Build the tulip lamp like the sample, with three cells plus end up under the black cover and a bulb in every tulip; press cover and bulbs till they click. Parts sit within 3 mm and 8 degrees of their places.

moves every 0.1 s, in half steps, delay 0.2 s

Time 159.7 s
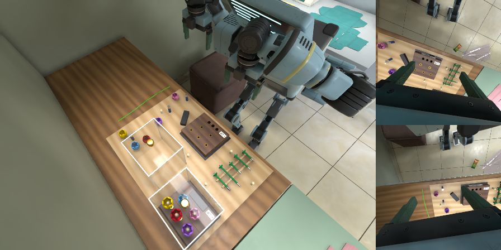C559 R500628433499600500573501432110e501591509 L538635371500600500573500432110e603606337

hold
R500496500 L500496500
R501490502e504488502 L500488500e492504496
R501480502e507476503 L501478502e485504493
R501470502e507466503 L501470502e487496495
R500460500e508460501 L500462500498500501500e489484498
R500452500e510456500 L500452500e490476503
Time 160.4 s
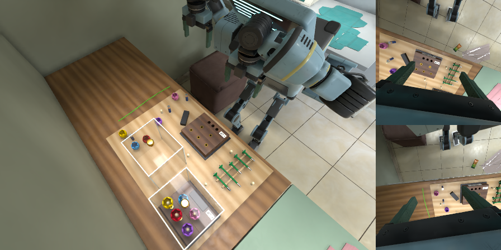C559 R500625434499600500573501432110e502588509 L538631371500600500573500432110e602607337

R502448499e510456500 L501448502e489474505
R500452500498500501500e510456500 L500452500e492472506
R500456500e508458501 L500456500e496468505
R500460500e506458501 L500458500e498466504
R500458500e504458499 L500458500e499464506
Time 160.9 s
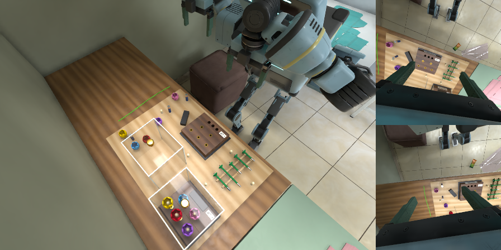C559 R501612434499600499573500432110e504577509 L538619371499600500573500432110e599600338

R500460500e506458501 L500460500e502462506
R501458502e506458501 L500458500e503460505
R501456502e507456500 L500456500e503456508
R500456500e507456500 L500456500e505456507
R500460500e506456501 L501460502498500501500e505458507
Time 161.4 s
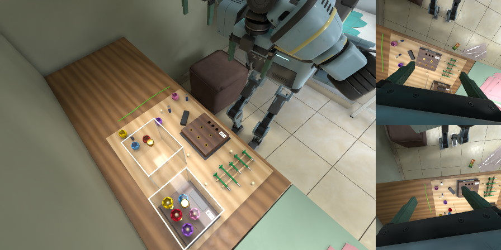C559 R501599434499600499573500432110e506563510 L538606371499600500573500432110e599588340

R500460500e506454501 L501458502e505458507
R501456502e508452501 L500456500e505456507
R501456502e508452501 L500454500e504456509
R500456500498500501500e508452501 L501456502e504456509
R500458500e507452503 L501458502e506458508
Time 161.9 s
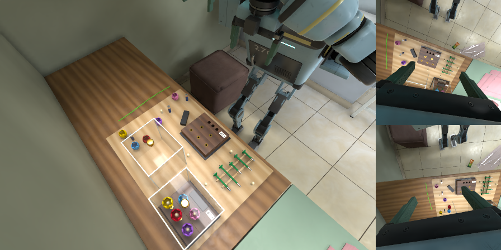C559 R501589434499600499573500432110e508553510 L538595371499600499573500432110e600578341

R501454502e510450503 L500456500e505456511
R500456500e510450500 L500456500e507456513
R500462500e510450500 L500460500e507460513
R500462500e510450500 L500462500e508460514
R499464498e509450499 L499466498e509462516
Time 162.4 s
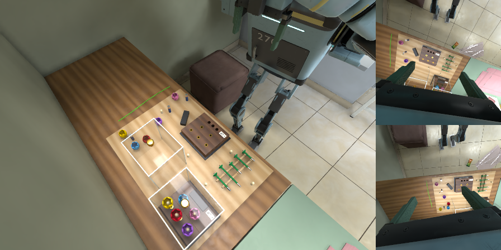C559 R501577434498600499573500432110e510540510 L539583372499600499573500432110e602566344

R498472497502500499500e508452497 L498474497e512464516
R498484497e507464495 L496486498502500499500e508476514
R497498495502500499500e501484494 L495498496e503492508
R495506496 L497508495502500499500
hold
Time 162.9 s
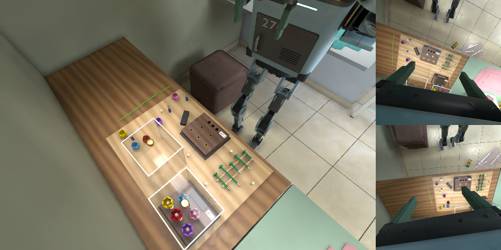C559 R501570434499600500573501432110e513527510 L538576372499600500573500432110e604556349

L501492502
R504494502
R503496500500500500500 L501496502500500500500
B503501499
B511504497
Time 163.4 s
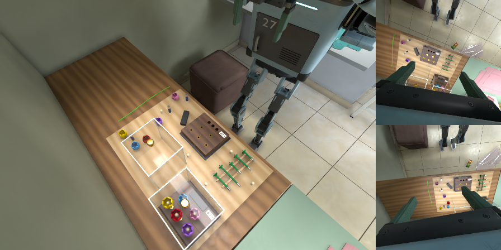C559 R500570433499600500573501432110e512527509 L538577371500600500573500432110e604557349

B523508494
B535512491
B545515488
B553517486
B558519485
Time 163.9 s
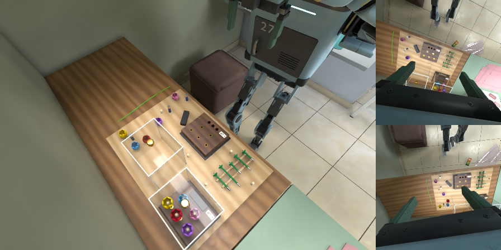C559 R496570425499600500572501431110e509527502 L531577362500600500572500430110e598557340

B560520485
B560520485
B557519485
B552517486
B543514488
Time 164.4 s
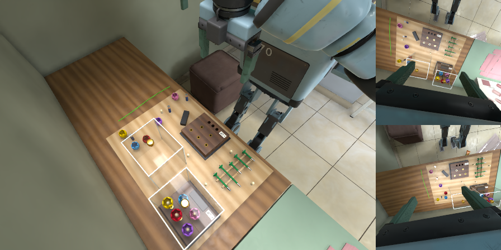C559 R479570401499600500568501427110e498527478 L512577336500600500568500426110e578557312

B533511491
B522508494
B510504497
hold
hold
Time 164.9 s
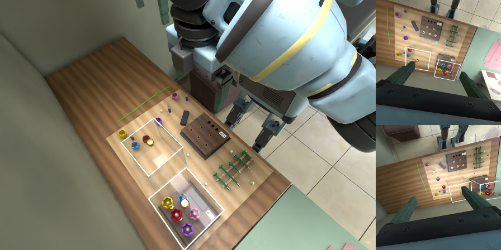C559 R469570387500600501565501424110e490527462 L499577321500600501565500424110e563557292

hold
hold
hold
hold
hold
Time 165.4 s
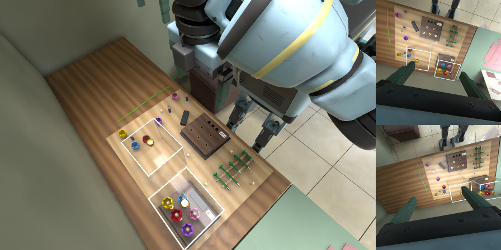C559 R469570388499600500565501424110e490527462 L499577322500600500565500424110e562557292

hold
hold
hold
R498502501
R493504507500502500500
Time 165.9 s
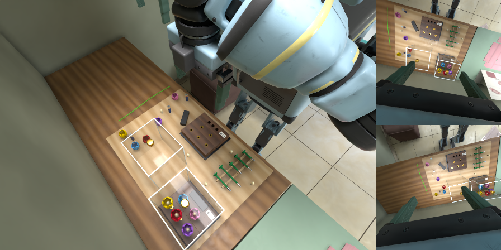C559 R469570388499600500565501424110e490527462 L499577321500600500565500424110e562557292

R484506519500506500500
R476510532500510500500
R469518542502514499500
R463526551503516500500
R459532559503518500500
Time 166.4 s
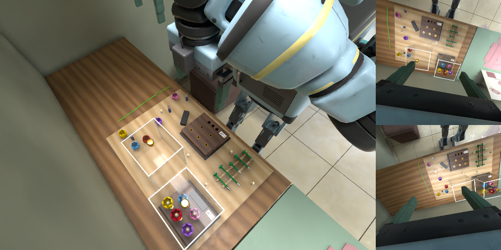C559 R465572393499600500561501421110e489529465 L499577321500600500565500424110e562557292

R456540569503520498500e480542551
R455552574505522497500e475550555
R457562577505522497500e477556558
R463570578504522495500e481560560
R471584577507520493500e479570557
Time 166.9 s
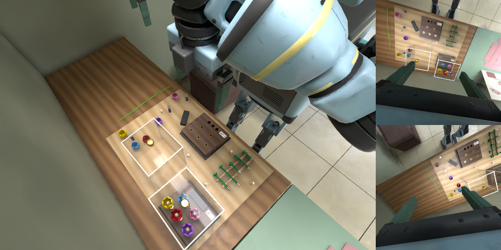C559 R453585413502600504543502410110e483541480 L499577321500600500565501424110e562557292

R478592572507518493500e480578554
R485600565506518491500e479586550
R495606555506516488500e480592544
R506612543506512488500e480596534
R514614530507508490500e480602527
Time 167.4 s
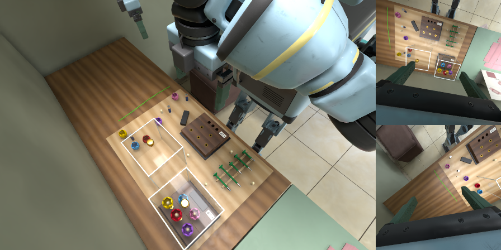C559 R447608430511599507529504404110e479558493 L499577321500600500565500424110e562557292

R522612516506504491500e484604522
R532610504505500489500e485600510
R540606491503498490500e486602500
R542596480503496493500e487602492
R546586472501492494500e488598484
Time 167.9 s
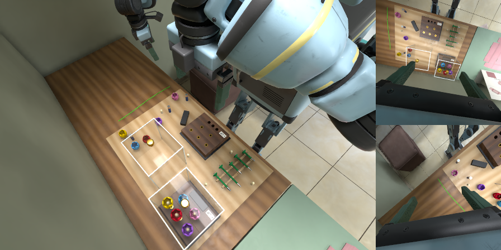C559 R453639436522597512525506403110e474586499 L499577321500600500565500424110e562557292

R552582466499490496500e490594475
R549566458498490497500e493584476
R550558457498490497500e493578470
R547548456496490498500
R544538459496490501500
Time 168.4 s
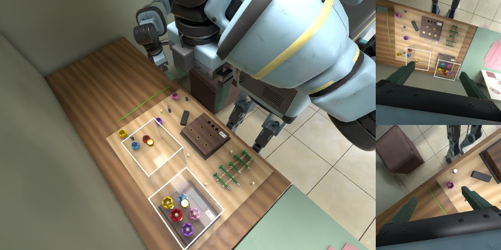C559 R466661427525596514532505405110e471612495 L499577321500600500565500424110e562557292

R541532461496490501500
R534524466496492501500
R529518472496494501500
R524512478496494501500
R516508484
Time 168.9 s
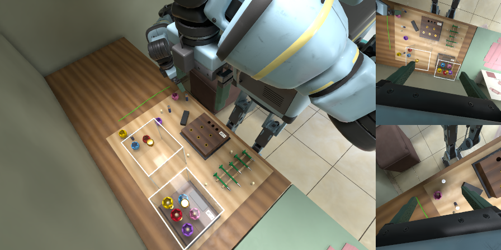C559 R477670416524596513540502409110e470628486 L499577321500600500565500424110e562557292

R509504491497498500500
hold
R500500500
hold
hold
R500514500500500500460e495488503
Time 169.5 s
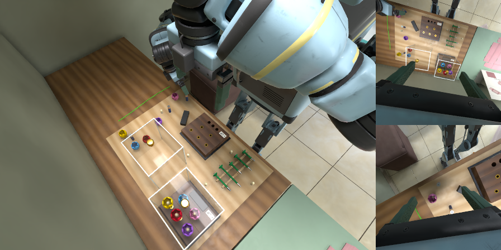C559 R480672413523597511543500410110e470632483 L499577321500600500565500424110e562557292

R500528500500500500460e493484505
R500540500502500499460e500494503
R500544500500502500460e507508503
R500542500500502500460e508512501
R502536499500500500461
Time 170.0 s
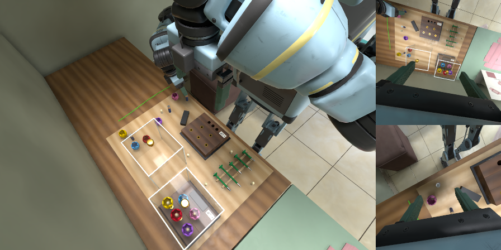C559 R480678413524597511543500410072e469630484 L499577321500600500565500424110e562557292

R499516498
hold
hold
R500500500
hold
hold
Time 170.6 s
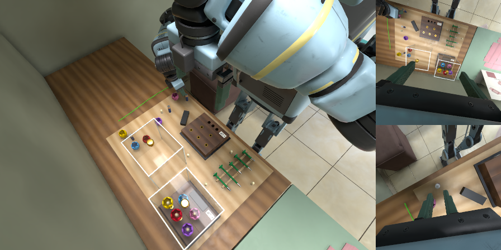C559 R480684414523597511542500409026e471632484 L499577321500600500565500424110e562557292

R508506504
R516514508
R520526510
R520534508
R513534505
R504528502
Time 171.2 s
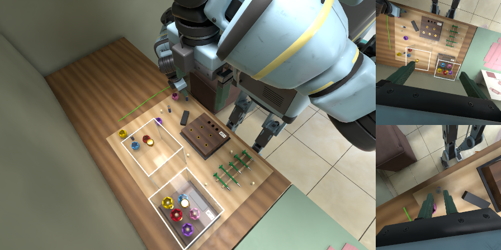C559 R483688415523597511543500409026e472632485 L499577321500600500565500424110e562557292

R500514500
R500504500500500500484
hold
hold
hold
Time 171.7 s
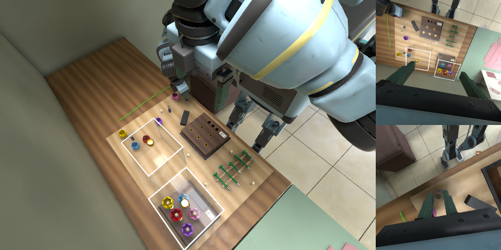C559 R484693416523597511543500410017e474634486 L499577321500600500565500424110e562557292

R500498500
R500484497
R505468489500502500500
R525464460500508500500
R546466427500512500500
R560464405500516500500e477552399
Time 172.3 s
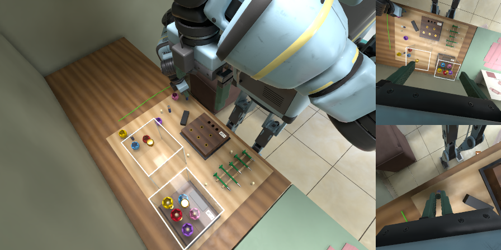C559 R485690415523597511542500409013e473634485 L499577321500600500565500424110e562557292

R568460395499518498500e458522380
R568458392499518498500e453502369
R568462395500518497500e458488365
R562474404500518497500e470480376
R553492420499516498500e492494403
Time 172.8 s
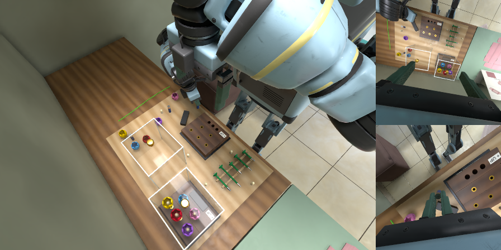C559 R500680390524597507528500404013e466643458 L499577321500600500565500424110e562557292

R534514451
R513530481500504500500
R502524496
hold
hold
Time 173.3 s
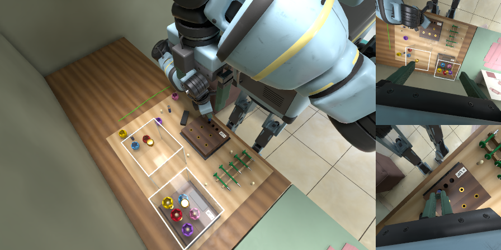C559 R511680373525597505518501402013e463643437 L499577321500600500565500424110e562557292

hold
hold
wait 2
R500502500
R499506498
R497510500
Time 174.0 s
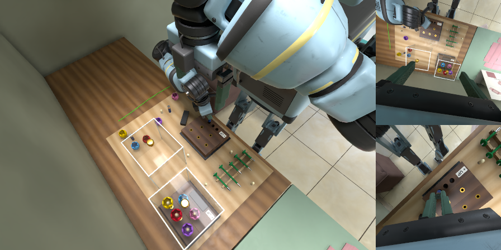C559 R511681373525597505518500402013e464644437 L499577321500600500565500424110e562557292

R499512498
R500512500
R500510500
R500510500
R500508500
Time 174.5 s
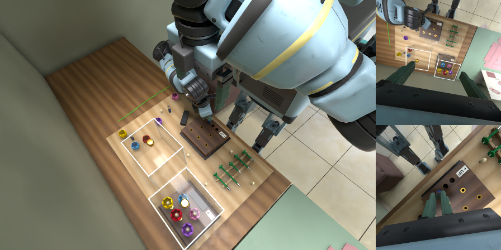C559 R511683373525597505518501402013e464644437 L499577321500600500565500424110e562557292

R500506500
hold
hold
hold
R500512500
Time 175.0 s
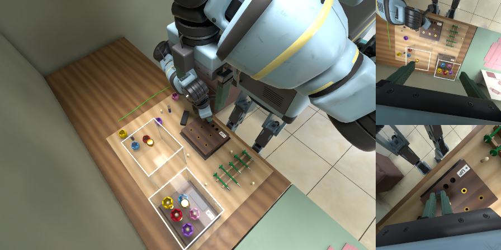C559 R511685373525597505518501402013e465645438 L499577321500600500565500424110e562557292

R500524500
R500530500
R500528500
R500518500
R500506500499500498510
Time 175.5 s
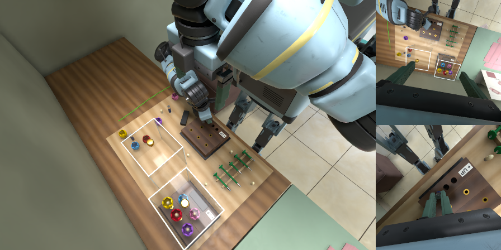C559 R511690373525597505518501402013e466646439 L499577321500600500565500424110e562557292

R500500500499500498509
R500500500500500500500
hold
R500498500
R500486500
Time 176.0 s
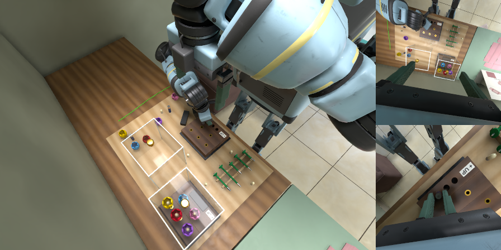C559 R511692373526597505518500402022e466647440 L499577321500600500565500424110e562557292

R500470497500502500500
R503452483496510498500
R508442463494522495500
R514464426489542488500
R522494396483560480500
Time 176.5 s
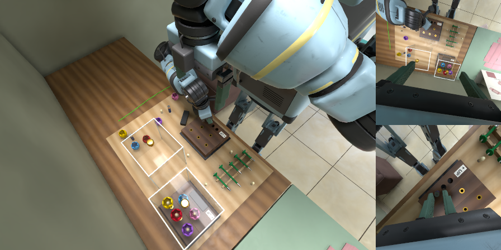C559 R512684370527596501512498401022e465646438 L499577321500600500565500424110e562557292

R523512380481568474500
R522516376482568468500e545544473
R524518375483568463500e552546473
R523518378485564459500
R522520386487556458500
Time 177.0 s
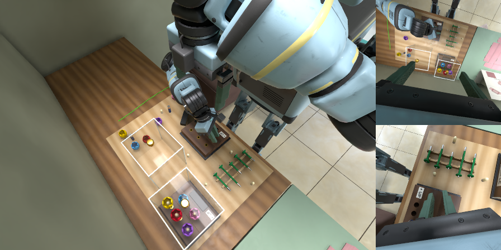C559 R517684341539587470456488411022e473654430 L499577321500600500565500424110e562557292

R521522399489546461500
R520524432493528476500
R516522464497512492500
R507514485499504498500
hold
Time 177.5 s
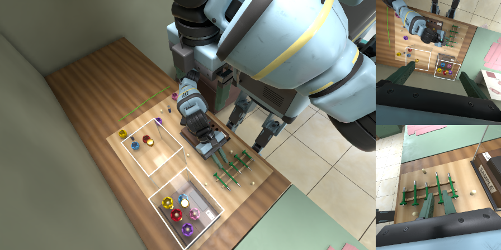C559 R523689317546571446424500435022e488664422 L499577321500600500565500424110e562557292

R500502500
hold
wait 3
R507514495
R515526487500498500500
R521536478
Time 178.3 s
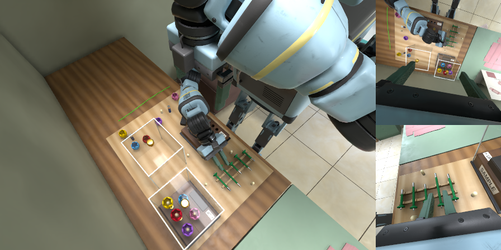C559 R524691316545570446423500436022e490665421 L499577321500600500565500424110e562557292

R523538474
R521534475
R518526480
R509514489
hold
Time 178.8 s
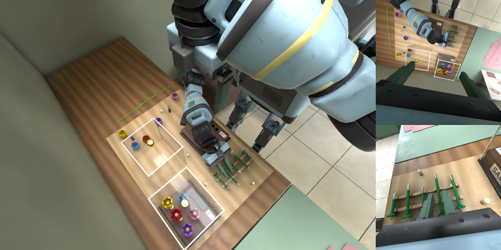C559 R529700310546570446424500435022e496667415 L499577321500600500565500424110e562557292

hold
R500498500500500500478
hold
R500500500
hold
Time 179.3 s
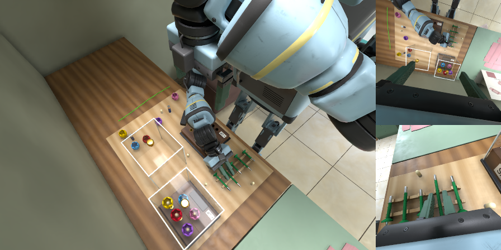C559 R530701309546571446424500435014e496667415 L499577321500600500565500424110e562557292

hold
hold
R500484500e489492498
R498464504501498504500
R485444523501492526500
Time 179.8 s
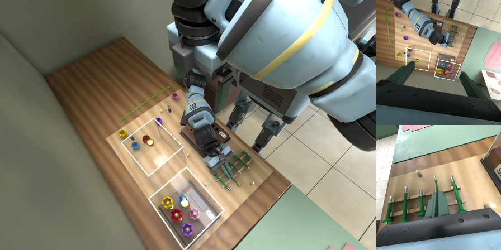C559 R530701309546571446424500435004e496667415 L499577321500600500565500424110e562557292

R469440547503484552500
R451446569508472580500
R438456586515464597500
R430460592524458603500e431428468
R430460592531460598500e441424459
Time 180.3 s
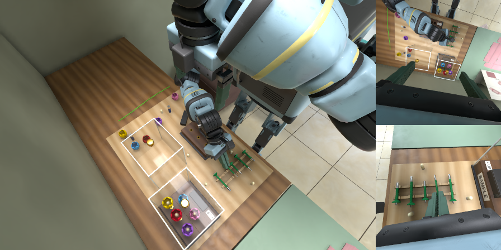C559 R524688318524584452436477426004e486660414 L499577321500600500565500424110e562557292

R442466574530468579500e460436462
R458474555526476557500e480454468
R467478546525480546500e486462470
R469478542524482544500e481448467
R470480544527480545500e471404449
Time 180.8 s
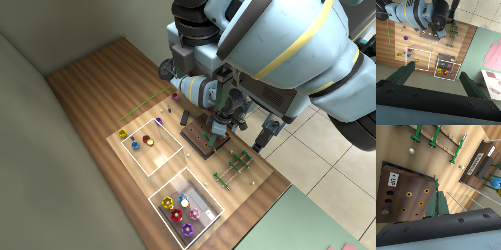C559 R508678338467590472489467406004e473643406 L499577321500600500565500424110e562557292

R469486547531480547500e474366433
R466494549533482546500e492364427
R472508537525490531500e506406444
R487526519513496515500e513456463
R497524507505500504500e512486482
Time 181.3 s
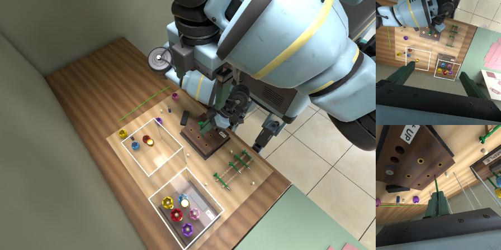C559 R499673350435574484516493402004e468617392 L499577321500600500565500424110e562557292

hold
R500502500
hold
hold
hold
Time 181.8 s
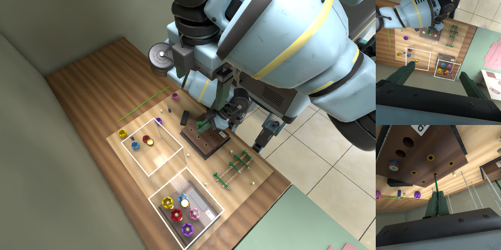C559 R497677353431571487518500402004e469611388 L499577321500600500565500424110e562557292

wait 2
R497502500
R494504499
R494506499
R496508498
R499510498
R500510500
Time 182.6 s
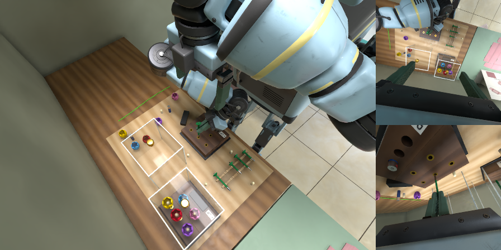C559 R497678353431571487518500402004e469612388 L499577321500600500565500424110e562557292

R500508500
R500506500
hold
hold
hold
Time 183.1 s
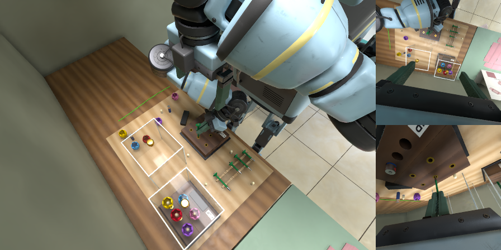C559 R496680353431571487518500402004e469613388 L499577321500600500565500424110e562557292

R500510500
R500518500
R502516499
R502506499500500500522
hold
hold
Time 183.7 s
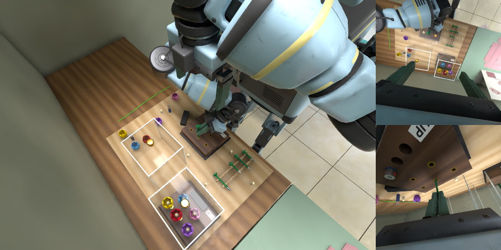C559 R496683352431571487518500402004e470615388 L499577321500600500565500424110e562557292

hold
hold
L504506502499504498500
R503498500 L511516505495510496460e509496496
R512486503 L523546508493522493460e521490488
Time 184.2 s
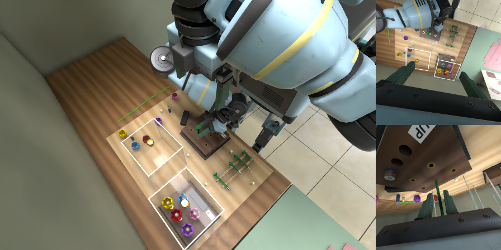C559 R496683352431571487518500402026e470615388 L499577321500600500565500424110e562557292

R526470506e510484483 L535578512489534488460e528486485
R542446517503496498500e513468476 L545606515487542482460e528482487
R544424530510492493500e504450482 L549612517486544480460e518488494
R506428550519484482500e460434531 L550614518488546479462e499512491
R459446566528474470500e417426597 L547616518491546477500e483534490
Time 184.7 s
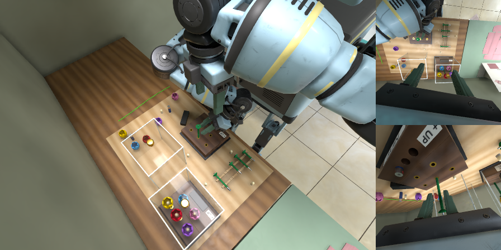C559 R502676354431572487519500402026e472611385 L506593324507599491545488411060e567554289

R424470572530468466500e402434649 L542610517493542476500e475542493
R412488566527466469500e415446677 L540602518491540477500e470542499
R411508564524466468500e439464689 L543602516493540476500e466548504
R412520563521466468500e463480689 L545600515494540475500e464550508
R412534563520464466500e485496678 L544606517496538473500e459556512
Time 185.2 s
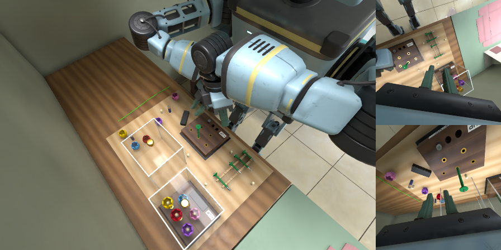C559 R491664370454588491543514411026e453595412 L519623328521595475502474403022e563562288

R411546561517464466500e502506654 L544608517496538471500e457562519
R411554561514464468500 L544608517497540468500e454568525
R416558558511464467500 L547610518498540467500e455574530
R435556547507470473500 L547612518500538466500e457580536
R464550526504484485500 L547614518500538466500
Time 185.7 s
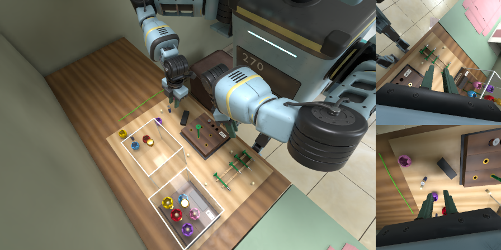C559 R468674387487599497573508432026e450593456 L531652333533586461460475412022e552578292

R487536509502494496500 L546610516502536464500
R498518501 L547606513503532466500
L541588505503524473500
L528558495502514486500
L517530490
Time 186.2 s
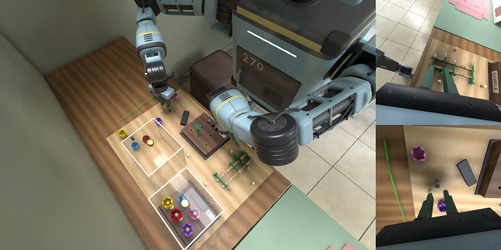C559 R459685394501600500582500443026e452597463 L544682337544573448427495432022e542602303

L507512493500500500500
hold
L500500500
hold
hold
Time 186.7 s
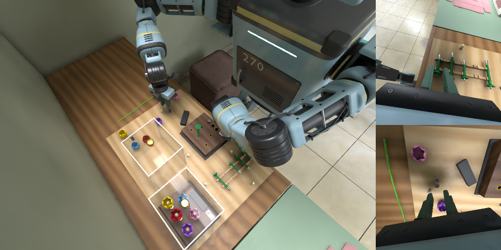C559 R459685394500600500582500443026e452597463 L548691336545571446423500436022e542608304

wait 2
L506508491
L513518483
L521528475
L523532471
L520530476
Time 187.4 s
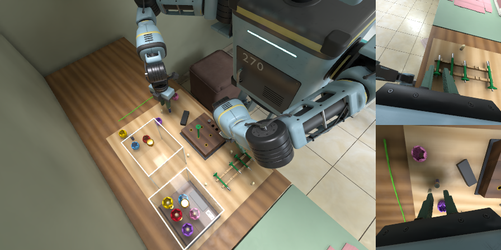C559 R459685394500600500582500443026e452597463 L549692334545571446423500436022e543609303

L516524481
hold
L503504498
hold
L500500500500502500484
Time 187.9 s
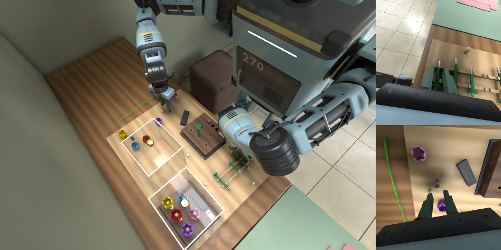C559 R459685394500600500582500443026e452597463 L554699329545571446423500436022e546612300

hold
L500500500500500500500
hold
hold
hold
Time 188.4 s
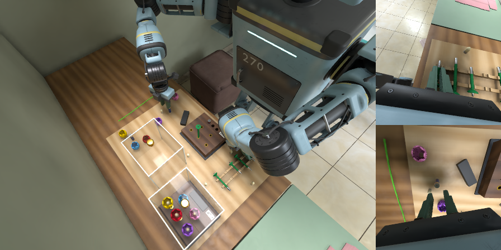C559 R459685394500600500582500443026e452597463 L554699329545571445423500437007e546612300

L498482501
L492462503503500505500
L467444519523498525500
L441436537545494549500
L415434553562492566500
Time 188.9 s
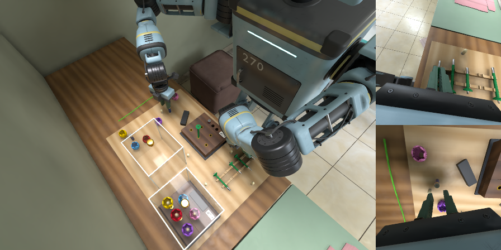C559 R459685394500600500582500443026e452597463 L553694330542574448423499437006e546609298

L402442563572490576500e590456409
L394460566577490580500
L393478567580490578500
L396498567581492575500
L406510557576492569500
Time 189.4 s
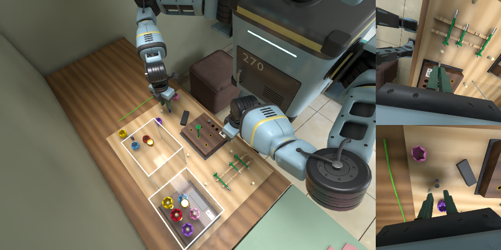C559 R459685394500600500582500443026e452597463 L528679345484599505431493428006e565597278

L440524536551494547500
L473532517525498524500
L490526507509500509500
hold
hold
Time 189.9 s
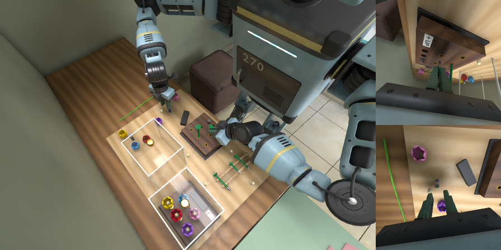C559 R459685394500600500582500443026e452597463 L511684355446571545436500423006e586622271

hold
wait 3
L502502499
L502504496
L502506496
L503510498
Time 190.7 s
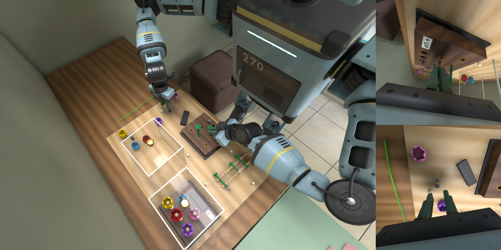C559 R459685394500600500582500443026e452597463 L511684355446571545436500423006e586623271

L502512499
L500512500
L500510500
L500508500
L500506500
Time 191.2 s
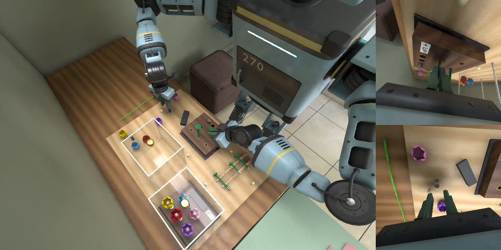C559 R459685394500600500582500443026e452597463 L512687354446571545436500423006e587624271

hold
hold
hold
R505506507 L500508500
R508514511 L500514500
R510526515 L500512500
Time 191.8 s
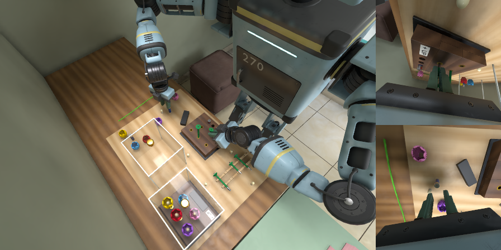C559 R459685394500600500582500443026e452597463 L512688354446571545436500423006e587625271

R510534515 L500504500501500502520
R506534508
R501526502
R500514500
R500504500498500501483 L502498499
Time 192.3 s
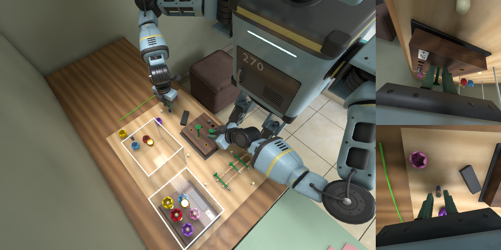C559 R461692398500600501582500443026e452600464 L512690354445571545436500423026e588627272

L510488493
L520478483499498496500
R500500500 L535472460494492485500
L553470437488486469496
L568476412476476449500
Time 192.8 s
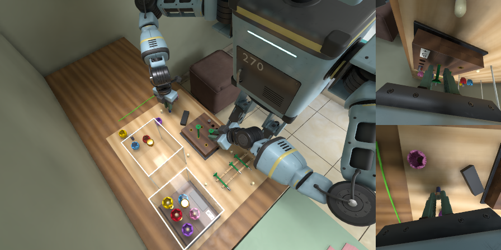C559 R461694397500600500582500443013e452601464 L514688353446571545436500423026e590624270

R500498500 L575486395465466434500
R500486500 L580488389460458430500e477410495
R503470498 L583486386454456432500
R528460485 L580484391451458439500
R554456469e490482468 L571484403453462448500
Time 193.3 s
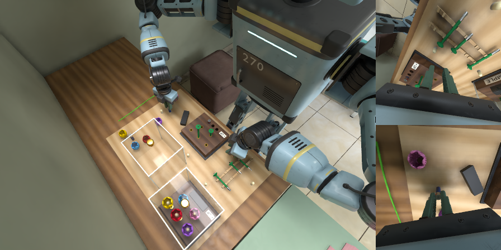C559 R461693397499600500582500443013e452601464 L532682329478596514460505408022e591602265

R581464455502498499500e485486437 L549492431463472465500
R595472444e484496416 L529498457476484480500
R603478441e488502400 L512502479489492491500
R603482441e492506393
R601480442e499506385
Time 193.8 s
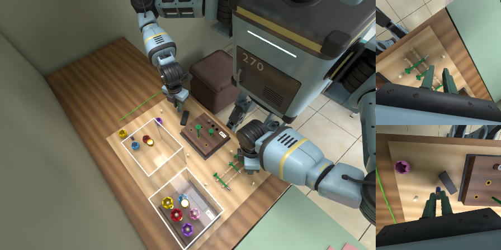C559 R477683388499600500582501443013e450598452 L547679308517596479486481403022e585593267

R601478442e509506383
R602478439e522506379
R601482442e530506380
R590498450
R570512460
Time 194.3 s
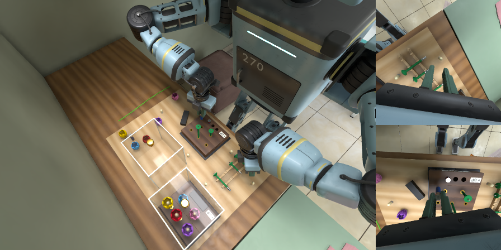C559 R504677371499600500582501443013e451599421 L547679307518596478487480403022e584593267

R540524476499500498500
R514530492
R502520499
hold
hold
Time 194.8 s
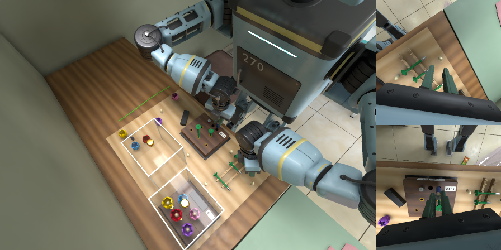C559 R520681363500600500582500443013e458605403 L548680307518596478487480403022e584593267

hold
hold
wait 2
R499502498
R497504495
R497506495
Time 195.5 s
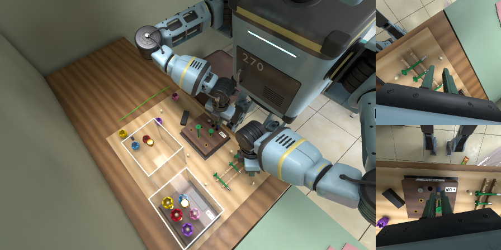C559 R519682363500600500582500443013e458605403 L547680307519596478487480403022e584593267

R498508497
R499510498
R500510500
R500510500
R500508500
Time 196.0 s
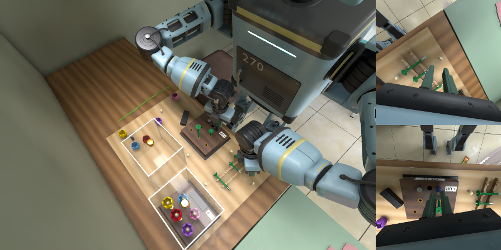C559 R519683362500600500582500443013e458606403 L547680307519596478487480403022e584593267

R500506500
hold
hold
hold
R500512500
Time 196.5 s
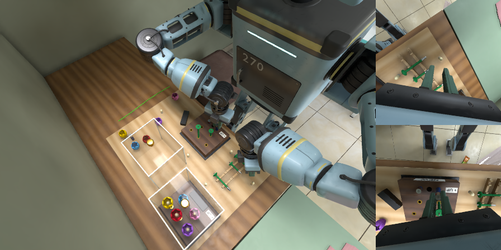C559 R519685362500600500582500443013e459608403 L547680307518596478487480403022e584593267

R500524500
R500530500
R500528500e505512497
R500518500
R500506500500500500510
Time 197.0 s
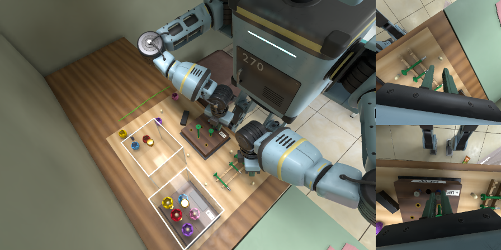C559 R519690362500600500582500443013e459610403 L547680307519596478487480403022e584593267

R500502500500502500509
R500500500
R500500500500500500500
R500496500
R500484500
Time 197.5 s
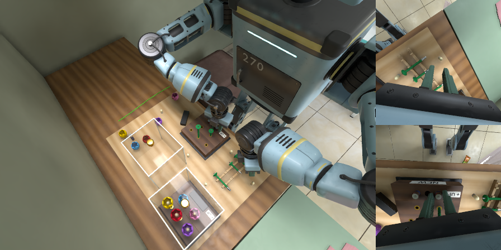C559 R519692362500600500582500443022e459611402 L547680307519596478487480403022e584593267

R494468502500498500500
R473454510500488500500
R448446520500474500504 L500498503
R417454532500460500500 L497496507499506496500
R396464537500452500500e463442600 L494496516495516489500
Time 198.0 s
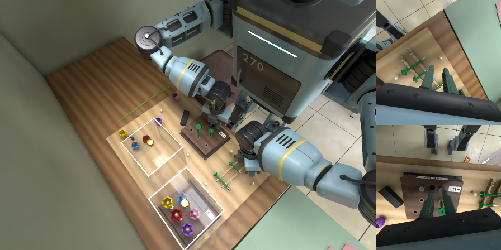C559 R515684363500600500586500448022e457607405 L548680307518596478487480403022e584593267

R386472533500450500500e473450603 L485506538490532475500
R381476519501452502500e482462592 L476518559488548462500
R377480504501458502500e492472572 L469526574488560449500
R378482491500462500500e496480552 L470530578490562441500
R380480480500466500500e499486530 L476528569493554446500
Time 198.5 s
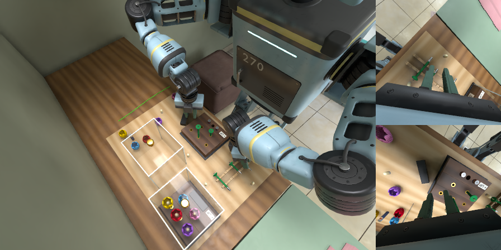C559 R483675370500600500600500492026e449592433 L543683319533586462450482415022e559597282

R384486472501470502500e500494510 L486528552496540456500
R383482463500472503500e501494494 L497522520497524475500
R384488462500472503500e500500483 L506522498500510490500
R383488463500474500500e500504473 L507514490
R383488463500474500500e503508463
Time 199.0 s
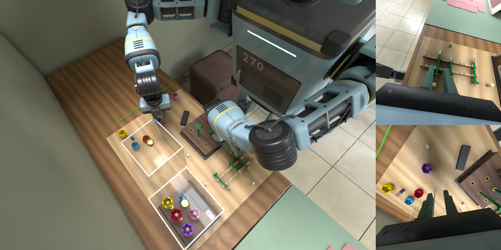C559 R454670364500600500599500517026e449590437 L540689330545571446423500436022e544607301

R386502464498474501500e505518452
R392522466500476503500e508530443
R417556473500480503500e510546441
R447578481498488501500e511554450
R474572491498494501500
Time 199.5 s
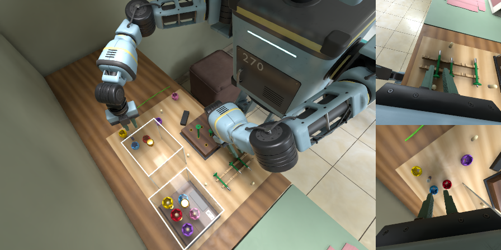C559 R424672356501600500592499539026e450594425 L540690329545571446423500436022e544608301

R493552497
R502524499
hold
R500502500
hold
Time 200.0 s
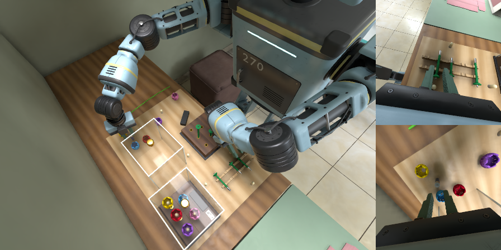C559 R419685354500600500590500543026e452604418 L540690329545571446423500436022e544608301

hold
hold
L505510494
L514522485
L521530478499498498500
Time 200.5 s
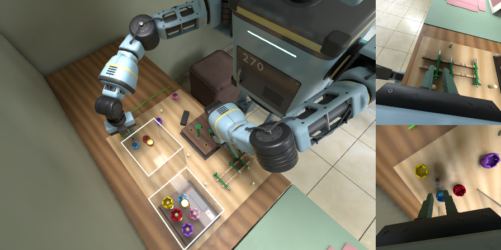C559 R419685354500600500591500543026e452604418 L540690329545571446423500436022e544608301

L523534474
L520532476
L516524481
L507512490
hold
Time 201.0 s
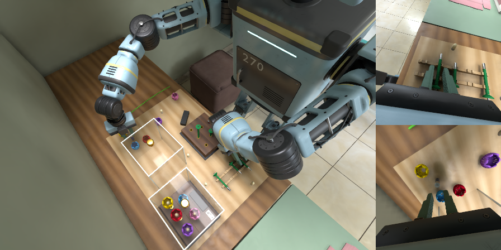C559 R419685354500600500591500543026e452604418 L545698323546571446424500436022e547612297

hold
L500500500500500500485
hold
hold
hold
hold
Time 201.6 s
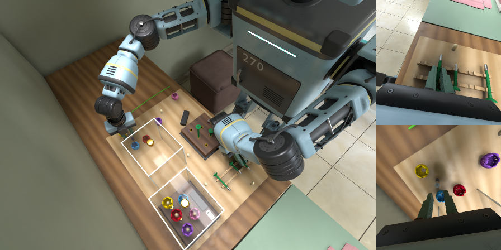C559 R419685354500600500591500542026e452604418 L546699322546570446423500436007e548612297

hold
L500482500
L499464506501498504500
L490450531496490525500
L484444563492480547500
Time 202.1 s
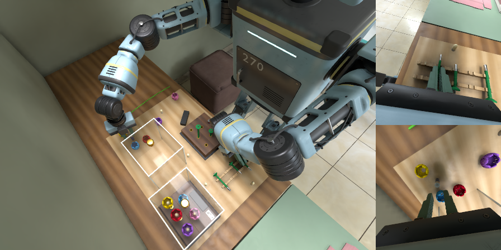C559 R419685354500600500591500543026e452604418 L546698322546571446423500436006e548612296

L475442589492472567500
L468440604494464581500
L452436605498456587500
L433434595505452590500
L411432576512452590500
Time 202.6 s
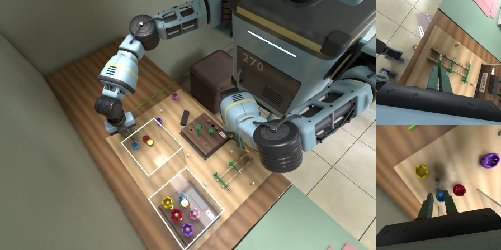C559 R419685354500600500591500542026e452604418 L541683340519584448447465423006e544602300

L395432556520454586500
L381438536524458581500
L372448520526460575500
L370478514530464569500
L378514508531470564500
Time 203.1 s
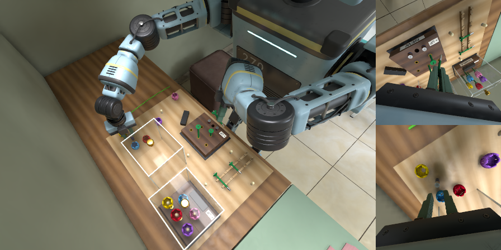C559 R419685354500600500591500543026e452604418 L517665359469585457518461410006e539593309

L412560504524480547500e499566506
L448592503514488527500
L478586501507496513500
L494558499502500503500
L502532499
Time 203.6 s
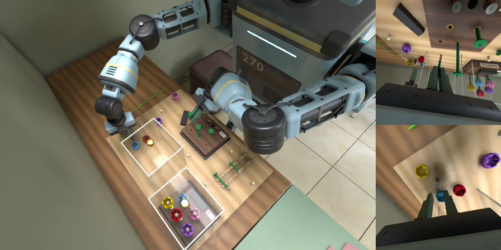C559 R419685354500600500591500543026e452604418 L490672361440571464550499414006e538604311

hold
hold
hold
hold
hold
hold
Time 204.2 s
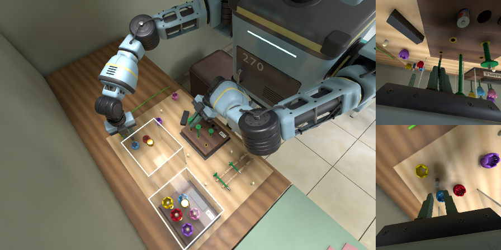C559 R419685354500600500591500542026e452604418 L489680361439571465550500414006e539608312

L500502500
L500504503
L500506503
L501508502
L501510502
L500510500
L500508500
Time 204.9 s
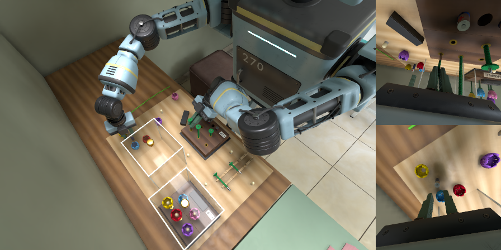C559 R419685354500600500591500543026e452604418 L489682362439571465550500414006e538610313

L500508500
hold
hold
hold
R497506507 L500510500
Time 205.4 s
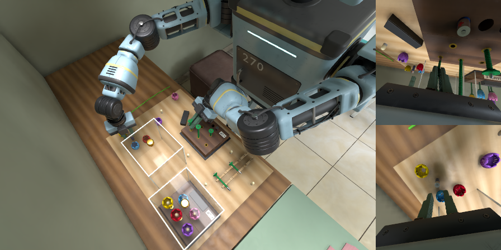C559 R419685354500600500591500543026e452604418 L489683362439571465550500414006e538611313

R493512515 L500518500
R491524521 L500514500
R491532519 L500506500500500500520
R497534512
R498526504
R500514500
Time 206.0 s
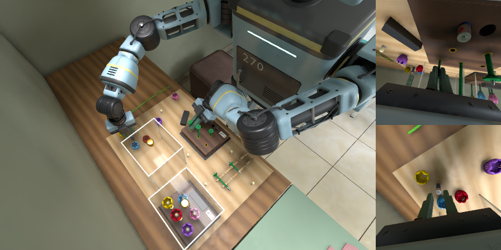C559 R417690358500600500590500543026e452607420 L489686362439571465550500414012e539612313

R502504499500500500483 L503498500
L512486506
L524472513501498502500
R500500500 L548450515508490501500
L567436511518476504500
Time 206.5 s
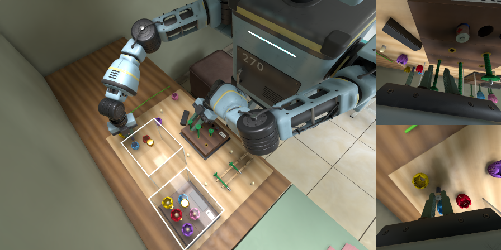C559 R417693358500600500591500543014e452609420 L490685362439571465550500414026e538612313

L571446486534452510500e514494465
R500498500 L566468458549430514496e521482450
R500482500 L551488437554416518500e525470443
R505464504 L540502429554412518500e535478438
R532456524e485458545 L535510428549412517500e549512431
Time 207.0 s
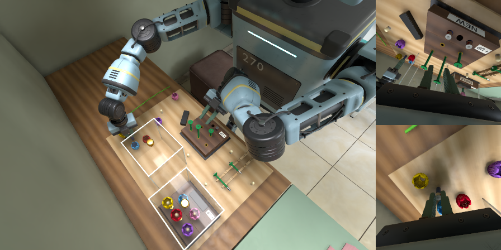C559 R417693359500600500590500543013e452609420 L506672361446576464574523437026e541608306

R560456546e484450573 L533512430544412517500e556526433
R584462563502500499500e487456588 L533512432540410518500e553522440
R596470569e494466591 L529510435537410518500e556526445
R608476565502500499500e498474580 L526512437533408518500e559538453
R617474554e502478565 L523512439528404519500e549520462
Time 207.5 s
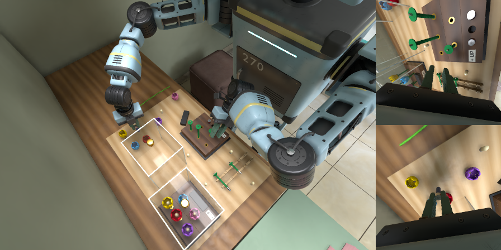C559 R428683366500600500591501542013e449598434 L516674342463585462584548525022e554609289

R623476535e504484536 L518512446526404519500e541516471
R629480519e500488507 L513510449523402518500e533510477
R632482502e498492477 L509512454518400519500e526512484
R630482486e498494452 L504510458512400521500e516502491
R631482477e500496428 L502510462508400521500e508502497
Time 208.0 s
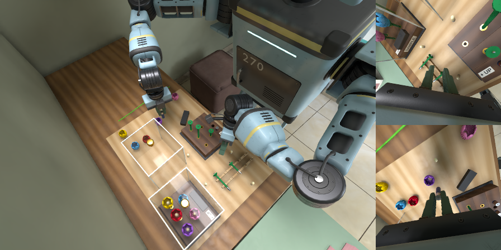C559 R460677378500600500591500542013e449593448 L522677326482591462521541589022e567615279

R630486476e503498412 L497510468505398521500e497494500
R629486474 L496512473502398520500e486486505
R626486474 L491508477497400520500e481482508
R613508476 L487508482492400520500e478486513
R594536480 L486510483490400520500e473486517
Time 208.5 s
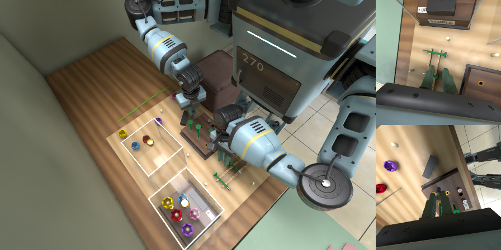C559 R495672372500600500591500542013e450592428 L522680316502592461433530568022e568614278

R558548488 L486510483485400520500e474494519
R522544496 L484508484480400520500e480510520
R503528500 L486510483477404519500
R500512500 L488514484474410519500
L496520481479436515500
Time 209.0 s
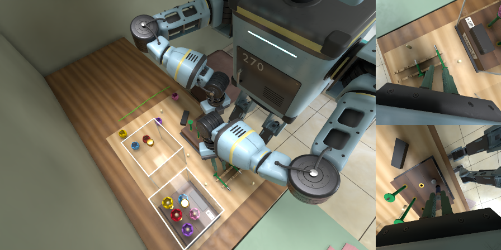C559 R515680367500600500591500542013e456599407 L518683311522590461403516482022e562613282

L503526483489466508500
L506520488495486503500
hold
hold
L498500501
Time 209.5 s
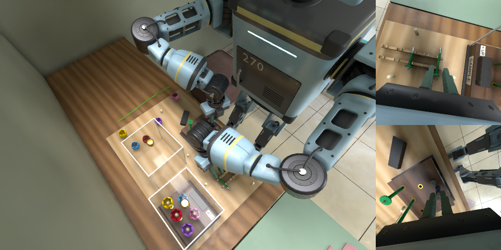C559 R515681367500600500591500542013e456600407 L517688307532587462423500436022e561619285

hold
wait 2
R499502498
R498506497
R500510497
R502510499
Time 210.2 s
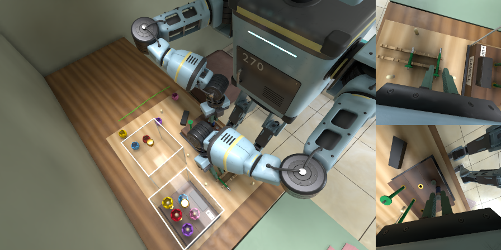C559 R515682367500600500591500542013e456600407 L517688307532587462423500436022e561619285

R500510500
R500510500
R500510500
R499508498
hold
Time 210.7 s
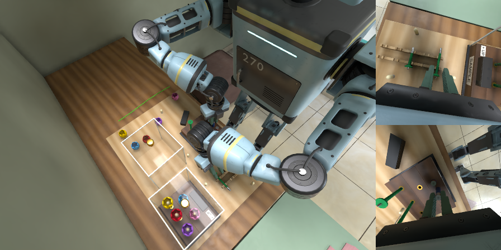C559 R515684367500600500591500543013e456602407 L517688307532587462423500436022e561619285

R500502500
hold
hold
L505512494
L511524487
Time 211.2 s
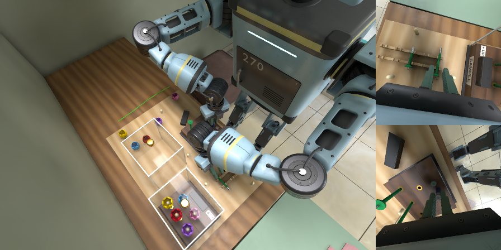C559 R515685367500600500591500543013e456603407 L517688307532587462423500436022e561619285

L516536481
L516540481
L516538484
L511528487
L505516494
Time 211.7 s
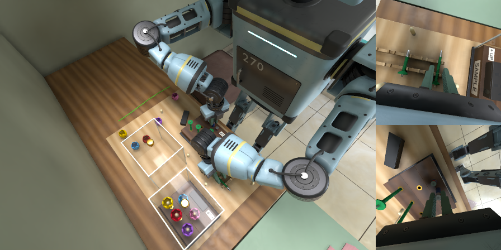C559 R515685367500600500591500543013e456603407 L521696303532587461423500436022e564622284

L502506496500498500500
L500500500
L500500500500500500500
hold
L500500500500500500485
hold
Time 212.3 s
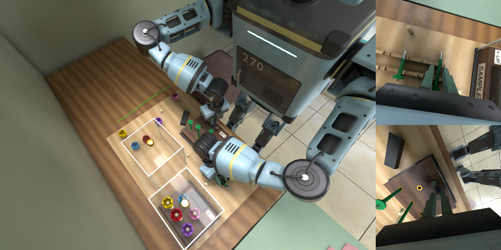C559 R515685367500600500591500543013e456603407 L522699302532587462423500436022e565624283

hold
hold
hold
hold
R500512500
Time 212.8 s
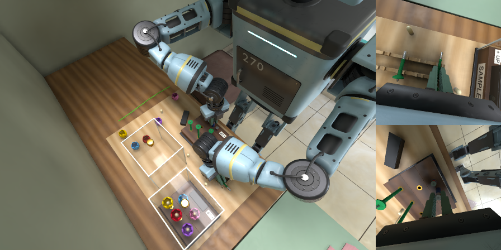C559 R515685367500600500591500543013e456603407 L522699302532587462423500436006e565624283

R500526500
R502532499
R502528499 L500496500
R500516500 L500484500
R500506500499500498510 L500472503504500502500
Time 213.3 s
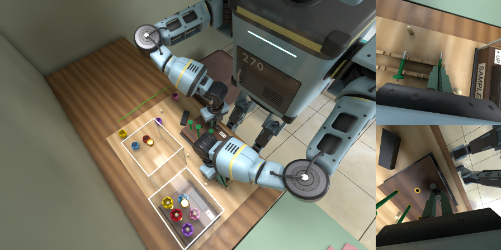C559 R515691367500600500590500543013e457606407 L522699302532587462423500436006e565624283

R500500500500500500509 L492464520518500514500
L484462543535500529500
R500500500500500500500 L475462565554500545500
R500498500 L469462581568500557500e591510452
R500486500 L466460590574500562500e601524459
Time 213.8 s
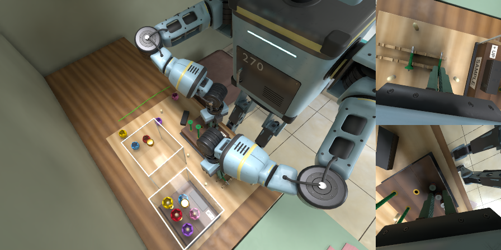C559 R515692367500600500590500543022e457608406 L519690309518596478423500436006e570621279

R498470501500502500500 L465456592577500563500e606538473
R486452508500508500500 L465452592577500563500e602552488
R467444516500518500522 L467450588577500563500e594560504
R437468533500534500500 L473464579570500556500e576564517
R412498546500550500500 L477482561555498546500e556562526
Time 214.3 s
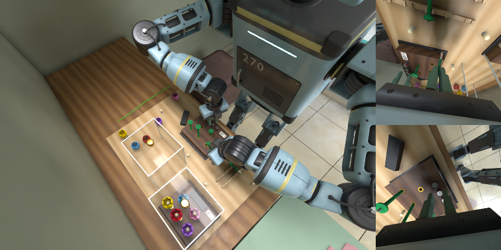C559 R513684368500600500592500539022e455604409 L510679332464583543423500436006e595628270

R400520552502558499500 L484510536534498530500e532550524
R400526549502556499500 L492524513514498512500
R408528546500552500500 L500520503
R422530539501544502500
R455532523501528502500e502508538 L501502502500500500500
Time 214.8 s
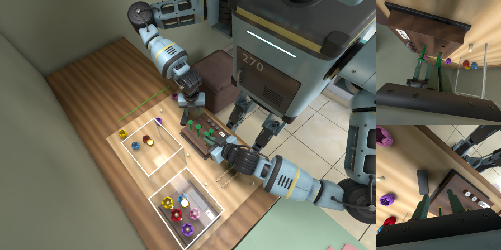C559 R489686380501600500600499493044e449601435 L506678343444550566424500435006e607641275

R481532508e502508506
R497520500
hold
R500500500500500500500 L500500500
hold
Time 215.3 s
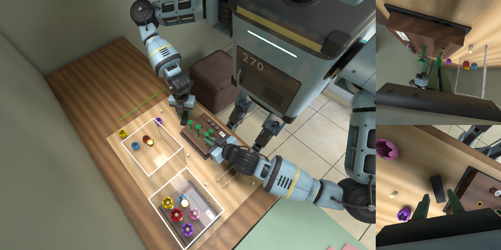C559 R481693385500600500597500476044e449604445 L506679343444550566424500435006e608641275

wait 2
L499502498
L500506497
L500508497
L500510497
L500512500
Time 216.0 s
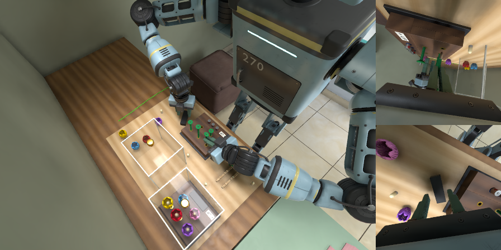C559 R481692385500600500597500476044e449604445 L506679343444550566424500435006e608642276

L500512500
L500512500
L500510500
hold
hold
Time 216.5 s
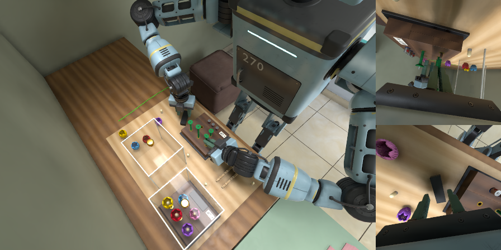C559 R481692385500600500597500476044e449604445 L506683342444550566424500435006e608643276

L500500500
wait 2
R500516500 L500510500
R501534502 L500520500
R501542502 L500516500
R500538500 L500504500500500500520
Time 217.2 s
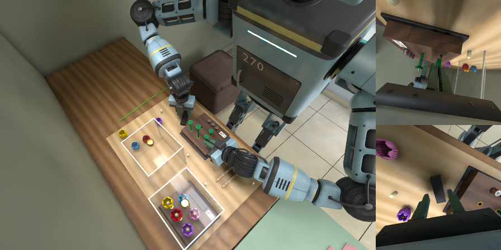C559 R481694385500600500597500476044e449604445 L506684342444550566424500435006e608644277

R500524500
hold
hold
R502500499500500500475
hold
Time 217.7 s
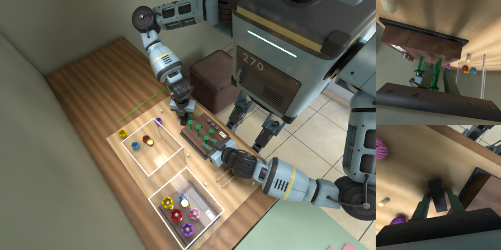C559 R481701385500600500597500476044e450609444 L506686342444550566424500435026e608644277

hold
hold
L502500499
L511492487
L523482474497500500500
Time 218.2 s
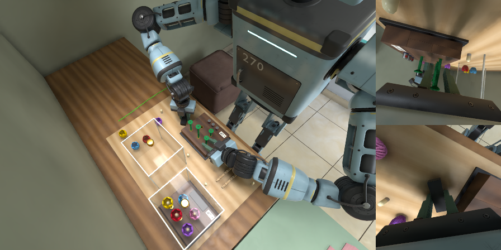C559 R481701385500600500597500476027e450609443 L506686342444550566424500435026e608644277

L549478448485504496500
R500498500 L574480425469510490500
R498486501 L592488412454516484500
R499470506500492500500 L602496405446518480500
R503454525500466500500 L605498403444522476500
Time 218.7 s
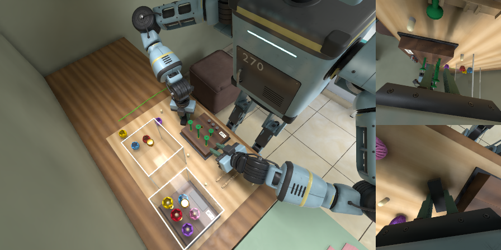C559 R481701385500600500597500476027e450609443 L516682332448559561422495438026e617636272

R509446540500440500500e498454538 L607498402444524474500e549430482
R532446521500430500500e496458508 L607496399446526472500e543436489
R559450490500432500500e494470457 L607494399448528468500
R579458459501440502500e495482410 L604494401452528468500
R586464438500452500500e504488382 L592494409456526470500
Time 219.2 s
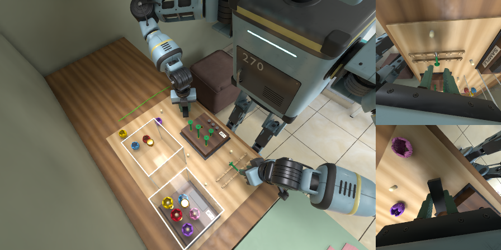C559 R484689390500600500599500513027e449600449 L544680306474592530409487460026e632617266

R590470430500460500500 L567498435468520476500
R588478430500464500500 L540506464481512484500
R576492438499470498500 L517506483
R561510451499476498500 L505502494
R535524473499486498500
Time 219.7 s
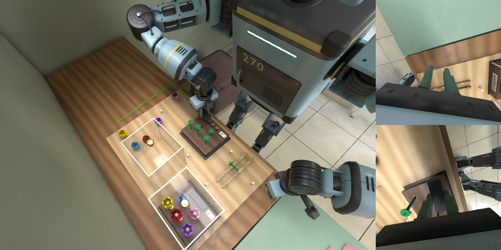C559 R506680374499600500584500555027e451597419 L565680286499600501402499481026e639610266

R512528489
R500520497
R500508500500500500500
hold
hold
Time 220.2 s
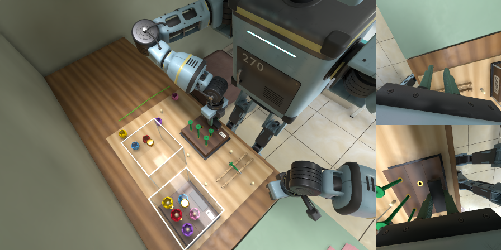C559 R515685367500600500577500564027e456602407 L565680285500600500402500482026e640610267

hold
hold
R500502500
R499504498
R499508498e502498496
R499508498
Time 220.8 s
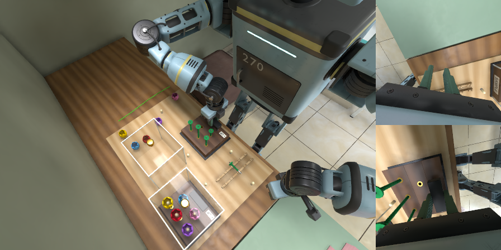C559 R515685367500600500577500564027e456602407 L565680285500600500402500482026e640610267

R499508498
R500510500
R501510502
R500510500
R500510500
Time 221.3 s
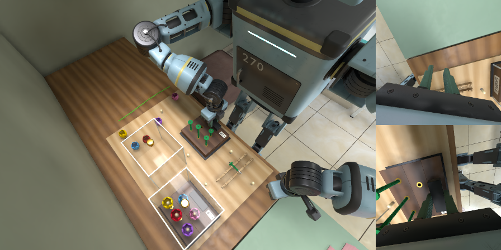C559 R515688367500600500577500564027e456603406 L565680285500600500402500482026e640610267

R500510500
R500508500
R500506500
R502504499
hold
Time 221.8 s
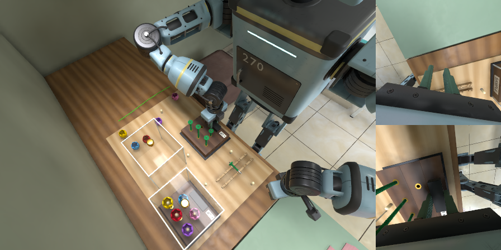C559 R515690367500600500577500564027e456605406 L565680285500600500402500482026e640610267

hold
hold
R498506501
R500514500
R500516500
R500522500
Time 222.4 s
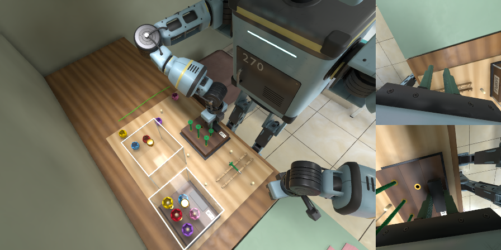C559 R515691367500600500577500564027e457606406 L565680285500600500402500482026e640610267

R500524500
hold
hold
R500510500
R498500501
R498498501
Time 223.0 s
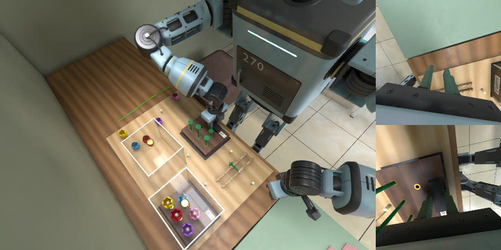C559 R515691367500600500577500564027e457606406 L566680286500600500402500482026e640610267

R500498500500500500513
hold
hold
hold
R500498500
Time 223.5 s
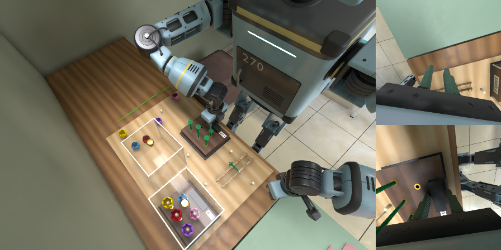C559 R515691367500600500577500564040e457606406 L565680285500600500402500482026e640610267

R500482500
R498460501499498498500
R494428502496482498500
R491402501493460497500e485420528
R486402500489436495500e484414543
R481418501484418494482e486422557
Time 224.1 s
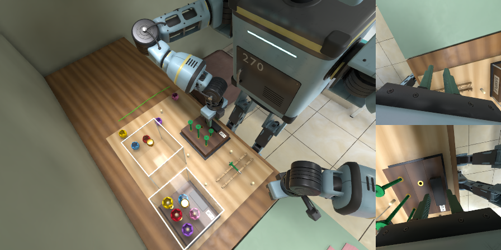C559 R514682367501600499573500568040e455600408 L565680285500600500402500482026e640610267

R480436500481408494500e488444565
R480450497479406498500e488466565
R484460492476408500500e490482559 L500500500
R490474485472406503500e492496547
R495482476469404505500e494502533
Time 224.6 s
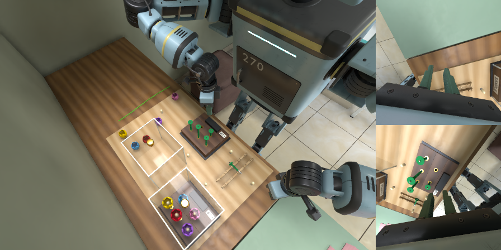C559 R510661366510599487509512599022e452582423 L565680285500600500402500482026e640610267

R504496465464402508500e497512512
R516510454462400512500e497522490
R525524443457400516500e501528470
R534536431454402518500
R543552420454404521500
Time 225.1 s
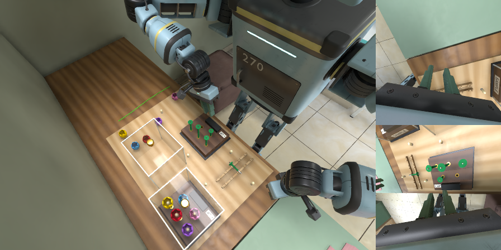C559 R510658359522594473429534561022e450584429 L566680286500600500402500482026e640610267

R550562412451406525500
R555568409448408527500
R555572412450418526500
R553576420459438522500
R547576432472458515500
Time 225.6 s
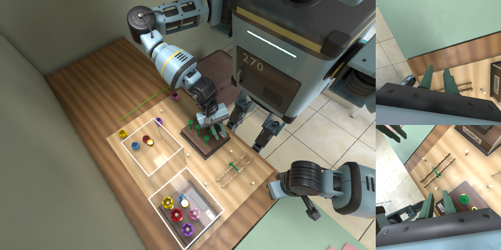C559 R521672337534585460408522468022e454595410 L565680285500600500402500482026e640610267

R535560453484480509500
R520538473494494502500
R509518491
R502506499
hold
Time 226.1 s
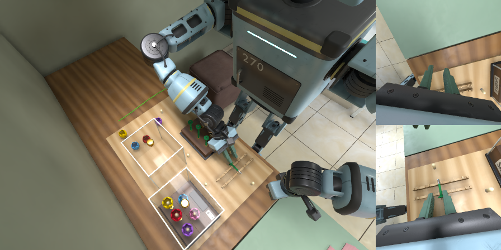C559 R532688322539580454423500436022e463607395 L566680285500600500402500482026e640610267

hold
hold
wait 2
R503514493
R506528484
R512540479
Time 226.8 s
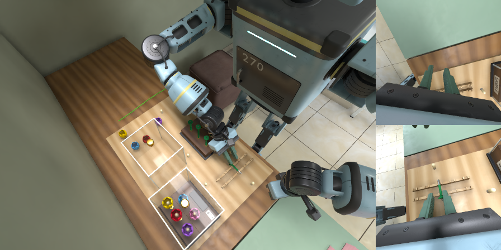C559 R532689321539580454423500436022e464608394 L565680286500600500402500482026e640610267

R517542476
R518538477498500501500
R514530482
R507516490
hold
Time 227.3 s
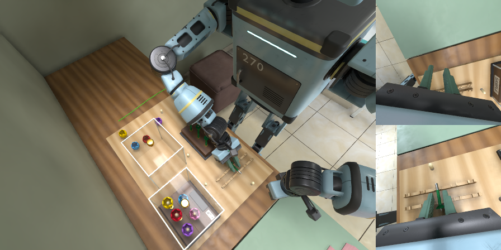C559 R535700316538580454423500436022e469615389 L566680285500600500402500482026e640610267

hold
R498500501500500500484
hold
hold
hold
hold
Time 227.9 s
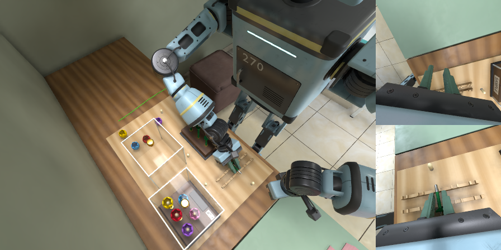C559 R536701315538580453423500436018e471617388 L565680285500600500402500482026e640610267

hold
R500486500
R498466501502502499500
R496430508503508493500
R490410517510520486500
R479404532521540470500
R468412548530558456500
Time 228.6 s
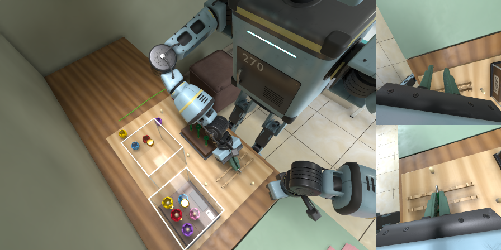C559 R535694316538580453421502438006e468612389 L565680285500600500402500482026e640610267

R461430555538570446500
R460448558541572444500
R459462559543572443500
R460470558544572441500
R460480558546572440500
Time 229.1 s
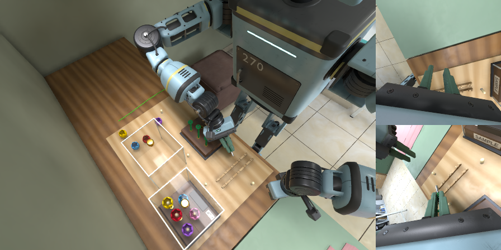C559 R527672328544576452412547492006e456607409 L565680286500600500402500482026e640610267

R460486558547568442500
R460494558549568441500
R460500558551566441500
R460508558551564441500e501502583
R459514556553564440500e505500580
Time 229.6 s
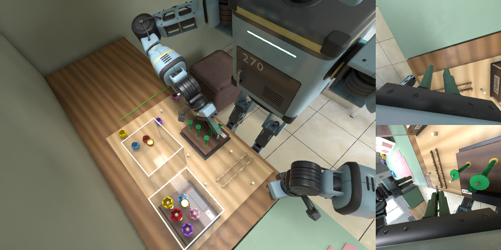C559 R517667344552569450467570563006e450611435 L565680285500600500402500482026e640610267

R459520556555562439500e509506577
R459528556554558442500e514508571
R466550549549550448500e515518556
R472564537540542459500e514524537
R485564523524524475500e510526515
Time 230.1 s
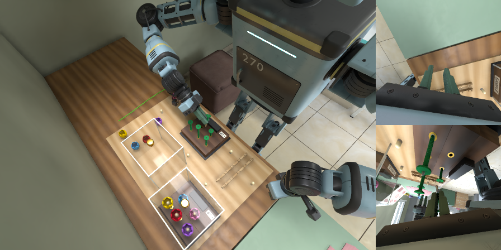C559 R506672360559563449545527585006e452613457 L566680286500600500402500482026e640610267

R493542507509508491500e506518501
R498520501
hold
hold
R502500499500500500500
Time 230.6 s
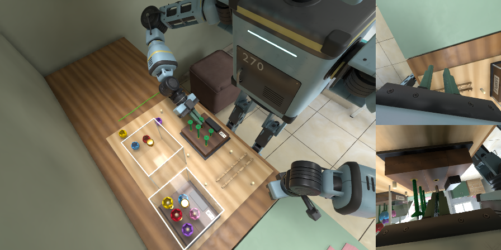C559 R502684366562560449564500577006e454618461 L566680285500600500402500482026e640610267

hold
R500500500
hold
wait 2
R500502500501500502500
R501506502503500505500
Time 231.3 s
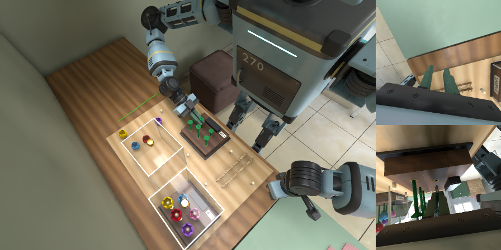C559 R502684366562560449564500577006e454618461 L565680286500600500402500482026e640610267

R503510500505500507500
R502512499
R500512500
R498512501
R500510500
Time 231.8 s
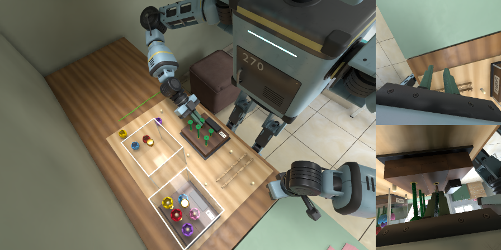C559 R502686366559563451564500577006e454617459 L566680285500600500402500482026e640610267

R500508500
R500506500
hold
hold
hold
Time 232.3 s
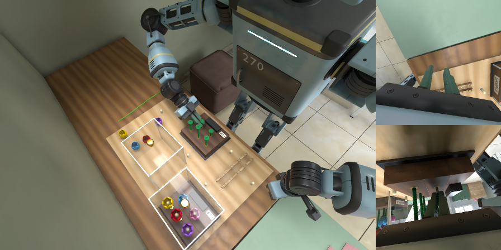C559 R502689366559563450564500577006e454619459 L565680285500600500402500482026e640610267

R500508500 L493498510
R502516499 L484498526
R502514499 L467510553
R500504500500500500520 L450524575
L444532584
R500500500 L449534580e408548502
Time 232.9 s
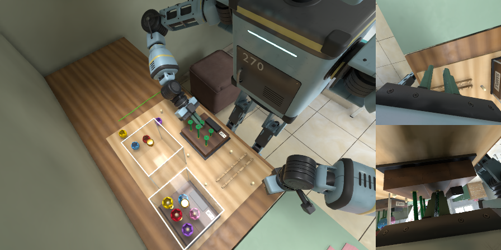C559 R502691366559563451564500577006e455620459 L562680292500600500402500482026e634613266

L467536553e437534505
R498498501 L486534522
R492488506 L498520504
R482484516501500502500
R454478533503494515500
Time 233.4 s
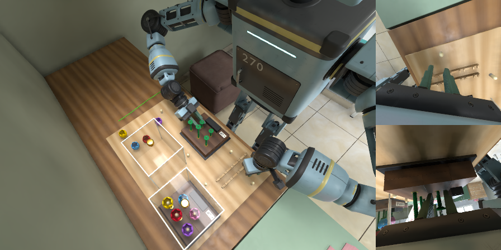C559 R502691366559563450564500577026e454620459 L551689308500600500402500482026e616623266

R430478550507486530500e497446534
R409490562514474551500 L500500500
R396504567522464568500
R385508570527456572500
R384506571530454569500
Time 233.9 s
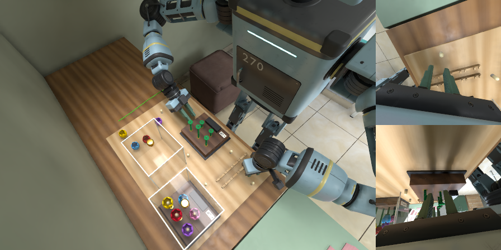C559 R488686376549578460555509583026e454610466 L551690308500600500402500482026e616624266

R393508567531456561500e493470490
R410510557530462550500e492478481
R444520532521478529500
R478528513509490513500 L499500498
R495520503
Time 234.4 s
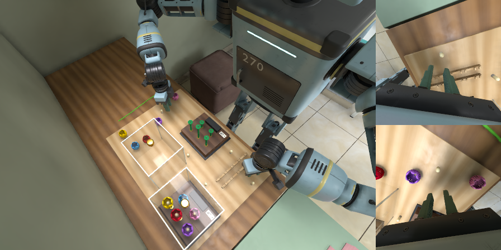C559 R460688394506600495513504599026e453601466 L551691308500600500402500482026e616624266

R498508501
hold
hold
hold
L501506487
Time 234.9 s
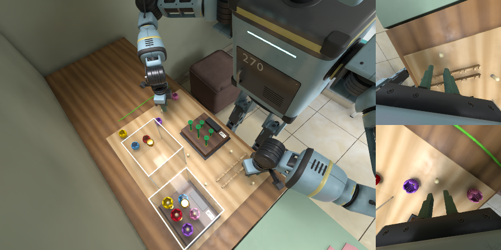C559 R457691396500600499508501600026e452602464 L551691308500600500402500482026e616624266

L503514476
L506526467
L504536465
L503538476
L501532492
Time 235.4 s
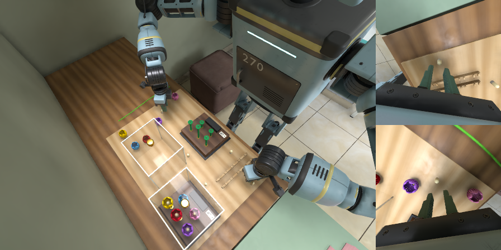C559 R457691396500600499508500600026e452602464 L552695302500600500402500482026e619624266

L500518500
L501506502500500500481
L500500500
hold
hold
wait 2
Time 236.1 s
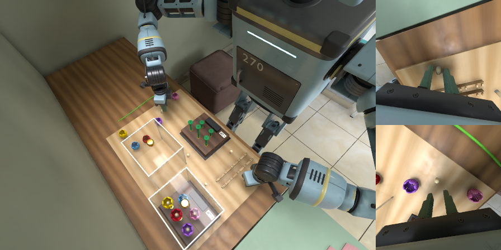C559 R457691396500600500508500600026e452602464 L552700300500600500402500482026e620626267

hold
hold
L498498501
L498486501
L493472505
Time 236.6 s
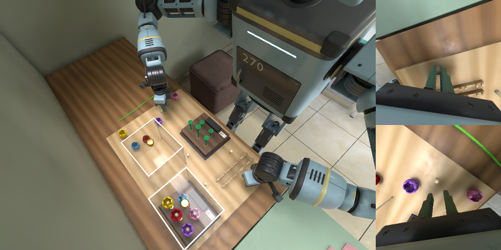C559 R457691396500600500508500600026e452602464 L552700300500600500402500482011e620626267

L475462523
L452456547e434500501
L437452563e407502505
L427450570
L426448572
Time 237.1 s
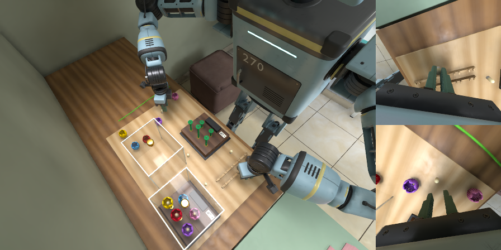C559 R457691396500600500508500600026e452602464 L545691307500600500402500482011e613625267

L424446572
L424448572498502501500
L424448572
R500500500 L424446572500500500500e396480547
L424446572e401474554
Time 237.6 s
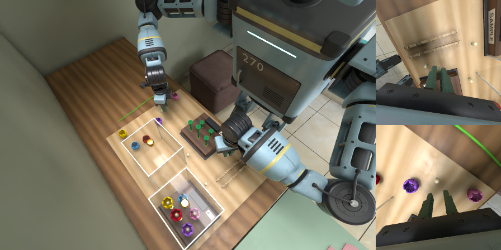C559 R457691396500600500508500600026e452602464 L525677327500600500402500483011e584626273

L424446572e407472559
L425450571
L435458564
L447468550
L468494530
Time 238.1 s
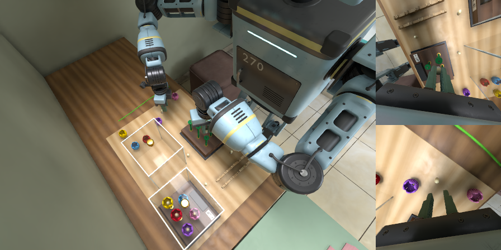C559 R457691396500600500508500600026e452602464 L504663346501600500402501482011e558619288

L487514512
L497516502
hold
L500502500
hold
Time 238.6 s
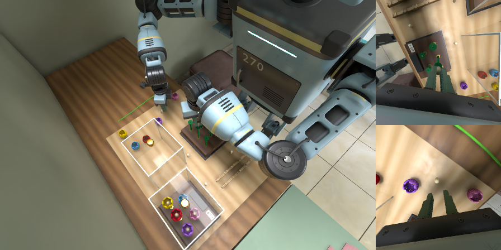C559 R457691396500600500508500600026e452602464 L498662352500600500402500482011e551618295

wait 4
L502500499
L503504498
L501508502
L500510503
L499510506
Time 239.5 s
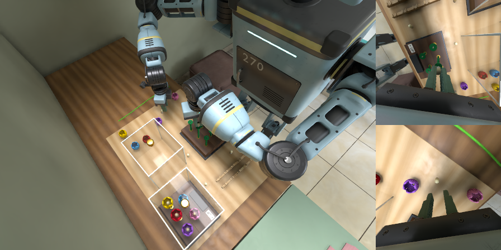C559 R457691396500600500508500600026e452602464 L499663352500600500402500482011e551618295

L500508503
L500506500
L500504497
hold
hold
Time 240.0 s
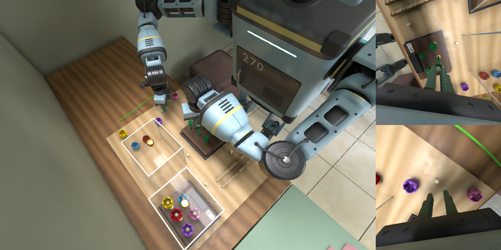C559 R457691396500600500508500600026e452602464 L499665353500600500402500482011e551619296

hold
L500500500500500500513
hold
hold
hold
L500492500
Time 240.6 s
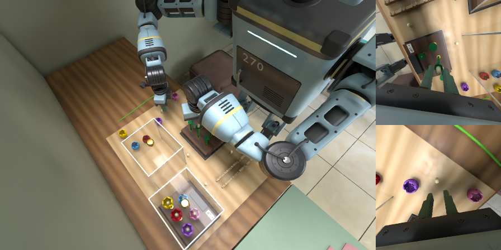C559 R457691396500600500508500600026e452602464 L499665352500600500402500483024e551620295

L500480500
L500474500
L500480500
L500490500
hold
hold
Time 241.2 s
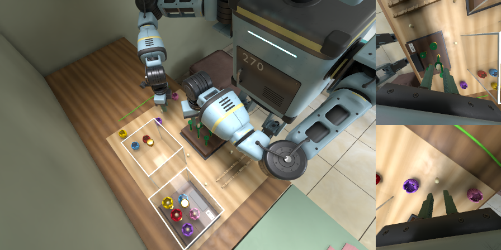C559 R457691396500600499508501600026e452602464 L499661352500600500402500482024e551617295

L500500500500500500476
hold
hold
hold
L500502500
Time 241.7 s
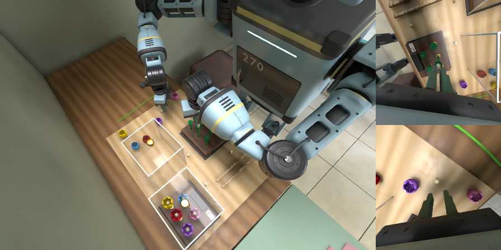C559 R457691396500600500508500600026e452602464 L499660352500600500402500482001e551617295

L500510500
L500518500
L500522500
L500528500
L502528499
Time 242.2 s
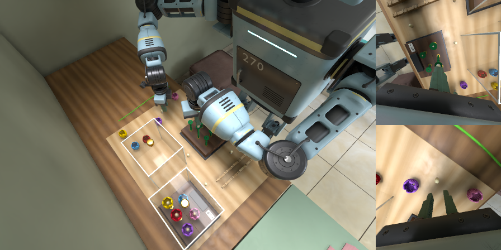C559 R457691396500600499508501600026e452602464 L498661352499600500402500483000e551618295

hold
hold
hold
hold
R486504500 L502510496
R474512501 L502496496
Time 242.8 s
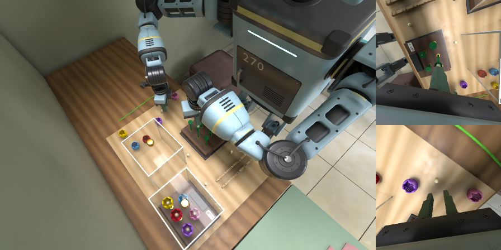C559 R458692396500600500508500600026e452602464 L498662353499600500402499483000e551618295

R465524503 L500482497
R466532504501500502500 L504470495501498502500
R480536502 L523466477505490507500
R494532502500500500500 L542470453508482511526
R500518500 L555476436514474517500
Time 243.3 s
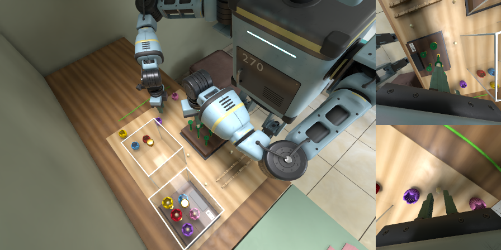C559 R451696397500600500509500600026e452604463 L499659352500600501402500482000e551617295

R502506499500500500481 L552484431521466522500
L520510446533454528500
L484536467543446533500
L453554487545448529500e584594501
L438560500545454525500e558616540
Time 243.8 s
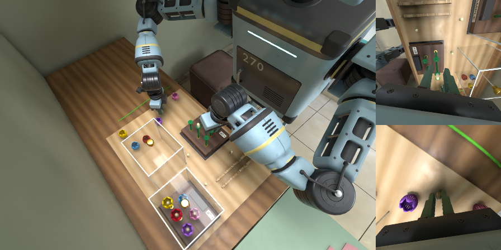C559 R450700397500600500508500600012e452606462 L509654337479597515412488454026e574622277

L430568501540462518500e540628570
L424578493532472514500e522606575
R500494500 L429586490521482509500
R502480499 L449592490511490505500
R513464488 L469582495504496502500
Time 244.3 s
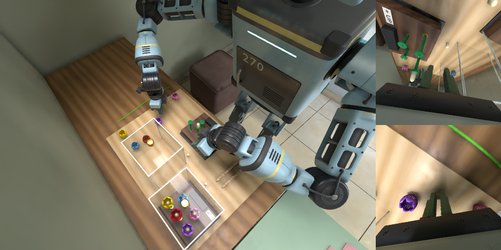C559 R450700397500600500508500600011e452606462 L493671335451580535439497421026e589650287

R540454469 L487560499
R560446450e489482461 L496536501
R571442437e486480443 L500516500
R576440434e487480433
R580438433502500499500
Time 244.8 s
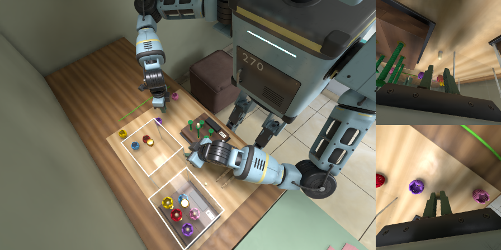C559 R457690390500600500509500600011e451602459 L486689333448577536443500418026e590657294

R580438433
R578438434
R573444438
R564452445e506474422
R547472459
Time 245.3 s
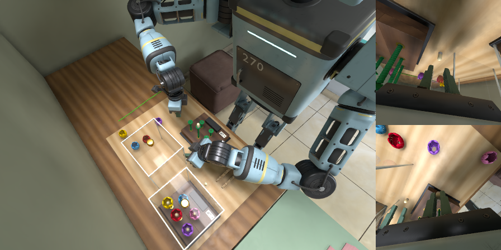C559 R478674372500600500509500600011e449597439 L486690333448577536443500418026e590657294

R526500479
R511516492
hold
hold
hold
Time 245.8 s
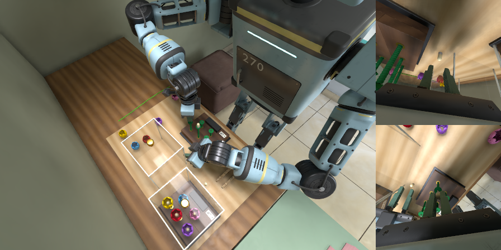C559 R489669362500600500509500600011e450595425 L486690333448577536443500418026e590657294

hold
hold
hold
R500502500
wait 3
R498500501
R497502500
R497506500
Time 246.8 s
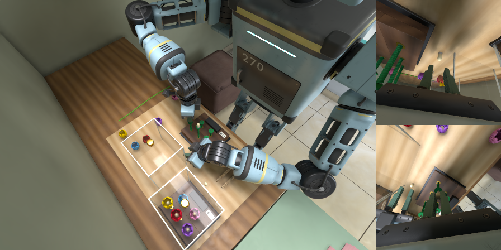C559 R489669362500600500509500600011e450595425 L486690333448577536443500418026e590657294

R502510499
R504510499
R504510499
R503508500
R500508500
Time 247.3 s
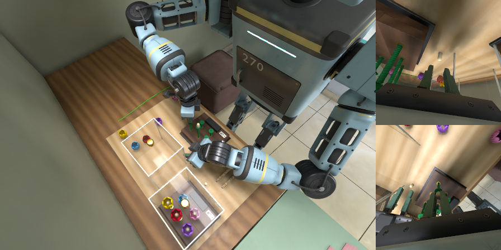C559 R489671362500600500509500600011e450596425 L486690333448577536443500418026e590657294

hold
hold
R500500500
hold
hold
hold
hold
hold
R500500500500500500513
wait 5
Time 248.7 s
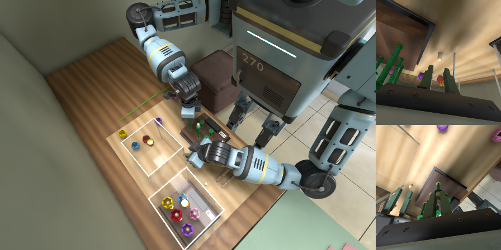C559 R489672362500600500509500600011e450597425 L486690333448577536443500418026e590657294

hold
hold
R500494500
R500482500
R500476500
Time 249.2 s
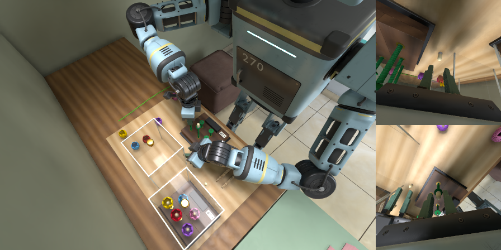C559 R489672362500600500509500600024e450597425 L486690333448577536443500418026e590657294

R500482500
R498490501
hold
hold
R500500500500500500476
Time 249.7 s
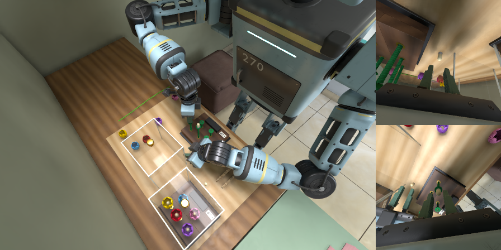C559 R489668362500600500509500600024e450595425 L486690333448577536443500418026e590657294

hold
hold
hold
hold
R500508500
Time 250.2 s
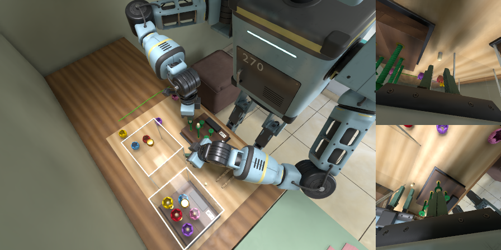C559 R489668362500600500509500600000e450595425 L486690333448577536443500418026e590657294

R501518502
R503522500
R501530502
R500530503
hold
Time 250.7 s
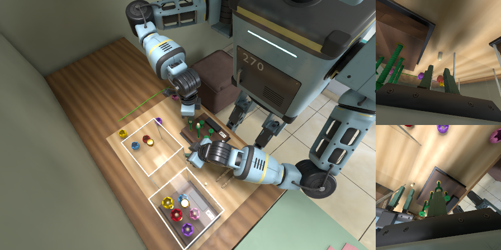C559 R489669362500600499509501600000e450595425 L486690333447577536443500418026e590657294

hold
hold
R497512507 L500516497
R497496507 L503532498
R497482502500504500500 L503542498
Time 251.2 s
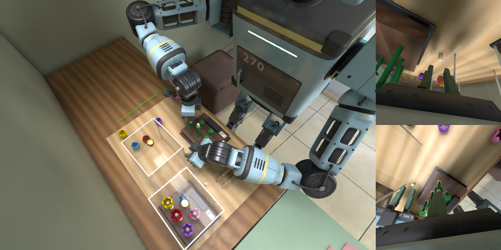C559 R489669361499600499509501600000e450596425 L486690333448577536443500418026e590657294

R497468500496512501500 L500536497
R493470500487540499500 L502524499
R483480500479570495540e494494551 L501508502500500500480
R460492506474586491540
R433498513472588488540
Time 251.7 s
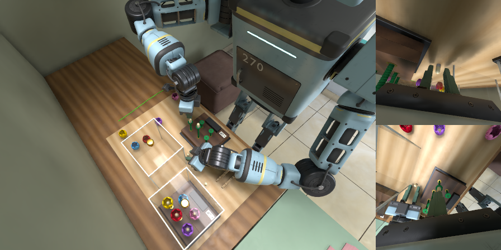C559 R488663362499600495522505597000e449594429 L487699333448577536443500418026e592660296

R407508522476572487535 L500502500
R389514528483552490500
R381520529489536491500
R381524529490528493500e513506567 L500498500
R380526522490528493500 L500484500
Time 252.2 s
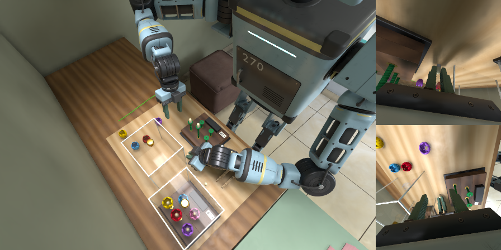C559 R469664367498597475579517558054e450598453 L487699333448577536443500418011e592660296

R384532507487534489500 L500462500
R410540471484546484500 L505428497500502500500
R441550439480558480500 L514402492500504500500e494466465
R475558417478558476500 L535392480499510498500
R495564417481548477500 L557400469499518498500
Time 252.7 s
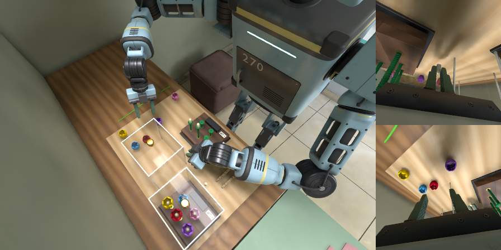C559 R439672370497593464595513528054e452602462 L487690333448577537443500418011e591658294

R506560447490530485500 L583432461498526497500
R506542478 L594460463498534497500
R505522494497502500500e500506490 L576474500500540497500
R503508498 L545478542502544499500
L509482577503542500500
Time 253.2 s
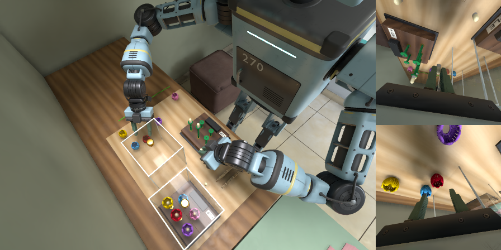C559 R435686355496589454600500492054e451611450 L504668325456578544429499430011e600647281

L485490589506534501500
L485508565503522500500
L492520530
L499518508501502502500
hold
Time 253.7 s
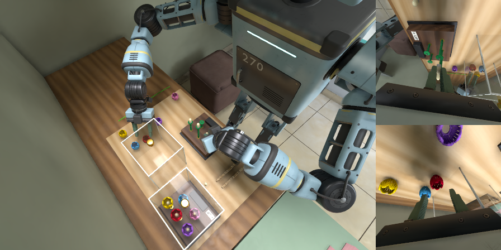C559 R435688355496588453600500492054e450611450 L507665341472577557410500456011e591647283

hold
hold
hold
hold
hold
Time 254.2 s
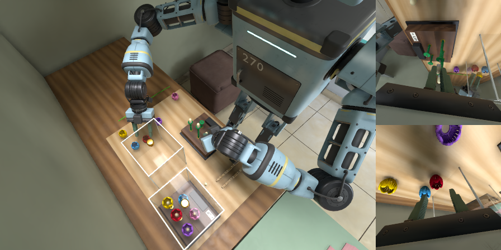C559 R435687354496588453600500492054e451611450 L507667342472577558410500457011e591648284

L500502497
L503502493
L503504490
L503504490
L500506497
L498506504
L496508508
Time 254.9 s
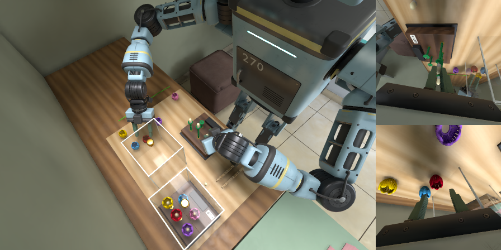C559 R435687354496588453600500492054e451611450 L507668340472577558410500457011e593648284

L497508507
L500510503
L500500500500500500500
hold
L499500498
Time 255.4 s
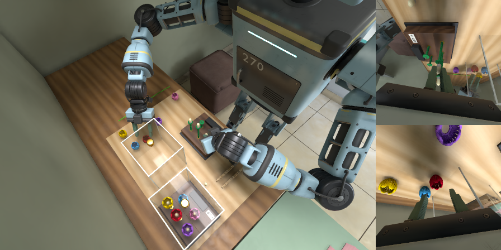C559 R435687354496588453600500492054e451611450 L507669342472576558410499457011e592649284

hold
hold
hold
L500492500
L500486500
hold
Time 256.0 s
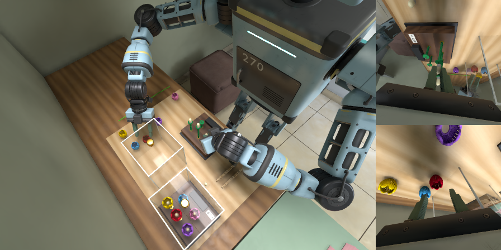C559 R435687354496588453600500492054e450611450 L507669341472576558410500457011e592649284

L500496500
hold
hold
hold
L502502499
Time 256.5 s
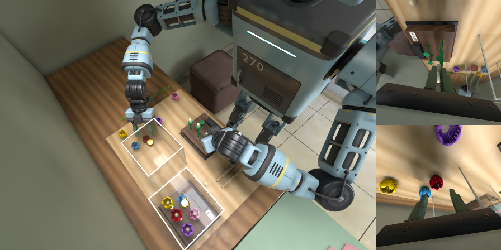C559 R435687354496588453600500492054e451611450 L507667341472576558410500457011e592648284

L504504495
L506504491
L503506493
L500508500
L497508507
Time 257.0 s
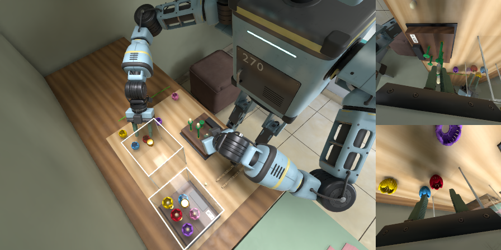C559 R435687354496588453600500492054e451611450 L508667340472576558410499457011e593648283

L496508508
L498508504
L500508500
L503506498
hold
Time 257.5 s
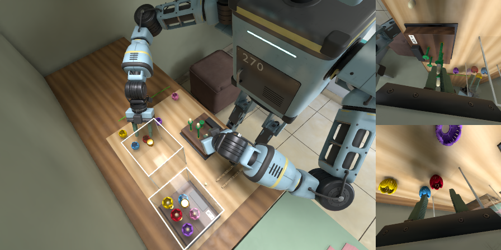C559 R435687354496588453600500492054e450611450 L507669341472576558410499457011e593649284

L500500500
hold
hold
L500500500500500500513
hold
hold
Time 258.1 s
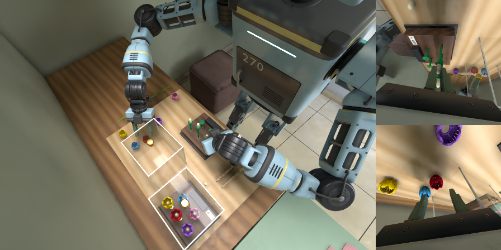C559 R435687354496588453600500492054e450611450 L507670341472576558410500457011e593649284

hold
L500496500492500496500
L498490501475500489500
L498486504459500480500
L498488504444500474500
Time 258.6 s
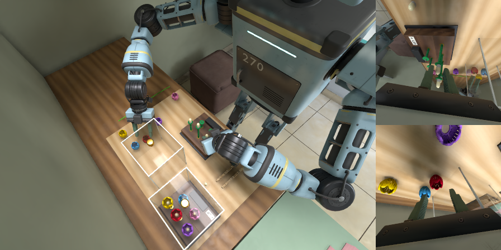C559 R435688354496588453600500492054e450611450 L507670341473578556410500457024e592649284

L497492502436500469500
L496494501436498469500
L498496501449498477476e414442532
L500498500475500489500
hold
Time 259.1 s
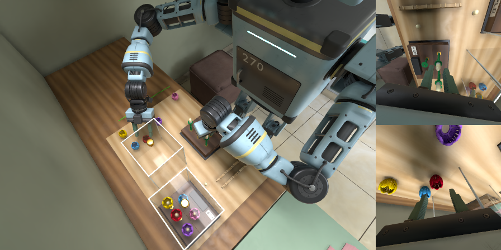C559 R435687354496588453600500492054e451611450 L507667342495599511410500457024e567635288

hold
L500504500
L498512501
L501520502
L500524500
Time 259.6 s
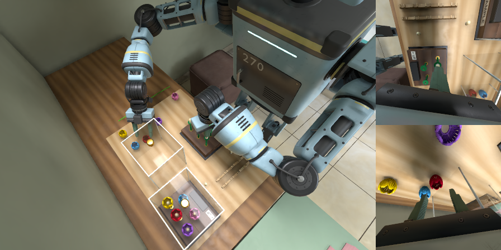C559 R435688354496588453600500492054e451611450 L507667342500600500410500457000e562631290

L502528499
hold
hold
hold
L503526498
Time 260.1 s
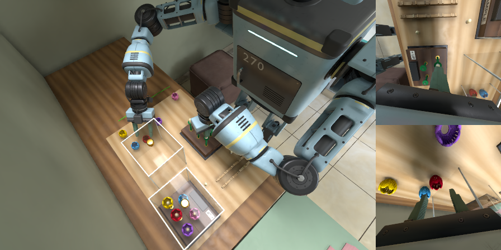C559 R436688355496588453600500492054e451611450 L506668342499600500410499457000e562631290

R497502500 L503520498
R497514502 L503504498
R497530502 L500490497e495486496
R497542502 L499476498e492468489
R498544501 L510472500500506500500e494456482
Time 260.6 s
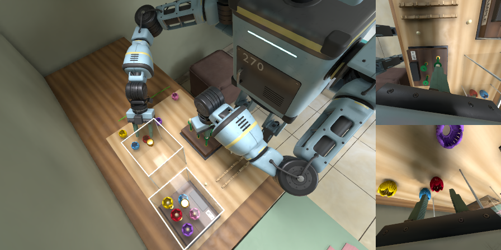C559 R435690355496588453600500492054e451612450 L507668342500600500410500457000e562631290

R501540502 L531482502500516500500e506460474
R502526499 L554504503500526500526e522476469
R500512500 L574532504502538499500
R500504500500500500480 L588554506502546499500
L592566505500548500500
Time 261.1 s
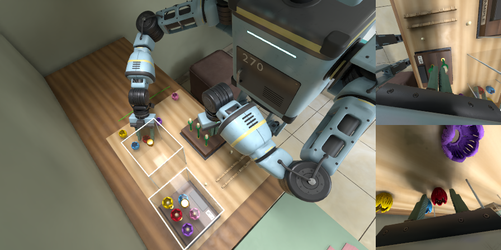C559 R435699355496588453600500492054e451616448 L515665342499600500404499471012e563623284

L580574505500542500500
L557582504499530498500
L532576504500518497500
L513556501
R500492500 L503534500
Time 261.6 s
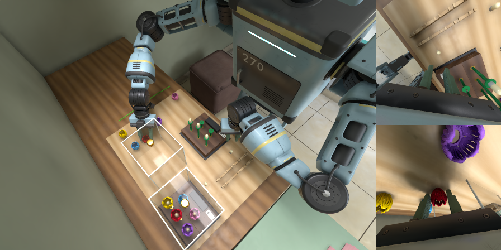C559 R435699355496588453600500492039e451616448 L534685343500600500400500507026e577632279

R501476502
R503452515
R507426541
R521406554500494500500 L500500500
R543398553503484500500e507446569
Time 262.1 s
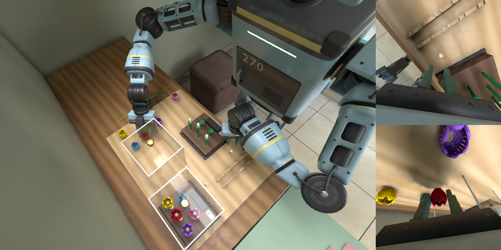C559 R436692357496588453600500492039e451614450 L535691343500600500400500508026e580635280

R567400538506472501500
R589406518508460501500
R602414501508452501500
R609418491507446500500
R613422486504444499500
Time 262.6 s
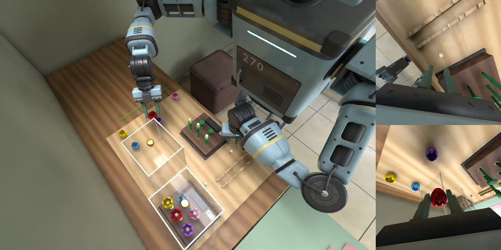C559 R452666367505590456599501515039e453602465 L535691344500600500400500508026e580635280

R615424482500442497500e489470457
R615426479499442496500
R613428476497444495500
R602446471494450495500
R580478465495464496500
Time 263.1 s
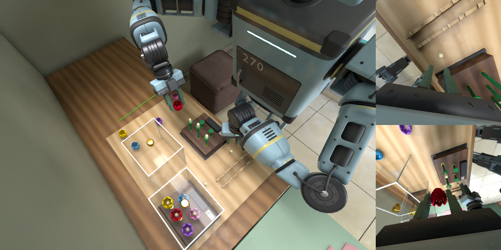C559 R481645362527590466579500562039e450594457 L535691344500600500400500508026e580635280

R553522464498478497500e496510439
R528568470e499528457
R510586480499498498500e500540476
R503570490e500534490
R500542497e500520497
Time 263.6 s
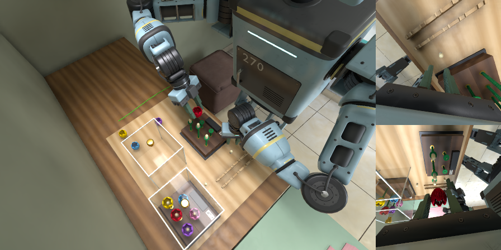C559 R497649353537589472562500579039e449595440 L535691343500600500400500508026e580635280

R500518500
hold
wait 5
R500502500
R500504497
R500508497
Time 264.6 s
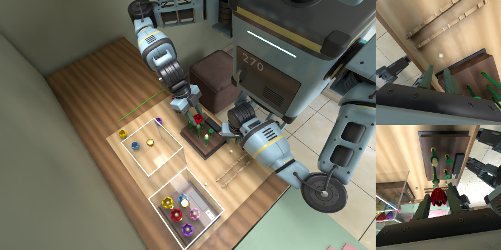C559 R497657353537588471562500579039e449600439 L535691343500600500400500508026e580635280

R500510497
R499510498
R500510500
R500510500
R500510500
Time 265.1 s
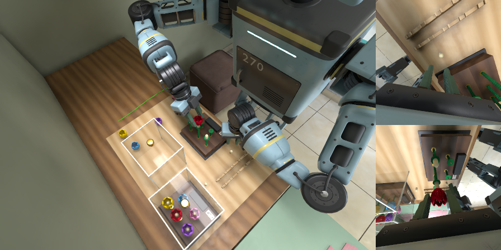C559 R497659352537588471562500579039e449601438 L535691343500600500400500508026e580635280

R500508500
R500506500
R500504500
hold
R500502500
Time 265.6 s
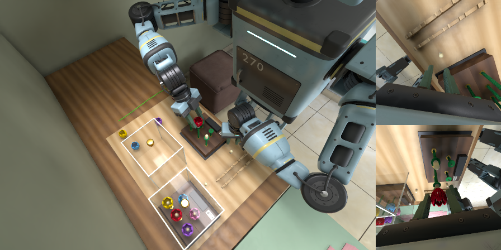C559 R497661352537588471562500579039e449602438 L535691343500600500400500508026e580635280

hold
hold
R500508500 L499506488
R500514500 L497514475e515490487
R502518499499500498500 L496528466
R502516499 L494536465
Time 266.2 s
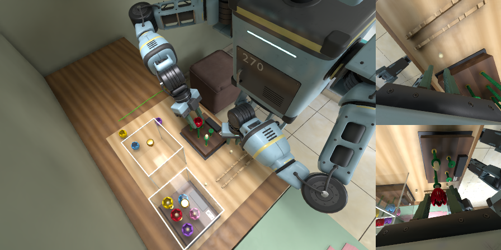C559 R497662352536589471562500579039e449603438 L535691343500600500400500508026e580635279

R500512500 L498538477
R498504501500500500512 L499530491
L500518500
hold
hold
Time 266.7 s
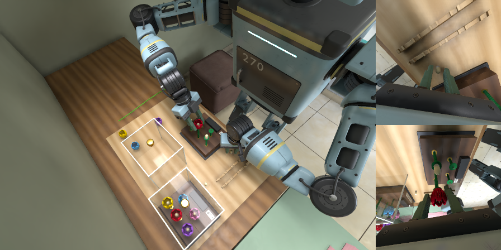C559 R498666352537588471562500579048e449605438 L534699336500600500400500508026e585636278

L501500502500500500480
hold
L500500500
hold
R500496500
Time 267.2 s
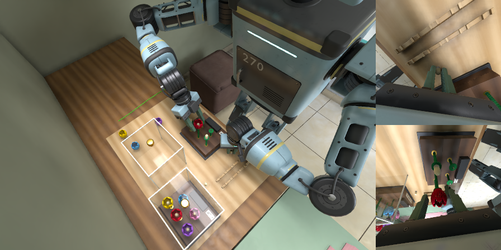C559 R497666352537588471562500579051e449605438 L534700336500600500400500508011e585636278

R500482500
R498466501501502502500
R488456511504506502500
R470458524506514501503 L500498500
R443490544510528503500e501478556 L500486500
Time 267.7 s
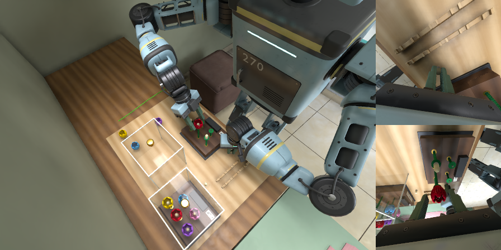C559 R497662352537588471562500578051e449603439 L534700336500600500400500508011e585636278

R420528560515540504500e505490573 L498470504
R403548564516544506500e509502575 L487446512
R391552558515546507500e512506568 L473424524
R383550539512544506500e508508546 L458416537
R377542521511540505500e505508521 L448416547
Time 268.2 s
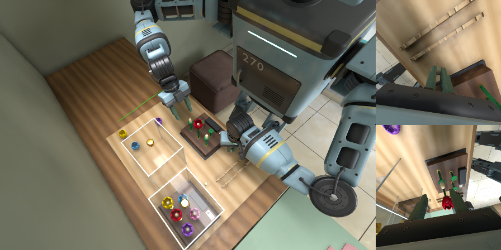C559 R481662364526592471582495558054e450599454 L533694337500600500400500508011e583634277

R373538505508536504500e500508500 L439420556
R371532491505532504500e496506481 L433428560
R372534483505530504500 L427452567500500500500
R370530477503528505500 L422472570
R372530476502528506500 L429502566
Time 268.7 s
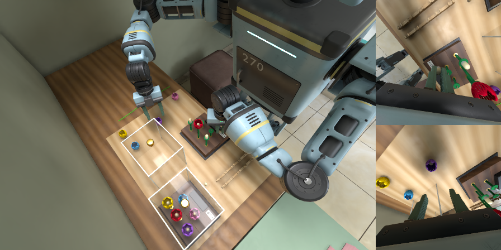C559 R448674370512595473597495525054e451602458 L519672350501600500400501508011e562626286

R375528476502528506500 L442524554
R382528476502526506500e498516428 L468536530
R397530476501524504500e501518426 L490534510
R434534483500516503500 L500522500
R474538491
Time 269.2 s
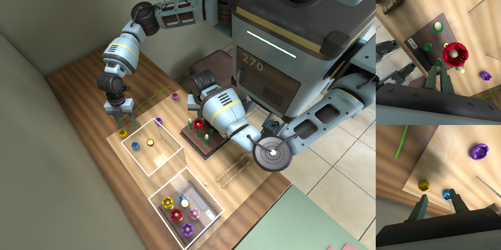C559 R414682365501597474600498499054e449606443 L503673366501600500400501508011e548625303

R494520495
L500498500
R502502499
hold
hold
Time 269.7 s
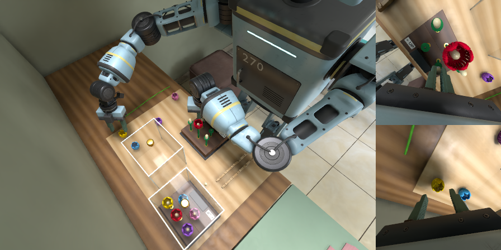C559 R405688364498597474600500492054e450611435 L503675366500600500400500508011e549626303

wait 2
L499502498
L500504497
L500508500
L501510504
L501510504
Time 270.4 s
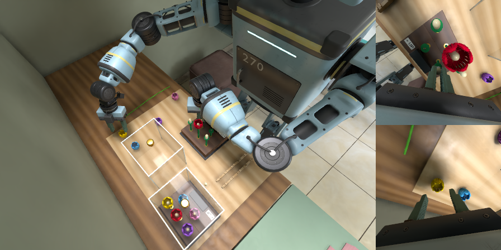C559 R405688363498597474600500492054e450611435 L503676365500600500400500508011e549626303

L501510504
L500508500
L499506498
hold
hold
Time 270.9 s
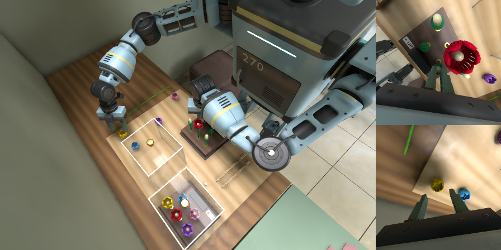C559 R405688363498597474600500492054e450611435 L503678366500600500400500508011e549628303

hold
L500500500500500500513
hold
hold
hold
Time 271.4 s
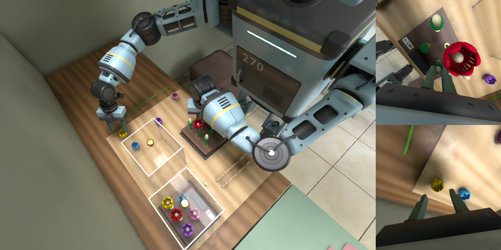C559 R405688363498596474600500492054e450611435 L503679366500600500400500508024e549628303

L500492500
L502480499
L500474500
L500480500
L500490500
L500496500
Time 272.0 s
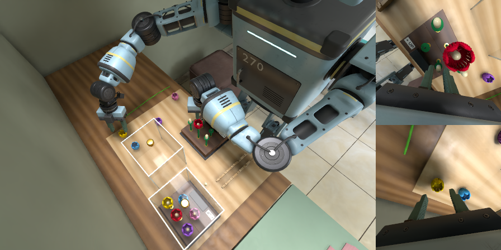C559 R405688363498596474600500492054e450611435 L503675366500600500400500508024e549626303

hold
L500500500
L500500500500500500476
hold
hold
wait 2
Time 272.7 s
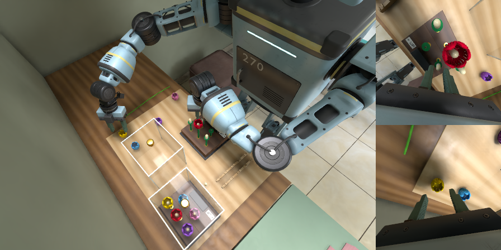C559 R405688363498597474600500492054e450611435 L503674366500600500400500508024e548626303

hold
hold
hold
L500506500
L500514500
L500520500
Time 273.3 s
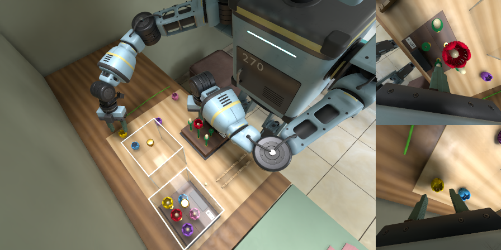C559 R405688363498596474600500492054e450611435 L503674366500600500400500508000e548626303

L502524499
L502528499
hold
L502526496499500498500
L502526496
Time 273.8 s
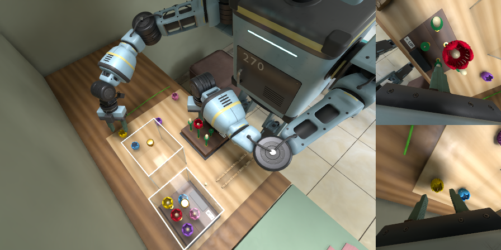C559 R405688364498597474600500492054e450611435 L503675366499600500400499508000e549626303

hold
R497504500 L502518496
R497516502 L502504496
R498530504 L502488496499502498500
R500540503 L503474498500504500500
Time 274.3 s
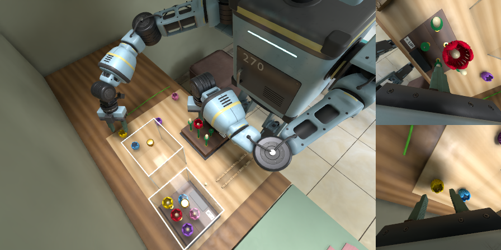C559 R405689364498597474600500492054e450611435 L503675366499600500400499508000e549626303

R501542502 L517474493498524501526
R501538502 L538490480496556501500
R500524500 L555502470494582502500
R502512499 L564506466494598502500
R500502500500502500480 L569508463492606499500
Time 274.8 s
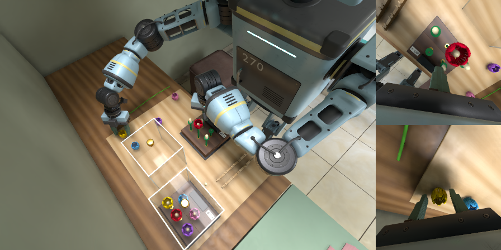C559 R405699364498597474600500492054e452617433 L508671363499600498407500536000e550623299

L569510463490608497500e531466451
L564508459489608498500
L558508454488608497500
L550508447488608494500
L540508439487606492500
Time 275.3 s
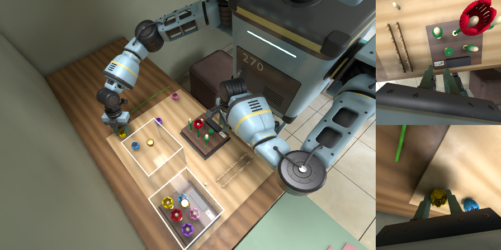C559 R405700364498597474600500491038e452617433 L526673352494600492479506598026e558616286

R502492499 L533508432487606492500e547452456
R504478502500498500500 L525508425486606490500e551448458
R525468507501492502500 L515508421483604490500e549438462
R560468516503484500500 L507508417485602489500e550438470
R586470524503478500500e492464565 L501508416485598489500e552448473
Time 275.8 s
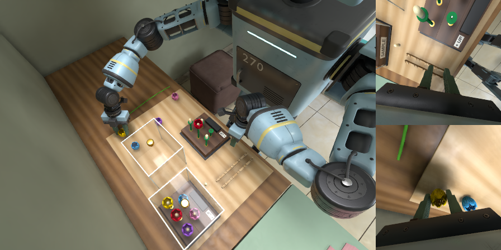C559 R406696364498596474600500492038e451616434 L535676334491599487570516570026e571604274

R601470528503476500500e496464567 L497508414485594489500e553456477
R609468528503474500500e500470562 L494506413483592487500e549460482
R614468529503472498500e504476556 L493506411482594486500e544462486
R618466531503470498500e506480553 L493508414482592486500e541468488
R621464529502468499500e506480543 L494510433486570490500e535488490
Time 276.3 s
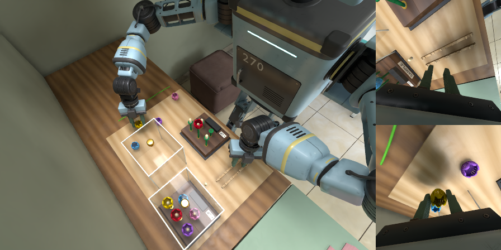C559 R431688370502597476599502513038e450607450 L535677310487597482599511487026e585591267

R625458524502464499500 L496510456490546493500e527510490
R626454511502460499500 L500510480495524496500e515516494
R621448497502454499500 L498504494e504508499
R613440476500448497500
R603434456500444497500
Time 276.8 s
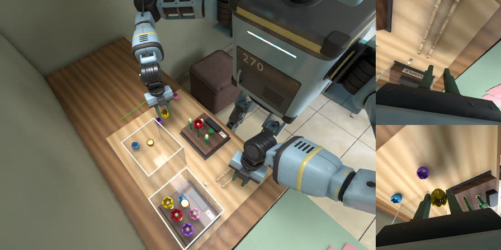C559 R463677375509597479590501544038e451602460 L534680297485597479582500443026e593589264

R589440449498446497500
R573448450498454497500
R547478466498470497500
R524508483499484498500
R508516494
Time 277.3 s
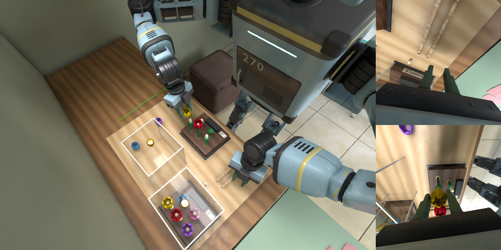C559 R487661363520597485560500580038e449597444 L534680297485597479582500443026e593589264

L500500500
hold
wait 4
R500502500
R503504500
R503508500
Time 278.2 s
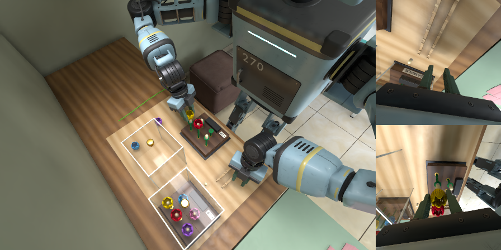C559 R489664362521597486557500582038e449598440 L534680297485597479582501443026e593589264

R502510499
R502510499
R500510500
R500510500
R500510500
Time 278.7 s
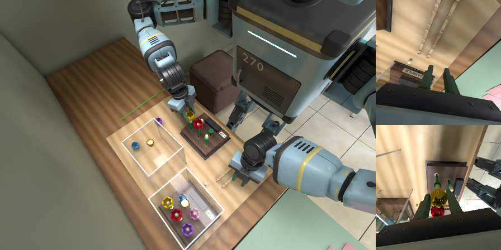C559 R489666362521597486557500582038e449599440 L534680297485597479582501443026e593589264

R500508500
R500506500
R500504500
hold
hold
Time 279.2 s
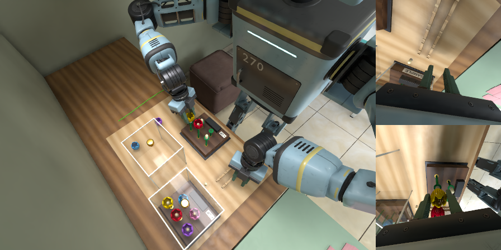C559 R489668362521597486557500582038e449600439 L534680297485597479582501443026e593589264

R500508500e499498498
R500516500e499502498
R500520500e500506497
R500516497
R499510498
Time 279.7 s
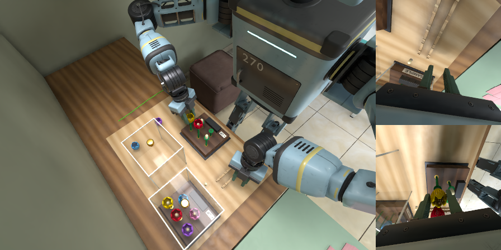C559 R489670362521597486557500582038e449601439 L534680297485597479582500443026e593589264

R500506500499500498513
hold
hold
hold
R500496500
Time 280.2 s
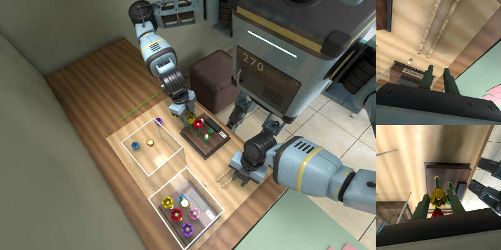C559 R489672362522596485557500582051e449602439 L534680297485597479582501443026e593589264

R500484500
R498470501
R489456505501504502500
R477450509505508504504
R450480519509518506500
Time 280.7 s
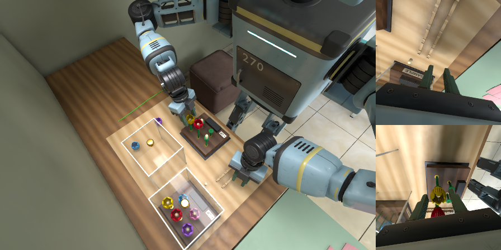C559 R489669362522596485557500582051e449600440 L534680297485597479582501443026e593589264

R421518530513528508500
R405544539514534510500e502504533
R397550539515536511500e502504530
R396550540515536514500e503508525
R397552539513536515500e503512518
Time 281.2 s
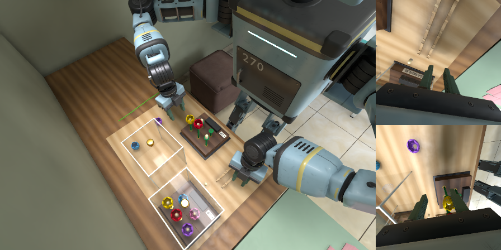C559 R473668369513599490572497569055e449597447 L534680297485597479582501443026e593589264

R413562533511532512500e501518509
R433566523507524510500e500522500
R463554514505514507500
R488538504
R499520498
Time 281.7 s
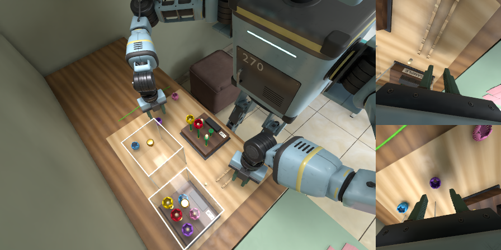C559 R449683378501600499590499545055e449601450 L534680297485597479582501443026e593589264

hold
hold
hold
hold
R501512502
R502526503
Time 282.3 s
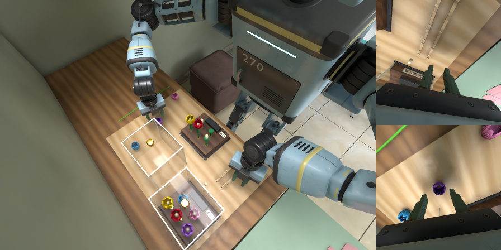C559 R447688379500600500590500543055e449604449 L534680297485597479582501443026e593589264

R503538505
R501544502
R501542502499500498500
R500530500
R500516500
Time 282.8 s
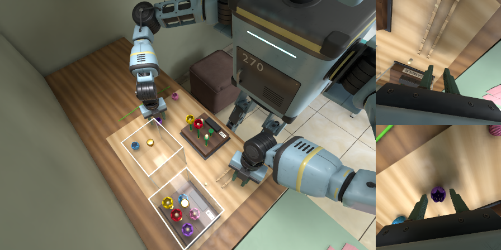C559 R448697380500600500590500543055e450607448 L534680297485597479582500443026e593589264

R499506498500500500479
R500500500
hold
hold
R500498500
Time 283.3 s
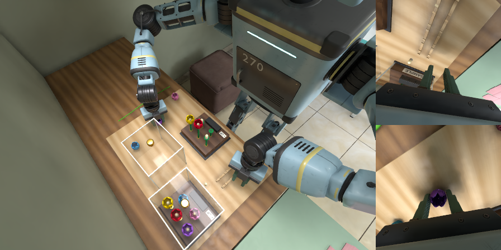C559 R448700380501600500590500543039e450610447 L534680297485597479582501443026e593589264

R500482500
R502460499
R507426495e497460510
R517400490
R535388480501502502500
R556396468503504500500
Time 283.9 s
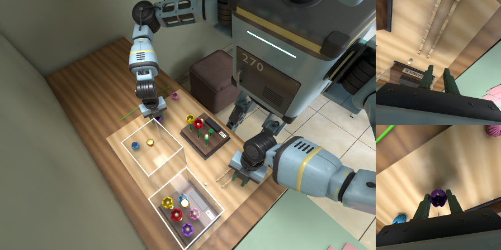C559 R449691379500600499590500543038e450605449 L534680297485597479582500443026e593589264

R572408453500504500500e495460459
R586424446500504500500e496464439
R597440440502506499500e500472421
R602450437502506499500e505476410
R601452435499506498500e513474405
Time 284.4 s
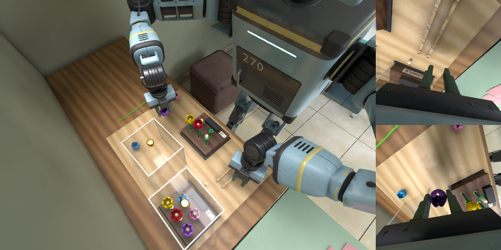C559 R464665369499600499592501540038e449594442 L534680297485597479582500443026e593589264

R604458436499506498500
R606462434500506500500
R602476437500506500500
R583518448
R559556463500504497500e526528437
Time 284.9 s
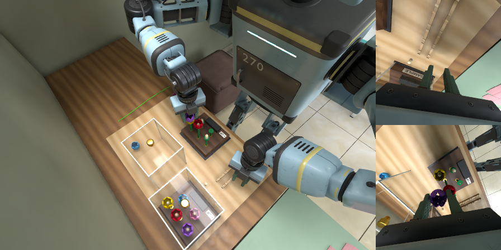C559 R492653351500600500594500534038e453588416 L534680297485597479582500443026e593589264

R529564482e514530465
R508548494
R500526500
R500508500
hold
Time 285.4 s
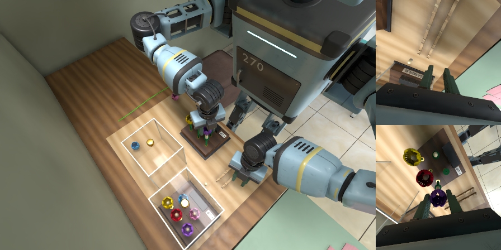C559 R506663342500600500595500531038e459593401 L534680297485597479582500443026e593589264

hold
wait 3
R499502498
R498504497
R498506497
R499508498
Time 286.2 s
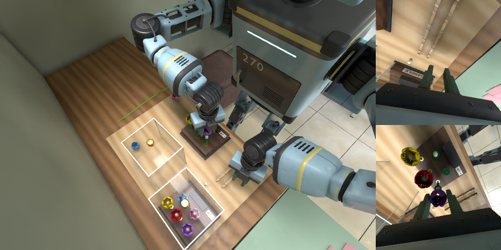C559 R505664342500600500595500531038e459594401 L534680297485597479582501443026e593589264

R500510500
R500510500
R500510500
R502510499
R502508499
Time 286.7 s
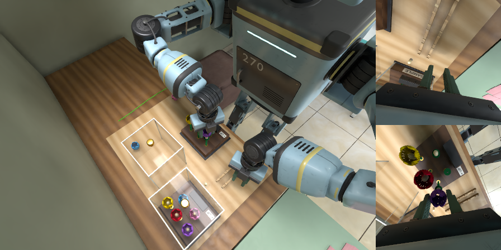C559 R505666342500600500595500531038e459595400 L534680297485597479582501443026e593589264

R500506500
R500504500
hold
hold
R500508500
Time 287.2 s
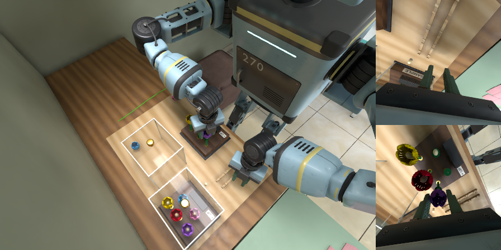C559 R505668342500600500595500531038e459596400 L534680297485597479582501443026e593589264

R500516500
R500520500
R500518500
R500510500
R500502500498500501512
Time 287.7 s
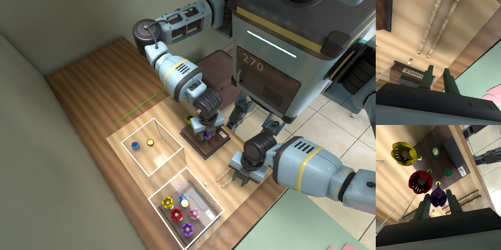C559 R505672342500600500595500531038e459598400 L534680297485597479582501443026e593589264

hold
hold
hold
L500498500
L498488501
R500498500 L490478503
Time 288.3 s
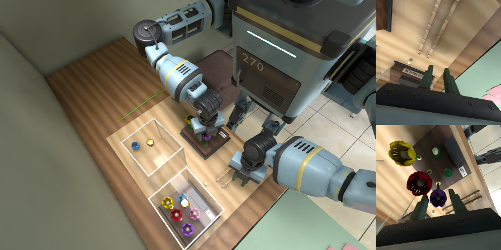C559 R505672342500600499595501531050e459599400 L534680297485597479582501443026e593589264

R500484500 L464488504
R497462502 L434508508
R485432506 L412526511499500498500
R467412512499498498504e484446536 L402534514
R434420525496498498500e473452569 L406540513
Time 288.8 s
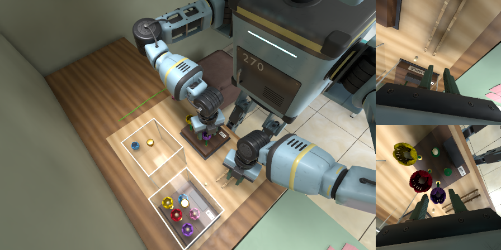C559 R505668342500600499595501531050e459597400 L526678298485597479582500443026e587588266

R405440536495498496500e466470593 L420540513
R390456542495496496500 L451538508
R384462541493496497500 L482532503
R386464540493496497500 L498516497
R385468538493496497500
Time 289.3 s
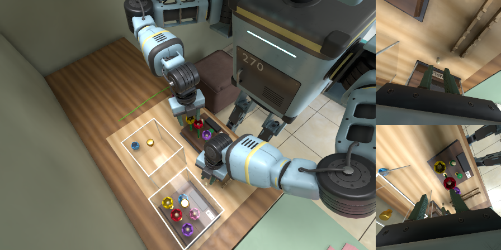C559 R486650349502600496594499533054e452587420 L505688302486597479582500443026e568597275

R380480532493496497500e496500574
R376496522492496499500e500506554
R380520504490496497500e498518528 L500502500
R389548486489494495500e497532500
R402572467488494497500 L500500500
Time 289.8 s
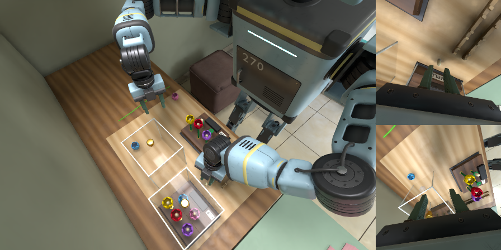C559 R454643359506599488593499537054e449588441 L504690301485596478582500443026e568598275

R417586453489496498500
R433604454490496497500
R445610458492496499500
R462614468493498500500e510558451
R479610478494498499500e513552459 L500500500
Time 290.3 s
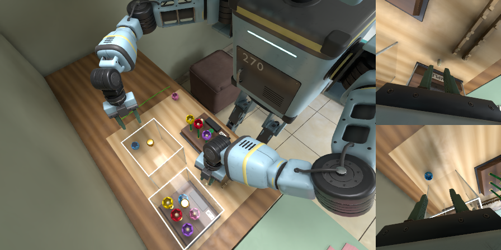C559 R429663352511597480591499541054e449600434 L504690302485597479582500443026e568598275

R492586489
R498554494
R500526497
R502510496
hold
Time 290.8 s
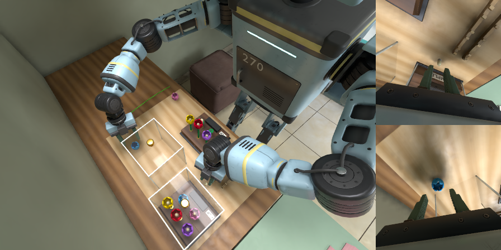C559 R422687348512596476590499543054e452612425 L504690301485596478582500443026e568598275

hold
hold
R501512502
R501524502
R502540499
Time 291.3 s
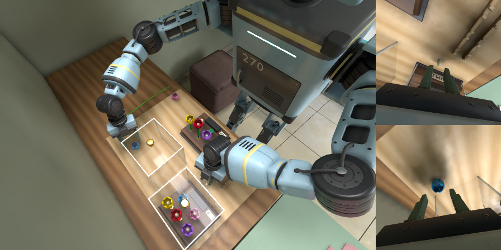C559 R423688347511596476590500543054e452613424 L504690301485597479582500443026e568598275

R500544497
R502542499
R500530500
R500516500
R500506500498502501479
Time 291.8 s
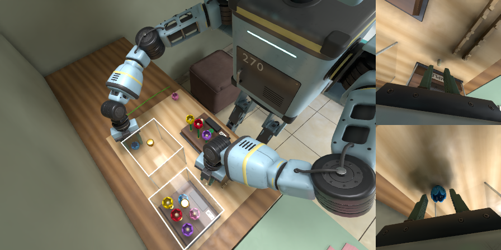C559 R423697347512597477590500543054e454618422 L504690301485597479582500443026e568598275

hold
hold
hold
R500498500
R500482500
R502462503
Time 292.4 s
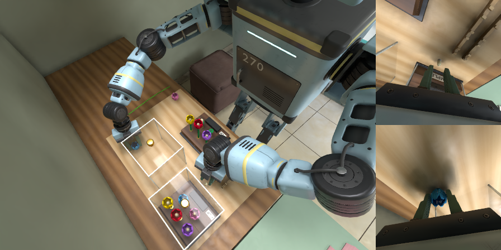C559 R423700347511596476591501542038e454620422 L504690301485596479582500443026e568598275

R515434521503510500500e481454546
R529418541504520499500e475440575
R545424559504530499500e480442593
R557448573504536499500e489458599
R568448574503540500500e499460599
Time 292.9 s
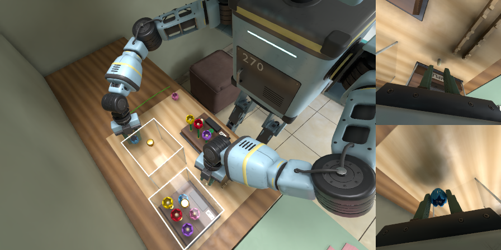C559 R426687351508597476594501535038e450611431 L504690301485596478582500443026e568598275

R582448574503544498500e505466593
R593446561502544499500e509470575
R606450545502544499500
R614450522500542500500
R618458507502538499500
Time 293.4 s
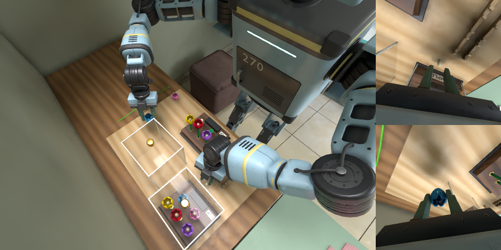C559 R449671370498597477600501494038e451600459 L505690302485597479582500443026e568598275

R619458491499536498500
R620460483499534498500e489486429
R621468480497532500500e489488405
R619478481497532500500e496496387
R604510484497528500500
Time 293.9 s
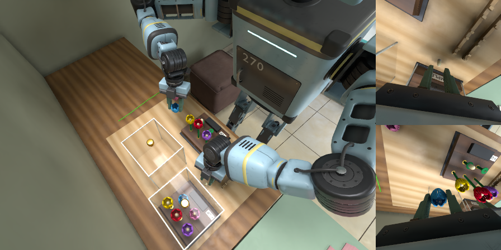C559 R477660370491597478593500464038e449597451 L504690302485597478582500443026e568598275

R578548486497522500500
R546568492499514498500
R518556497
R504534499
hold
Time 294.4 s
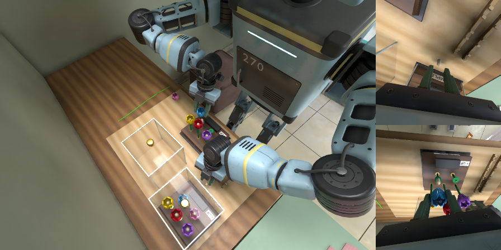C559 R501666366485596478583501444038e450604426 L505690301485597479582500443026e568598275

hold
hold
hold
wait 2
R500502500
R500504500
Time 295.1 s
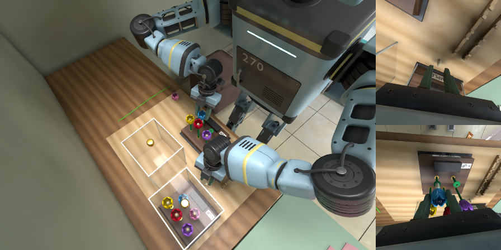C559 R502671366485596478583500444037e451607425 L504690301485597479582500443026e568598275

R500508500
R499510498
R499512498
R500512500
R501512502
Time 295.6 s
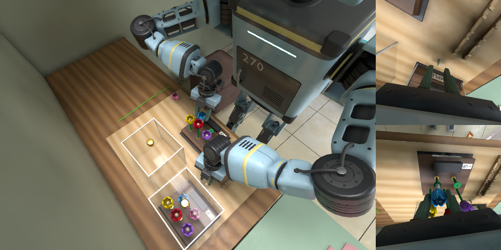C559 R501672365485596478583500444037e451608425 L504690301485597479582500443026e568598275

R501510502
R500506500
hold
hold
R500502500e499494498 L500502500
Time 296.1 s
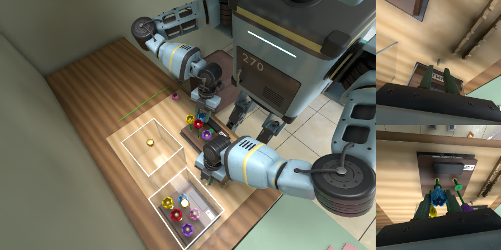C559 R501675366485596478583500444037e451610425 L504690301485597479582500443026e568598275

R500508500 L500518497
R502514499 L499534496
R500520500 L498542497
R499518498499502498500 L499538498
R500510500 L500522500
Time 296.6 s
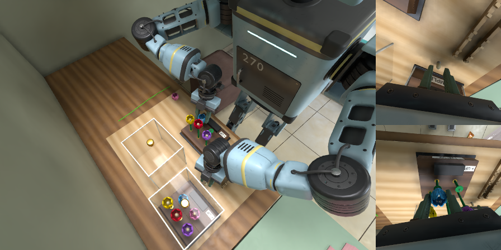C559 R502677366485596478583500444038e451610425 L504695301485597479582500443026e568600276

R501502502500500500513 L500508500500500500480
hold
hold
hold
R500498500
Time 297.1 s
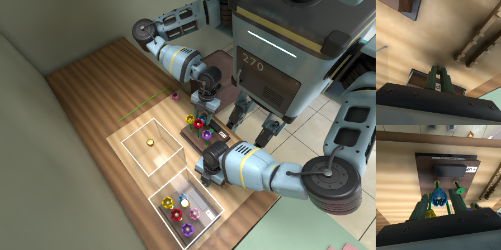C559 R502679366485596478582500443050e452612426 L504699301485597478582500443011e567604276

R500484500
R498464501 L500498500
R496440508503502498500 L500484500
R491432521507506495504e491450521 L501466502
R477466551510514490500e489466557 L507438513
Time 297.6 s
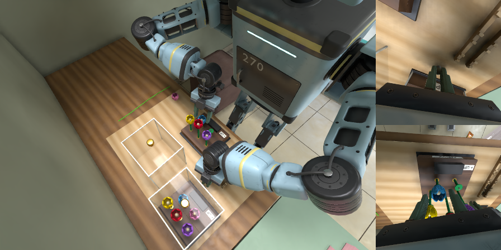C559 R501674366485597478582500443050e451610426 L504699301485597479582500443011e567604276

R461508577514520485500 L515420528e507444493
R444528597514520485500 L529426558e499450498
R432526605512516489500 L541442581e490462507
R428524606511512492500 L553466598e479482515
R426518602509512496500 L556480602e469494525
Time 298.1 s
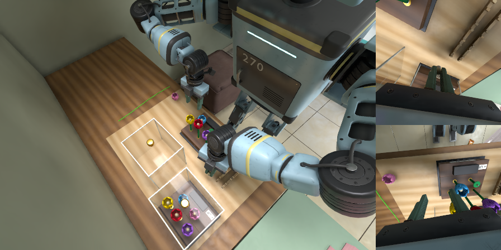C559 R492670384494599490573498432054e449603446 L509682310485597479582500443011e568593275

R424518604509510496500 L553486605e456502534
R426524600508510494500 L540484607e445504544
R437546584507508495500 L517482606e437506557
R452566564505506497500 L492476599e436502565
R473564534 L464480577e445500564
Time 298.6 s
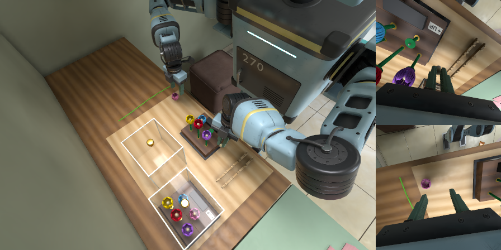C559 R472676412499600498566499425054e461601484 L522676338485596479582500443011e559591282

R490548510 L445486554
R499522498 L457500529
L482518513
L495518503
hold
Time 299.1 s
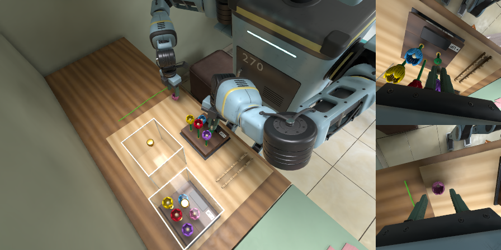C559 R467689418501600500565499424054e464602489 L513673354486597479582500443011e546592297

hold
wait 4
L501500502
L503502505
L505506507
L501508502
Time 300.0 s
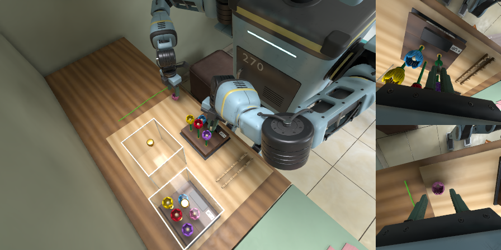C559 R468688418500600500565499424054e464602489 L512675354485597479582500443011e545593298

L497508495
L495508493
L497508495
L497506500
L500504503
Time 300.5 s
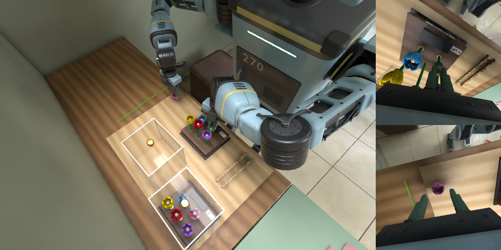C559 R468688418500600500565499424054e464602489 L512677354485597479582500443011e545595298

hold
hold
hold
L500500500500500500513
hold
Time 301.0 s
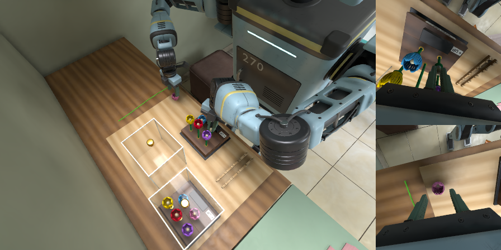C559 R468688418500600500565499424054e464602489 L512678354485597479582500443011e545595298

hold
hold
L500496500503500498500
L501486502513500491500
L501478502523500484500
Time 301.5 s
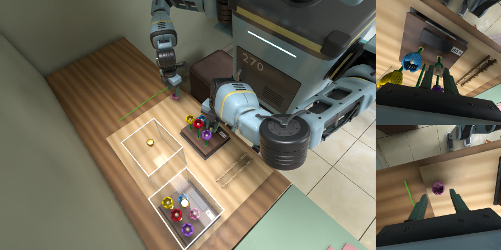C559 R468688418500600500565499424054e464602489 L512678354485597479582500443024e545595298

L500482500529500479500
L500490500526500481500
L500496500515500490500
hold
hold
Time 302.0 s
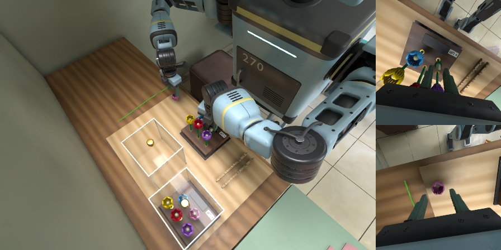C559 R468688418500600500565499424054e464602489 L512674354500600499582500443024e550597291

L500500500500500500476
hold
hold
hold
L500504500
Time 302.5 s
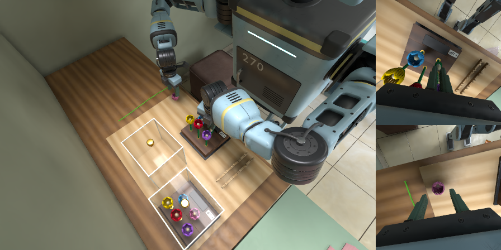C559 R468688418500600500565499424054e464602489 L512674354500600500582500443000e551597290

L500512500
L500520500
L502524499
R500502500 L503530498
hold
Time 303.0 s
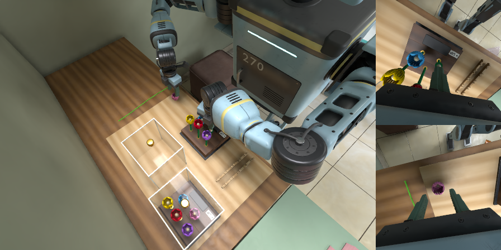C559 R468688418500600499565499424054e464602489 L512675355499600500582500443000e551598291

hold
hold
hold
R499510498 L502512496
R500524500 L502496496
R503536500 L500480497
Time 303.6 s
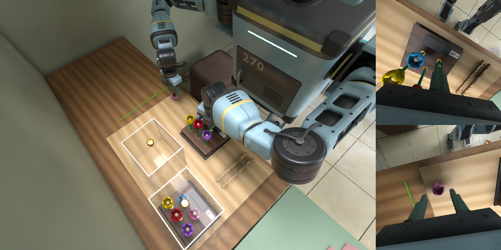C559 R468689419500600500565499424054e464603488 L512675355499600500582501443000e551598291

R503542500 L499460498
R503540500 L492428496500502503500
R500532500 L480404490500508503500
R500518500 L456398480498516504500
R500506500500502500479 L433408469497524507540
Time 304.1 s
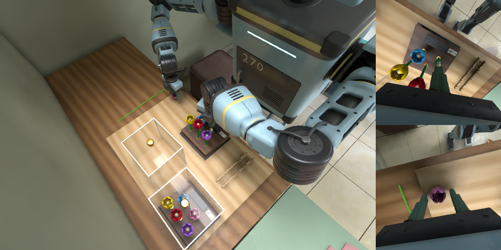C559 R468699419500600500565500424054e462606485 L511663354499600500581501442000e552590289

L411428458495532511540
L396450451495538513540
L387468448493542515530e484490522
L383480446492544513500
L380484446490544514500
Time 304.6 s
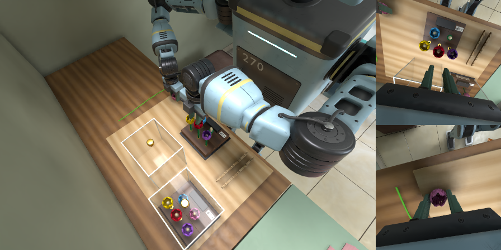C559 R468700419500600500564500423039e462606485 L492644345491600498565504424030e552583291

R500500500 L383488446488542514500
R502484499 L392492449488538514500
R507468493500498500500 L408498458491532511500
R523456467 L444514474493520507500
R543450437500496500500 L475528489496510505500
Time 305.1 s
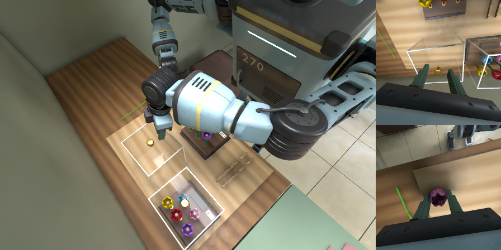C559 R468699419500600500564500423039e462606485 L462640331479598495531502405046e544585301

R557444418502494499500e456502418 L492524496
R561438410502492499500e454498398
R562438409500492500500e459496387 L500502500
R565438409500494500500
R564440410500494500500
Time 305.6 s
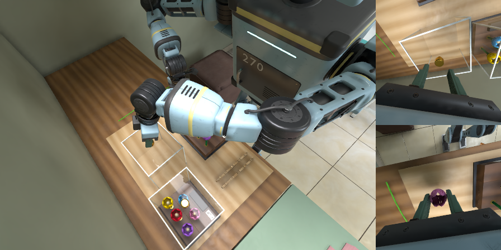C559 R479685402500600500567500426039e454606470 L454643327475597495522500402046e541588304

R562438409500494500500
R562440409500494500500e497476369
R562442409500494500500e507472369
R564446407499494498500e518474374
R564464410500494497500e527486383
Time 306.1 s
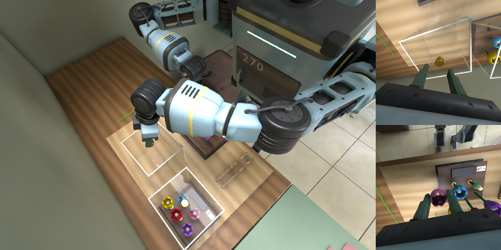C559 R496668376499600500572501430039e449602435 L454643327475597495522500402046e542588304

R548506426499494498500
R534548448
R519560474
R506546491
R500526500500498500500
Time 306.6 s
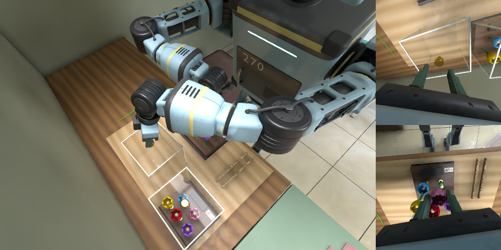C559 R510665355500600500575500434039e456602408 L454643327475597495522500402046e542588304

hold
hold
hold
hold
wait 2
R500502500
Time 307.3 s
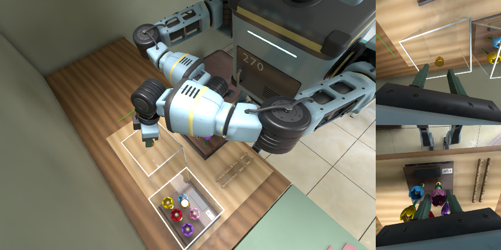C559 R511671354500600500575500434039e457606407 L454643327475597495522500402046e542588304

R500506500
R500508500
R502510499
R502510499
R500510500
R500508500
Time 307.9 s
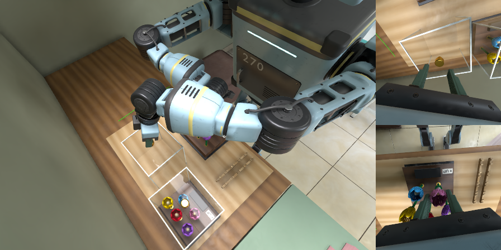C559 R511673354500600500575500434039e457607406 L454643327475597495522500402046e542588304

R500508500
hold
hold
hold
R497508500
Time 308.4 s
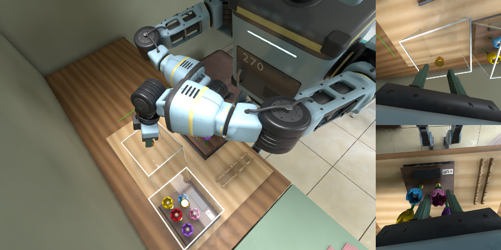C559 R511675354500600500575500434039e457608406 L454643327475597495522500402046e542588304

R497516500 L500502500
R497520500 L503518500
R500518500 L506534501
L504540499
R500502500498500501512 L502536499
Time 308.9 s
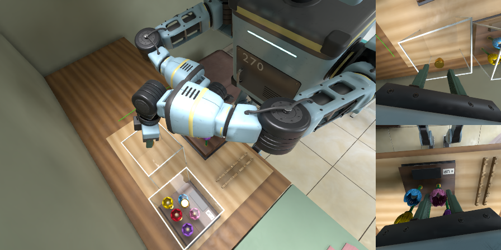C559 R511678354500600500575500434039e457610407 L455646327475597494522500402046e542589304

L500524500
hold
hold
L500498500500500500468
hold
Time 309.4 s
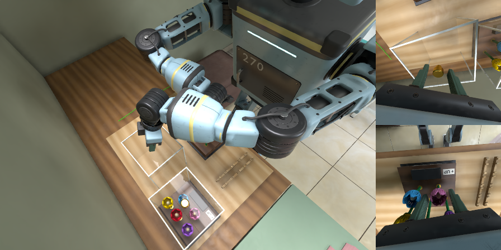C559 R511679354499600500575500434051e457611407 L455652327475597495522500402046e542593303

hold
hold
R500498500
R500484500
R498462501e494472502
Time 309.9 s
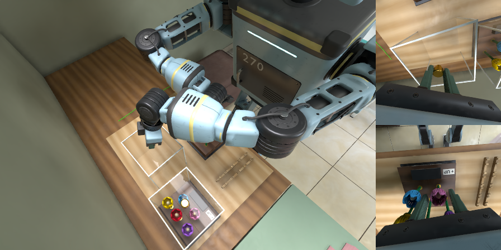C559 R511679354500600500575500434051e457610407 L455652327475597495522500402025e542592303

R490430510e488452511
R479410522500502500500 L500498500
R454434550502504499500 L500484500
R430474574502506499500 L500464500
R418510588500508500500 L502428503
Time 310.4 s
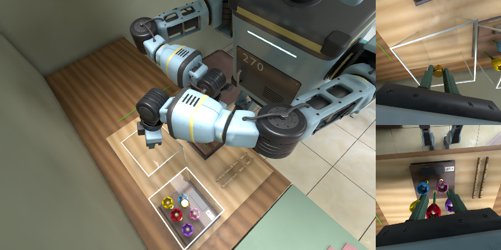C559 R508663357500600499575500434051e455602410 L455652327475597495522500402025e542593303

R416532592500508500500e484504639 L509396509
R417540594501508502500 L519380513
R416540592501508502500 L531380520
R418540591500508500500 L546390526500502500500
R415540590500508500500 L556394534
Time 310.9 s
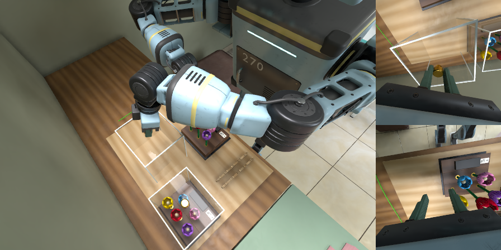C559 R486668382500600499570500428051e449601444 L458629329475597495522500402025e543582303

R418538588501506502500 L570406543498502501500
R427536580501506502500 L579418549
R447530557 L588430555500502500500e537448483
R469522532500504500500 L594442556e538450485
R488512514 L599458559500504500500
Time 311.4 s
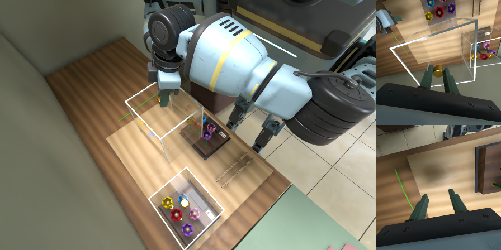C559 R465678405500600500565500424051e457602477 L475604340475597494520500402025e551566299

L603474562
R500500500 L596488559
L582500549500502500500
L553532533
L523562515e496518491
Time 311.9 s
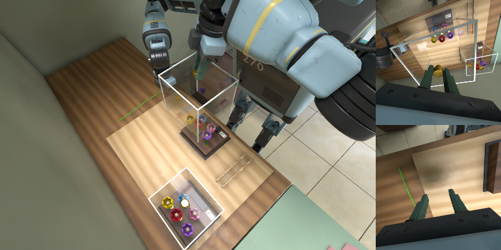C559 R462680408500600500564499423051e459603481 L501597356474597495518500402025e559556296

L505580504e489530488
Re498494497 L502584499e487536489
L502586499e485540489
L501582502e485536493
L501586502e484542494
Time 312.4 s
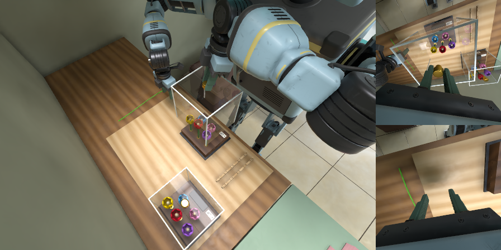C559 R462680408500600500564500423051e459602481 L506616359474597495518500402025e558562293

L501578502e486538498
L503560500502500499500e490530497
L503542500e493522497
L502518499e496508501
L501502502
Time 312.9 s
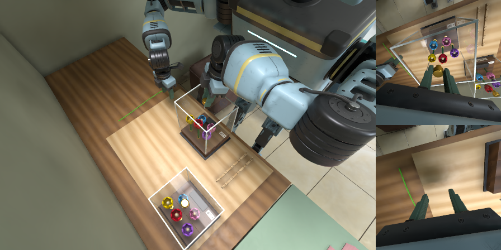C559 R462680408500600500564499423051e459602481 L506636359475597496518500402025e554572292

hold
hold
hold
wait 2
L500496500
L497496500
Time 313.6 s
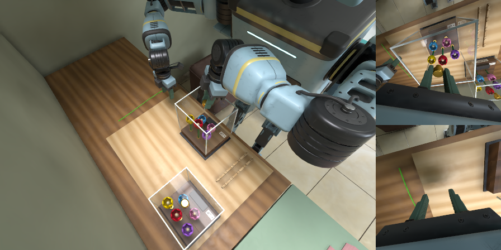C559 R462680408500600500564499423051e459602481 L506638359475597496518500402025e553573292

L494498502499500498500
L492500503
L491500501500500497500
L490498500500500497500
L493498500499500496500
L491500501
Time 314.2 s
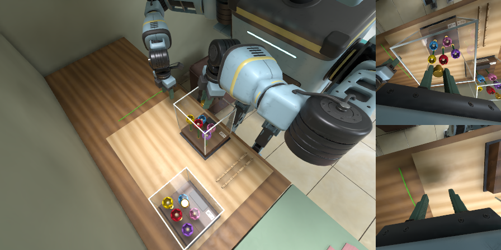C559 R462680408500600500564499423051e459602481 L504638359476597495518500402025e552574293

L491500501500500497500
L491500501500500497500
L494502499499500498500
L497506500
L500506500
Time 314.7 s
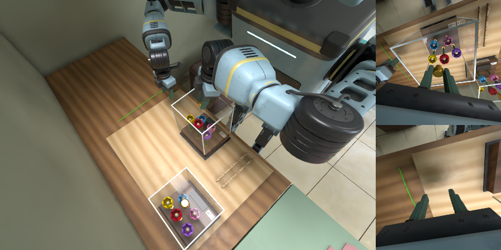C559 R462680408500600500564500423051e459602481 L502639359480598495518499402025e551575294

L506504501
L509500499
L510498500
L510498500
L510500500500500503500
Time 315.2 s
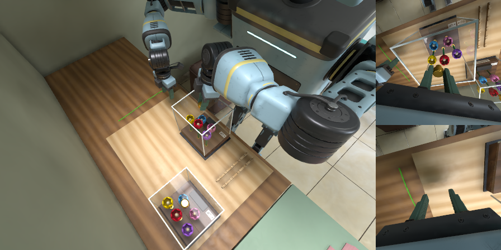C559 R462680408500600500564499423051e459602481 L502641359480598495518498402025e551575294

L509502499501500504500
L509502499501500504500
L509502499
L510500500501500504500
L510502500
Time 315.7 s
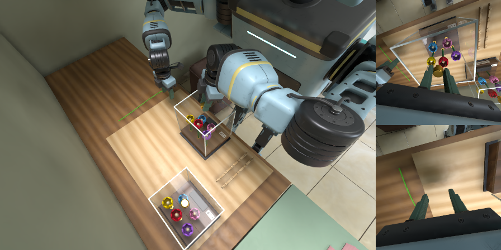C559 R462680408500600500564499423051e459602481 L504642359477597495518499402025e552576293

L507502500500500503500
L504504499500500503500
L500504500
L498504501
hold
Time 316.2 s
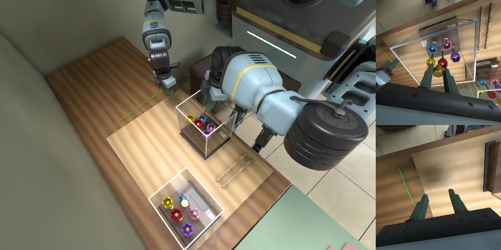C559 R462680408500600500564499423051e459602481 L506644359474596495518500402025e553576292

hold
hold
L500508500
L500518500
L500524500
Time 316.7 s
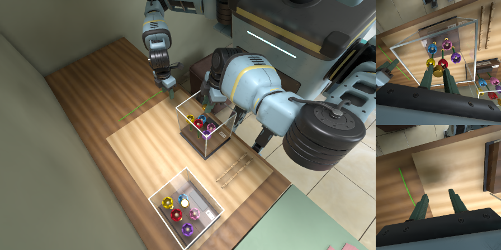C559 R462680408500600500564499423051e459602481 L506645359474596495518500402025e552577292

L500522500
L500514500
L501504502500500500519
hold
hold
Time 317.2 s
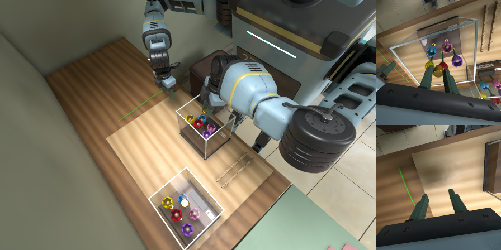C559 R462680408500600500564500423051e459602481 L506651359474596495518500402025e551580292

hold
L500498500
L499484498
L499466498
L500438500
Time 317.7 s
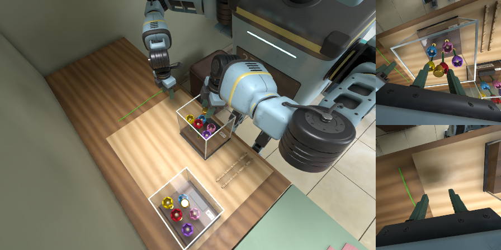C559 R462680408500600500564500423051e459602481 L506650359474596495518500402044e551580292

L502418499
L500428500
L500454500
L500478500
L500492500
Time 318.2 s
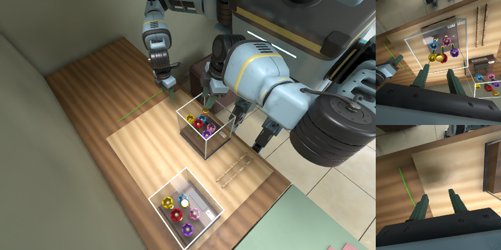C559 R462680408500600500564499423051e459602481 L506633359474596496518500402044e554571292

hold
hold
hold
hold
hold
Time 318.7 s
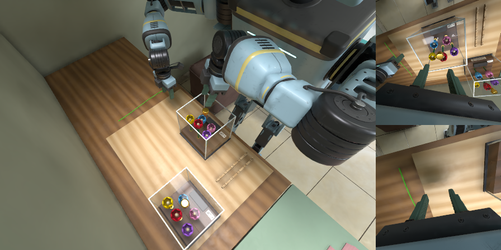C559 R462680408500600500564500423051e459602481 L506632359474597496518500402044e555571292

hold
hold
hold
hold
hold
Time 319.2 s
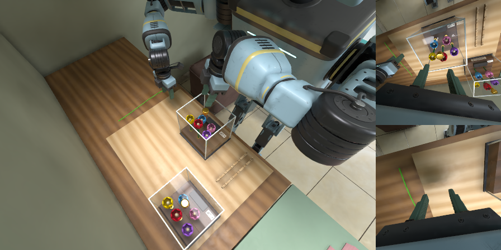C559 R462680408500600500564499423051e459602481 L506632359474597496518500402044e554571292

done
